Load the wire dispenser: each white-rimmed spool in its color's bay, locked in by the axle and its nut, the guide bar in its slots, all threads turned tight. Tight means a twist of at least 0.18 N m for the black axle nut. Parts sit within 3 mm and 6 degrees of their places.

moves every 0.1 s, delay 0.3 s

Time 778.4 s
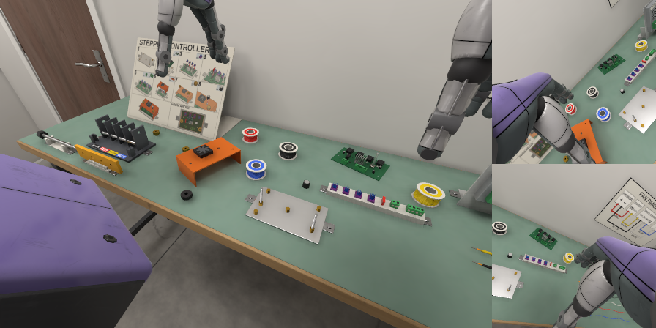C538 R546522295500600500570500571096t515488623i521606624m504606625r487607622e582486226 L480522346500600500430500429096t515512623i521394624m504394625r487393622e401505299 E545538

hold
R508504495 L500509503499502498500
R519511488 L500524508497505494500
R530516482501500499500 L502537512495508492500e491526501
R536520478 L503544515494509490500
R539521476501500499500 L501547515494509489500
R539521476501500499500 L501549516494510489500
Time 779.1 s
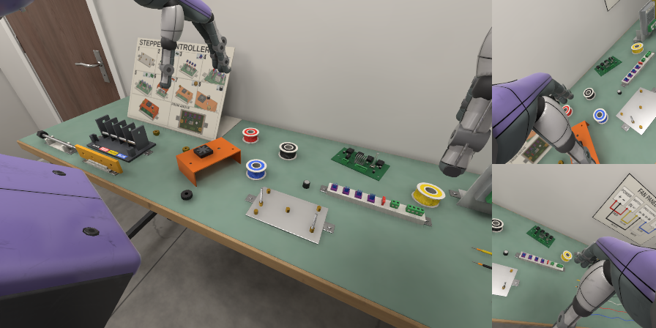C538 R553526291501600501570499571096t515488623i521606624m504606625r487607622e589490219 L480531348507600496425503434096t515512623i521394624m504394625r487393622e399513300 E545538

R539521476501500499500 L502550516494510489500
R539521477501500499500 L504549515494509490500
R539521476501500498500e514522458 L513542508496506493500
R539521476e510521458 L528530498500501497500
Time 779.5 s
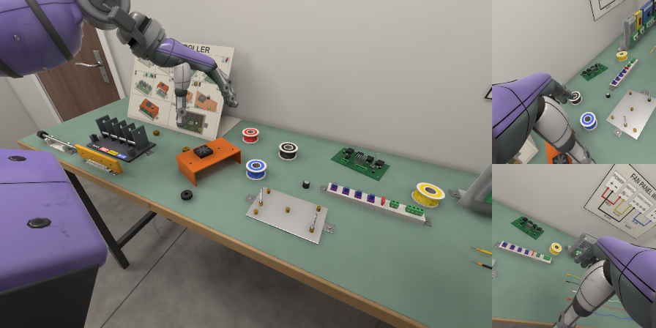C538 R572537279502600503570496571096t515488623i521606624m504606625r487607622e600500204 L482554356524595483416512446096t515512623i521394624m504394625r487393622e398519300 E545538

R539521475501501499500e507523458 L539515487503497503500
R539521476501501499500e504523458 L543500480506493507500
R539521476501500499500 L545492476507491508500
R538520477501500499500 L545489476508491508500
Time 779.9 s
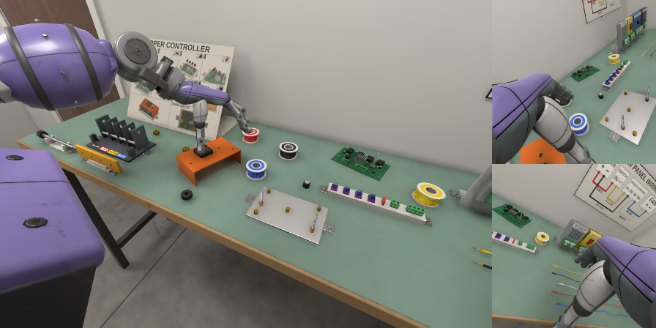C538 R587545270504600504570494571096t515488623i521606624m504606625r487607622e605510185 L493565355527595482416513447096t515512623i521394624m504394625r487393622e401523306 E545538

R536520478501500499500 L545489478508490508500
R533518481501500499500 L545489479508489508500e558540543
R521511487 L541489481507490507500e566532538
R509505494500500499500 L537490482506491507500e567520530
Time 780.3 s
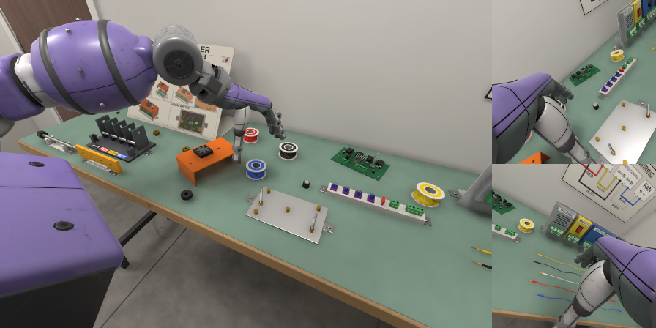C538 R606555259505600506570492571096t515488623i521606624m504606625r487607622e604520167 L514560344515599497423509436096t515512623i521394624m504394625r487393622e413532319 E545538

L526494487505494505500
L511498494
hold
hold
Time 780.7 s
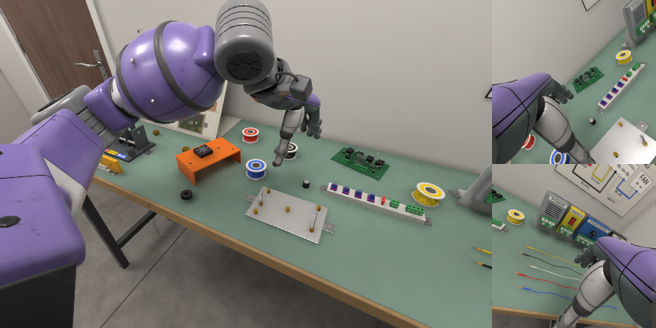C538 R610557257506600506570491571096t515488623i521606624m504606625r487607622e603523162 L527557338507600506430509429096t515512623i521394624m504394625r487393622e439542331 E545538

hold
hold
hold
Lr500502501
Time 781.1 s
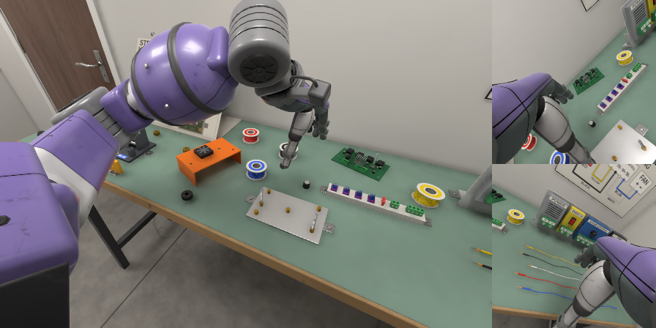C538 R610557257506600506570491571096t515488623i521606624m504606625r487607622e603523162 L528557337506600506430509429096t515512623i521394624m504394625r487393622e440543332 E545538

Li501500500m501500500r500525500
Li502500500m502500500r501555484
Li502500500r502558458
Lr502536446
Lr501510465
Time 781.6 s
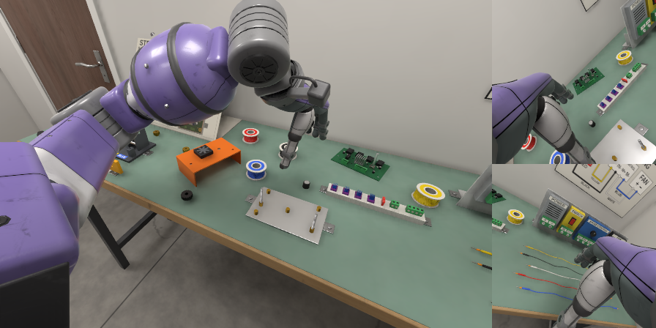C538 R610557257506600506570491571096t515488623i521606624m504606625r487607622e603523162 L528557337506600506430509429096t515512623i522395624m505394625r487411623e440543332 E545538

Lr501501486
Lr501500496
hold
Rr500498500
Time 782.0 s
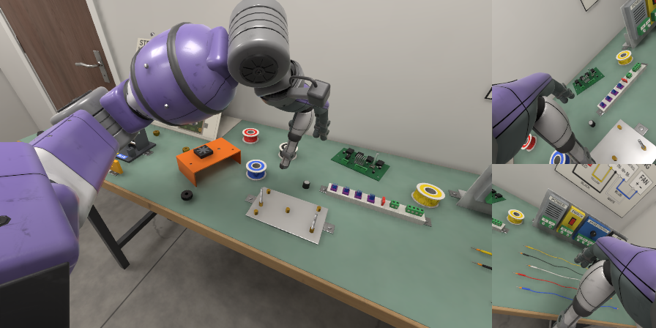C538 R610557257506600506570491571096t515488623i521606624m504606625r487607622e603523162 L528557337506600506430509429096t515512623i523394624m506394625r489459569e440543332 E545538

Ri501500500m501500500r500475500
Ri502500500m502500500r501445484
Ri502500500r502442458
Rr502464447
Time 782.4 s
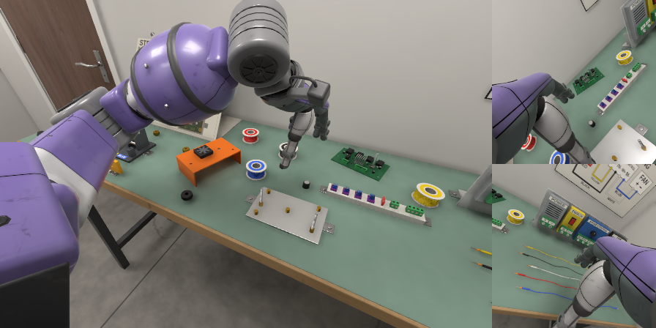C538 R610557257506600506570491571096t515488623i521606624m504606625r487599622e603523162 L528557337506600506430509429096t515512623i523394624m506394625r490459566e440543332 E545538

Rr501490466
Rr501499486
Rr501500495
L503501501499500499500t500497501i500506501m500503500
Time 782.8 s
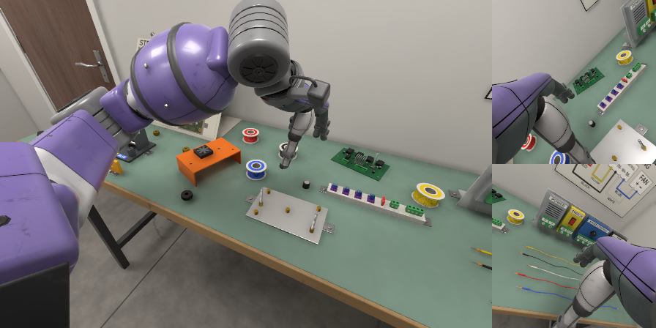C538 R610557257506600506570491571096t515488623i523606624m506606625r489541571e603523162 L528557337506600506430509429096t515512623i523394624m506394625r490459566e440543332 E545538

L516506503496500497500t500491501i500508501m500509500
L530511506492501494500t500490501i501507501m500510500
L540515508490501492500t500495500i501504500m500505500
L545518509489501491500t500497500
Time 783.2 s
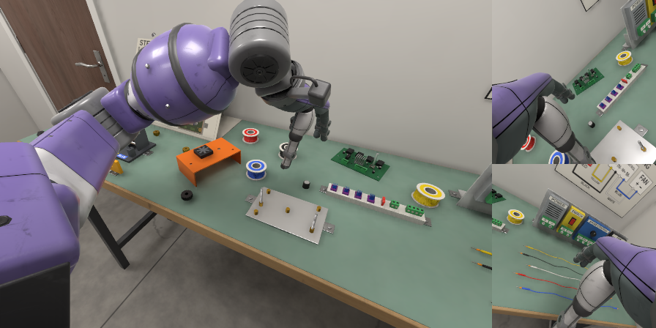C538 R610557257506600506570491571096t515488623i523606624m506606625r490541566e603523162 L530558338508600504430508429094t515508624i523400625m506398625r490459566e442544332 E545538

L546518508489501491500t500488501i499507500m500506500r500500498
L546518508489501490500t500499500i500501500m500502500r500501500
L546518509489501490500i500499500
L546519509488501490500e529515497
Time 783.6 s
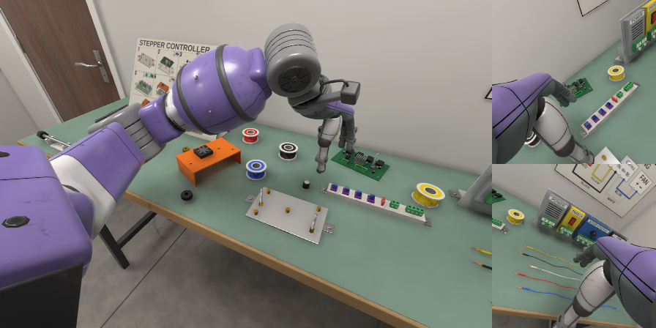C538 R610557257506600506570491571096t515488623i523606624m506606625r490541566e603523162 L549565341520597487430505429079t515499625i524406625m506404625r490459566e453551333 E545538

L546518509488501490500
L546517509489501490500
L546518508489501490500
R500500500 L546519509489501490500
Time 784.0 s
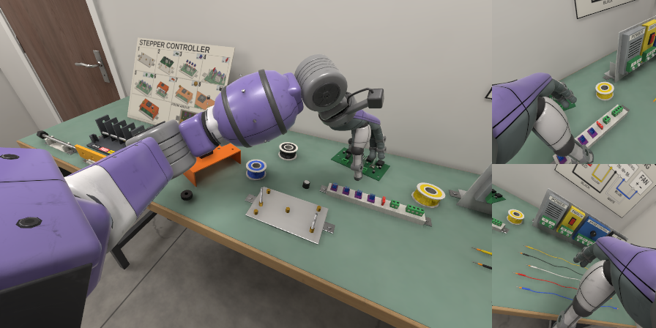C538 R610557257506600506570491571096t515488623i523606624m506606625r490541566e603523162 L572573344534588468428502430081t515501624i524405626m506405625r490460566e466557331 E545538

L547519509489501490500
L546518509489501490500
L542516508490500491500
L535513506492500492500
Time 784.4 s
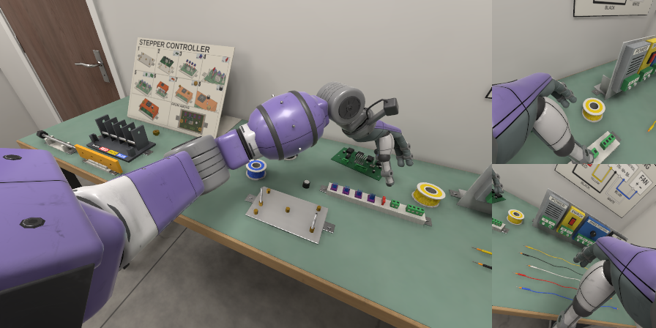C538 R610557257506600506570491571096t515488623i523606624m506606625r490541566e603523162 L590580347543578454427500431081t515501624i524405626m506405625r490460566e483562326 E545538

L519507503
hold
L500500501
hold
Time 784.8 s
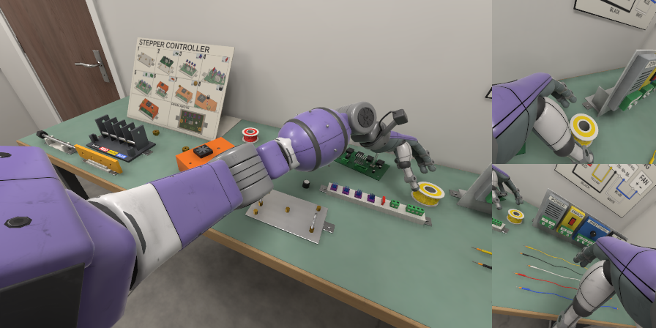C538 R609557257506600506570491571096t515488623i523606624m506606625r490541566e603523162 L604585349550567445426499432081t515501624i524405626m506405625r490460566e499561320 E545538

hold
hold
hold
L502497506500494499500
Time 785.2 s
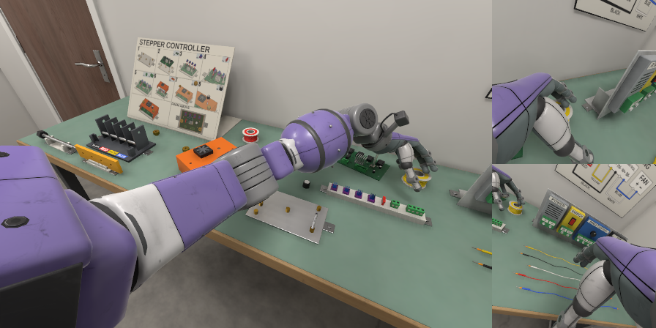C538 R610557257506600506570491571096t515488623i523606624m506606625r490541566e603523162 L604585349550567445427500432081t515501624i524405626m506405625r490460566e499561320 E545538

L505494511500488500500
L506492515500484500500
L507491516500482500500
L506492515500481500500
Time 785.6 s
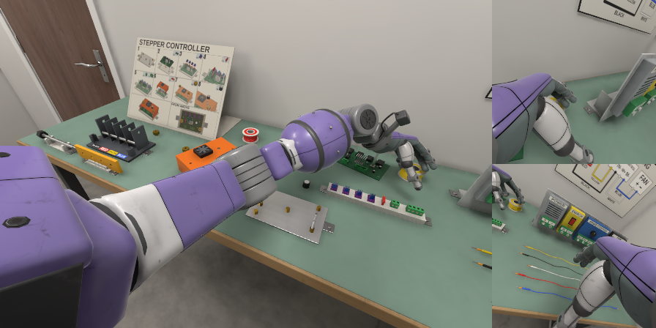C538 R610557257506600506570491571096t515488623i523606624m506606625r490541566e603523162 L606584352556567452435500424081t515501624i524405626m506405625r490460566e498561320 E545538

L506492513500481500500e500496501
L504493511500481500500e501497501
L502493509500481500500
L500495504500482500500
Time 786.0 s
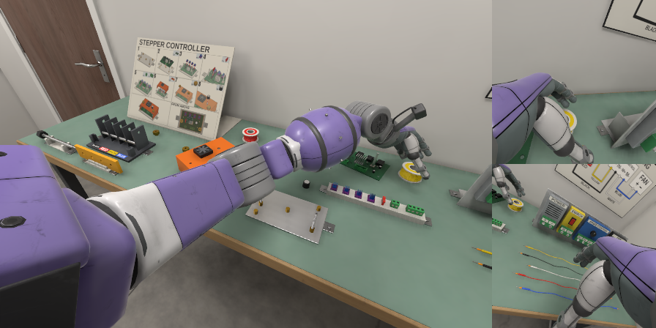C538 R610557257506600506570491571096t515488623i523606624m506606625r490541566e603523162 L609580359567567469458500409081t515501624i524405625m506405625r490460566e498560321 E545538

L497496499500482500500
L492499493500481500500
L489503489500481500500
L490508489500481500500
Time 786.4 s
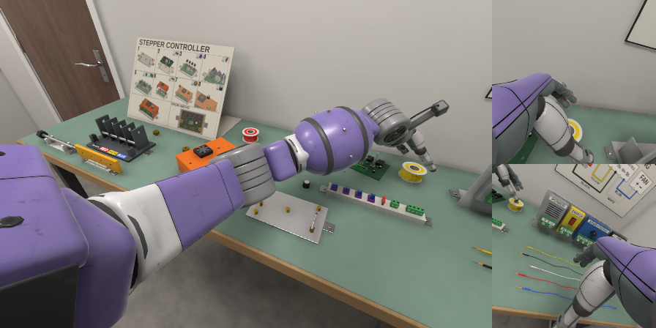C538 R610557257506600506570491571096t515488623i523606624m506606625r490541566e603523162 L609578361573567486481500402081t515501624i524405625m506405625r490460566e499561320 E545538

L493513491500481500500
L496516495500484500500
L498515498500487500500e509505491
L499510499500492500500e506501495
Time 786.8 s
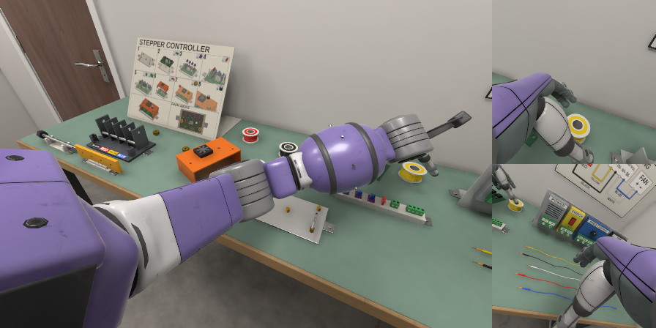C538 R610557257506600506570491571096t515488623i523606624m506606625r490541566e603523162 L604582358574567509513500401081t515501624i524405625m506405625r490460566e499568316 E545538

hold
hold
L501500500500500500500
L501500500
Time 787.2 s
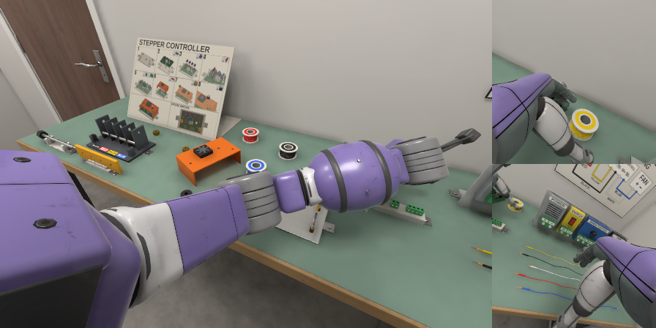C538 R610557257506600506570491571096t515488623i523606624m506606625r490541566e603523162 L604585358573567517522500403081t515501624i524405625m506405625r490460566e502569314 E545538

L500500502
L501500511
L503500519
L503500515
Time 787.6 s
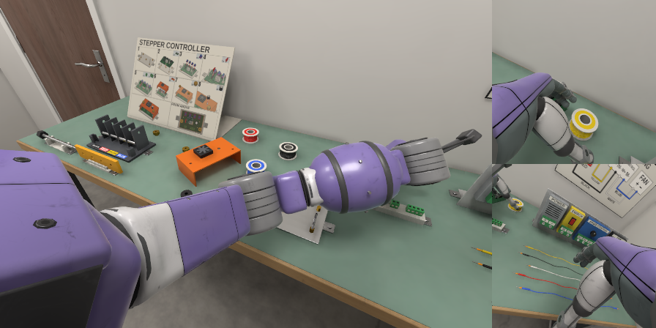C538 R610557257506600506570491571096t515488623i523606624m506606625r490541566e603523162 L604585359573567517522500403081t515501624i524405625m506405625r490460566e502569314 E545538

hold
hold
hold
L506510501500500501500t500497500i500502500m500503500
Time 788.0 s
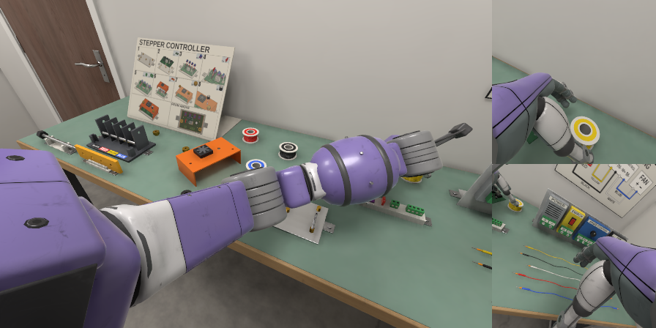C538 R610557257506600506570491571096t515488623i523606624m506606625r490541566e603523162 L605585363573567517522500403081t515501624i524405625m506405625r490460566e503567314 E545538

L513520502t500494500i500505500m500505500
L515521502
L512518502t500495500i500505500m500505500
L507511502t500495500i500505500m501505500
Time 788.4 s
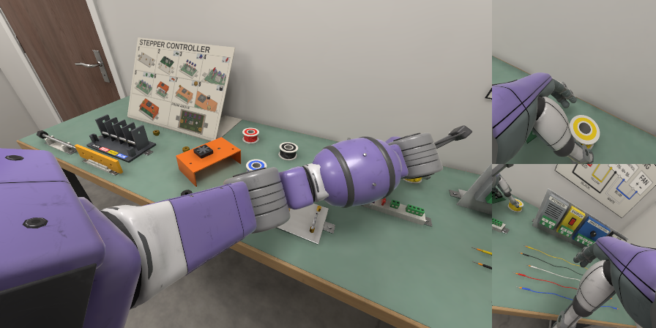C538 R610557257506600506570491571096t515488623i523606624m506606625r490541566e603523162 L608589364572567516522500402076t515498624i524407625m506408625r490460566e506567312 E545538

Lt500495500i500505500m501505500
Lt500495500i500505500m500505500
Lt500495500i500505500m500505500
Lt500495500i500505500m500505500
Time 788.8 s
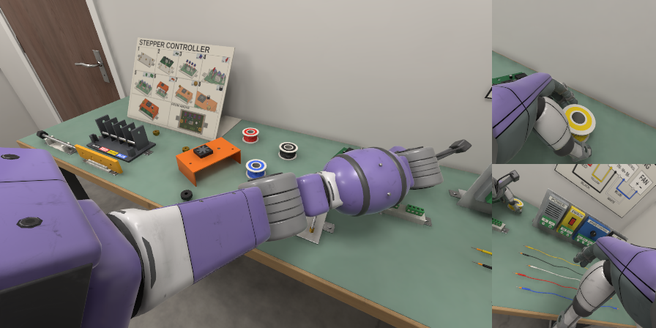C538 R610557257506600506570491571096t515488623i523606624m506606625r490541566e603523162 L611594365572567516522500402063t515492624i524414625m507414625r490460566e511566309 E545538

Lt500496500i500505500m500505500
Lt500496500i500505500m500505500
Lt499500500i500501500m500501500
Lt500493499i500502499m500502499r500499499
Lt501486498i499505499m500505498r500500497
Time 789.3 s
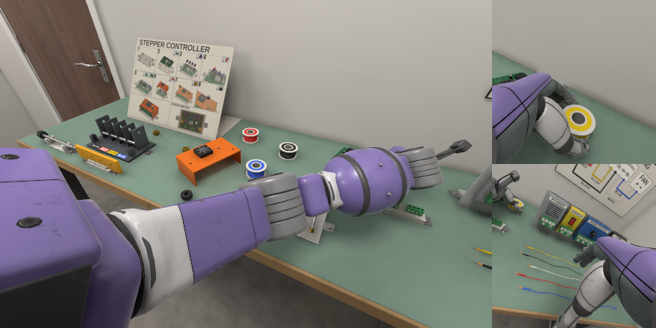C538 R610557257506600506570491571096t515488623i523606624m506606625r490541566e603523162 L611594365572567517522500403052t515488624i524421626m506420626r490460566e510566309 E545538

Lt501482498i499507499m500508498
Lt501484498r500500497
Lt501483498i499509499m500509498r500500497
Lr500500497
Lr500500497
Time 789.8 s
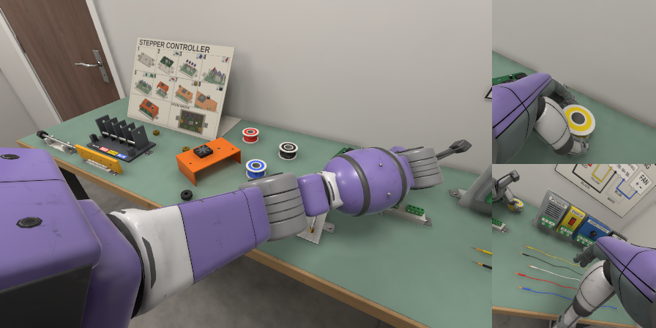C538 R610557257506600506570491571096t515488623i523606624m506606625r490541566e603523162 L611594365572567517522500403050t515486624i524421625m507420625r490460563e510566309 E545538

hold
L500498500r500499497
L500488500
L500475500
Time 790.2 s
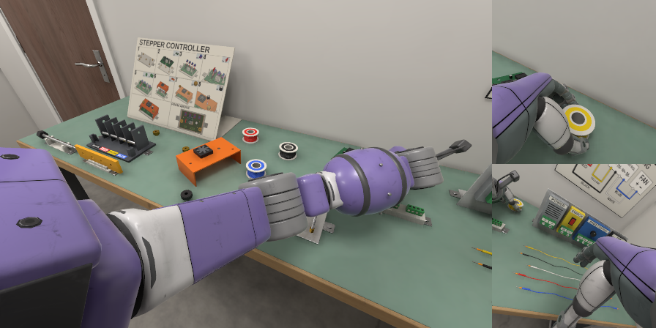C538 R610557257506600506570491571096t515488623i523606624m506606625r490541566e603523162 L611594365572567517522500403050t515486624i523421625m507420625r491460559e510566309 E545538

L500465500r499499499e500487508
L500460500e501483509
L500462500
L500469500r500499499
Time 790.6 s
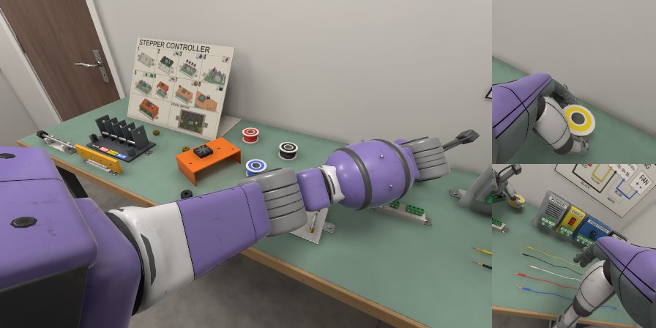C538 R610557257506600506570491571096t515488623i523606624m506606625r490541566e603523162 L611583365572567517522500403050t515486624i523421625m507420625r490459557e510563311 E545538

L500481500
hold
hold
L500500500
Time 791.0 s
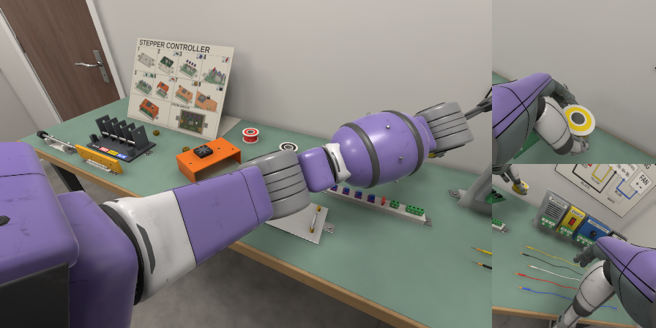C538 R610557257506600506570491571096t515488623i523606624m506606625r490541566e603523162 L611572365572567517522500403050t515486624i523421625m507420625r490457556e511557313 E545538

B500500501
L500500500 B500504510
B501509526
B502515543
B502520556
B502523564
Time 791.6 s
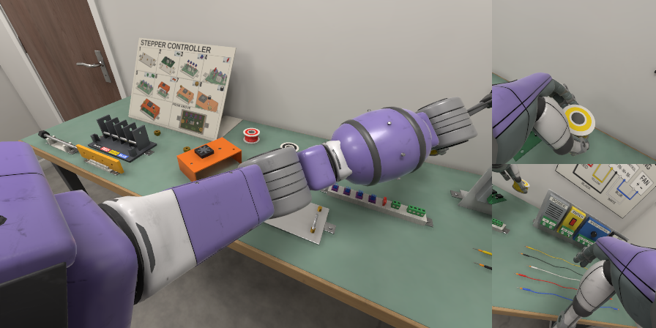C538 R610557257506600506570491571096t515488623i523606624m506606625r490541566e603523165 L611572365572567517522500403050t515486624i523421625m507420625r490457556e509557314 E545538

B502522562
B502520556
B501515542
B500509525
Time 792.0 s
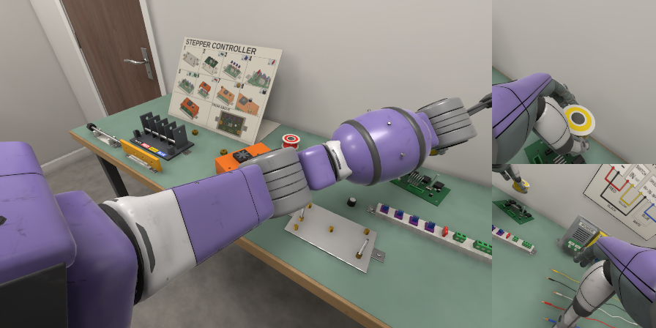C538 R610557257506600506570491571096t515488623i523606624m506606625r490541566e603523166 L611572365572567517522500403050t515486624i523421625m507420625r490457556e508557314 E545538

hold
hold
hold
hold
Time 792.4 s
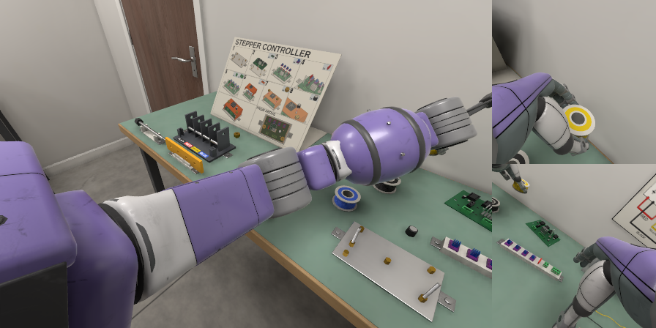C538 R610557257506600506570491571096t515488623i523606624m506606625r490541566e603523162 L611572365572567516522500402050t515486624i523421625m507420625r490457556e511557312 E545538

hold
hold
hold
R493501515502498504500t500502500i500495501m500498500 L488489504502503505500
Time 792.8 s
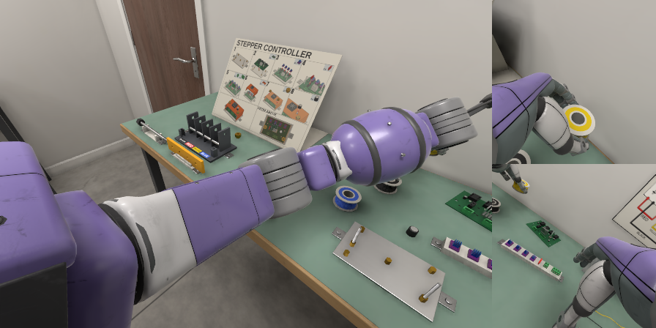C538 R610557257506600506570491571096t515488623i523606624m506606625r490541566e603523162 L611572365572567517522500403050t515486624i523421625m507420625r490457556e511557313 E545538

R485503531505496509500t500507501i500492501m500493500 L474479509503505511500
R479503541507495512500t500508501i501493501m500489500 L462477513504507514500
R478503545508495513500t500507501i501495500m500495500 L457480514504508516500
R478503546508495513500t500503501i500499500m501500500 L454485515504508517500
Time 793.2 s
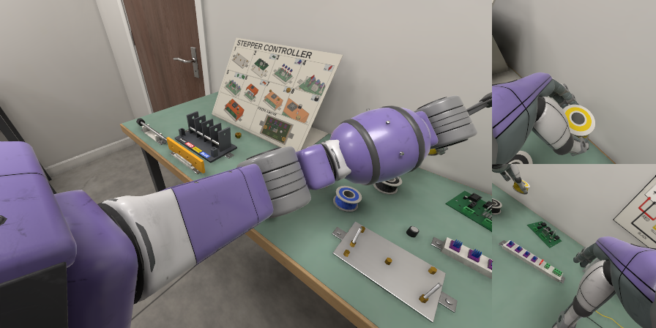C538 R606558263500600509568493573096t515491623i523600625m506604625r490541566e604522167 L606568366567572516519504402050t515486624i523421625m507420625r490457556e507556316 E545538

R477503546508495513500t500507501i500496500m500497500r500500499e505501533 L452490515504508517500e466491521
R477502546508495513500t500501500i500499500m500498500r499500500e504502533 L451495516504509517500e463493519
R477502547509494514500t500504500i500497500m500497500e502506534 L449496517504509517500e462493517
R477504548509494514500t500498499i500501500r500500501 L449498517505508517500e462493514
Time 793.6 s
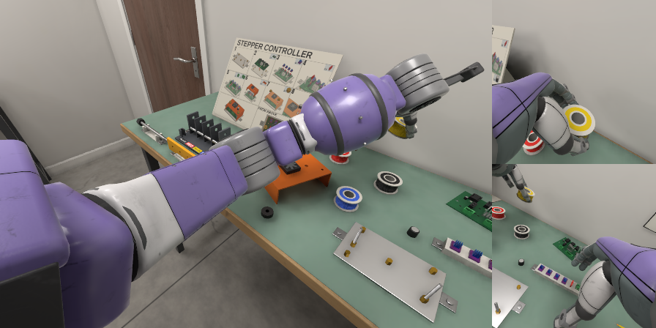C538 R597559281482597518564498577085t515497625i524596625m506598625r490541566e608523181 L588562372552584514507513401050t515486624i523421625m507420625r490457556e494553325 E545538

R478507546509495514500 L450499515505508516500e463492512
R478513545509495514500 L450499515504508517500
R479520543509494514500t500499500 L450500516504508517500
R481526541509494514500 L451499516504508516500
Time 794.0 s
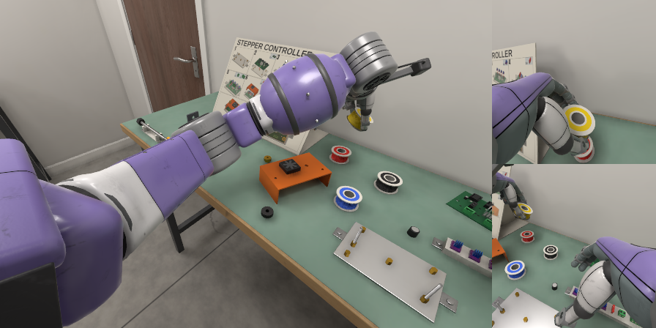C538 R586560302460588527557501582080t515500625i524594626m506595625r490541566e608527197 L566561379532594516490520402050t515486624i523421625m507421625r490457556e477550332 E545538

R482531539509495514500 L451500515504508516500
R483536537509495514500 L449499515504508517500
R484538534508495513500 L450500515504508517500
R486537531507495512500 L450500516504508517500e464489498
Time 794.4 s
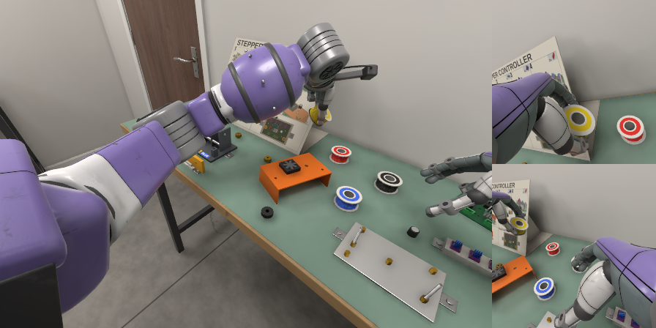C538 R576568321440573532549502587082t515498624i524595626m506595625r490541566e605539211 L543561385510598519473521406050t515486624i523421625m507421625r490457556e462548334 E545538

R488532526506496510500 L450500515504508516500
R493519514504498506500 L449500515504508516500
R498506504 L451501515504508516500
L451502514505508517500
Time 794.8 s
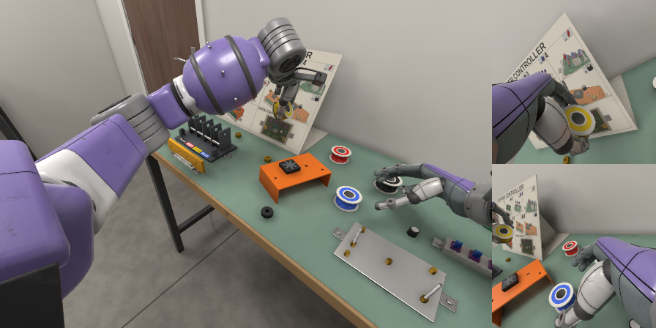C538 R568585336423555534541501591082t515498624i524595626m506595625r490541566e597557223 L517561393485595527455518413050t515486624i523421625m507421625r490457556e446543333 E545538

L450505514505508517500
L452508514504508516500
L452512514504508516500
L458516512504508515500
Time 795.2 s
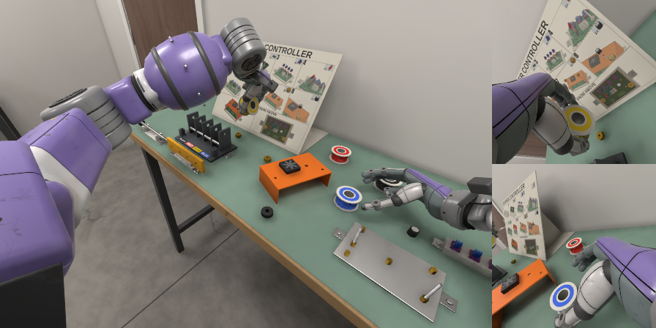C538 R567586338422553535541500591082t515498624i524595626m506595625r490541566e595560224 L497561399469588535442512419050t515486624i523421625m507421625r490457556e432540329 E545538

L467516510504506512500
L481510506502503507500
Li500508500m499509499
L500501500
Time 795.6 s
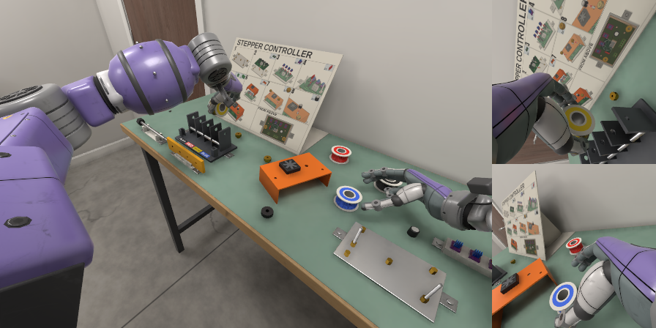C538 R567586338423553535541500591082t515498624i524595626m506595625r490541566e595560224 L477567405454577545431502427050t515486624i523421625m507421625r490457556e421538324 E545538

L501500500500500500500
L500502499
L500511498501500500500
L500521498501499500500
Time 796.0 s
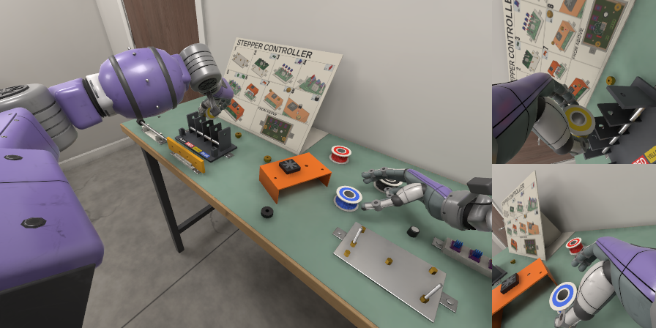C538 R567586338423553535541500591082t515498624i524595626m506595625r490541566e595559224 L474569406452574547430500428050t515486624i524421626m506421625r490457556e420538323 E545538

L501526499
L501526500
L500523500
L500519500
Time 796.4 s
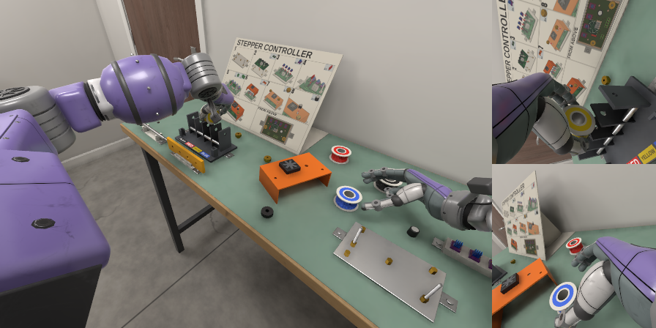C538 R567586338423553535541500591082t515498624i524595626m506595625r490541566e595559224 L474576406451574547431500428050t515486624i524421626m506421625r490457556e420539323 E545538

L500510500
hold
hold
hold
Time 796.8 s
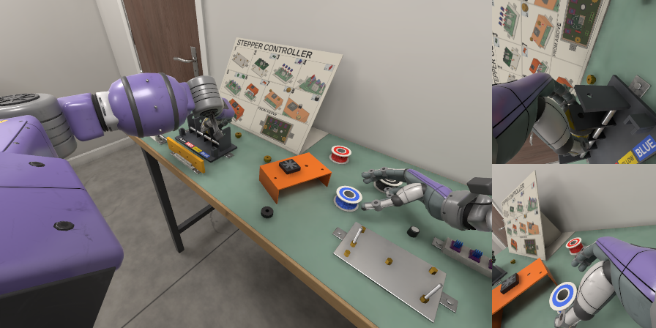C538 R567586338423553535541500591082t515498624i524595626m506595625r490541566e595559224 L474584406451574547431500428050t515486624i524421626m506421625r490457556e420541323 E545538

R493508502t500505500i500496500m500495500 L500500500499500501500t500491499i500504499m500504499
R486517505 L500500500499500502500t499500500i500501500m500501500
R483520506t500505500i500496500m500495500 L500500500498500502500t500501500i500499500m500499500
R487516506t500505500i500496500m500495500 L500500500498500502500t500501500i500498500m500498500
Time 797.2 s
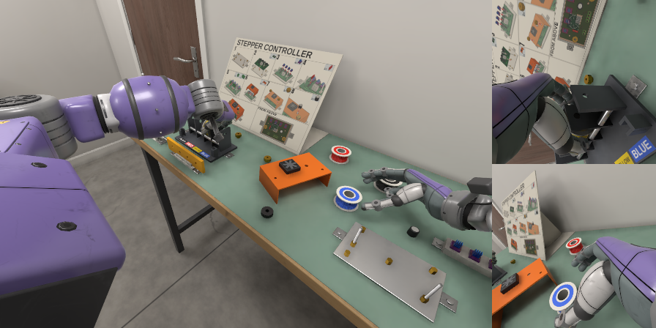C538 R565588338423553534541500591077t515501624i524593626m506592625r490541566e595560224 L474584406451574546431499428051t515486624i524421626m506420625r490457556e420541323 E545538

R492509504t500505500i500496500m500495500 L501500500498500502500t500501500i500498500m500498500
Rt500505500i500496500m500495500 L501498500t500502500i500497500m500497500
Rt500505500i500496500m500495500 L500486500500500500500t500508500i500492500m500493500r500501504
Rt500504500i500495500m500495500 L500473500502500499500t500512500i500488500m500488500r500502506
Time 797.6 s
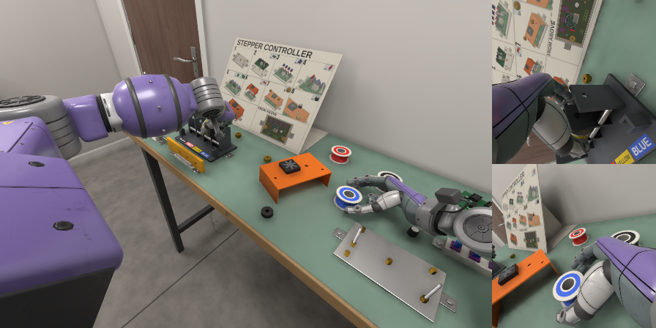C538 R561594340422553534541500591066t515506624i524588626m506587625r490541566e592564227 L474584406449573545431495428054t515488624i524419626m506418626r490457556e421541324 E545538

Rt500504500i500496500m500495500 L500467499503500497500t500511500i500489500m500489500r500502507
Rt500504500i500495500m500495500 L499469499503500497500r500501505
Rt500504500i500495500m500498500 L499480500r500500504
Rt500499500i500495500m500500499 L500493500
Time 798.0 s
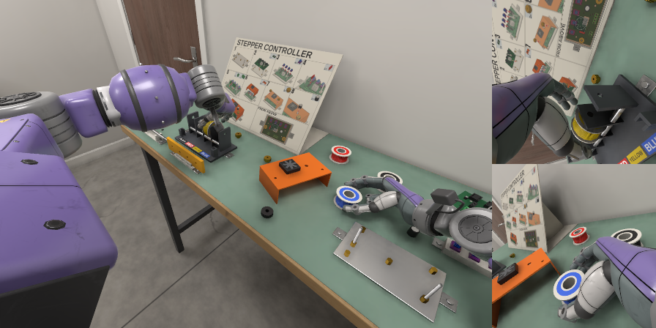C538 R561594340423553535541500591056t515511624i524583626m506581625r490541566e592563227 L474575406450573546431498428077t515499624i524407626m506407626r490459562e420539323 E545538

Ri500499500
Rt500507500i500498500m500496500r500500499
Rt501515498i499495499m500493499r500500497
Rt501519498i499492499m500491499
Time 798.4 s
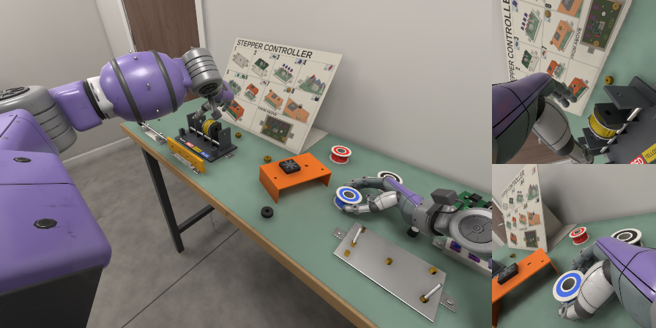C538 R561594340423553535541500591053t515511624i524579626m506580625r490541566e592563227 L474569406451573547431500428082t515502624i524405626m506404626r490459565e420538323 E545538

Rt501517498r500500497
Rt501517498i499491499m500490498r500500497 Lr500500501
Rr500500497
Rr500500497
R500498500 L502500499499500499500e501496501
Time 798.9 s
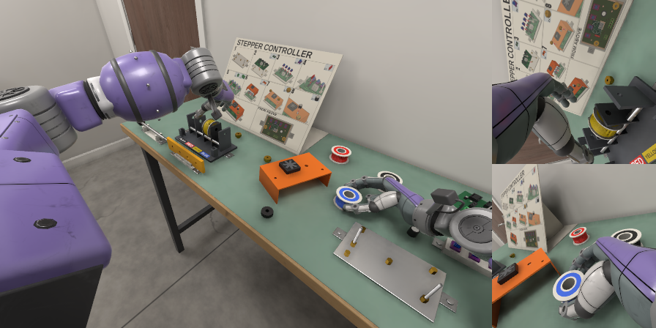C538 R561594340423553535541500591050t515513624i524579625m506579625r490541562e592563227 L474569406451573547431500428082t515502624i524405626m506404626r490459566e420538323 E545538

R500487500r500501497 L514496495495501496500
R501473498 L526492491492501492500
R507464493 L536491486488501490500
R513460488r500501498 L540489484486501489500
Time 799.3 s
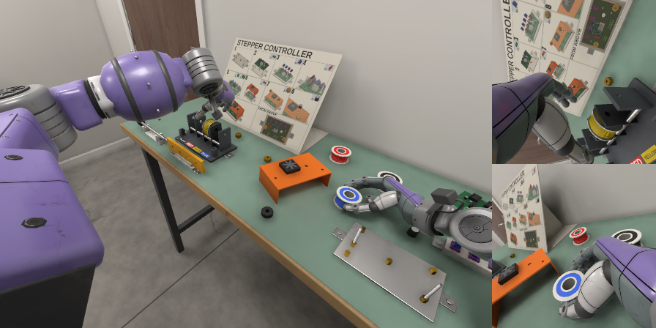C538 R561590340423553535541500591050t515513624i523578625m506578625r490541558e592562227 L478569404455578544430500429082t515502624i524405626m506404626r490459566e421538324 E545538

R517459483e517476483 L542489483486501488500
R519460480e516477480 L540491482486501488500
R521460479e514480479 L539492481486502488500
R521459479 L539493479487502487500
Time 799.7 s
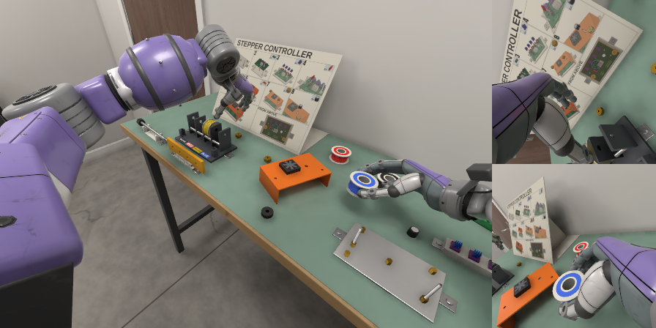C538 R565575335423553535541500591050t515513624i523578625m506578625r490542556e599553222 L494565398468590530429498430082t515502624i524405626m506404626r490459566e431540329 E545538

R519464481 L538495477486501488500
R516469484 L538495476486501488500e518500505
R509483491 L536498475486501488500
L535500474486501488500
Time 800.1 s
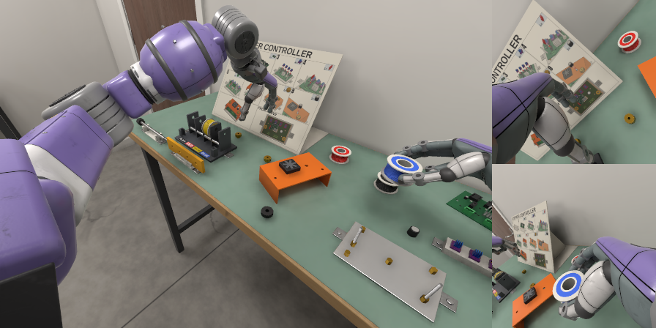C538 R574558326423553535541500591050t515513624i523578625m506578625r490542556e604544213 L512562388486598510427496432082t515502624i524405626m506404626r490459566e441541332 E545538

L536502474486502487500
L536503476486502487500
L537506478486501487500
L537509481486501488500
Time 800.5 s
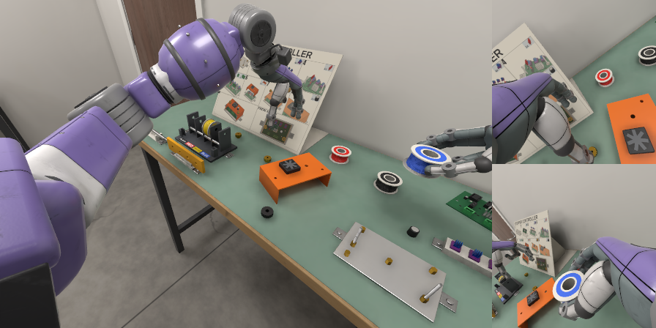C538 R577554324423553535541500591050t515513624i523578625m506578625r490542556e605542211 L528562376504599490425496434082t515502624i524405626m506404626r490459566e447543333 E545538

L537512485486502488500
L539515488485502487500
L540518492486501487500
L540520494486501488500
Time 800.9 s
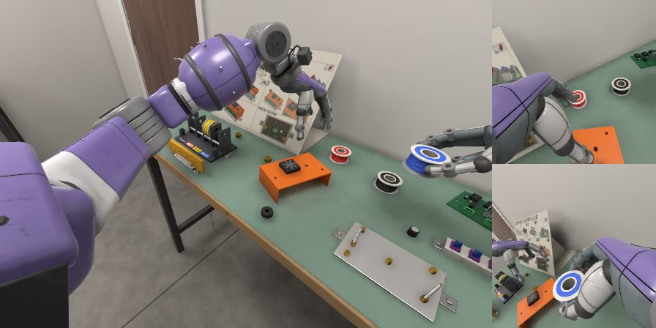C538 R577554324423553535541500591050t515513624i523578625m506578625r490542556e605542211 L545565367521593469423496437082t515502624i524405626m506404626r490459566e455548334 E545538

L540522496486501488500
L541524498486501487500
L541525500487501488500
L540524500487501488500
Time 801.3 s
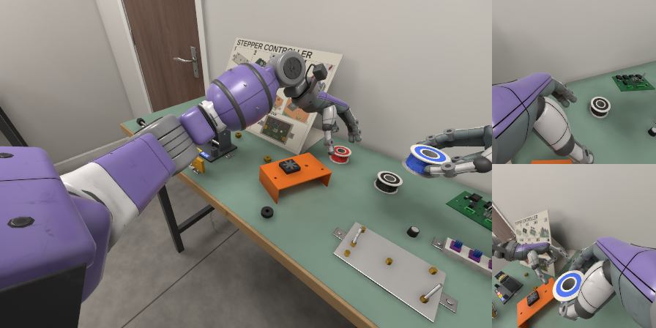C538 R577554324423553535541500591050t515513624i523578625m506578625r490542556e605542211 L563573363536578449421497439082t515502624i524405626m506404626r490459566e468556331 E545538

L534520500489500490500
L527517500491500492500
L520512500494500494500
L510507499
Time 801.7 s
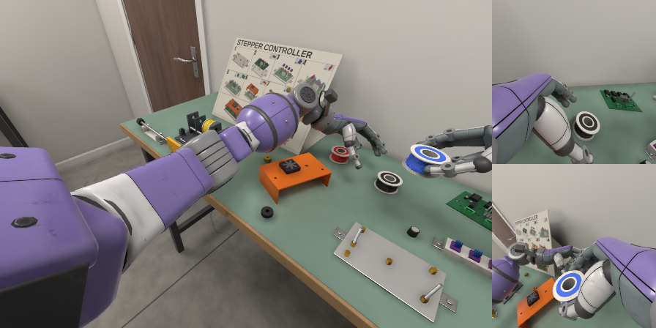C538 R577554324423553535541500591050t515513624i523578625m506578625r490542556e605542211 L580583362547559435419499441082t515502624i524405626m506404626r490459566e487559326 E545538

L502502500
hold
L500500501500500500500
hold
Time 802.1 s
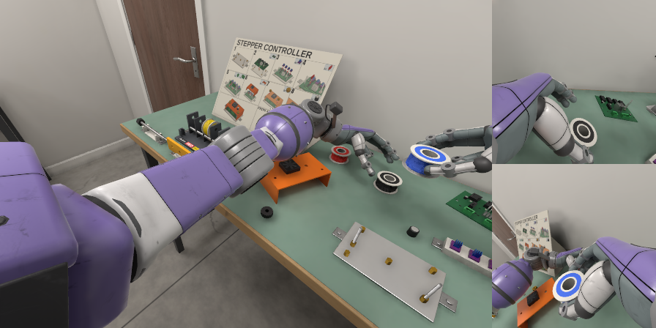C538 R577554324423553535541500591050t515513624i523578625m506578625r490542556e605542211 L586586362550553431419500442082t515502624i524405626m506404626r490459566e496556323 E545538

hold
hold
L503510494t500495500i499503500m500504500
L506519487
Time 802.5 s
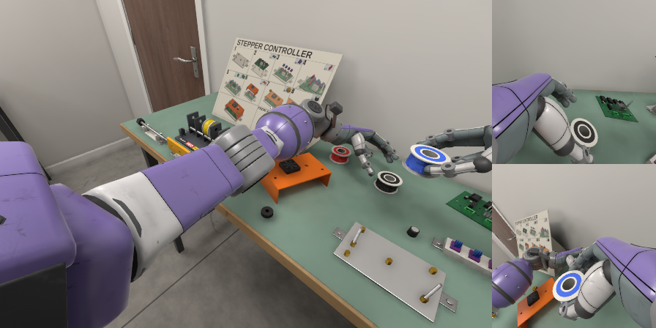C538 R577554324423553535541500591050t515513624i523578625m506578625r490542556e605542211 L586586362550553431419500442082t515502624i524405626m506404626r490459566e497555323 E545538

L508520486t500495500i500503500m500504500
L508516488t500495500i500503500m500505500
L505509493t500495500i500503500m500505500
L502503498t500495500i500503500m500505500
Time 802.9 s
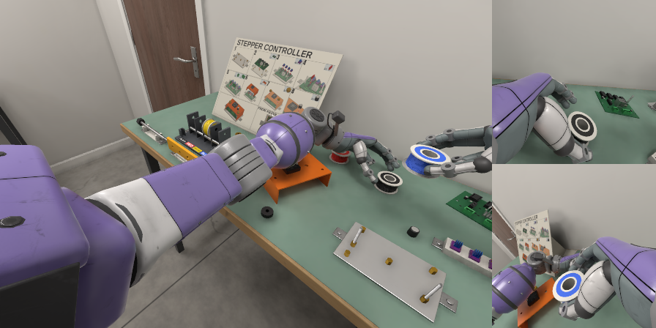C538 R577554324423553535541500591050t515513624i523578625m506578625r490542556e605542211 L588592358550553431419500442074t515497624i523408626m506408626r490459566e496560322 E545538

Lt500496500i500503500m500505500
Lt500496500i500503500m500505500
Lt500496500i500503500m500505500
Lt500496500i500503500m500505500
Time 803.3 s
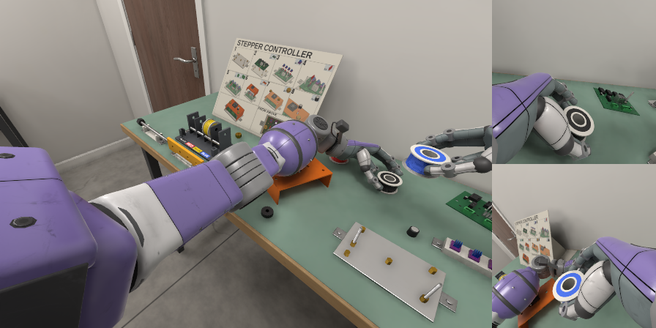C538 R577554324423553535541500591050t515513624i523578625m506578625r490542556e605543211 L590593356550553432419501442063t515491624i524411626m506415626r490459566e497562321 E545538

Rt500518497i500492499m499490497r500501500 Lt500496500i500504500m500506500
Lt500496500m500501500
Lt500501500i500504500
Li500504500
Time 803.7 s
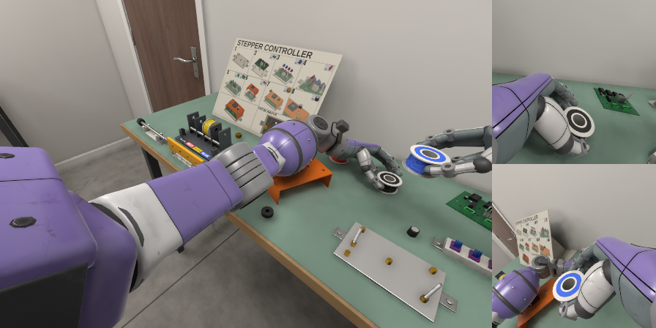C538 R577554324423553535541500591050t515513624i524578625m506578625r490543556e605543211 L590593356550553432419501442054t515488624i523416626m506420626r490459566e497562321 E545538

L500503500499500501500i500504500
Li500505500
Lt500499500i500501500
Lt500492500i500503500m500504499r500500499
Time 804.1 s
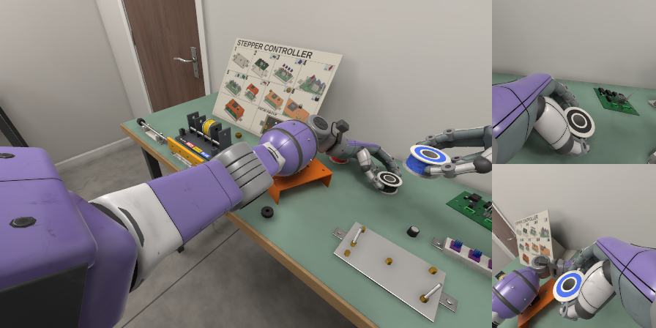C538 R577554324423553535541500591050t514513624i524578625m506578625r490543556e605543211 L590593356550553431419501441054t515489624i524420626m506419626r490459566e497562321 E545538

Lt501485498i500505499m500507498r500500497
Lt501482498i499508499m500508498
Lr500500497
Lt501483498i499510499m500510498r500500497
hold
Lm500509498r500500497
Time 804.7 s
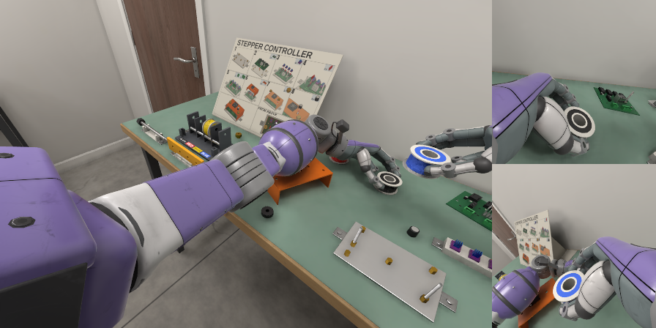C538 R577554324423553535541500591050t514513624i524578625m506578625r490543556e605542211 L590593356550553431419500442050t515486624i524421626m506421625r490459563e497561321 E545538

hold
Lr500499497
hold
R501500501500500499500 L500500500
R501498501497501495500 L499488500r500499498
R500496501493501491500 L497475501501500501500e484498509
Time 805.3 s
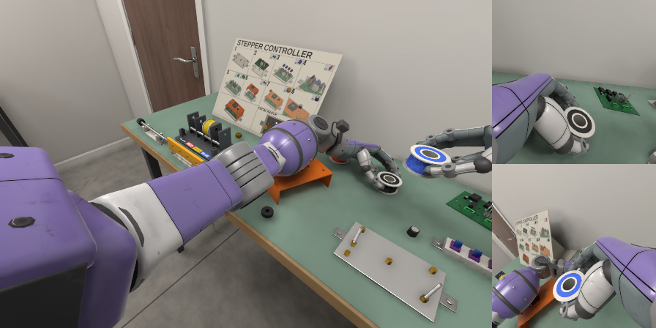C538 R577554324423553535541500591050t514513624i524578625m506578625r490543556e605542211 L590593356550553431419500442050t515487625i524422626m506422625r490459558e497561321 E545538

R499493500490501488500t502518498 L490467503506499504500
R500493499488502486500 L482468504510499509500
R501494500488502486500 L478475505512499511500
R501494500488502485500 L478480505513499511500
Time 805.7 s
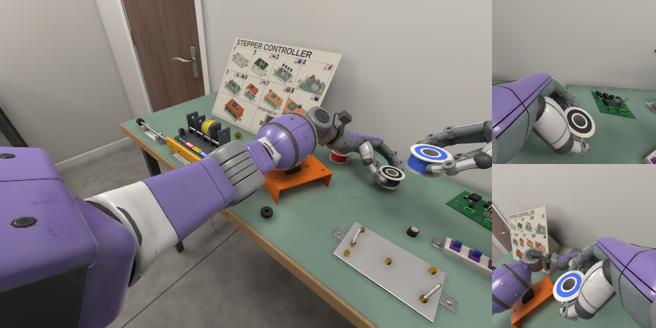C538 R577553324432567529543504590050t514513624i524578625m506578625r490543556e605535213 L587583357547559435419500441050t515487625i524422626m506422625r490458556e490561324 E545538

R500494500488502485500 L477481505514499512500
R499493500488502485500 L477481505514498512500
R499494501488502485500 L477481505514498512500
R500494501488502486500 L477483505513499512500
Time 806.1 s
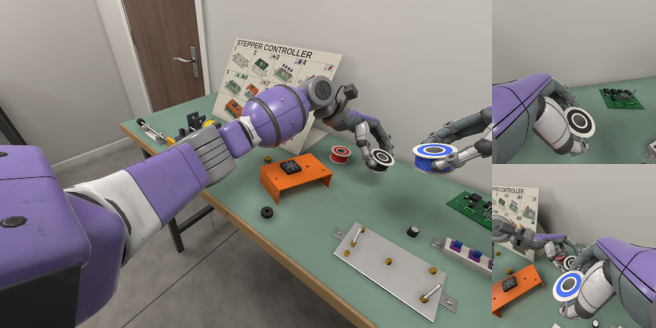C538 R578551323449585517547511588050t515513624i524578625m506578625r490543556e602523219 L576575359536579450421498439050t515487625i524422626m506422625r490458556e479556330 E545538

R500495501489501487500 L477482506514499512500
R500496500491501489500 L478482505514499512500
R500498500495501493500 L480484504512499511500
R500499500 L483487504510499509500
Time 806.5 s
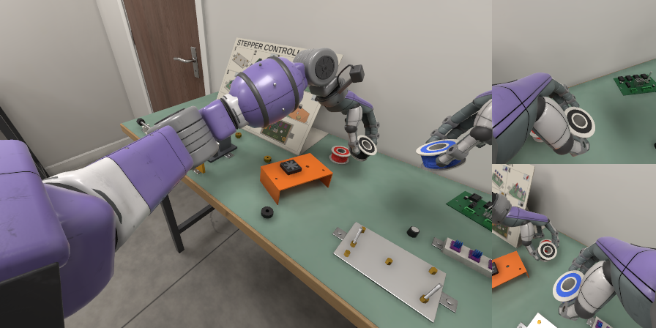C538 R579549323468595503552515584050t515513624i524578625m506578625r490543556e596513227 L566568362522593469423497436050t515487625i524422626m506422625r490458556e472549333 E545538

L490492502506500505500
hold
hold
hold
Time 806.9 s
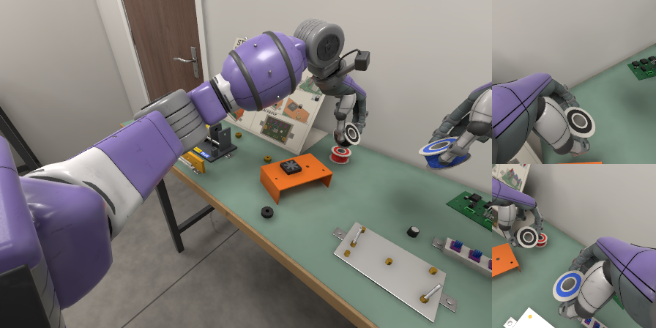C538 R579549323472596500553515583050t515513624i524578625m506578625r490543556e594511229 L559563364513597481424497435050t515487625i524422626m506422625r490458556e469544334 E545538

hold
hold
L501500499
hold
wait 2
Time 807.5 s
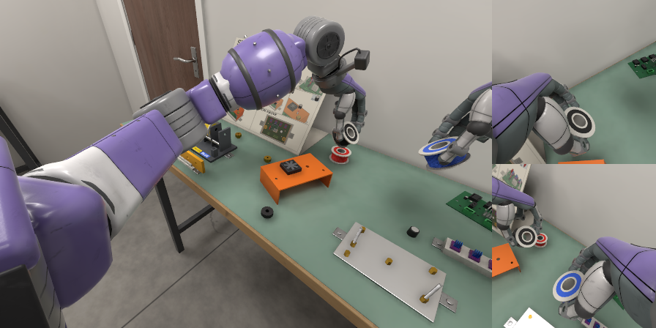C538 R579549323472596500553515583050t515513624i524578625m506578625r490543556e595511229 L560564364513597481424497435050t515487625i524422626m506422625r490458556e469544334 E545538

hold
B500502500
B499505500
B499508500
B499511500
B498514500
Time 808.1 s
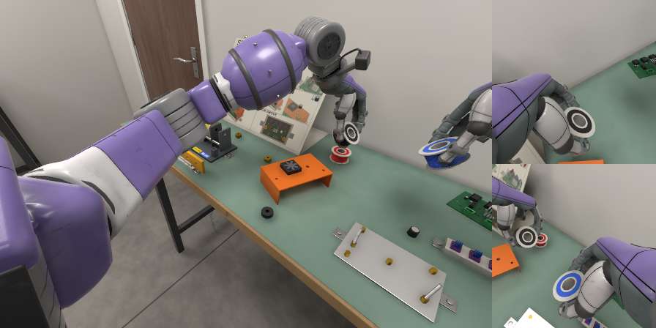C538 R579549323472596500553515583050t515513624i524578625m506578625r490543556e595511229 L560564364512597481424497435050t515487625i524422626m506422625r490458556e469544334 E545538

B498516500
B498519500
B498521500
B497523500
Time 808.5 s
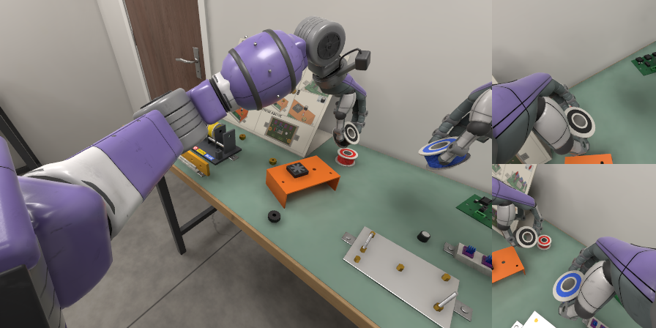C538 R579549323472596500553515583050t515513624i524578625m506578625r490543556e594511229 L560564364512597481424497435050t515487625i524422626m506422625r490458556e469544334 E545538

B497525500
B497527500
B496529500
Rt500518497i499492499m501490497 B496531500
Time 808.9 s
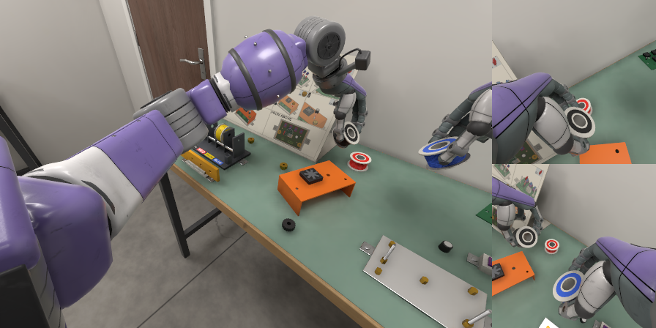C538 R579549323472596500553515583050t515513624i524578625m506578625r490543556e594511229 L560564364512597481424497435050t515487625i524422626m506422625r490458556e469544334 E545538

B496534501
B496535501
B496536500
B496537500
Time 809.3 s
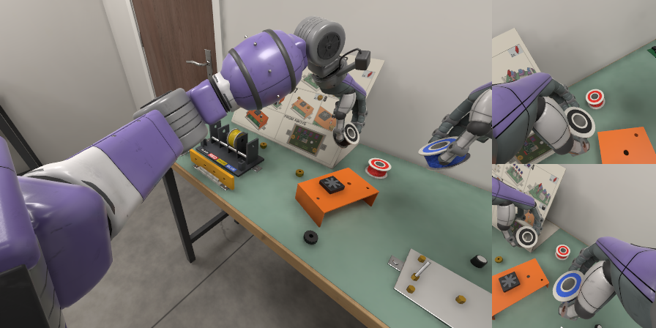C538 R579549323472596500553515583050t515513624i524578625m506578625r490543556e594511229 L560564364512597481424497435050t515487625i524422626m506422625r490458556e469544334 E545538

B495537500
B495539500
B495539500
B495539500
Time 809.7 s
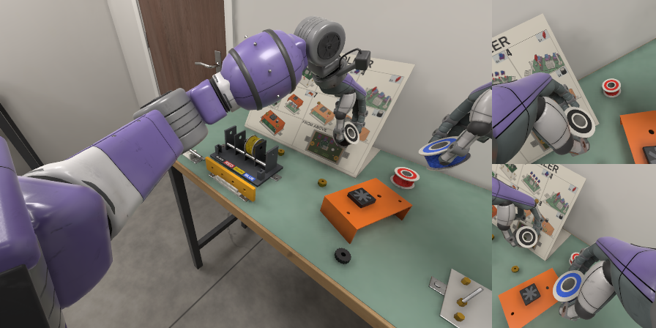C538 R579549323472596500553515583050t514513624i524578625m507578625r490543556e596511228 L560564364512597481424497435050t515487625i524422626m506422625r490458556e471544333 E545538

B495540500
B496539501
B496539501
B495539500
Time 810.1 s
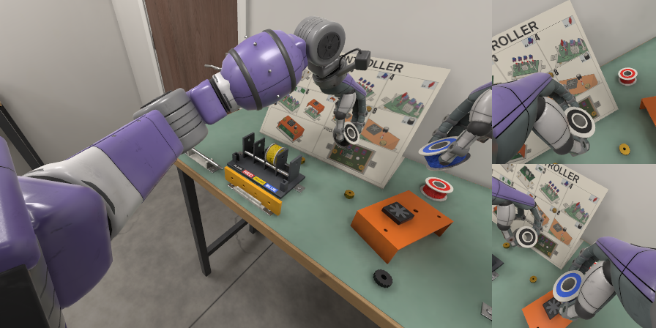C538 R579549323472596500553515583050t514513624i524578625m507578625r490543556e595511229 L560564364512597481424497435050t515487625i524422626m506422625r490458556e469544334 E545538

B495539500
Rt502518498 B495539500
B496538500
B496537500
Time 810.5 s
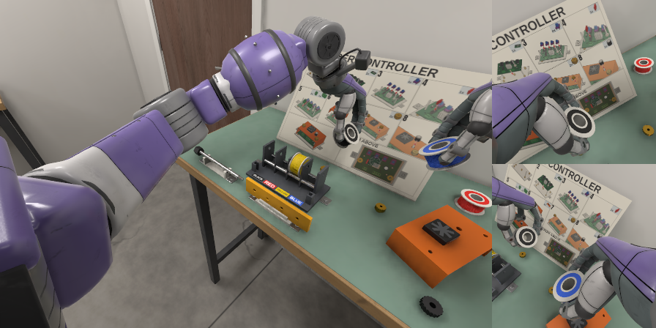C538 R579549323472596500553515583050t514513624i524578625m507578625r490543556e594511229 L560564364512597481424497435050t515487625i524422626m506422625r490458556e469544334 E545538

B496534500
B496533500
B496532500
B496530501
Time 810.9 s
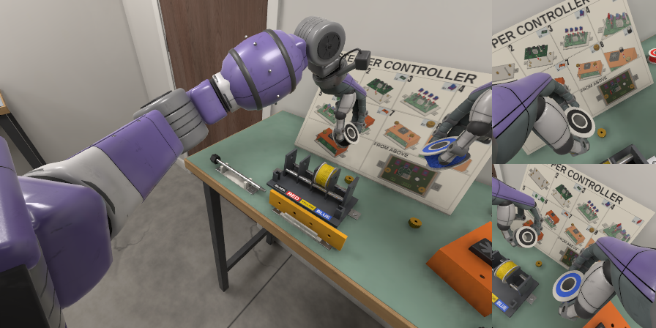C538 R579549323472596500553515583050t515513624i524578625m507578625r490543556e595511229 L560564364513597480424497435050t515487625i524422626m506422625r490458556e469544334 E545538

B497528501
B497526500
B497524500
B497522500
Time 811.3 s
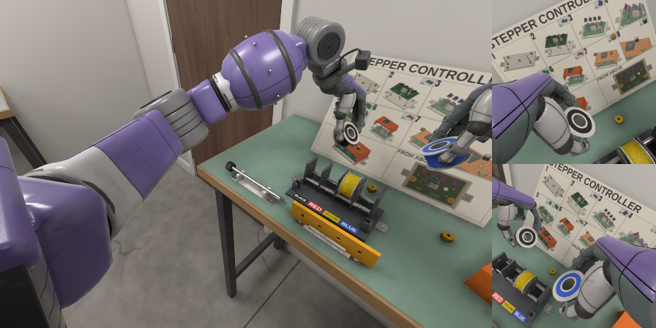C538 R579549323472596500553515583050t515513624i524578625m507578625r490543556e596511228 L560564364513597480424497435050t515487625i524422626m506422625r490458556e470544333 E545538

B498520500
B498517500
B498515500
B499512500
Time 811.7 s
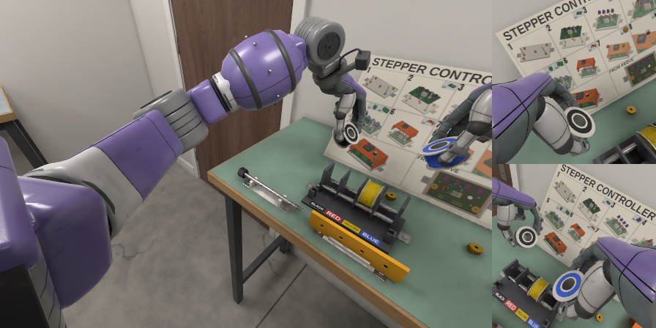C538 R579549323472596500553515583050t515513624i524578625m507578625r490543556e595511229 L560564364513597481424497435050t515487625i524422626m506422625r490458556e469544334 E545538

B499509500
Lt501482497m500508499r500499500 B499507500
hold
hold
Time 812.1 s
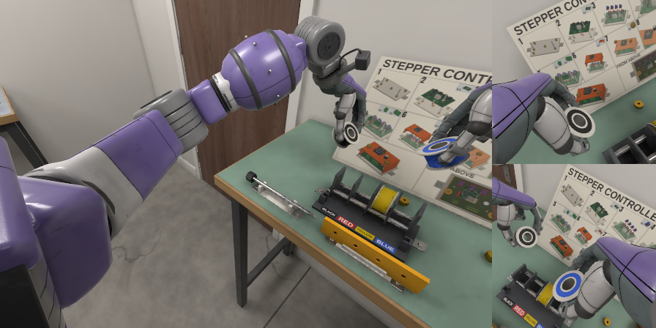C538 R579549323472596500553515583050t515513624i524578625m507578625r490543556e595511228 L560564364513597480424497435050t515487625i524422626m506422625r490457556e470544334 E545538

hold
hold
hold
hold
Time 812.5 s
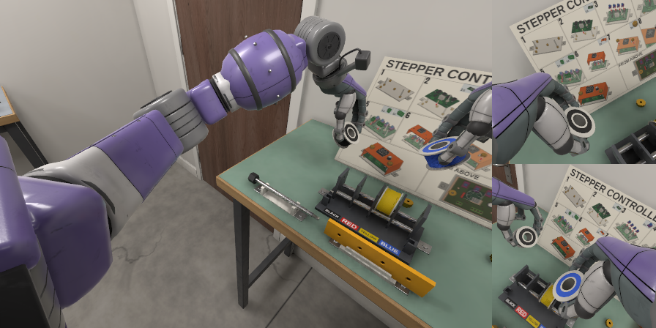C538 R579549323472596500553515583050t515513624i524578625m507578625r490543556e594511229 L560564364512597481424497435050t515486624i524422626m506421626r490457556e469544334 E545538

E488500
E463500
E429501
E398501
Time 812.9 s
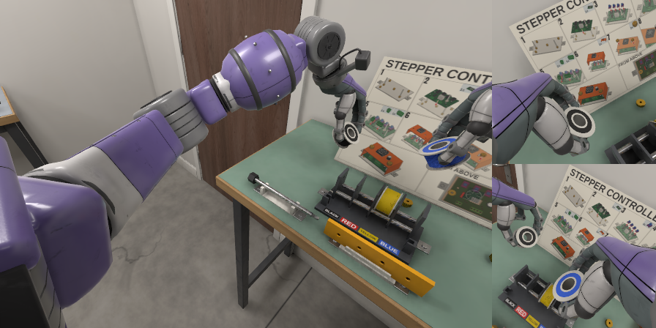C538 R578549324472596500552515584050t515513624i524578625m507578625r490543556e595511230 L559564364513597481425497434050t515486624i524422626m506421626r490457556e468544334 E544538

E379501
E377501
E393501
E424501
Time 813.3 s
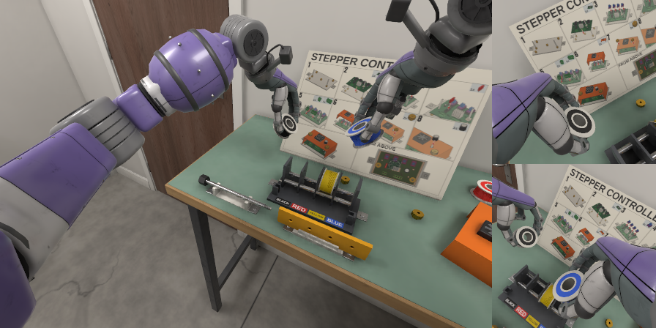C538 R530549348474596488512515598050t515513624i524578625m507578625r490543556e585511270 L495564376520597488459497409050t515486624i524422626m506421626r490457556e426544310 E519538

hold
hold
hold
hold
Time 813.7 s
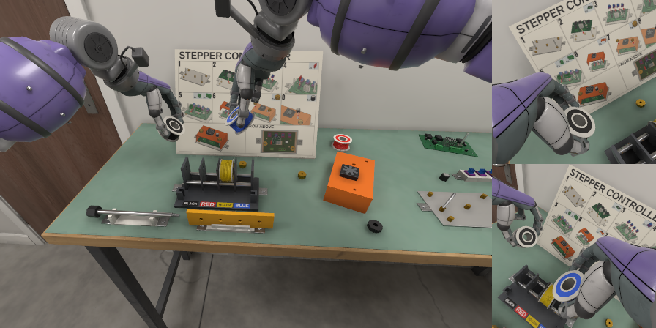C538 R490548351479596481480515597050t515513624i524578625m507578625r490543556e567511294 L448563367522597495490497401050t515486624i524422626m506421626r490457556e404543283 E501538

hold
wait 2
R499505500501501494500 L487500500
R499510500501501488500 L474500500
R497514500501501483500 L463500500
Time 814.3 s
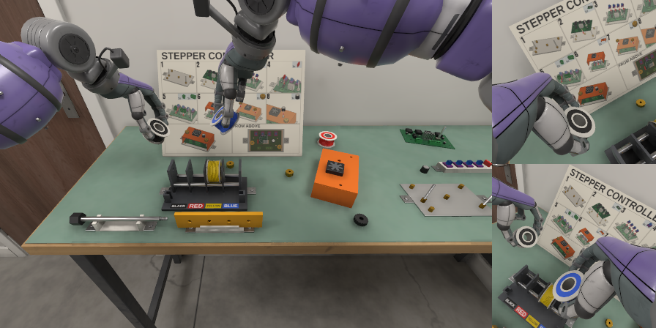C538 R489548351480596480479515597050t515513624i524578625m507578625r490543556e566511295 L447563366523597495491497400050t515486624i524422626m506421626r490457556e403543282 E500538

R497515500501501481500 L459500500
R497516500502502481500 L462500500
R498516500502502481500 L469500499
R498517500502502481500 L482499499
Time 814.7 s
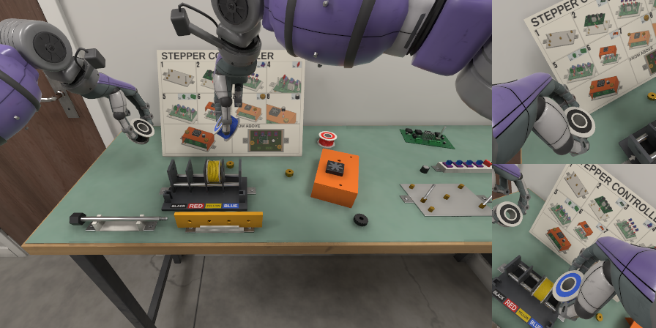C538 R489554351501598482484518597050t515513624i524578625m507578625r490543556e557508296 L433563366523597495491497400050t515486624i524422626m506421626r490457556e399543278 E500538

R498516501502501481500
R498517501502501481500e466511501
R498517500502502482500e470518501
R498516500501502483500e471521500
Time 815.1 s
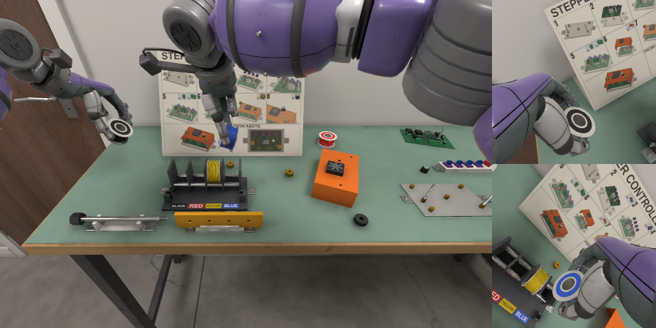C538 R489561351529594485492518598050t515513624i524578625m507578625r490543556e543508296 L424563366523597495491497400050t515486624i524422626m506421626r490457556e397543276 E500538

R498513500501501486500e476518499
R499509500501500491500e485511499
R500503500
hold
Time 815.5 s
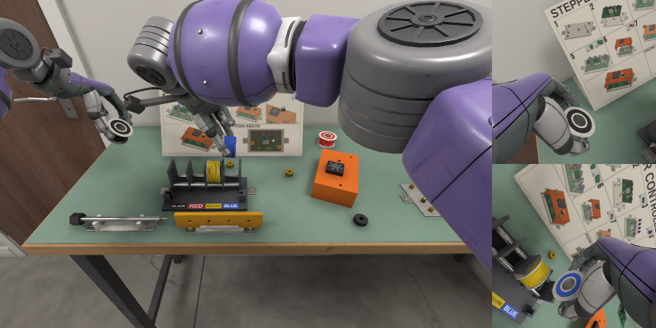C538 R489568352551585485499518598050t515513624i524578625m507578625r490543556e530516296 L424564366523597495492497400050t515486624i524422626m506421626r490457556e397543276 E500538

hold
R500511501e500510502
R500522502499499499500e500520503 Lt502482497
R500527501e501525503
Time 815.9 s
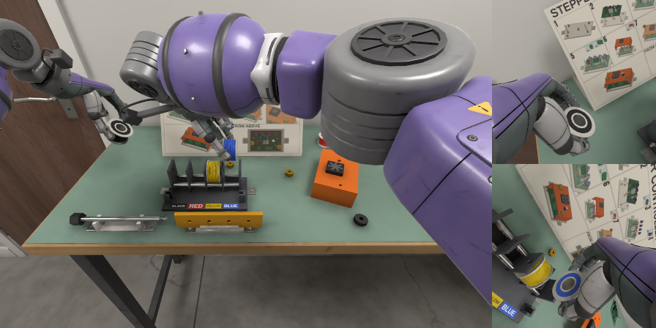C538 R490568352554583486500517599050t515513624i524578625m507578625r490543556e529517296 L424564366523597495492497400050t515486624i524422626m506421626r490457556e397543276 E500538

R500526500e500524503
R500524500e500523502
R500519500e501519501
R500510500
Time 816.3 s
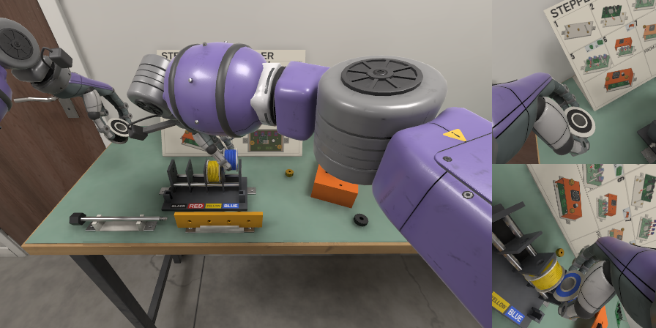C538 R490579352554583486499518598050t515513624i524578625m507578625r490543556e529527297 L424563366523597495492497400050t516486624i524421626m506421626r490457556e397543276 E500538

hold
R500500500
hold
Rt500514499i500494500m499493499
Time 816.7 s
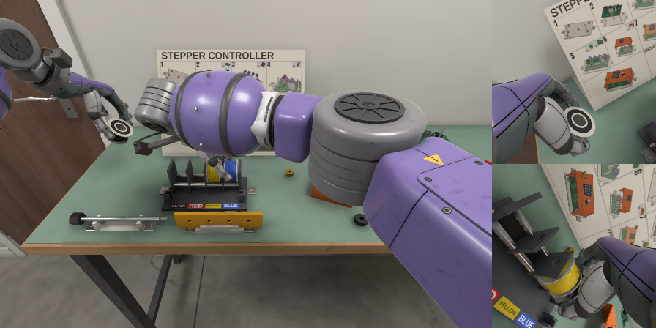C538 R490584352554583486499518598050t515513624i524578625m507578625r490543556e529532298 L424563366523597495492497400050t516486624i524421626m506421626r490457556e397543276 E500538

R500500499501500500500t500505500i500498500m500498500
R500500499503500500500t500499500i500501500m500501500
R500500500503500500500t500499500i500501500
R500500500503500500500t500498500i500502500m500502500
R500500500503500500500t500498500i500503500m500502500
R500498500t500495500i500506500m500505500r500499502
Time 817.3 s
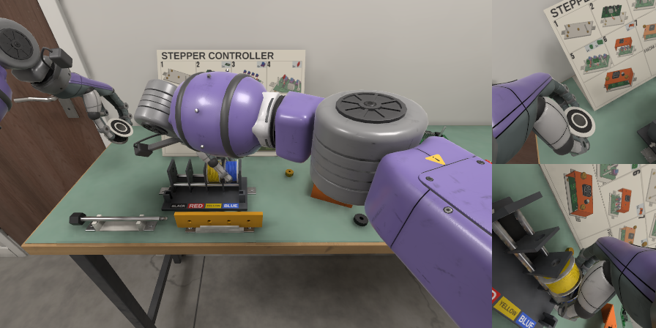C538 R490584352554583488499515599053t515511625i524579626m506579625r490543556e530532298 L424563366523597495492497400050t516486624i524421626m506421626r490457556e397543276 E500538

R500486500499500500500t500491500i500511500m500511500r500499505
R501473500497500500500t500489500i500513500m500513501r500499505
R505466503497501502500t500493500r500499505
R511467506498502505500r500499505
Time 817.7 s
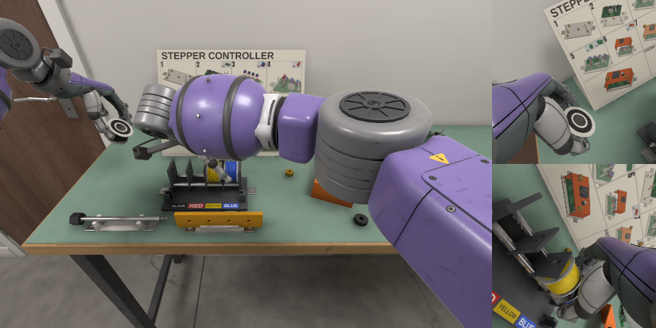C538 R490583352554583490499512599062t515507625i524584626m507583625r490543557e530530298 L424563366523597495492497400050t516486624i524421626m506421626r490457556e397543276 E500538

R522474512501504510500r500499504
R532482517504505515500r500499503 L502499500500500501500
R537488518506506517500 L512495496501499506500
R537490519506506517500 L523491492501499512500
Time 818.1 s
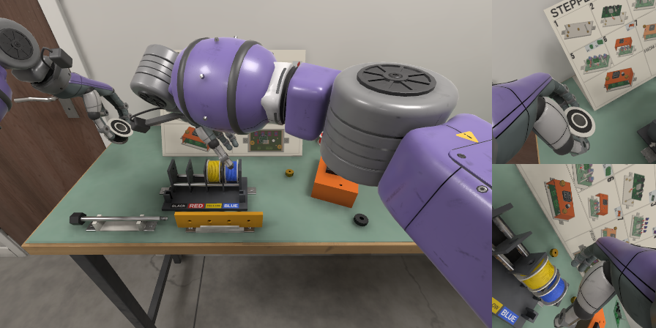C538 R494568355547587487501515599082t515498625i524595626m507595626r490541564e537523299 L425563366523597495491497400050t516486624i524421626m506421626r490457556e397543276 E500538

R536492518506506516500e546507497 L531490489501499516500
R537493519506507517500e543510496 L535491487501499518500
R538495519506506517500 L537493487502498519500e513489513
R537496518506506516500 L537496487501498519500
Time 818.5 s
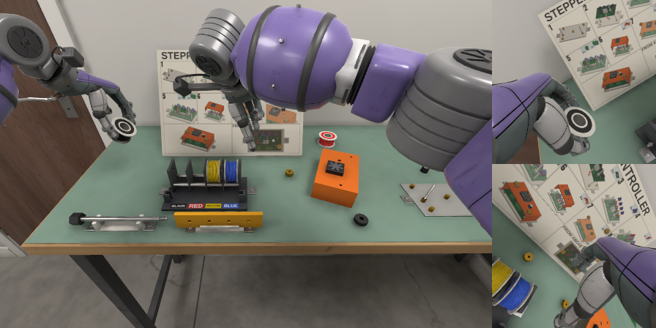C538 R507564362526596491506508600082t515498625i524595626m507595626r490540566e558523299 L430561364511599496493497400050t516486624i524421626m506421626r490457556e398541278 E500538

R536497518506506516500 L536501487501499519500
R536499519506506516500 L535509487501499518500
R537501519506506517500 L534514488501498518500
R537502518506506517500 L533517488501498519500
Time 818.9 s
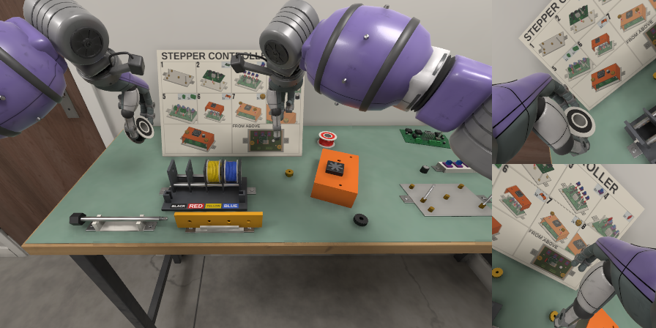C538 R522562371501600499514501599082t515498625i524595626m507595626r490540566e575528295 L445559358482598498496498400050t516486624i524421626m506421626r490457556e406538285 E500538

R535505517506506516500 L529517490501499517500
R532507516506506515500 L523517492501499514500
R520505510504504510500 L513511495500499508500t500483498
R506501503
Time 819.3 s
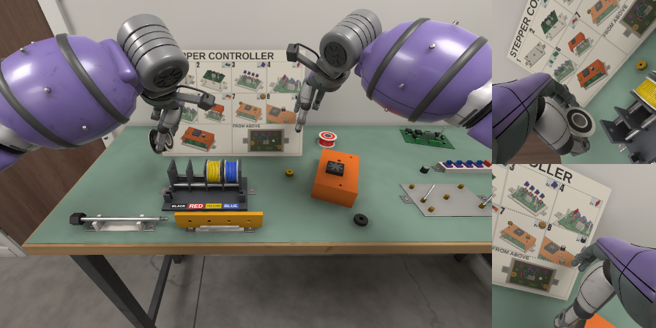C538 R537563379476597508523498597082t515498625i524595626m507595626r490540566e587534290 L459565353456590500499499400050t516486624i524421626m506421626r490457556e418538292 E500538

hold
R499500500
hold
hold
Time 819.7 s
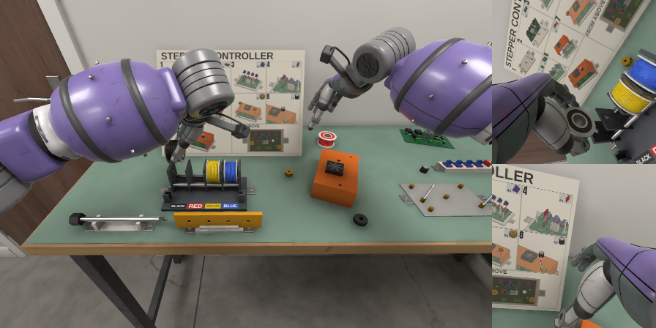C538 R544564383465593514528496596082t515498625i524595626m507595626r490540566e590536288 L463568351447585500500500400050t515487624i524422626m506421626r490457556e422539294 E500538

R514506507502502507500 L501511501500501503500e502500501
R527513514505505514500 L502522502500501505500
R533518516506506516500 L503526502
R533520516506506517500 L501526501
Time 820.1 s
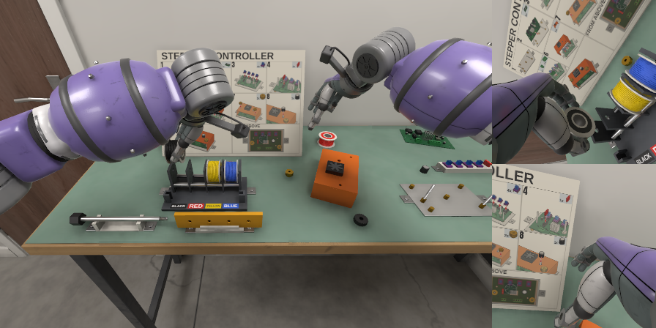C538 R546565384462591515529496596082t515498625i524595626m507595626r490540566e592537287 L463570352446584500500500400050t515487624i524422626m506421626r490457556e423539294 E500538

R530522515506506517500 L499523500
R529524515506506517500 L499518500
R529526514506506517500 L500511499
R529527514506507516500
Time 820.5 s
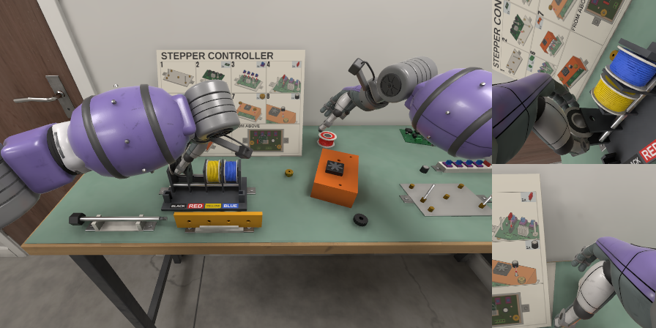C538 R557572390445579525537497593082t515498625i524595626m507595626r490540566e595546283 L463580352444583500500500400050t515487624i524422626m506421626r490457556e423544293 E500538

R525524513506506514500
R522521511505505512500
R512513506503503507500
R504505502
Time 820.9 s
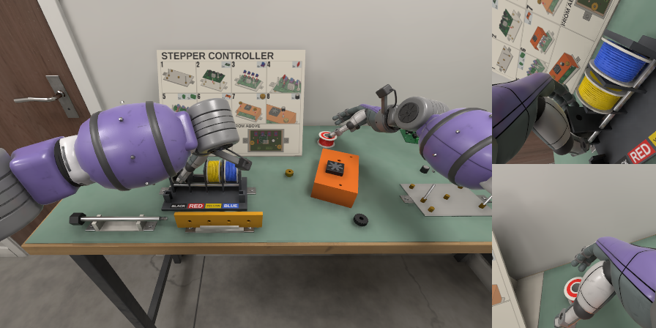C538 R570583398429559538547499588082t515498625i524595626m507595626r490540566e592555283 L464584352444583500499500400050t515487624i524422626m506422626r490457556e423546293 E500538

hold
R500499500500501500500
hold
hold
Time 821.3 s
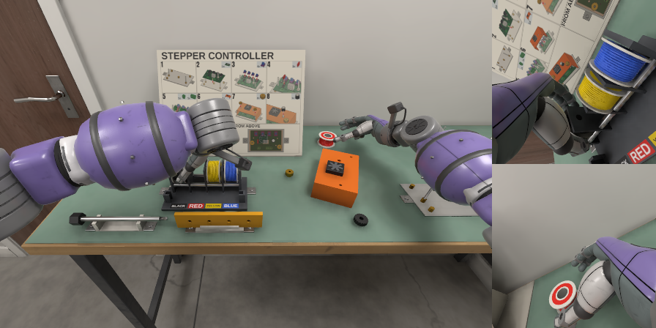C538 R573586399426553542549500587082t515498625i524595626m507595626r490540566e589557284 L464583352444583500499500400050t515487624i524422626m506422626r490457556e423546293 E500538

R492509505t500501500i500498500m500498500 L500500501499500500500t501486498i499507499m500506498
R486518509t500504500i500496500m500496500 L500500501498500500500t500495500i500502500m500502500
R484520509 L500500501497500500500t500501500i500499500m500499500
R486517508t500503500i500496500m500496500 L500500500497500500500t500501500i500499500m500499500
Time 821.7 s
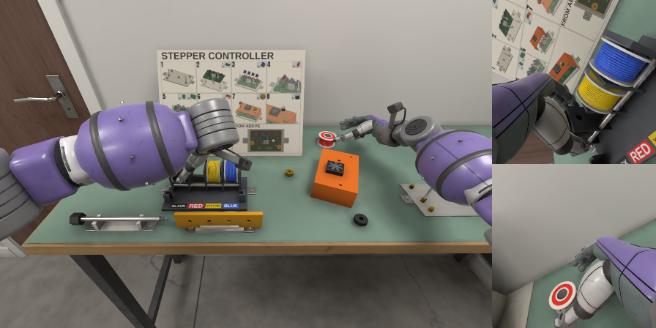C538 R573586400427553542550500587082t515498625i524595626m507595626r490540566e587558285 L463584352444583500500500400050t515487624i524422626m506422626r490457556e423546293 E500538

R492509505t500503500i500496500m500495500 L500500500497500500500t500501500i500498500m500498500
Rt500503500i500496500 L500498500498500500500t500502500i500497500m500497500
Rt500503500i500496500m500495500 L500487500500500500500t500505500i500494500m500494500r500501501
Rt500503500i500496500m500495500 L500474499503500500500t500509500i500490500m500490500r500501505
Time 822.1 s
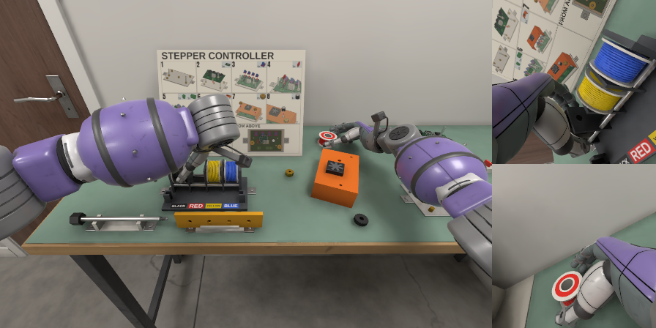C538 R567594403426553542550500587073t515503625i524590626m506590626r490540566e578558289 L464584352444583496499495400054t515489624i524420626m506420626r490457556e424545294 E500538

Rt500503500i500496500m500495500 L496467498504500500500t500506500r500503507e494483500
Rt500503500i500496500m500494500 L491467495504500499500r500502507e488484497
Rt500503500i500496500m500494500 L477471487503500496500e473487489
Rt500504500i500495500m500494500 L464478479502500494500r500500503
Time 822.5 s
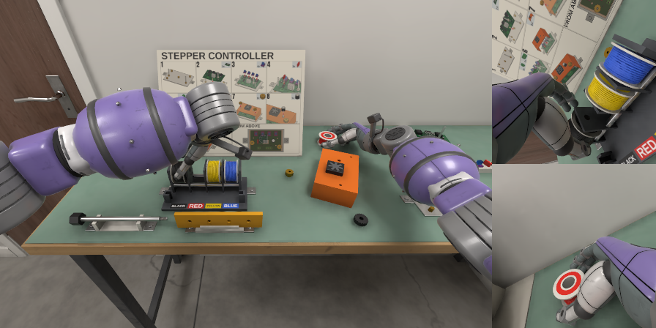C538 R567594403427553542550500587063t515506625i524585626m506583626r490540566e578558289 L463576352444583498499497400069t515496625i524412626m506412626r490458559e423541294 E500538

Ri500495500m500494500 L457483476501500494500
Rt500499500i500495500m500499500 L455485475500500494500
Ri500494500m500500499 L456486475500500493500
Ri500494500 L459486477501500494500
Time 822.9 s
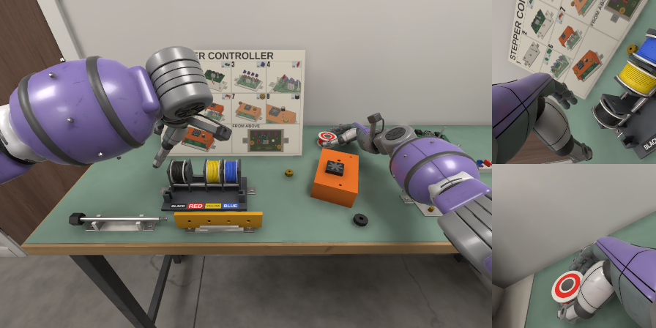C538 R567594403427553542550500587054t515509625i524579626m506577626r490540566e578558289 L450564344450587502499502400073t515497624i524409626m506409626r490460566e408538286 E500538

Rt500503500i500499500m500497499 L475491486500500497500
Rt500511499i499497499m500494499r500500498 L492497496
Rt501518498i499494498m500491498r500500497 L500500501
Rt501518498i499492498r500500497
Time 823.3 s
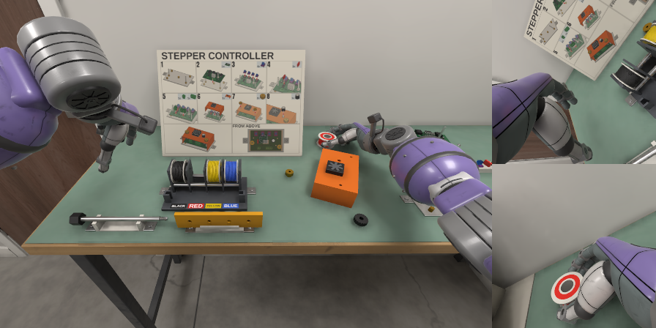C538 R567594404427553542550500587054t515507625i524575626m506576625r490540566e578558290 L434559335457590503499503400073t515497624i524409626m506409626r490460566e393537272 E500538

Rt501519499i499491499m499490498r500500497
Rr500500497
Rr500500497 L500500500
Rt501518498r500500497 L499500500
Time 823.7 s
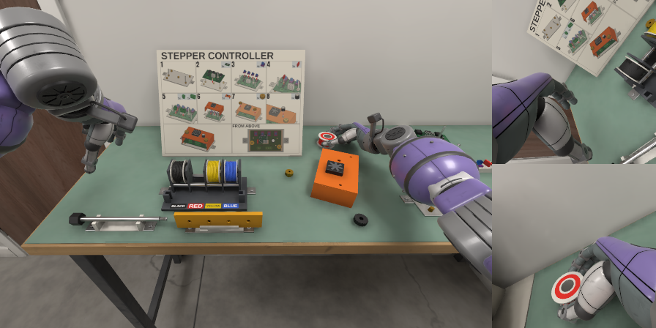C538 R567594404427553542550500587050t515510624i524575625m507575625r490540563e578558289 L434559335457590502499502400073t515497624i524409626m506409626r490460566e392537272 E500538

hold
Rr500501497 L500500500500500499500
hold
hold
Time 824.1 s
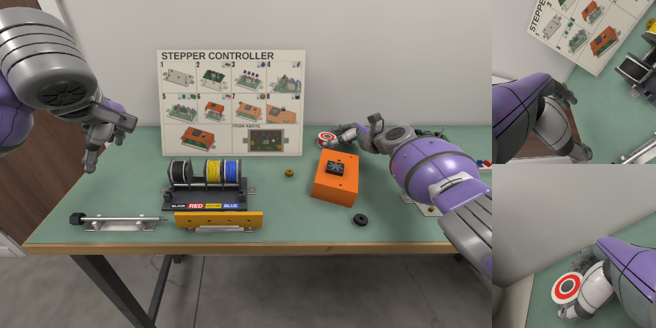C538 R567594404427553542550500587050t515509625i524574626m506574625r490540559e578558289 L434559335457590502499502400073t515497624i524409626m506409626r490460566e392536272 E500538

R500486500r500501499 L481494490501500497500e485494480
R500472498500499499500 L463488479501500495500e471490459
R495462491500499495500 L457485474501500494500m500501500
R492463483500499491500 L461487477501500494500
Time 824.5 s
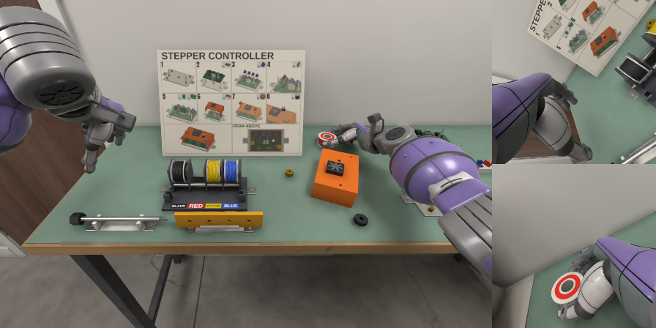C538 R567592403427553542550500587050t515509625i524574626m506574625r490542556e580558288 L431558333459591503499502400073t515497624i524409626m506409626r490460566e389536268 E500538

R489464476499499488500 L464488479501500494500
R485463471499499485500 L466488480500500494500
R479465470499499483500 L476491486
R474469472499499482500 L489496495
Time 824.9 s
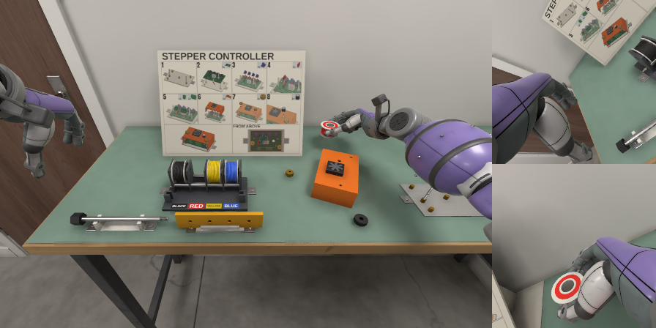C538 R565579399432561541549495587050t515509625i524574626m506574625r490542556e595551282 L416553325466594504499504400072t515497624i524409626m506410626r490460566e378532248 E500538

R469476475499499482500 L498500500500500500500
R464482478499499482500
R458487480498498482500
R453491480498498482500t500518498r499501500
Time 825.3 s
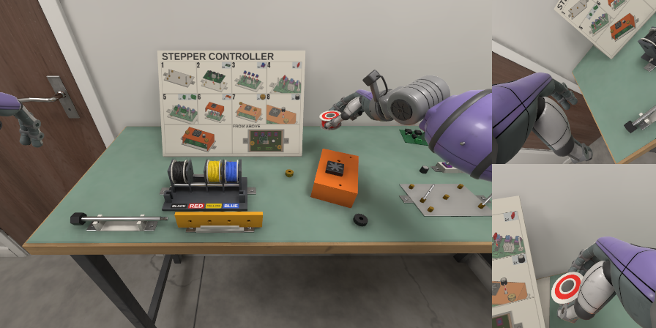C538 R555565385452578540545482588050t515509625i524574626m506574625r490542556e602543278 L408550320470595504499504400072t515497624i524409626m506410626r490460566e376531240 E500538

R451496481499499482500
R449498482499499482500
R449499483498499482500
R448499483498499482500
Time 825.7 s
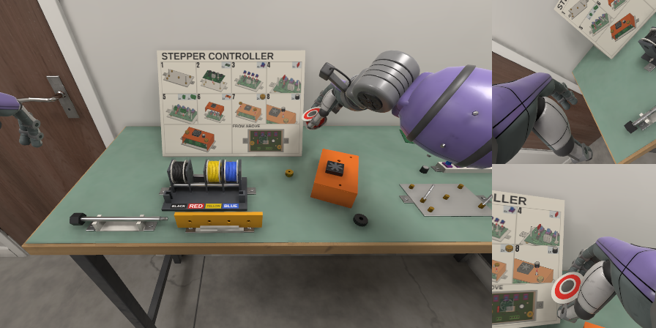C538 R539561377472588538538474589050t515509625i524574626m506574625r490543556e594539285 L408550320470595504499504400072t515497624i524409626m506410626r490460566e376531240 E500538

R449499483499499482500
R448499483499499482500
R449500483499499482500e445482516
R449501482499498482500e442471511
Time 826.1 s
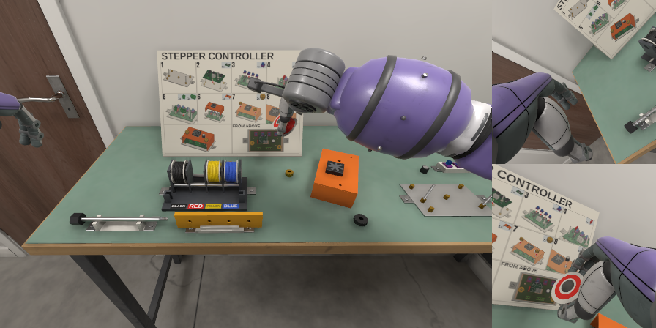C538 R518561369496593537529466590050t515509624i524574626m506574625r489543556e576535295 L408550320470595504499504400072t515497624i524409626m506410626r490460566e376531240 E500538

R450502482499498482500e441464504 L500500500
R451502483499499482500e437475499
R453506483499500482500e435497496
R453511482498499482500e437509492
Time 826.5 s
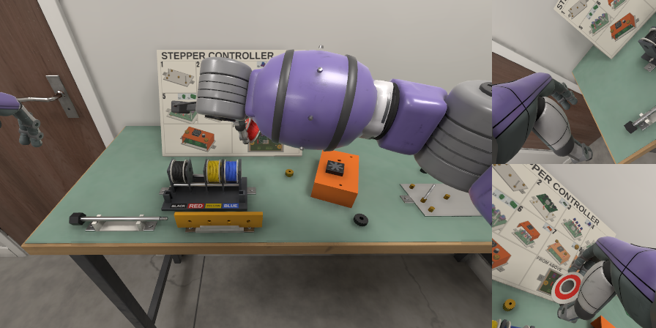C538 R494561361524590536515460590050t515509624i524574626m506574625r489543556e552523299 L408550320470595504499504400072t515497624i524409626m506410626r490460566e376531240 E500538

R459514484499499484500
R465518485499499486500e452517486
R478513489500499491500e472516490
R492506495500499496500e491508496
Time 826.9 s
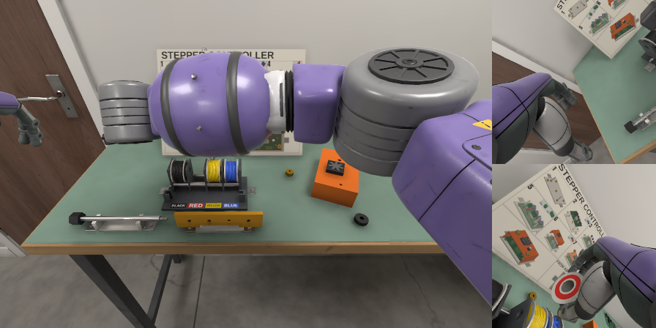C538 R477564354544583535505459591050t515509624i524574626m506574625r489543556e525524296 L408550320470595504499504400072t515497624i524409626m506410626r490460566e376531240 E500538

R500502500e499503500
hold
hold
R499507502500500499500
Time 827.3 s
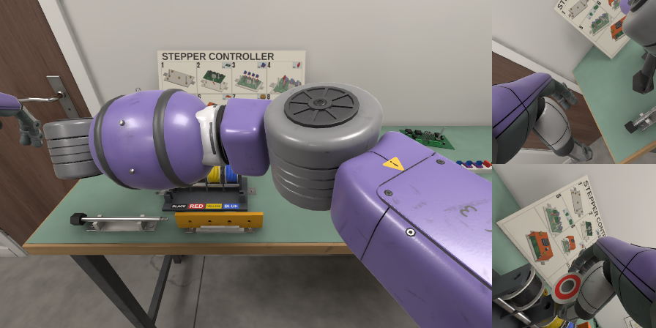C538 R470569351554577535499459591050t515509624i524574626m506574625r489543556e517529293 L408550320470595504499504400072t515497624i524409626m506410626r490460566e376531240 E500538

R498517505500501498500
R498524505500501498500e491519496
R499526502e496523498
R500524500e500520498
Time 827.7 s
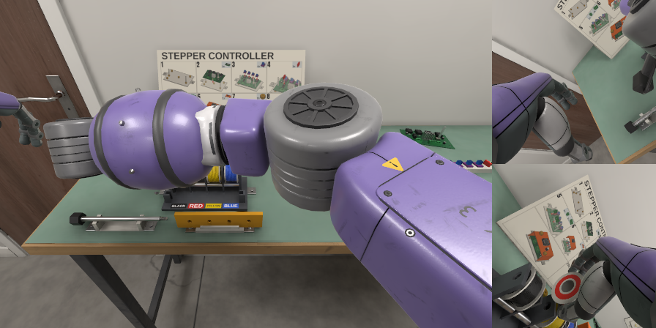C538 R470571351554577534499459591050t515509624i524574626m506574625r489543556e515531293 L408550320470595504499504400072t515497624i524409626m506410626r490460566e376531240 E500538

R501520500
R500513500
hold
L500500500
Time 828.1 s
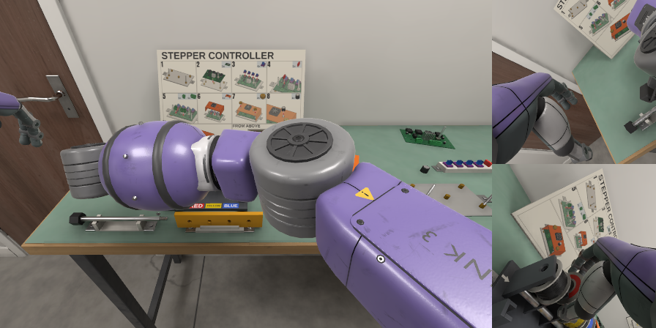C538 R469581352555576534499460591050t515509624i524574626m506574625r489543556e514539292 L408550320470595504499504400072t515497624i524409626m506410626r490460566e376531240 E500538

hold
Rt500517499i500492499
R500500500499500500500t500507500i500497500m500496499
R500500500498500500500t500499500i500501500m500501500
R500500501497500500500
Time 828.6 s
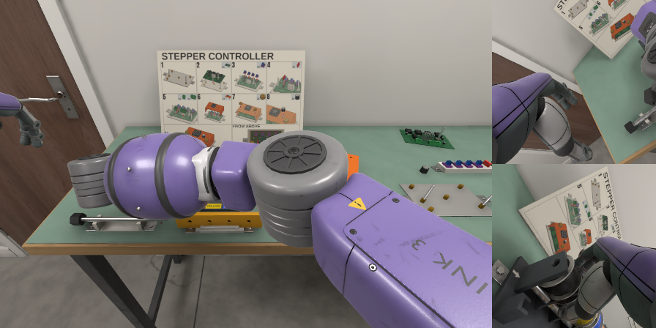C538 R469584352555576534499459591050t515509624i524574626m506574625r489543556e514540292 L408550320470595504499504400072t515497624i524409626m506410626r490460566e376531240 E500538

R500500501497500500500t500499500i500502500m500502500
R500500500498500500500t500499500i500502500m500502500
R500500500498500500500t500497500i500504500m500504500
R500490500t500492500i500513500m500512500r500498504
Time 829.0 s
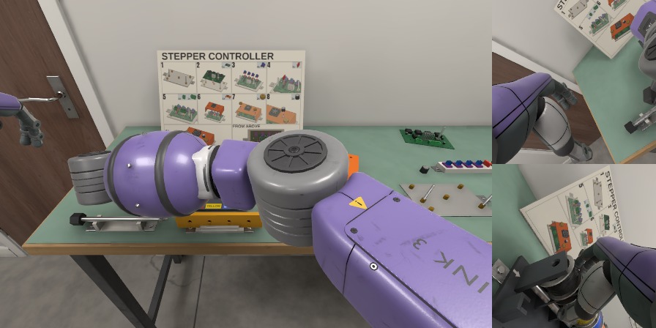C538 R469584352555577532499462593054t514507624i524576626m506576626r489543556e514540291 L408550320470595504499504400072t515497624i524409626m506410626r490460566e376531240 E500538

R501477500502500500500i500513500m500513500r500499505
R505470498504501501500t501496500m500509500r501499505
R511468496504503502500t501501500r501499505
R525480491502506505500t500503500r500499505
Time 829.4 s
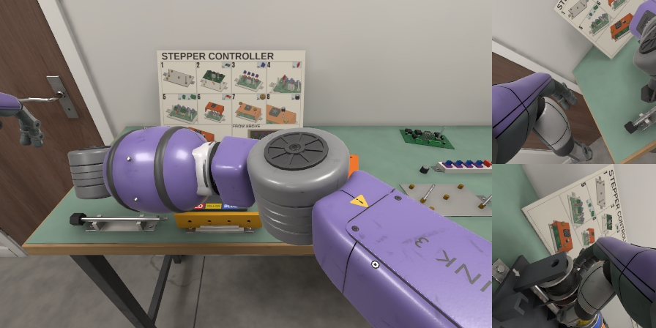C538 R469579352555577531499463593072t514500625i524588626m506587626r489542559e514537292 L408550320470595504499504400072t515497624i524409626m506410626r490460566e376531240 E500538

R540498485500510508500t500504500r500499504e540502514
R548508481499512509500e544499513
R549510479499513510500e543481509
R549509478499514510500e541471505
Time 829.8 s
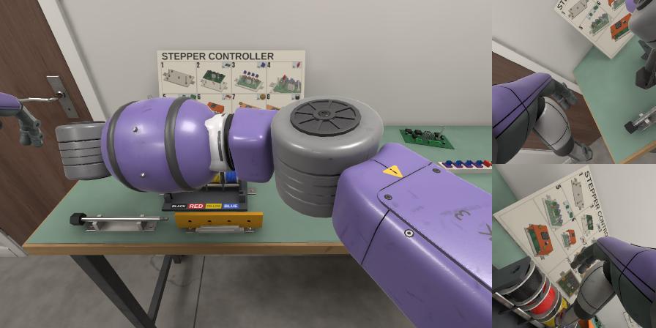C538 R477571349553579531507460591074t515501625i524591626m506590626r490541565e526533297 L408550320470595504499504400072t515497624i524409626m506410626r490460566e376531240 E500538

R549509477498514510500e540475502
R550510477498514510500e541482500
R549510477498513510500e543488498
R549510477498513510500e543484494 Le500499500
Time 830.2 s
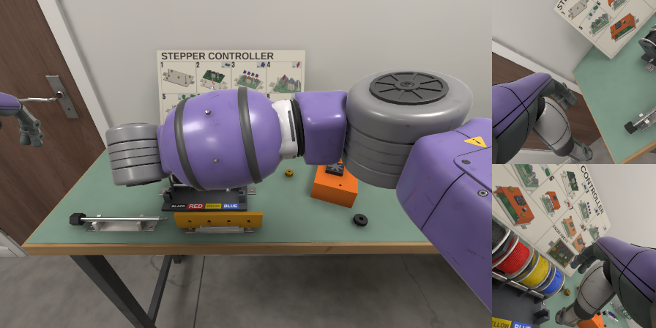C538 R498575340545587521530463588072t515503625i524591626m506590626r490540566e544523299 L408550320470595504499504400072t515497624i524409626m506410626r490460566e376531240 E500538

R550510477498513510500e542477490 Le500497500
R549509477498513511500e539474486
R549512476498513511500e538477483
R550510479498514511500e540478479
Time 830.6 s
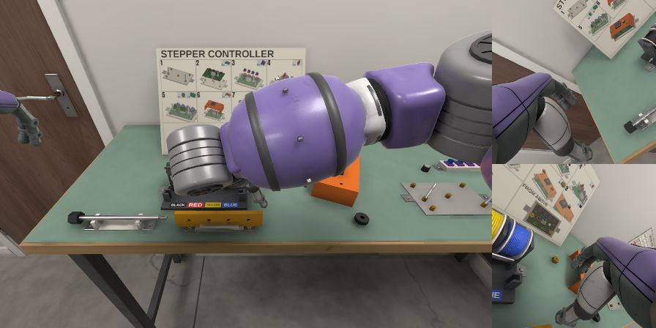C538 R521579328532594511553472580072t515503625i524591626m506590626r490540566e563515297 L408550320470595505499505400072t515497624i524409626m506410626r490460566e376531240 E500538

R552510481498514511500e548489475
R550509489498514511500e554503473
R548509499498515511500e554516472
R542509512499514511500
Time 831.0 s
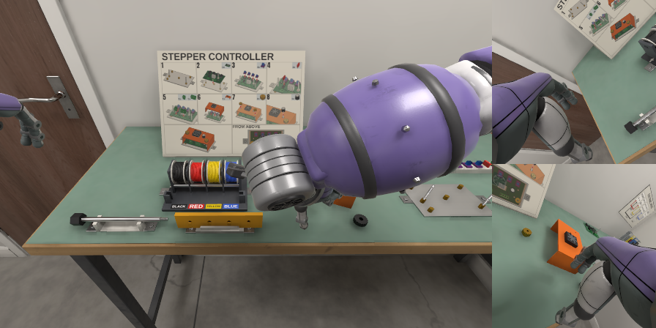C538 R540584320519598505569483570072t515503625i524591626m506590626r490540566e582507288 L408550320470595504499504400072t515497624i524409626m506410626r490460566e376531240 E500538

R532507522499511509500
R520504518499507505500
R507501508500503502500
R501500502
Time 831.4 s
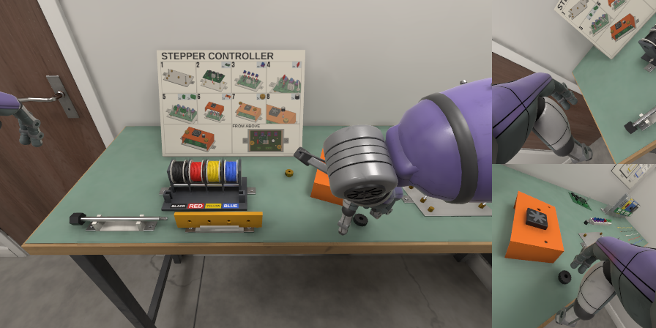C538 R560588323501600500585499553072t515503625i524591626m506590626r490540566e600514278 L408550320470595504499504400072t515497624i524409626m506410626r490460566e376531240 E500538

hold
Ri500501500m500499500 Lt500499500i500499500m500501500
R500505500t500504500i500497500m500495500 L506510502498499497500t500494500i500505500m500507500
R500513500 L515524503496499494500t500488500i500510500m500512500
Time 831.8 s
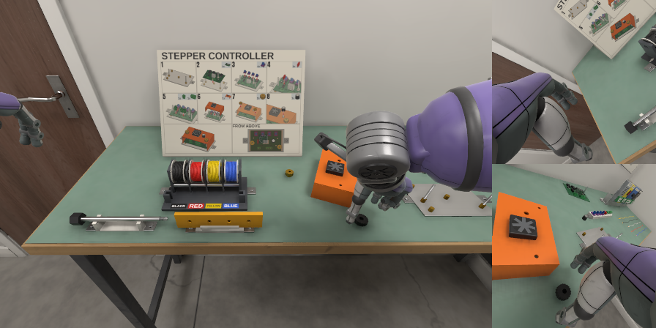C538 R562588325499600500586501550072t515503625i524591626m506590626r490540566e601514277 L408550320470595504499504400072t515497624i524409626m506410626r490460566e376531240 E500538

R500518501500500499500t500504500m500495500 L522536505494499491500t500489500i500510500m500512500
R500518501t500504500i500497500m500495500 L526542505492499489500t500490500i500510500m500506500
R500512500t500504500i500497500m500495500 L527544505492499489500t500497500i500504500m500504500
Rt500504500i500497500m501495500 L527543505492499489500t500498500i500504500
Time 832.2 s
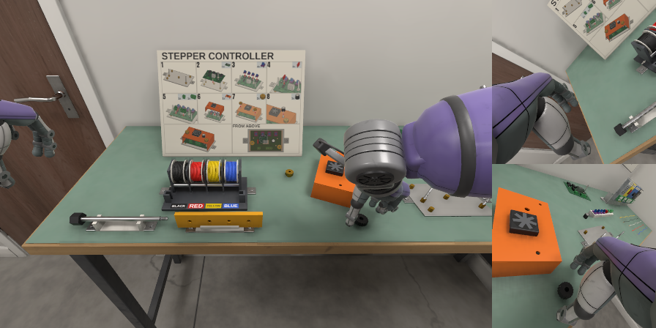C538 R562594325500600500586500550064t515507625i524588626m506585626r490540566e601516278 L415562321480598497501497400050t515486625i524419626m506422626r490460566e377533243 E500538

R500500500t500504500i500496500m501495500 L525541505493499489500i500503499m500503499e505511512
Rt500504500m500494500 L523537504494499490500t500501500i500502500m500500499e505509511
Rt500504500i500496500m500494500 L515524502496499494500t500499500
Rt500504500i500496500m500494500 L506510501m500499500
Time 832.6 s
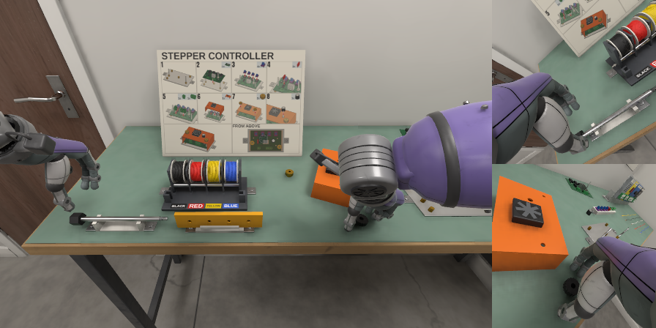C538 R562596325500600500586500550055t515511625i524584626m507579626r490540566e600518279 L426578323495599487501487401043t515483625i524424626m506425626r490460566e379539249 E500538

Rt500504500i500495500m500494500
Rt500504500i500495500m500494500
Rt500504500i500494500m500494500
Rt500504500i500494500m500494500
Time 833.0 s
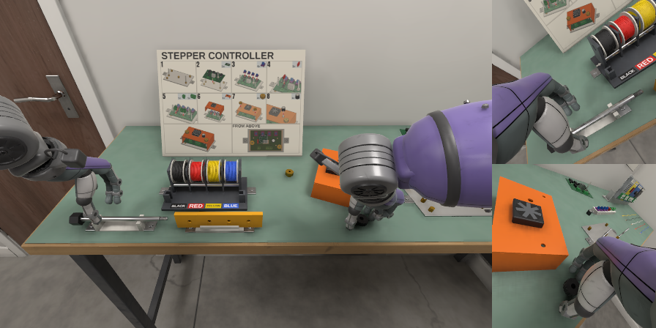C538 R562596325500600500586500550044t515516625i524579626m506571626r490540566e600518279 L430584323500599483501483401043t515482625i524425626m506425625r490460566e380540251 E500538

Rt500505500i500493500m500494500
Rt500505500i500493500m500494500
Rt499505500i500493500m500494500
Rt499505500i500493500m500494500
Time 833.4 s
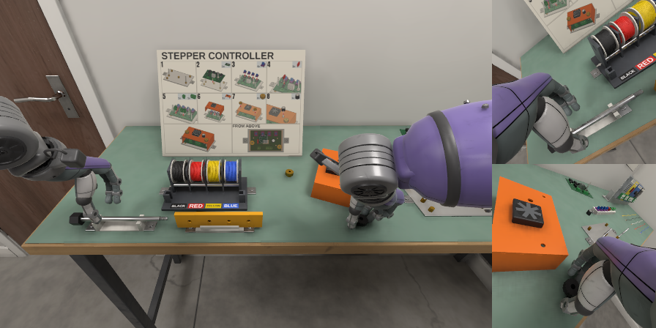C538 R562596325500600500586500550031t516521625i524571626m506564626r490540566e600518279 L430584323500599483501483401043t515482625i524425626m506424625r490460566e380540251 E500538

Rt499500500i500493500m500499499
Ri500493499
Rt500500499i500493499
Rt500506499i500498499m500498499
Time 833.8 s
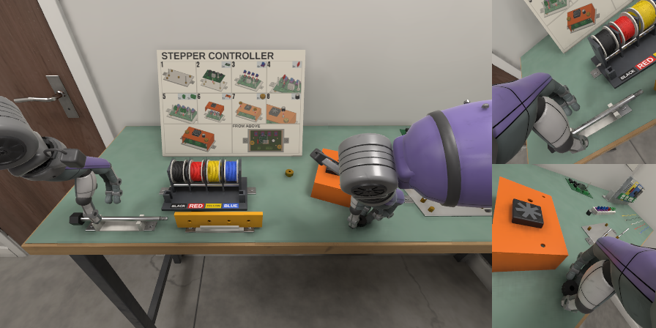C538 R562595325500600500586500550023t515523625i524562626m507560627r490540566e600518279 L430584323500599483501483401043t515482625i524425626m506424625r490460566e380540251 E500538

Rt501513498i499497499m500495498r500500499
Rt502517496i498495498m499493497r500500497
Rt502515497
Ri499493498r500500497
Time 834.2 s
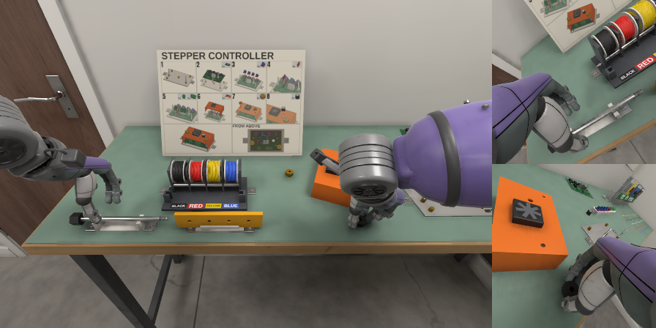C538 R562596325500600500586500550021t515523625i524560626m507560625r490540566e600518279 L430584323500599483501483401043t515482625i524425626m506424625r490460566e380540251 E500538

Rt501514497i499492497m500492497r500500497 Lt500499500i500503500
R499489499500500501500 L501506499t500495500i500507500m500505501
R497475499500500502500t501515496r500500497 L501514499t500495500m500505501
R490473496499501508500 L501517499499501499500t500495500i500507500m500505500
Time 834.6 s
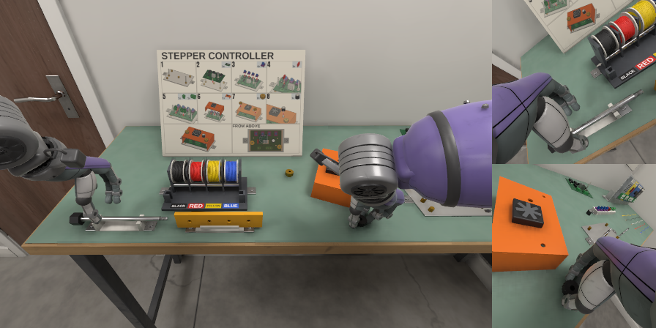C538 R562596325500600500586500550020t515525625i524560626m506560625r490540562e600518279 L430584323500599483501483401042t515482625i524425626m506424625r490460566e380540251 E500538

R482481492498502514500t501516496r500501497e507491490 L500516499t500495500i500507500m500506500
R477489490497503518500 L500511500500500500500t500495500i500507500m500506500
R475492491496503519500i498492498r500501498 L500505500t500495500i500507500m500506500
R475495494496503519500t501517496m500492497r500501498 Lt500495499i500507499m500506499
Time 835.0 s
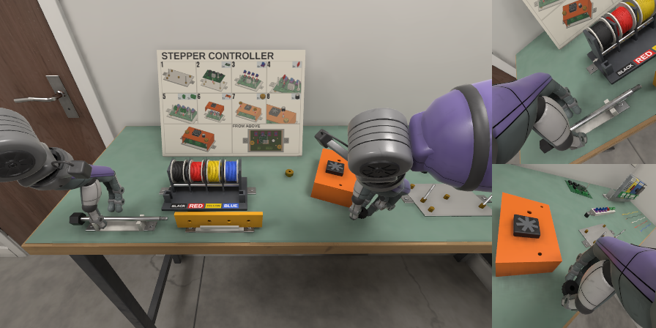C538 R556585322486599499586513549020t515525624i524560625m506559625r490541558e603514275 L430591323501598482500482402026t515475625i524436626m506432626r490460566e380542250 E500538

R476495499497503519500t501518495i498491497m500491496r500501499 Lt500495499i500507499m500506499
R476495503497503519500r500501499 Lt500496500i500507500m500506500
R475495506497503519500m499491496 Lt500497500i499500500m500505500
R476496508497503519500 Lt500497500i499500499m500505500
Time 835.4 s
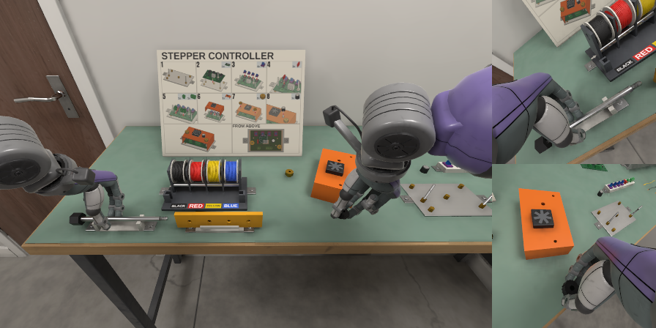C538 R545583320462592495582537544020t515525624i524560626m507559626r490542556e606515272 L430592323500598482500482402014t515470624i524443625m506439625r490460566e380542250 E500538

R476496511497503520500 Lt500496500m500505500
R477496514497503519500 Lm500500499
R478497516497503519500e498508504 Lt500499500i500501500m500502499
R479497517498503519500e498508504 Lt500494498i499504499m500505498r500500499
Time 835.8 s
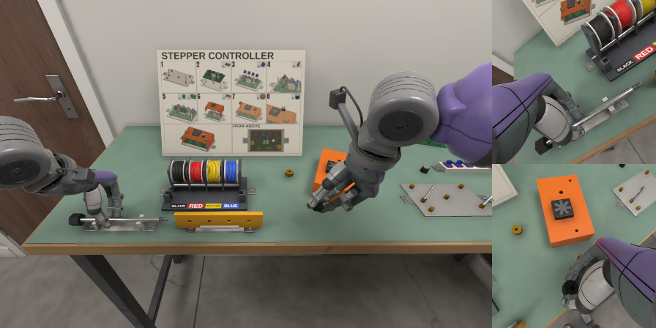C538 R533580324437577493570561538020t515525624i524560626m506559625r490543556e606519273 L430592323500598482500482402008t516466624i524443625m506444626r490460566e380542250 E500538

R479497518498503519500 Lt501488496i499507498m499509497r500500497
R487499513498502513500 Lt501485495i499508497m499509496
R495499506 Lr500500497
Lt501485494i498508497m499510495r500500497
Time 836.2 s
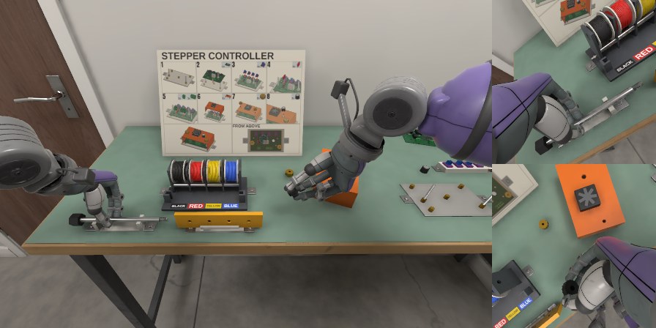C538 R522578332416554494549581532020t515525624i524560626m506559625r490543556e605523275 L430592323500598482500482402005t515465624i523444625m506445626r490459564e380542250 E500538

hold
Lt501485495r500499497
hold
R498500502500500503500 L500495500
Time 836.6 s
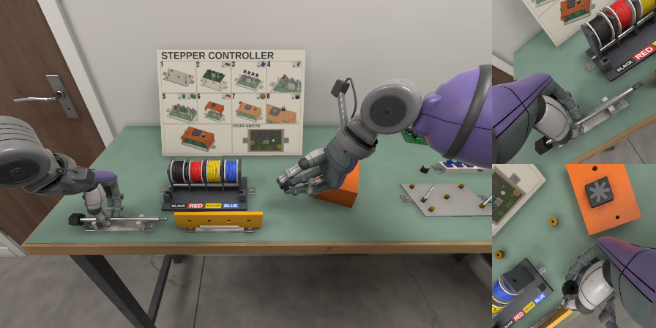C538 R521578332415552494548582531020t515525624i524560626m506559625r490543556e605524275 L430592323500598482500482402005t515465624i523445625m505445626r490459561e380542250 E500538

R490500510498501510500 L500483500t502485495r500499497
R484499518497503516500 L498474505501500500500
R482498522497503519500 L491479521504500500500
R482499523497503519500 L485489536507500500500m500508496r500499499
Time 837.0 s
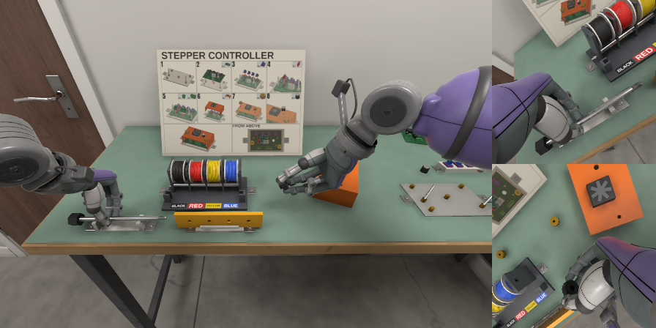C538 R518577336410543494540587529020t515525624i524560626m506559625r490543556e604526276 L430587323500598483500483402005t515465624i523445625m505446625r490458557e380542251 E500538

R482499523497503519500 L486496544508500500500
R482499523497503519500 L491498547509500500500e510504519
R485500522498503517500 L495500544508500500500e512504521
R489500517498503513500 L498500535507500500500e510503517
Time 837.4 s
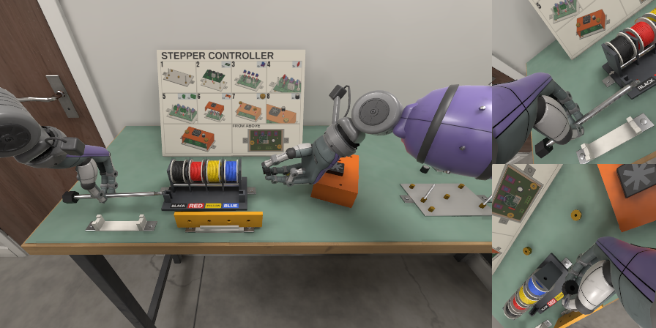C538 R511576344402520496518595524020t515525624i524560626m506559625r490543556e600535280 L425583336501600490500490400005t516465624i523445625m506446625r490457556e382542255 E500538

R494500509499502508500 L499500519e506503510
R498499502 L500499505
L500499500
hold
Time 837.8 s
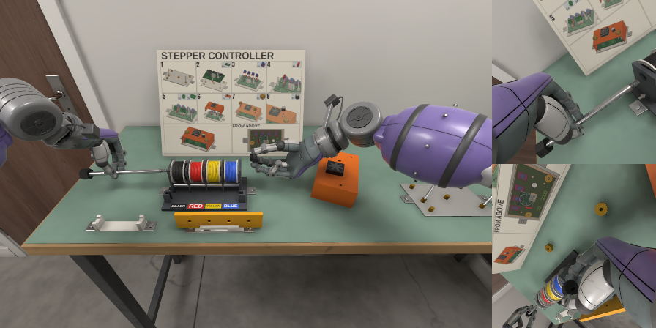C538 R506575351400500499500598520020t515525624i524560626m506559625r490543556e596542283 L424583351501600499500499400005t516465624i523445625m506446625r490457556e386543262 E500538

L501500500
L503500500500501501500
Rt500518496m499490495 L505499500501503502500
L506498501501504501500
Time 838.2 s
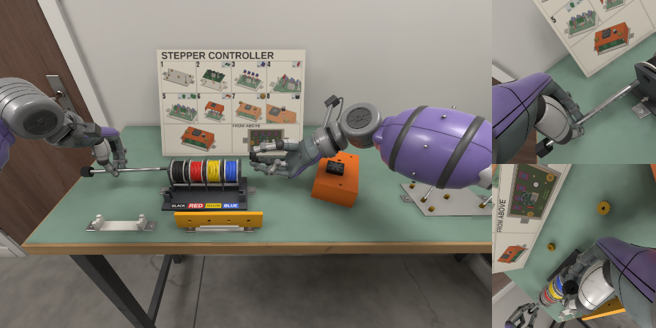C538 R506575351400499500499598521020t515525624i524560626m506559625r490543556e596543283 L424583351501600500500500400005t516465624i523445625m506446625r490457556e386544262 E500538

L506499501t500484494
L506500500
L506500500
L506499500
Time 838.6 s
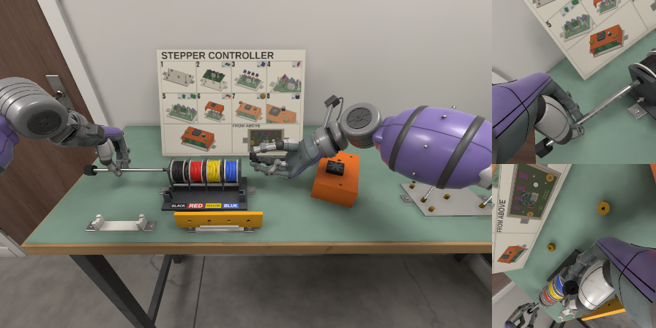C538 R506575351400500500500598521020t514524625i524559625m505559625r490543556e596543283 L427582352499600501496501400005t515465624i523445625m506446625r490457556e387544263 E500538

L506499500
L505500500
L505500500
L504500500
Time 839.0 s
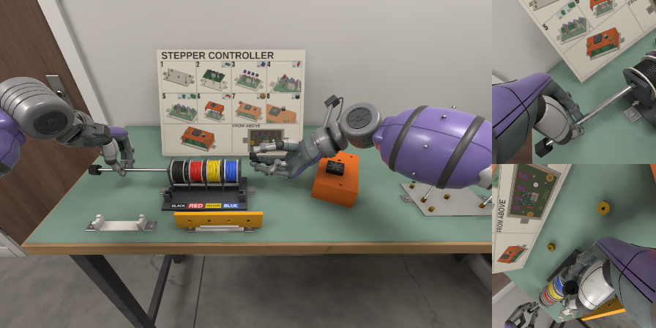C538 R506575351400500500500598521020t514524625i524559625m505559625r490543556e596543283 L429582352499600501496501400005t515465624i523445625m506446625r490457556e387544264 E500538

hold
hold
L502499500
L510499500
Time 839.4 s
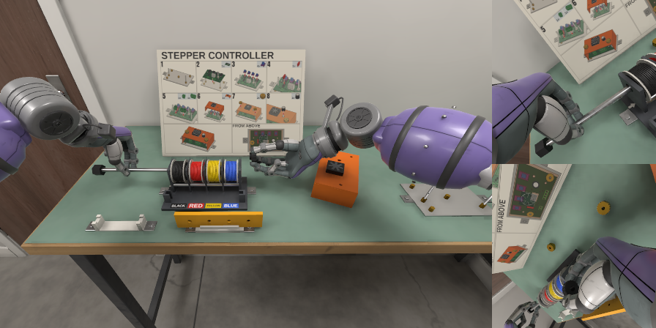C538 R506575351400500500500598521020t514524625i524559625m505559625r490543556e596543283 L431582352499600501496501400005t515465624i523445625m506446625r490457556e388544265 E500538

L518500500
L522500500
L522499500
L522499500
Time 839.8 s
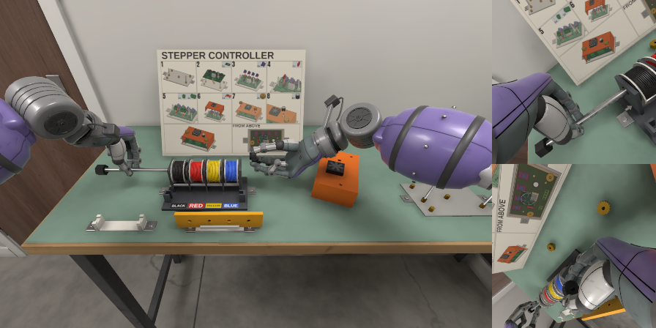C538 R506575351400500500500598521020t514524625i524559625m505559625r490543556e596543283 L435582352499600501496501400005t515465624i523445625m506446625r490457556e389545267 E500538

L522500500
L522500500
L521499500e510498511
L513500500
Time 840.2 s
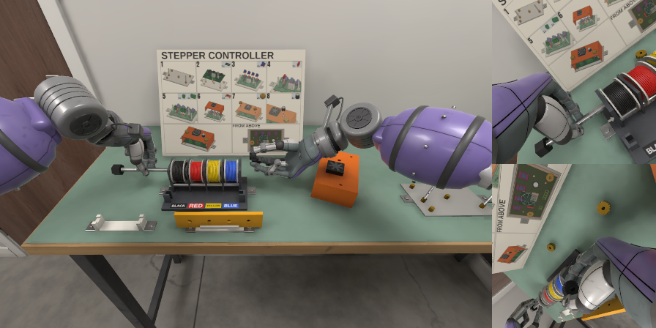C538 R506575351400500500500598521020t514524625i524559625m505559625r490543556e596543283 L444582352499600500496500400005t515465624i523445625m506446625r490457556e393546271 E500538

L504500500
L500500500
hold
Lt500488496i499506498m500506497
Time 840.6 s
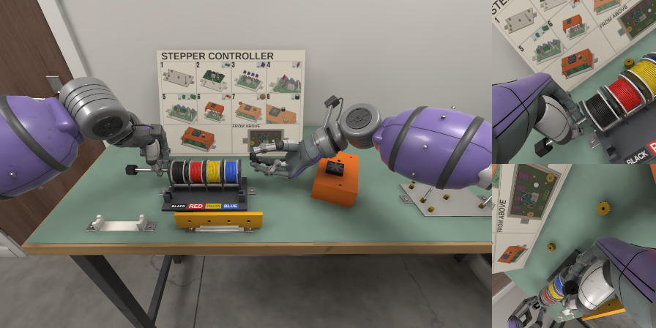C538 R506575351400500500499598521020t514524625i524559625m505559625r490543556e596543283 L450583352499600500496500400005t515465624i523445625m506446625r490457556e396546274 E500538

L500500500501500501500t500496499i500502499m500502499
L500500500502500501500t500501500i500499500m500499500
L500500499503500500500t500501500i500499500m500499500
Lt500501500i500498500m500498500
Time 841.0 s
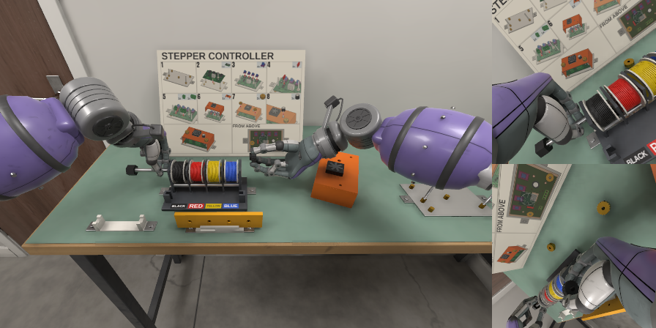C538 R506575351400500500500598521020t514524625i524559625m505559625r490543556e596543283 L450583352499600501496501400006t515466624i523445625m506445626r490457556e396546274 E500538

L500500499502500500500t500502500i500497500m500498500
L499498499502500500500t500505500i500494500m500493500r500501502
L496487499499500499500i500494500m500493500r500501505
L490477499495500497500t500502500r500503506
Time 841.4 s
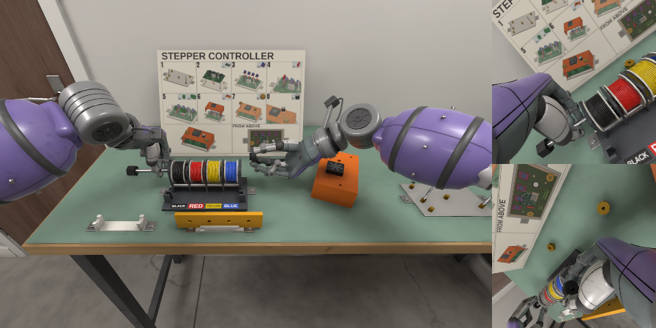C538 R506575351400500500500598521020t514524625i524559625m505559625r490543556e596543283 L450583352499600505496505400011t515468624i523441625m506442626r490457556e395547273 E500538

L474483497495499493500r500502506
L457493493498498488500t500499500r500501505
L448499490499497485500
L450501491500498486500r500500502
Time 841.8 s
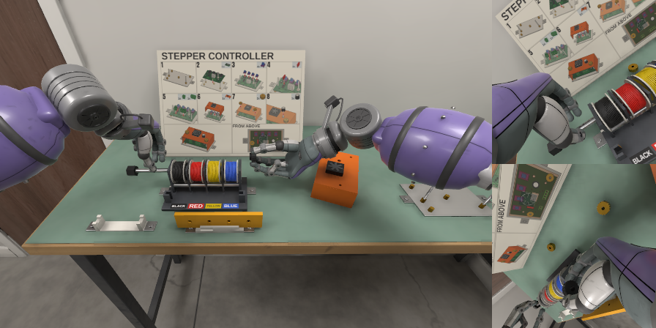C538 R506575351400499500499598521020t514524625i524559625m505559625r490543556e595543283 L445576351504600501497501400020t515471624i523436625m506436626r490460562e392544271 E500538

L463511494500498490500
L480520496500499494500
L500518498500499497500
L516512499e502502504
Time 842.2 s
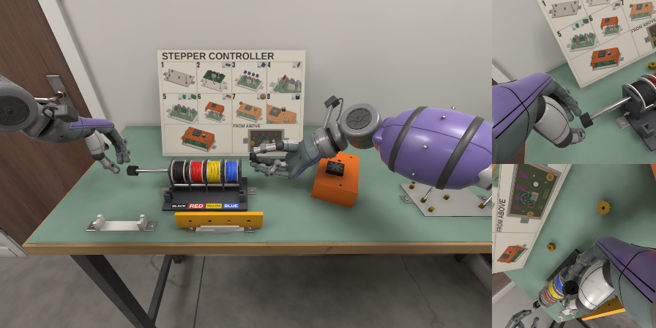C538 R506575352400500500500598521020t514524625i524559625m505559625r490543556e596543283 L426577347523597501500501400020t515471624i523436625m506436626r490460566e383544256 E500538

L525505500
L527501501i501499500
L527500501
L527500500
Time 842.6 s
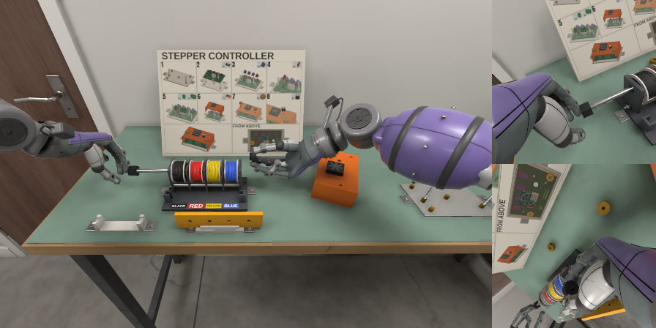C538 R506575351400500500500598521020t514524625i524559625m505559625r490543556e596543283 L432583347526597501501501400019t515471624i523436625m506436626r490460566e383545256 E500538

L526500500
L525500500
L518500500
L511500500
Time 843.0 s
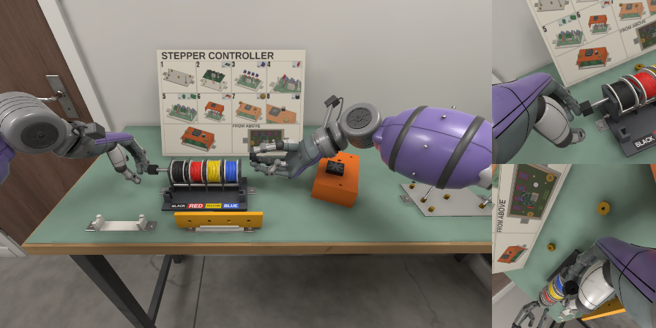C538 R506575351400500500500598521020t514524625i524559625m505559625r490543556e596543283 L442583347526597501501501400020t515471624i524436625m506436626r490460566e386547261 E500538

L505500500
hold
hold
Li500500501
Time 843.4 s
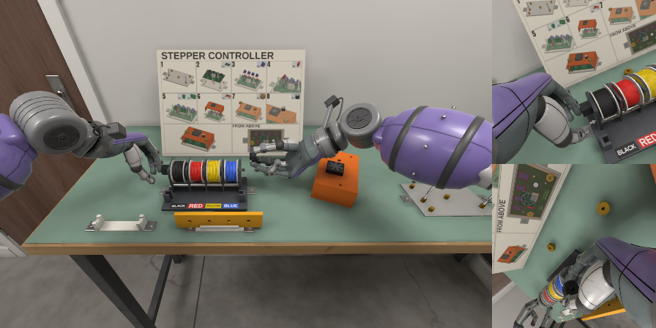C538 R506575351400500500500598521020t514524625i524559625m505559625r490543556e596543283 L447583347526597501501501400020t515471624i524436625m506436626r490460566e388548264 E500538

hold
hold
L502500500
L503501500
hold
Rt502519495 Li501498500
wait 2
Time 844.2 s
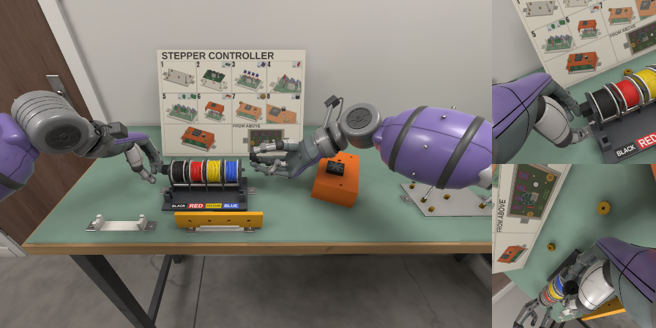C538 R506575351400500500500598521020t514525625i524559625m505559625r490543556e596543283 L447583347525597501502501400019t515471624i523437625m506436626r490460566e388548264 E500538

R499511500
R498521500500500499500 L503500500
R498522501
R499517501 Li501498500
R499511500 L504500499
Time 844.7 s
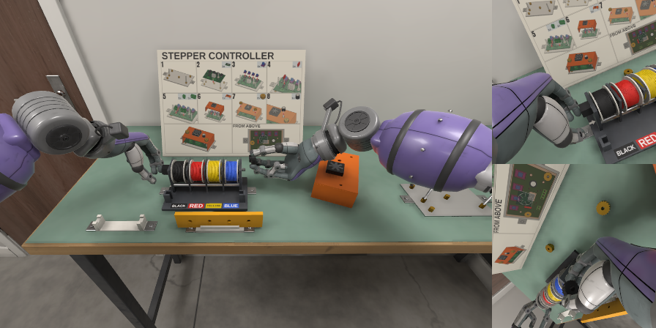C538 R505579351400500500500598521020t514525625i524559625m505559625r490543556e595545284 L447583347525597501502501400019t515471624i523436625m506436626r490460566e388548264 E500538

R498506500
R497501500 Li502497501
R496500500 L503500500
R496500500
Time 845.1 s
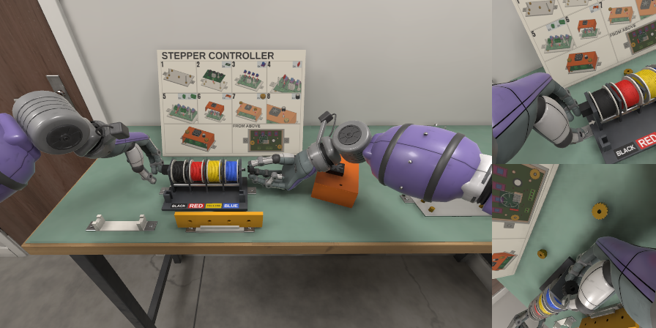C538 R504585352400500500500598521020t514525625i524559625m505559625r490543556e594548284 L447583347525597501502501400020t515471624i523436625m506436626r490460566e388548264 E500538

R496500500 L504500500
R496500500
R497500500499500500500
R499500499492500500500
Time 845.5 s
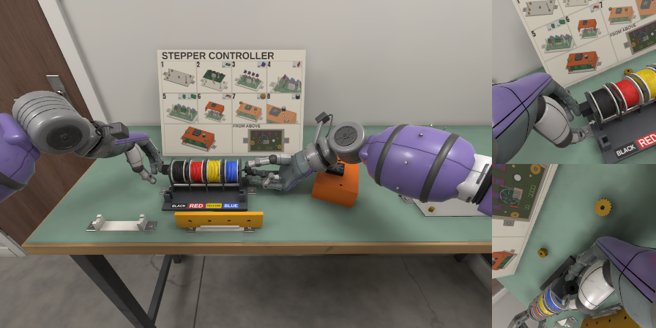C538 R503585352400501500500598521020t514525625i524559625m505559625r490543556e593548285 L447583347525597501502501400020t515471624i523436625m506436626r490460566e388548264 E500538

R499500499484500500500 Li502497501
R499500499480500500500e487494510 L503500500
R499500499480500500500
R499499499480500500500
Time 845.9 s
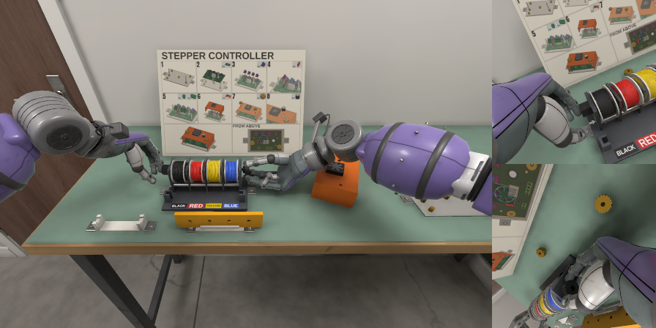C538 R502585352400501500501600510019t514525625i524559625m505559625r490543556e591547286 L447583347525597501502501400020t515471624i523436625m506436626r490460566e388548264 E500538

R499500499480500500500
R499500499480499500500 L504500500
R499500499480499500500
R499499499480500500500
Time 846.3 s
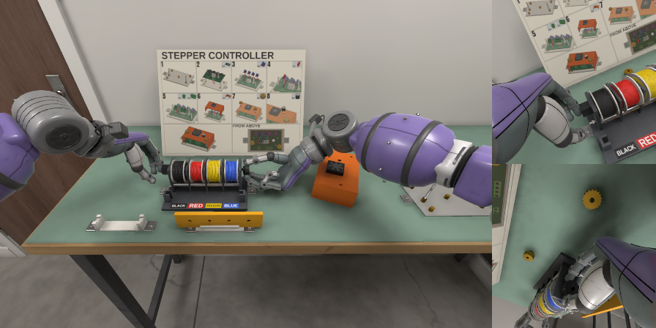C538 R502585351400501500501598480019t514525625i524559625m505559625r490543556e585546290 L447583347525597501502501400020t515471624i524436625m506436626r490460566e388548264 E500538

R499499499482500500500
R500500499489500501500
L503500500i502496501
R502500499499500500500
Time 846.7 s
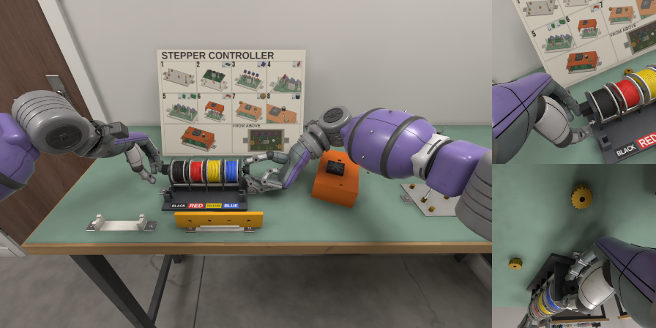C538 R502585351400501500501589453019t514525625i524559625m505559625r490543556e576546294 L447583347525597501502501400019t515471624i524436625m506436626r490460566e388548264 E500538

R504499500 L504500500
R504500500
hold
L503500500
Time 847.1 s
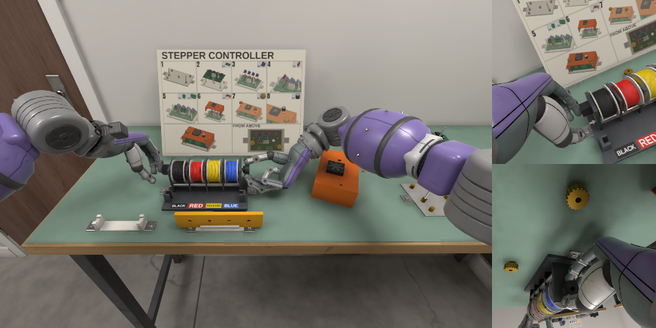C538 R502585351400500500500587450020t514525625i524559625m505559625r490543556e576546294 L447583347525597501502501400019t515471624i524436625m506436626r490460566e388548264 E500538

Li502495501
R503500500t501514497i499493498m500493497 L504500500
R502500500499500500500t500505499i499498499m500498499
R502499500497500500500t500499500i500501500m500501500 Li501495502
R501498501497500500500t500499500i500501500m500501500
R500498501497500500500t500498500i500501500m500501500
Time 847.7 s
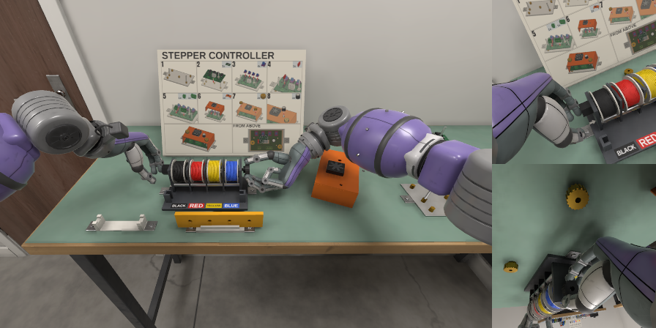C538 R502585351400500500500586450020t514524625i524560626m505560625r490543556e576546294 L447583347525597501502501400020t515471624i524436625m506436626r490460566e388548264 E500538

R499498501497500500500t500497500i500502500m500502500
R498498501t500495499i500507499m500507499r500499502
R499499500505500501500t501492500i500514499m500515499r500499505
R500500500512500501500t501494500i500516499m500514499r500499505
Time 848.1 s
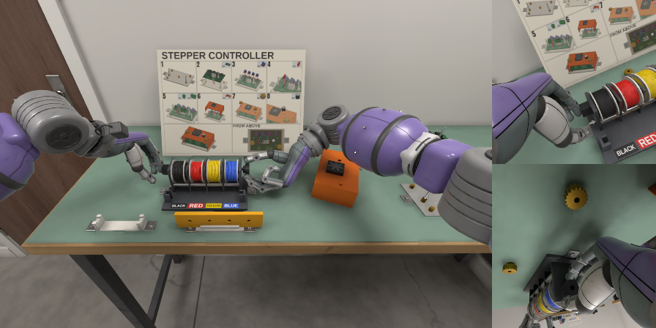C538 R502584351400501500501584446026t514522625i524563626m505563626r490543556e573546295 L447583347525597501502501400019t515471624i523436626m506436626r490460566e388548264 E500538

R502500500515500500500t501498500i499509500m501508500r500499506 Li502494500
R501500500515500500500t500501500i500501500m501501500r500499505
R501500500515500500500r500499504e515495494 L503500500
R501500500515500500500t500501500 L503500500
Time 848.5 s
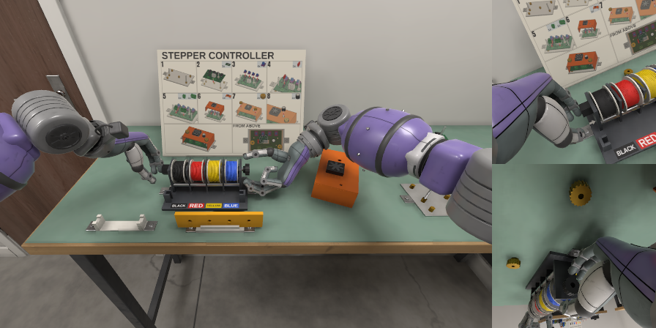C538 R502584351400500500500591458048t515515624i524579625m506577625r490541561e578546293 L447583347525597501502501400020t515471624i523436626m506436626r490460566e388548264 E500538

R501500501516500500500r500500501
R501501500516500500500r500500501 Li502496501
R500500500515500500500
R501500502514500500500
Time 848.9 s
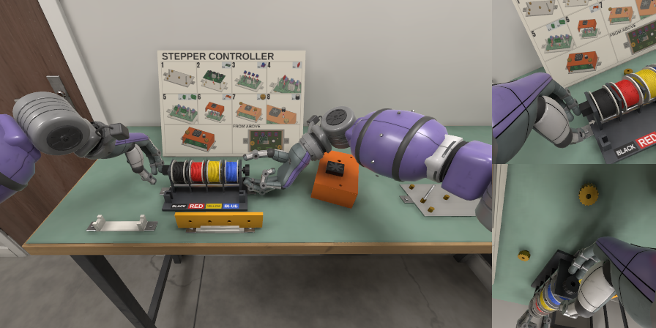C538 R502584351400500500500598480045t515517624i524577625m506577625r490540565e584545290 L447583347525597501502501400020t515471624i524435625m506436626r490460566e388548264 E500538

R500498510509500500500 Li502497501
R500495519
R499489518
R500485511
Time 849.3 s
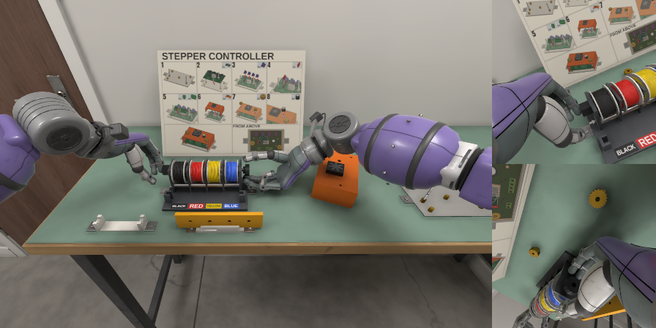C538 R502584353400500500500600500045t515517624i524577625m507576625r490540566e587546289 L447583347525597501502501400020t515471624i524435625m506436626r490460566e388548264 E500538

R501488496 Li502497501
R501496483
R501500476
R500499473m498493499
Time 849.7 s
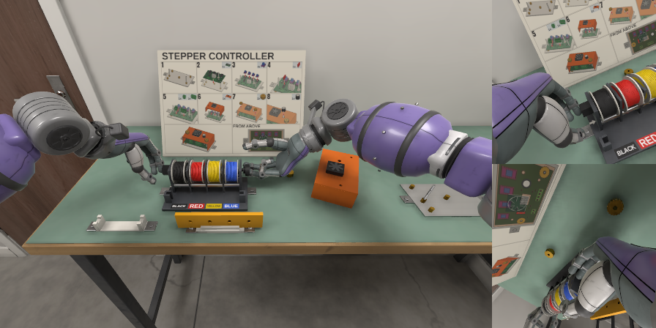C538 R502579357400500500500600500046t515517624i524577625m507578625r490540566e585544290 L447583347525597501502501400020t515471624i524435625m506436626r490460566e388548264 E500538

R500495475m497489499
R499494477i497493500m498491499e515493491
R500504489i497488500m500499500e506498496 Li501497501
R501516504i498489500
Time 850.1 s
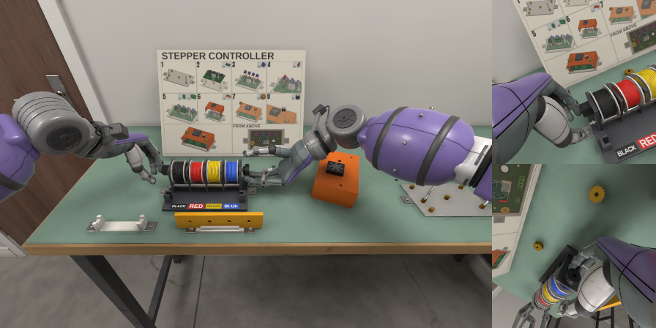C538 R502579346400501500501600500048t515517624i525585625m506575625r490540566e593543285 L447583347525597501502501400020t515471624i524435626m506436626r490460566e388548264 E500538

R501516526i500497500m501502500
R501506540i501501500 L503500500
R500493532i501503500m500501500 L503500500i501498500
R500486514
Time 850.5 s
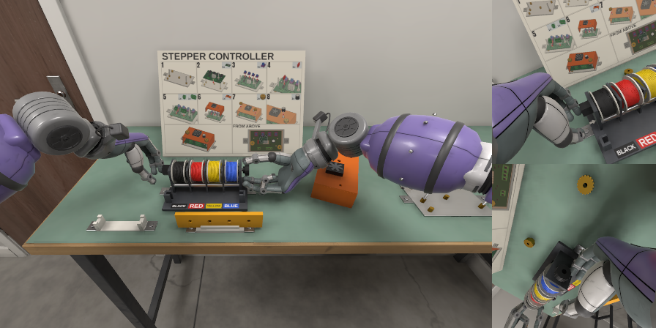C538 R502583352400500499500600500043t515517624i523574625m506575625r490540566e590545287 L447583347525597501502501400020t515471624i524435626m506436626r490460566e388548264 E500538

R501488496 Li501498500
R501495483
R500500476
R499499472m498494499 L504500499
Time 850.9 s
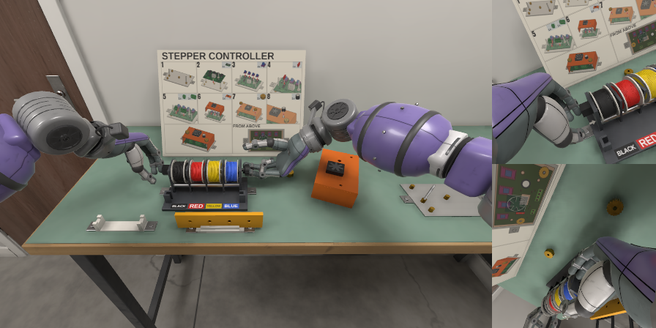C538 R502579357400500500500600500046t515517624i524576625m508580626r490540566e585544290 L447583347525597501502501400020t515471624i524435625m506436626r490460566e388548264 E500538

R500495474m497490499 Li501498501
R500494477i498493500m499491499
R500504489i498488499m500498500 L503500499
R501517505i499490499m501501500e495506503
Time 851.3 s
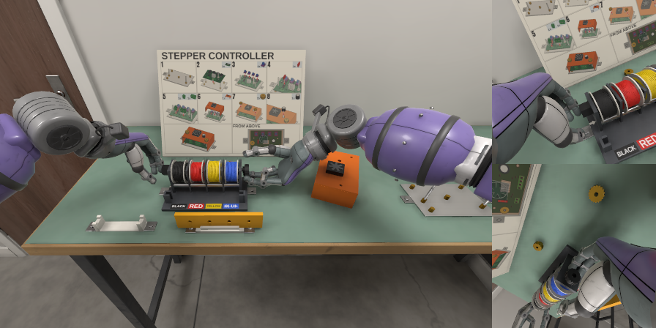C538 R502579346400501500501600500049t515517624i525585626m506576625r490540566e593543285 L447583347525597501502501400020t515471624i523435625m506436626r490460566e388548264 E500538

R500516526i499496499e479507513
R500505540i500501500m500502500 L504500500
R500493532i500503500 Li502500500
R500487514i501503501
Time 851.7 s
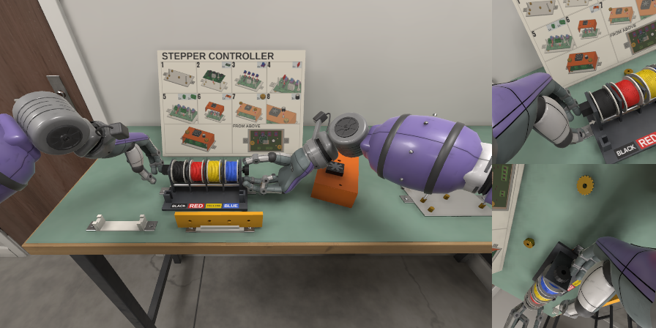C538 R502583350400500499500600500042t515517624i523573625m507575625r490540566e590544287 L447583347525597501502501400020t515471624i523435626m506436626r490460566e388548264 E500538

R501488496
R501495483
R501500476
R500499473m498493499
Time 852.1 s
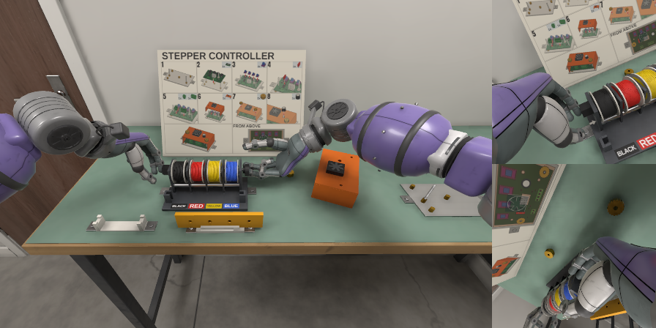C538 R502579357400500500500600500045t515517624i524576626m507578625r490540566e585543290 L447583347525597501502501400020t515471624i524436626m506436626r490460566e389548264 E500538

R500494474m498490499
R500494477i498493499m499492499 L503500498i501498500
R500504488i497488499m500498500
R501516504i498489499m500501500 L504500499
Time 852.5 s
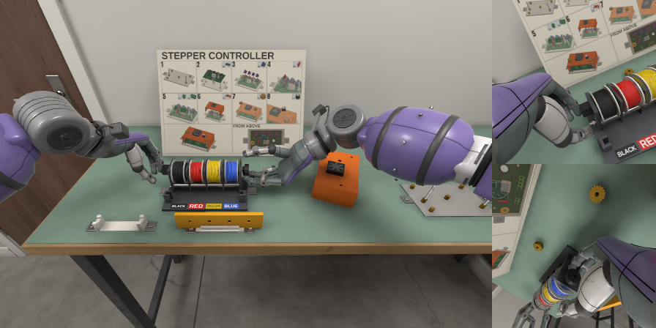C538 R502579348400501500501600500049t515517624i526586626m506577625r490540566e593543285 L447583347525597501502501400020t515471624i524436625m506436626r490460566e388548264 E500538

R501516525m500502500
R501507539i500501500
R500501529i501503500
R500501509
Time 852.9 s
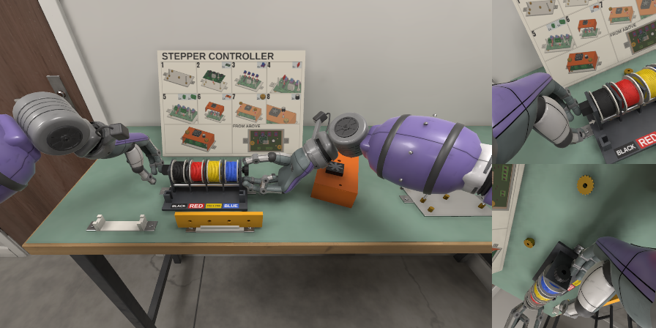C538 R502583349400500500500600500043t515517624i523573625m506575625r490540566e591545286 L447583347525597501502501400020t515471624i524435625m506436626r490460566e388548264 E500538

hold
hold
hold
Li501500501
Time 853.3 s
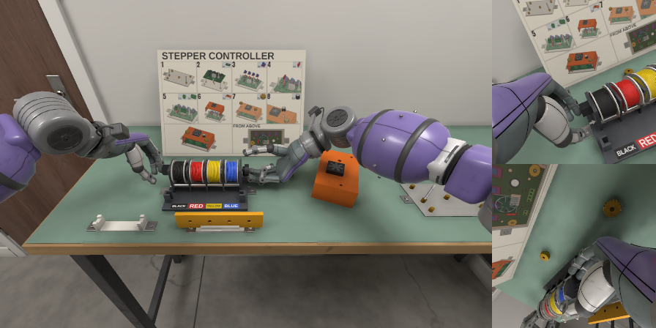C538 R502583357400500499500600500044t515517624i524576625m506576625r490540566e584546290 L447583347525597501502501400020t515471624i524435625m506436626r490460566e388548264 E500538

hold
hold
R501500500
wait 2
R501491504e498492503
R501484506 Li502499500
R500488496
R500496483
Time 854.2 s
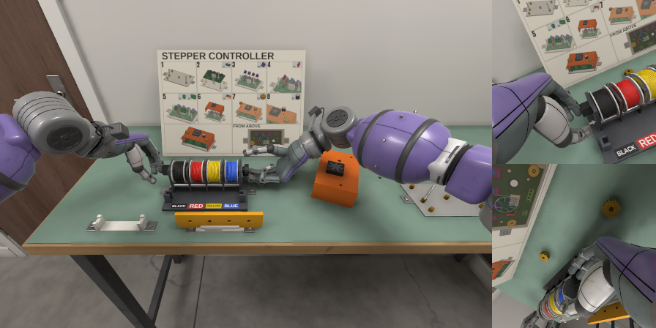C538 R502583357400500500500600500044t515517624i524576625m506576625r490540566e584545290 L447583347525597501502501400020t515471624i524436626m506436626r490460566e388548264 E500538

R501499476 Li501498500
R500498473
R500494474m498490498
R500494478i498493500m499492499
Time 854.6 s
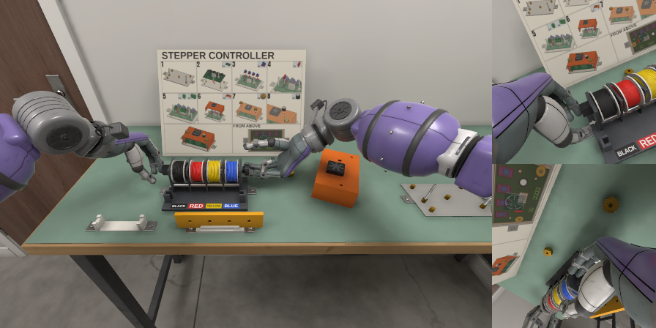C538 R502579354400501500501600500048t515517624i524576625m508584626r490540566e589543287 L447583347525597501502501400019t515471624i524437625m506436626r490460566e388548263 E500538

R500504489i497489500m500499500
R501516505i498490500
R500516526i499496500m501502500
R500506540i501501500
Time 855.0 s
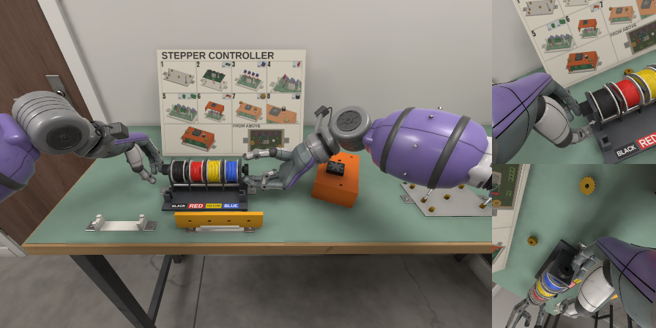C538 R502579345400500500500600500044t515517624i524577625m506574625r490540566e595542284 L447583347525597501502501400020t515471624i524435625m506436626r490460566e388548264 E500538

R500493531
R500486515i501502500
R501488497i500501500e505490499
R501495483 Li501498501
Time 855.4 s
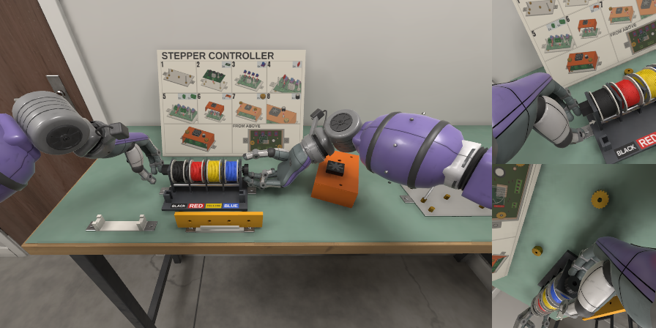C538 R502582356400500499500600500043t515517624i523575625m506576625r490540566e584545290 L447583347525597501502501400020t515471624i524436625m506436626r490460566e388548264 E500538

R501500476m499499500
R500499473m498494499
R500494474m498490499
R500494477m499492499
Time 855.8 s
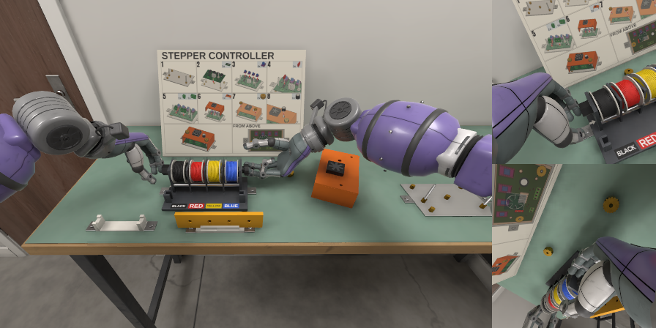C538 R502579354400501500501600500048t515517624i524576625m509584626r490540566e589543288 L447583347525597501502501400019t515471624i524437625m506436626r490460566e388548263 E500538

R500504489i498489499m499498500
R501516504i499490499m500501500
R500516525m500502500
R500506540i500501500
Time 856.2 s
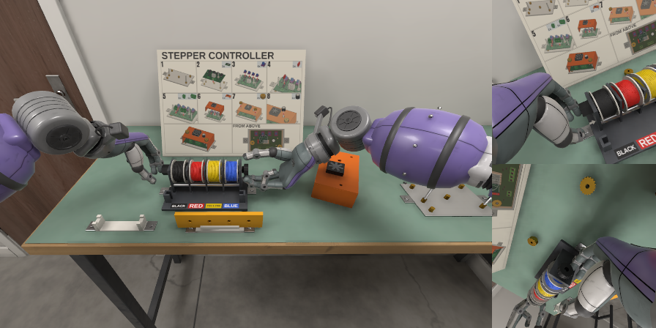C538 R502578345400500500500600500045t515517624i524579626m506574625r490540566e595542284 L447583347525597501502501400020t515471624i524436626m506436626r490460566e388548264 E500538

R500493532
R500485514 Li502498500
R501488496
R501496483
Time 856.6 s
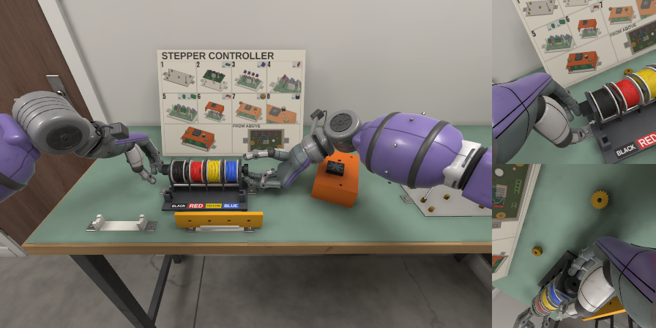C538 R502582356400500499500600500043t515517624i523574625m506576625r490540566e584545290 L447583347525597501502501400020t515471624i523436626m506436626r490460566e388548264 E500538

R501500476m500498500e520495489
R500498473
R500494474m498490499 Li501496501
R499494477i498493500m499491498
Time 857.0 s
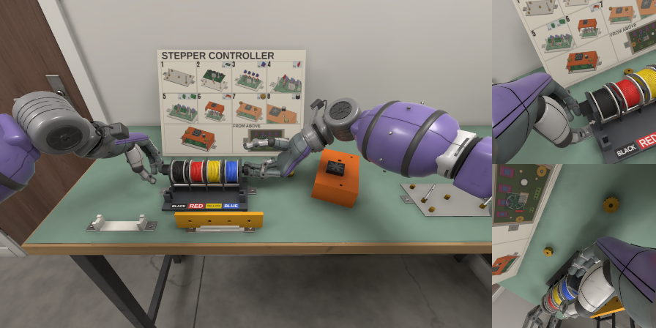C538 R502579354400501500501600500048t515517624i523575625m508584626r490540566e589543287 L447583347525597501502500400019t515471624i524437625m506436626r490460566e388548263 E500538

R500504488i498489500m500498499
R501516505i499490500m500501500 Li502497501
R501516526i500497500m500503501
R501506540i500501500
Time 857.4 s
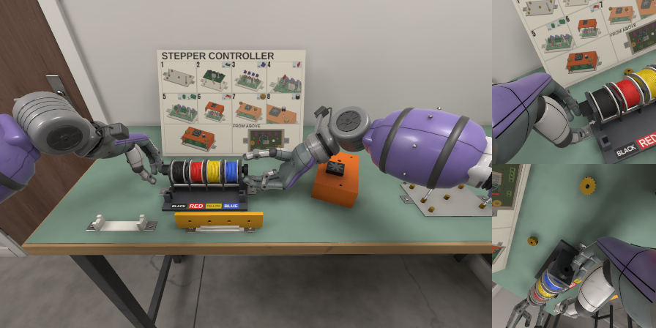C538 R502579345400500500500600500044t515517624i523577625m506574625r490540566e595542285 L447583347525597501502501400020t515471624i524435625m506436626r490460566e388548264 E500538

R500493531
R500486514i500502500
R501488496 Li501497501
R501496483
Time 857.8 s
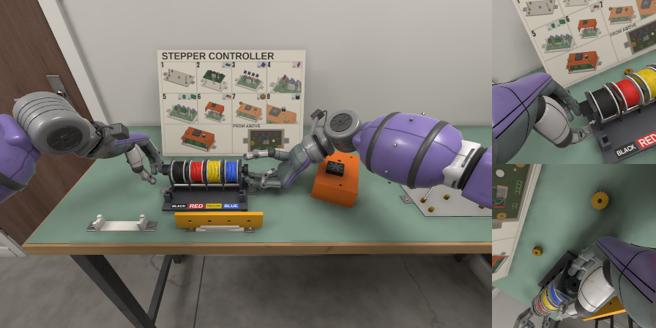C538 R502582357400500499500600500044t515517624i523575625m506576625r490540566e584545290 L447583347525597501502501400020t515471624i524436625m506436626r490460566e388548264 E500538

R501500476
R500499473m498493499e520494489
R500495474m498490498
R499494476m499491498
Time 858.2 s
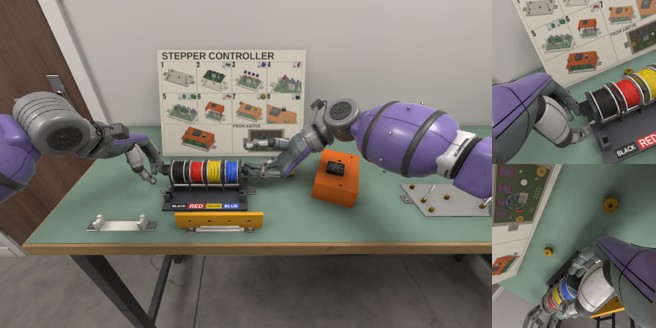C538 R502579353400501500501600500049t515517624i523577625m508584627r490540566e589544288 L447583347525597501502501400019t515471624i523437625m506436626r490460566e388548263 E500538

R500504489i498489499m500498499 Li502496501
R501516505i499490499m501502500
R500516525i500498500
R501505540i501501501m500502501
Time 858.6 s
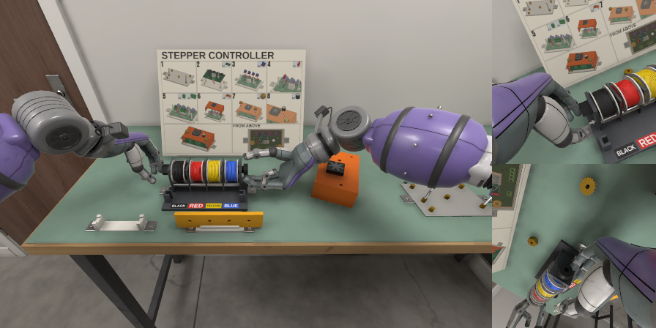C538 R502578345400500500500600500045t515517624i523579626m506574625r490540566e595542284 L447583347525597501502501400020t515471624i524435626m506436626r490460566e388548264 E500538

R500493533i501502501
R500485515i500501500
R501489496
R501496483
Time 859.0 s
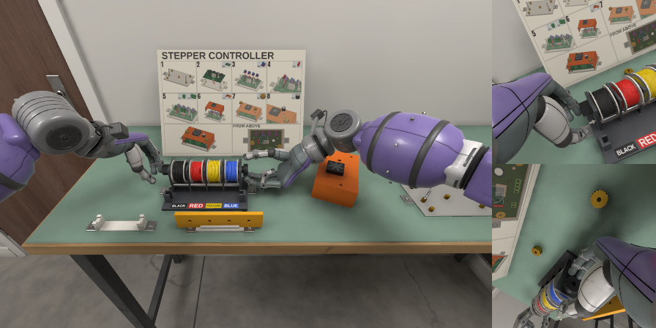C538 R502582356400500499500600500044t515517624i524575626m506577625r490540566e584545290 L447583347525597501502501400020t515471624i524436625m506436626r490460566e388548264 E500538

R501499476
R500498473m498493499
R500495474m498489498
R499495474m499488497e515494490
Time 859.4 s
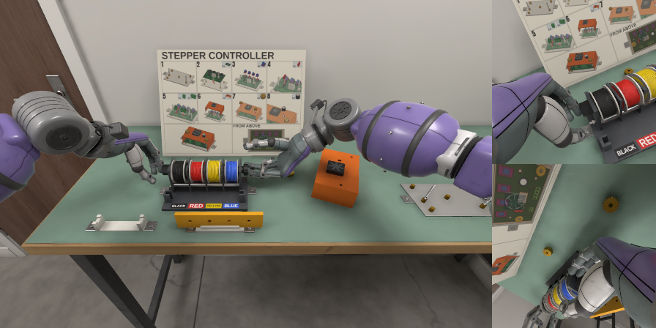C538 R502579354400501500501600501048t515517624i523576625m509584627r490540566e589543287 L447583347525597501502500400019t515471624i524437625m506436626r490460566e388548263 E500538

R500504487i497489499m500497499e506498496
R501516503501500500500i499490499m500501500
R501518515507500500500m500503501
R501510521513500500500i500501500
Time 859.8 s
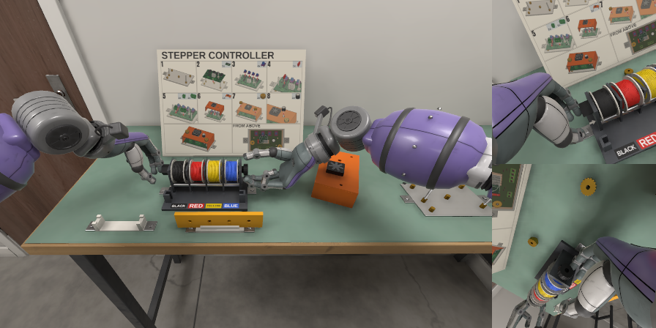C538 R502579345400500500500600501044t515517624i523577625m506573624r490540566e595542285 L447583347525597501502501400020t515471624i524435626m506436626r490460566e388548264 E500538

R501504514510500500500 Li501497501
R501501504504500500500
hold
R501500500
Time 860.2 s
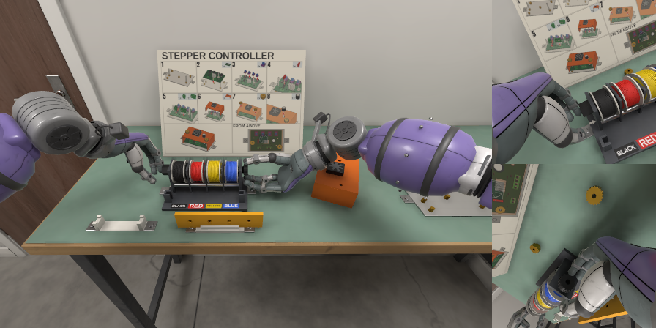C538 R502584351400500500500599512043t515517624i523574625m506576625r490540566e592546286 L447583347525597501502501400020t515471624i524436626m506436626r490460566e388548264 E500538

R500500500501500500500t500503500i501498500m500497500
R500500500506500500500t500505500i501496500m500495500
R500500500511500500500t500505500
R500500500513500500500t500505500i500496500m500495500
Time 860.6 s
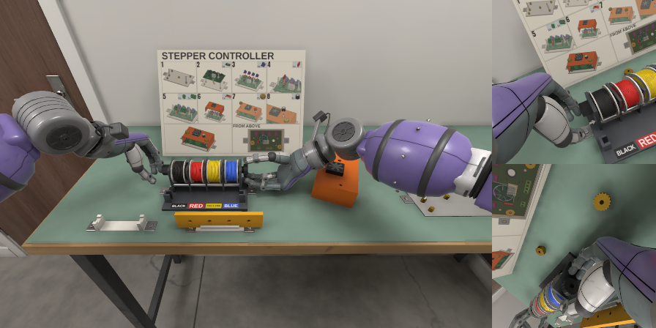C538 R502584351400500500500599514044t515517624i523576625m506576625r490540566e592546286 L447583347525597501502501400020t515471624i523436626m506436626r490460566e388548264 E500538

R500500500513500500500t500504500i500496500m500495500 Li502497500
R501500501508500500500t500504500m500495500
Rt500504500i500497500m500495500
Rt500504500i500496501m500495500
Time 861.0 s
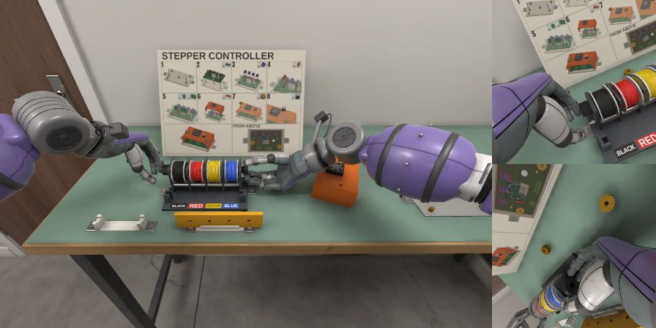C538 R502584351400501500501595530032t515523624i524571625m506570625r490540566e595547283 L447583347525597501502501400020t515471624i523436626m506436626r490460566e388548264 E500538

Rt500505500m500498500
Rt500505500i500495500m500501500
Rt500500499i500493500
Rt500507498i499496499m500495499
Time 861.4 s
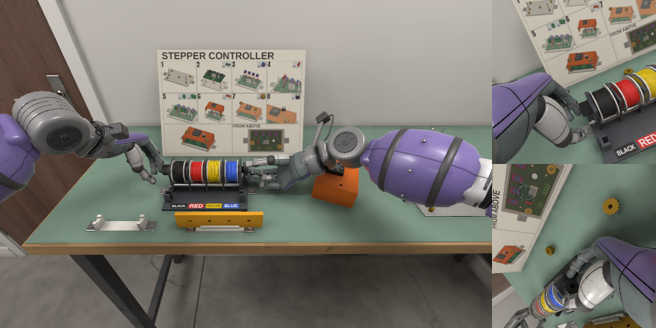C538 R502584351400501500501594534024t515527625i524566626m506565626r490540566e595547283 L447583347525597501502501400020t515471624i524435625m506436626r490460566e388548264 E500538

Rt501518495i498491497m500490497r500500497
Rt502525492i497488495m500488495
Rr500500497
R501500499499500501500t503524491i498487496m499488495r500500497
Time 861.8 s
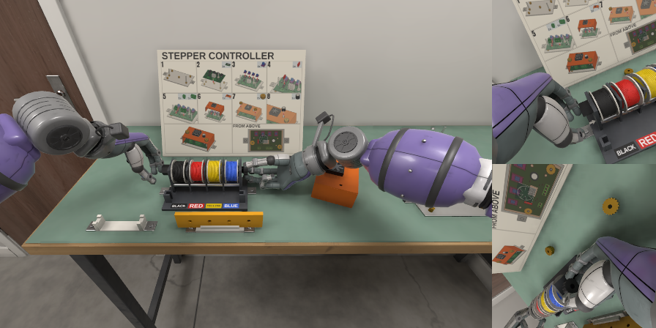C538 R502584351400501500501594534021t515528624i524564626m506565626r490540566e595547283 L447583347525597501502501400020t515471624i524436625m506436626r490460566e388548264 E500538

R501500499492500501500t503525491r500500497 Li501498501
R501500500484500500500t503525491r500500497
R500500500481500500500t503527490i497485495m500487495r500501497
R500500499480500500500t504528489m500486494
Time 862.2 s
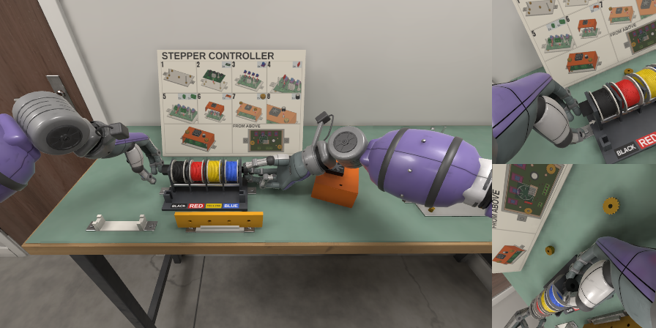C538 R502584351400500500500595530019t515530624i524564626m506564625r490540561e594547283 L447583347525597501502501400020t515471624i524436625m506436626r490460566e388548264 E500538

R501500499480500500500t505530488i497484494m500485493r500501498
R500500499480500500500t506532487i497483494m499484493r500501498
R501500499481500500500
R501500499480499500500t508532487r500501499
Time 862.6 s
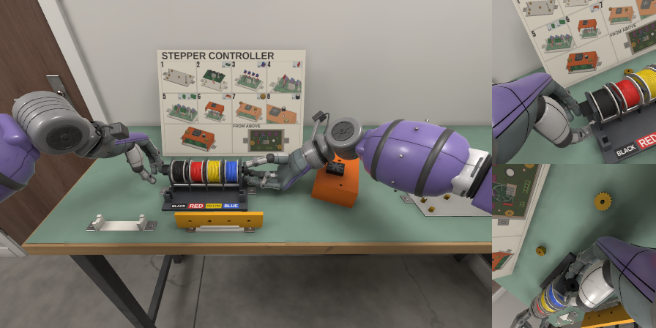C538 R502584351400500500500600501019t513530624i524563626m506565625r490541558e589546287 L447583347525597501502501400020t515471624i524436625m506436626r490460566e388548264 E500538

R500500499480499500500r500501499e481496510 Li502497501
R500500498480500500500
R501500498480500500500
R501500498481500500500t510532487m500483493
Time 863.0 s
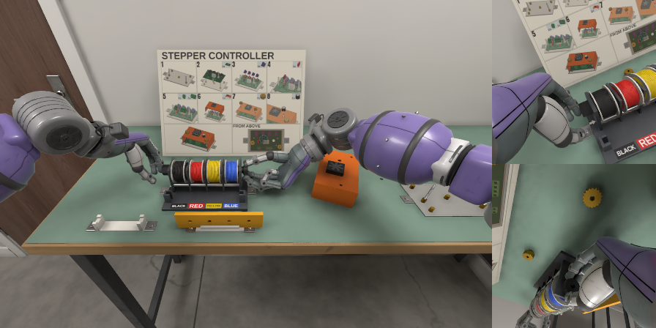C538 R502584352400500500500596472018t512530624i525562625m505565625r490543556e582545291 L447583347525597501502501400020t515471624i524436625m506436626r490460566e388548264 E500538

R500500498486500500500 Li501496501
R500500498490499500500
R501500498492499500500t512531486i495483493
R501500499493500500500
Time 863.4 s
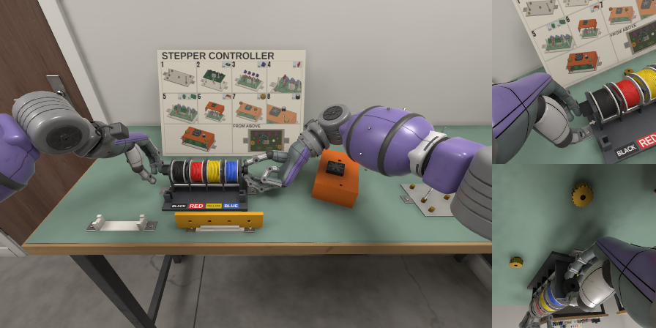C538 R502584351400501500500586450017t511531624i526563626m505564625r490543556e575546294 L447583347525597501502501400019t515471624i524436625m506436626r490460566e388548264 E500538

R501501500493500500500t512532486i495481493m500487494
R501501500492500500500
R501501501488500500500
R501501501484500500500 Li502497500
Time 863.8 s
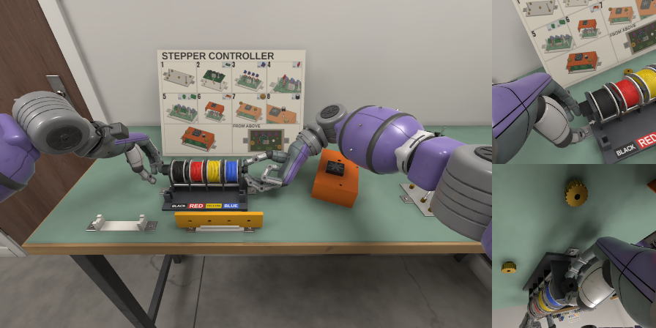C538 R502584351400501499501580441017t512531624i525564626m505562625r490543556e570546296 L447583347525597501502501400020t515471624i523436626m506436626r490460566e388548264 E500538

R500501500488501500500t514532486
hold
R501500500500500500500
hold
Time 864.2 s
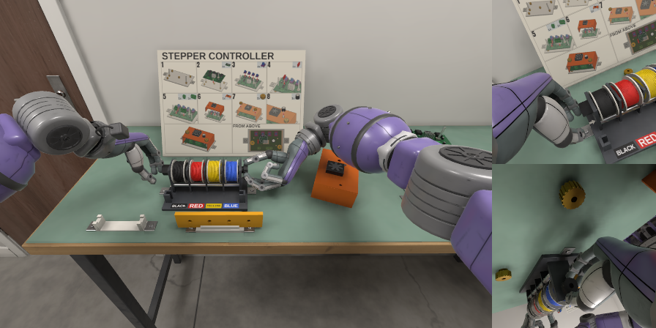C538 R502584351400501499501570428017t510531624i524564626m505562625r490543556e560548298 L447583347525597501502501400020t515471624i524435625m506436626r490460566e388548264 E500538

hold
Rt516532486i496480492
hold
Rt515531487i497481493m500488494 Lt500501500i502497501m500499499
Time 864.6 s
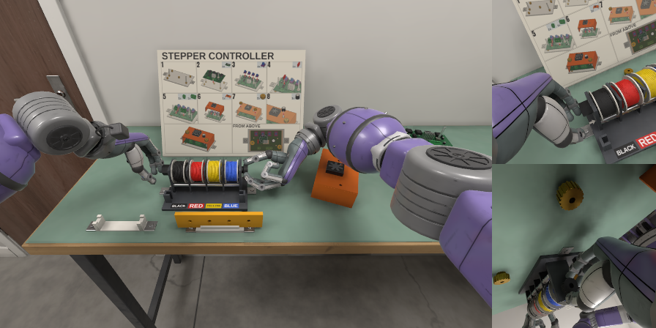C538 R502584351400501499501570428017t511531624i524564626m505562625r490543556e560548298 L447583347525597501502501400020t515471624i524435625m506436626r490460566e388548264 E500538

R501500500500500500500t508516495i499490497m500494497 L500492500t500506500i502490501m500493499
R501500500501500500500t499500500i501500500m500500501 L493480500t500508500i502487501m500492500
R501501500502500500500t499499500i500501500m500501500 L493473490501501501500i501488500
R501500500502500500500t500499500i500501500m500501500 L499476472502500504500i499497499
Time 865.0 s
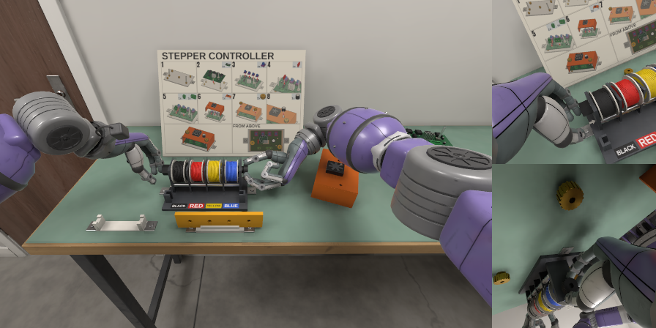C538 R502584351400501499501570429018t512530624i524564626m505562625r490543556e561548298 L447582347525597501502500400024t515472624i524433626m506434625r490460566e388548264 E500538

R500500500502500500500t501499500i499502500m500502500 L513485461504500506500i498503499
R500500500502500500500t501498500i499503500m500503500 L528497459506500507500i499505500
R500500500503500501500t503491500i499508500m500509500r500498504 L541507467506500508500
R500500500503500501500t504490500m501509500r500497506 L550510476505500508500i500502500e522512531
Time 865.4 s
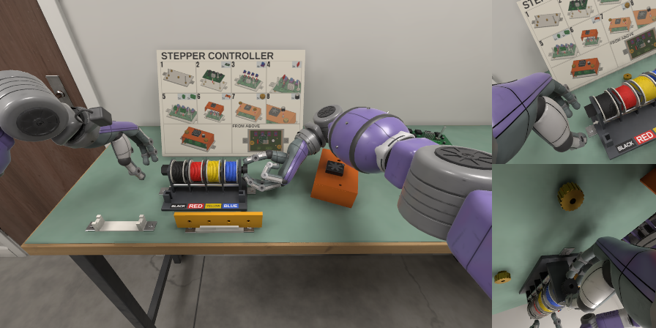C538 R502584351400501499501572431022t510528624i524566626m505564625r490543556e563547297 L446573339522598503501503400038t515478624i525423625m506428625r490460566e384544259 E500538

R506498501504500500500t503494500i500505499r500497507 L554511484505499507500e534514542
R514494501506500500500r500499506 L555510487506499507500e544515546
R515489500510501501500 L551509486505500507500e547514542
R511483500514500501500 L545508486504500506500e545512534
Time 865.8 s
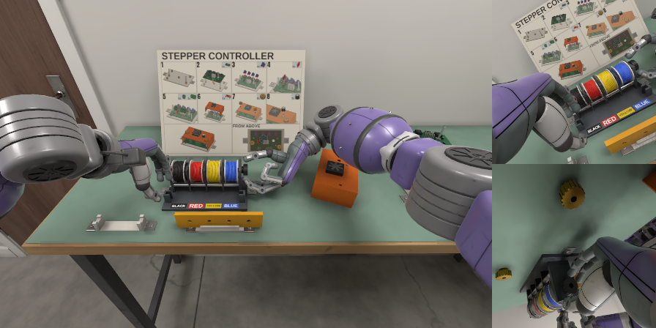C538 R502584351400500499501575434039t514519624i523574626m506573626r490540561e566547297 L464576327510599512501512401036t515479624i524428625m506428625r490460566e393548270 E500538

R506485500512500500500 L531506489503500504500
R501494500505500500500t501500500r500500501 L512503496
hold
R499500500 L499500500
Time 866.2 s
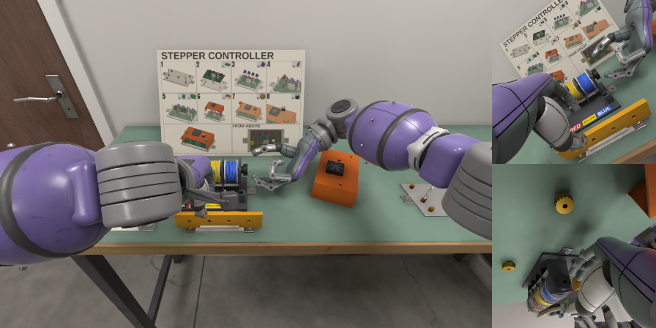C538 R507578352400500500500585448041t514519624i523575625m506574626r490540565e577543294 L485579321501598520500520402036t515479624i524428625m506428625r490460566e410554285 E500538

R500500500500500500500 Lm500501500
R502494499505500500500 L500505500t500496500i500505500m500505500
R504486499512500500500 L498513501500500501500
R505480500516500500500 L498518501t500496500i500505500m500505500
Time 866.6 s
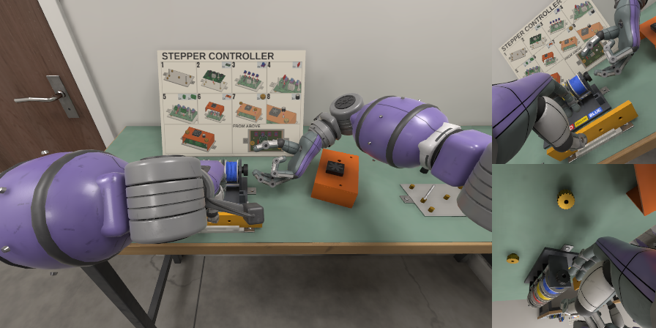C538 R507578352400500500500586449041t515519624i523575625m506574626r490540566e578543294 L486580321501598520500520402036t515479624i524428625m506428625r490460566e411554285 E500538

R506479500517500500500 L499517500t500496500i500505500m500505500
R506479500517500500500 L499513500t500496500i500505500m500505500
R505483500514500500500 L500505500501500500500t500496500i500505500m500505500
R503488500509500500500 L500501500t500496500i500505500m500505500
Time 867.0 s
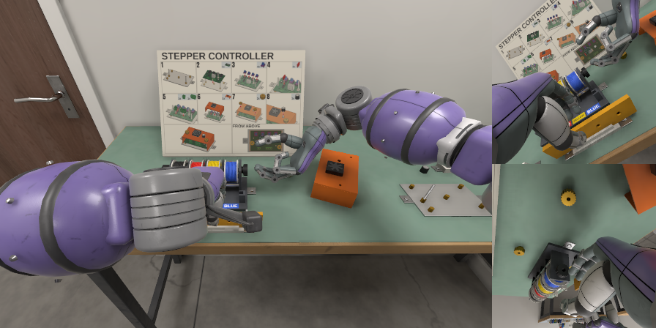C538 R509570351400500500500595469041t515519624i523575625m506574626r490540566e586539290 L485586321500598520500520402025t515474624i524434625m506435625r490460566e411557283 E500538

Lt500496500i500505500m500505500
R500500500501500500500 Lt500496500i500505500m500505500
Lt500496500i500505500m500505500
Lt500496500i500505500m500506500
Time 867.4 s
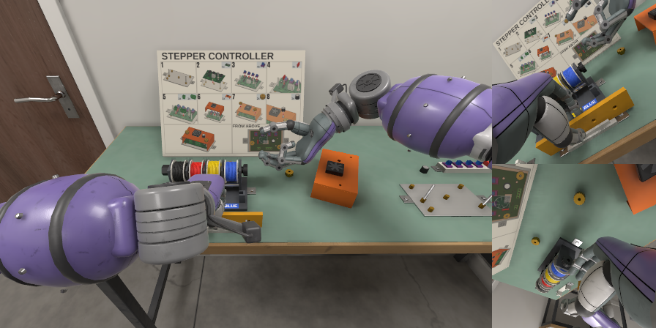C538 R511565351400500500500598483041t515519624i523575625m506574626r490540566e591537287 L485588321500598521500521402013t515469624i524441625m506441626r490460566e410558283 E500538

Lt500495500i500506500m500506500
R500500500 Lt500498499i499501499m500501499
Lt500493497i499502498m500502497r500500499
Lt501488496i498504498m500504497r500500497
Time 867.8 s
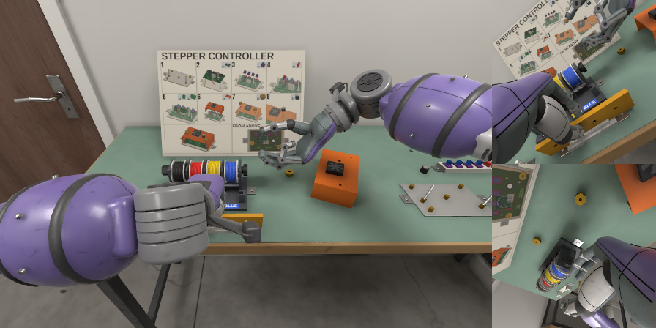C538 R511565351400500500500599483041t515519624i523575625m506574626r490540566e591537287 L485588321500598521500521402006t515466625i524445626m506446626r490460566e410558283 E500538

Lt501487496i499505498m500505497
Lt501489497r500500497
Lt501489497i499506498m499506497r500500497
hold
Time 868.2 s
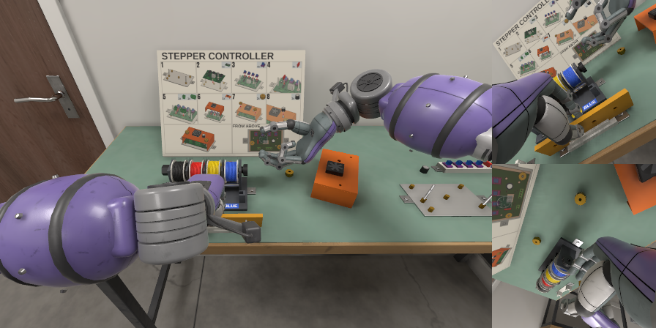C538 R511565351400500500500599483041t515519624i523575625m506574626r490540566e591537287 L485588321500598521500521402004t515465624i524446625m506446625r490460563e410558283 E500538

Lr500499497
hold
R499500500 Lr500499497
hold
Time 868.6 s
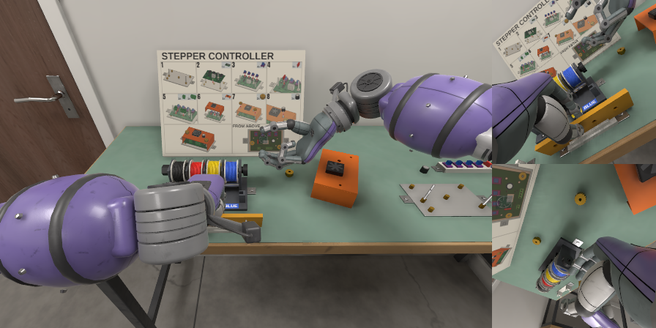C538 R511565351400500500500599483041t515519624i523575625m506574626r490540566e591537287 L485588321500598521500521402004t515465624i524446625m506446625r490459560e410558283 E500538

hold
L500498500r500499499
L500488500
L499478502e500486506
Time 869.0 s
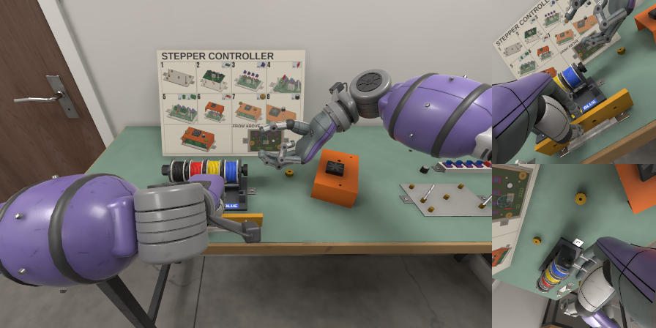C538 R510565351400500500500599483041t515519624i523575625m506574626r490540566e591537287 L485588321500598521500521402004t515465624i524446625m506446625r490458557e410558283 E500538

L491479513505500500500
L482484526510500500500
L477491532512500500500
L477497531512500500500
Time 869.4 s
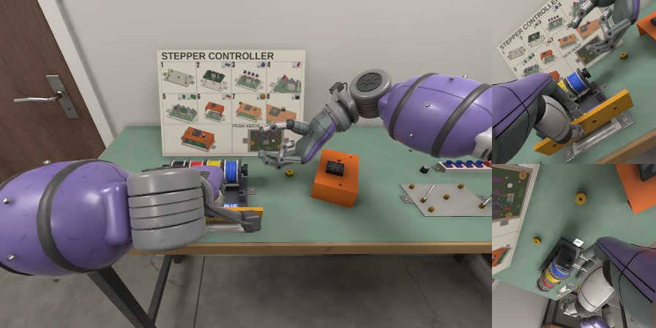C538 R510565351400500500500599483041t515519624i523575625m506574626r490540566e591537287 L483580325500597526500526403004t515465624i524446625m506446625r490458556e409554283 E500538

L486500519508500500500
L496500506
hold
hold
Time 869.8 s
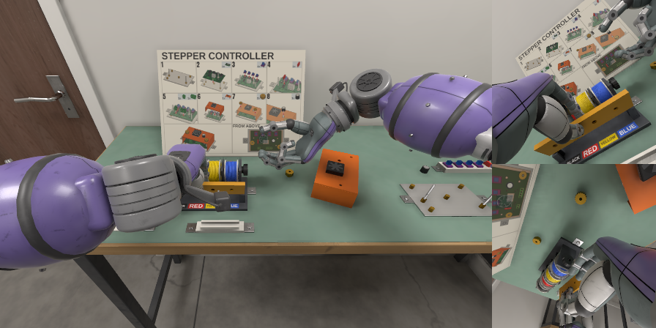C538 R510565351400500500500599483041t515519624i523575625m506574626r490540566e591537287 L475578336499592538500538408004t515465624i524446625m506446625r490458556e402553278 E500538

hold
hold
L500503505497501501500
L499506509494502501500
L499506507495501500500m500505498r500499499
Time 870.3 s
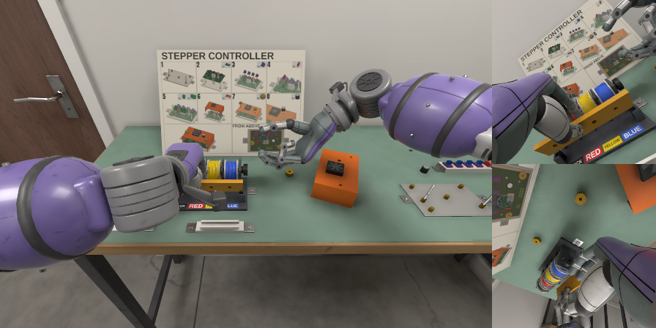C538 R510565351400500500500599483041t515519624i523575625m506574626r490540566e591537287 L475578336499592539500539408004t515465624i524446625m506446625r490458556e402553278 E500538

L500505502
L501504499500501500500e499498500
L501503498500502500500
L501501499
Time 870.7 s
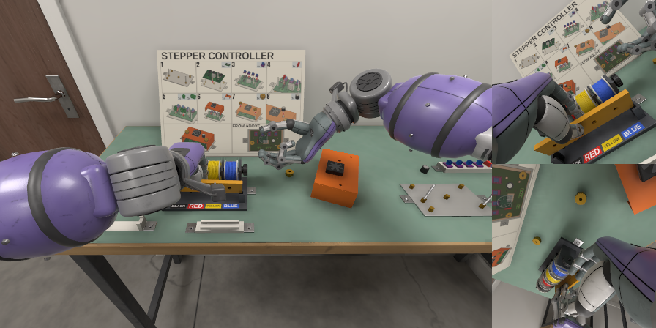C538 R510565351400500500500599483041t515519624i523575625m506574626r490540566e591537287 L475581338499594533498533406004t515465624i524446625m506446625r490457556e402553278 E500538

L502501500500501498500
L501502501499500497500
L500502501498500496500
L500502500498498497500
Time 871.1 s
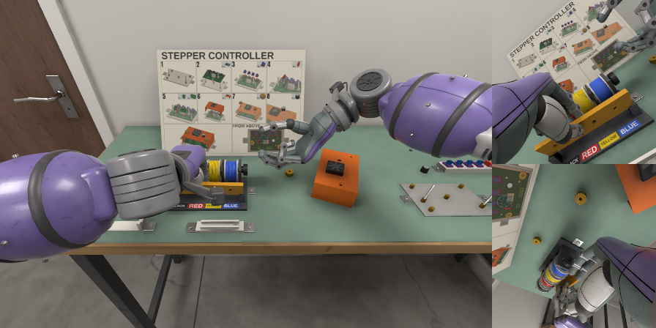C538 R510565351400500500500599483041t515519624i523575625m506574626r490540566e591537287 L476581338501594533497533406003t515465624i524446625m506446625r490457556e401553278 E500538

L500502499497497498500
L500502500497499500500
L500502501498501501500
L500501501
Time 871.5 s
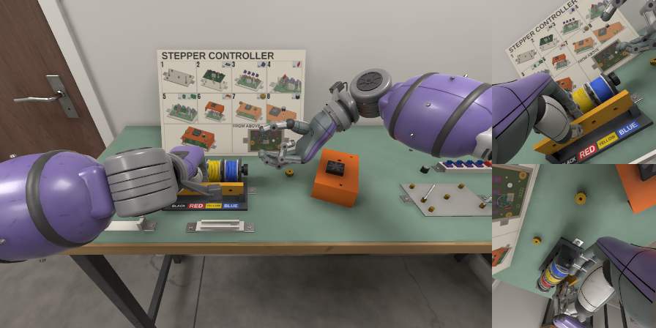C538 R510565351400500500500599483041t515519624i523575625m506574626r490540566e591537287 L475582338504595530500530405003t515465624i524446625m506446625r490457556e401553277 E500538

hold
hold
L500502500504500500500t501490497i498505498m500504498
L500505501510500500500t501491497i499504498
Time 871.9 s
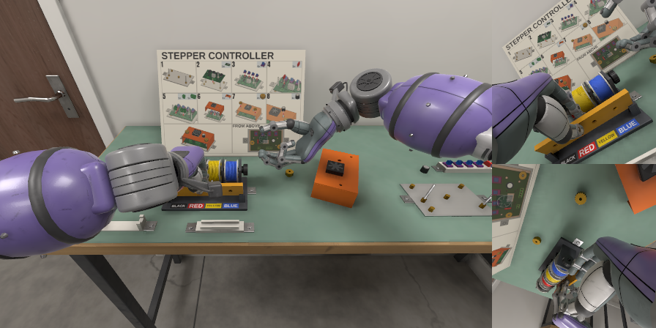C538 R510565351400500500500599483041t515519624i523575625m506574626r490540566e591537287 L475583338503596528499528404004t515465624i524446625m506446625r490457556e401553277 E500538

L500507500513500500500t501492498m500503499
L500507500515500500500t501493498
L500509499515500500500t501494498r500500501
L500510498513500500500r500501501e499512492
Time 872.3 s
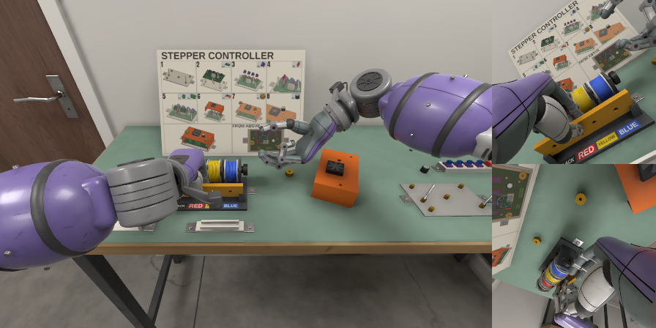C538 R510565351400500500500599483041t515519624i523575625m506574626r490540566e591537287 L475584338503592539499539408004t515464624i524445625m506445626r490457556e400556275 E500538

L500511498510500500500t501495499i499505499
L500511499507500500500t501496499
L500509499r500500501
L500505500501500500500
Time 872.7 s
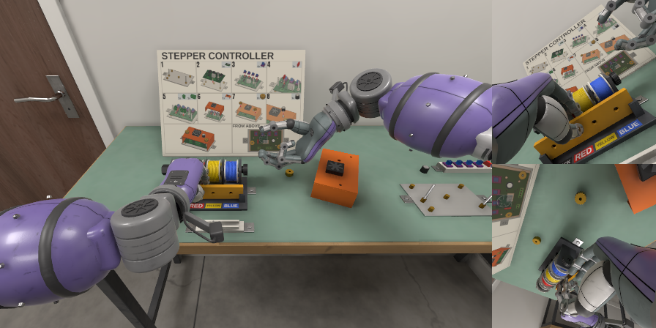C538 R510565351400500500500599483041t515519624i523575625m506574626r490540566e591537287 L475587338503583556499556417005t515463623i525443626m507444627r490457556e399561272 E500538

Lt500497499
hold
Lt500498500i498505498m499505498
L501503500501500500500t500499500i499502499m500502499
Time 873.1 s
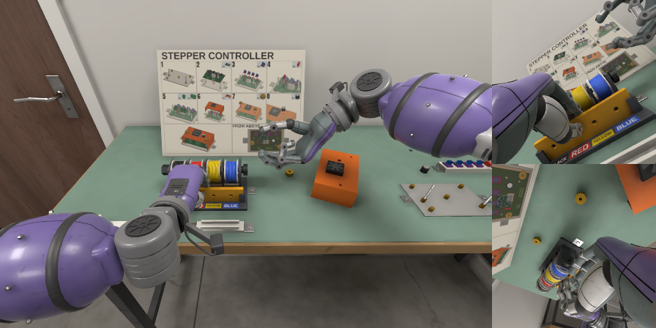C538 R510565351400500500500599483041t515519624i523575625m506574626r490540566e591537287 L475588338503580559499559419005t516463623i525442627m507443627r490457557e399563271 E500538

L501504500502500500500t500501500i500499500m500499500
L500504500502500500500i501499500m500498500
L500504500502500501500t500502500i500498500m500498500
L500503501502500501500t500503500i500498500m500498500
L500502501502500500500m500498500
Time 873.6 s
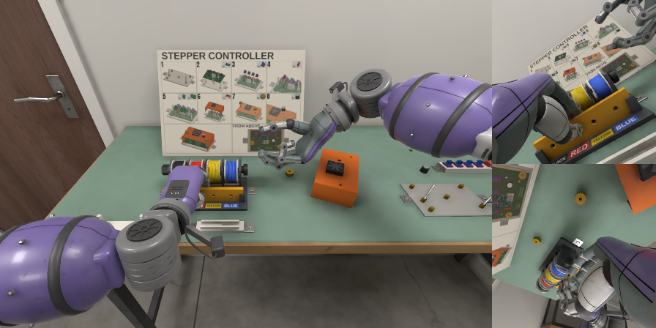C538 R510565351400500500500599483041t515519624i523575625m506574626r490540566e591537287 L475589338504579561499561421008t515464623i525440627m507442627r490457557e400564271 E500538

L500495500500500500500m500498500
L500487499497500500500t501500500m500497500
L500480498496500500500t501498500m500499500
L500476496496500500500t500497500i500499500m500499500r500500501e498485506
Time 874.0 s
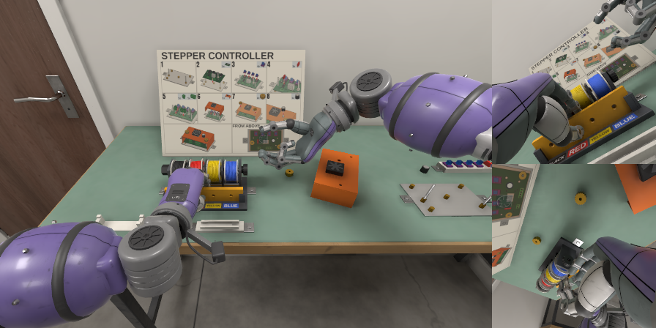C538 R510565351400500500500599483041t515519624i523575625m506574626r490540566e591537287 L475588338503578562499563422013t515467623i525438627m507439627r490457557e400564270 E500538

L500472494t500499500i499499499m500499499r500502504e498484507
L499471493t499501501i499500499m500500499r500502506e497486505
L499481495r500502506e499492503
Lt500502501i500501500e500497501
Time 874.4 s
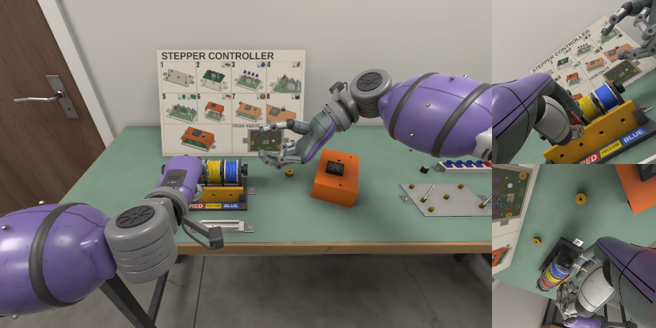C538 R510565351400500500500599483041t515519624i523575625m506574626r490540566e591537287 L475577336503581559499559419012t516465623i524438626m507438626r490459560e399559273 E500538

Lt500501500m500501499r500500502
Lr500500501
R502499499t500497500i500503500m500504500 L500499500499500500500t500502500i500498500m500498500r500500501
R509489494t500492500i500508500m500509500 L496491499496500500500t500508500i500493499m500492500
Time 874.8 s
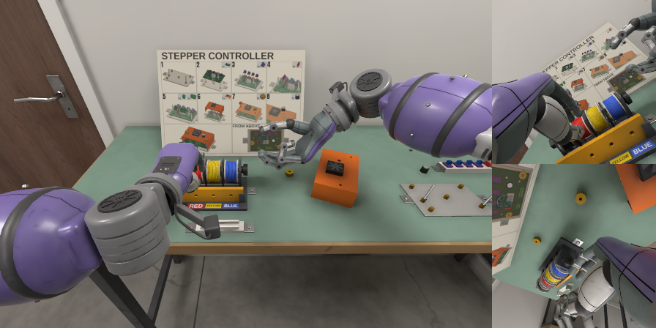C538 R510565351400500500500599483041t515519624i523575625m506574626r490540566e591537287 L475574335503581559499559419013t515467624i524439626m507439625r490460565e399557273 E500538

R516479488t500491500i500509500m500509500 L492482497492500500500t500513500i500487499m500487500
R520474485 L489475495488500500500t500517500i500484500m500484500
R519476486 L487473495486499500500t500517500i500484500m500484500
R512485492e509490492 L487474496487500500500t500511500e494474501
R503495498 L490479497489500500500e494478500
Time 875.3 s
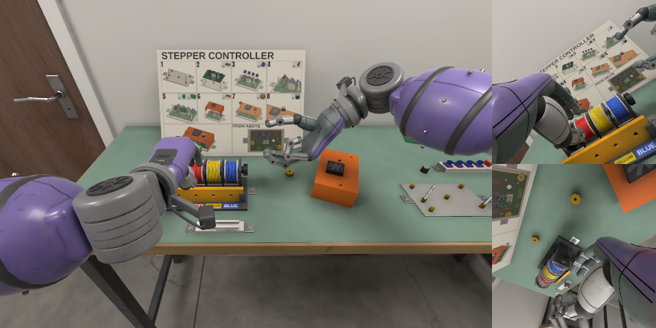C538 R515559348400500500500599483057t515511624i523583625m506583626r490540566e597534283 L473569334503585552499552415033t515477624i524429625m507429625r490460566e397551274 E500538

L494488498
L498497499498500500500
hold
hold
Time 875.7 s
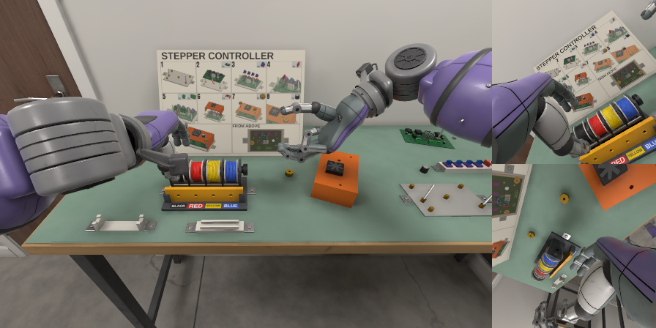C538 R519554345400500500500599483060t515510624i523584625m506584626r490540566e600531281 L468559332503593537500537407059t515490624i524416625m507416625r490460566e395542274 E500538

hold
hold
hold
hold
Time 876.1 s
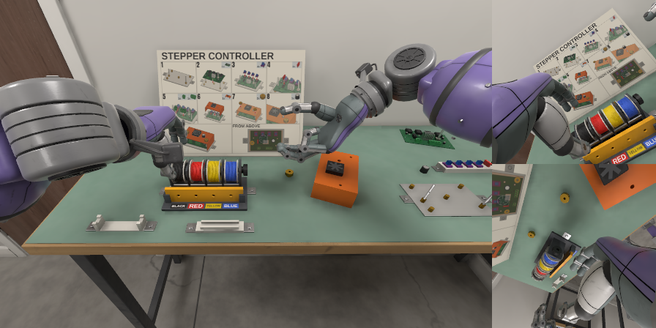C538 R519554345400500500500599483060t515509624i523584625m506584626r490540566e600531281 L468559332503593536499536407060t515490624i524416625m507415625r490460566e395542274 E500538

hold
hold
hold
hold
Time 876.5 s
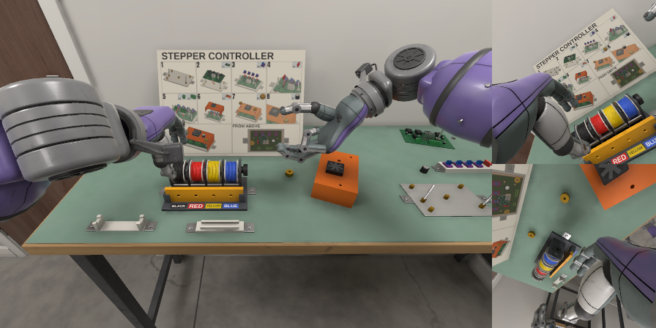C538 R519554345400500500500599483060t515509624i523584625m506584626r490540566e600531281 L468559332503593536499536407060t515490624i524416625m507415625r490460566e395542274 E500538

hold
hold
hold
hold
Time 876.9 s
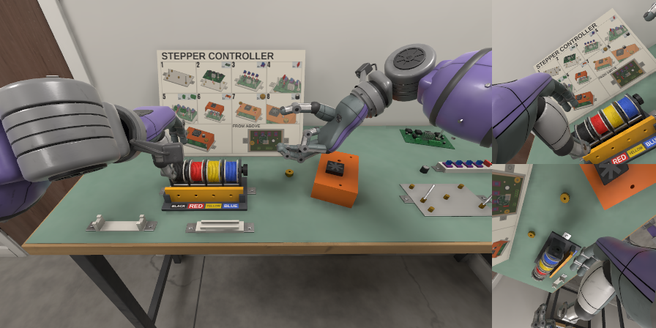C538 R519554345400500500500599483060t515509624i523584625m506584626r490540566e600531281 L468559332503593536499536407060t515490624i524416625m507415625r490460566e395542274 E500538

done
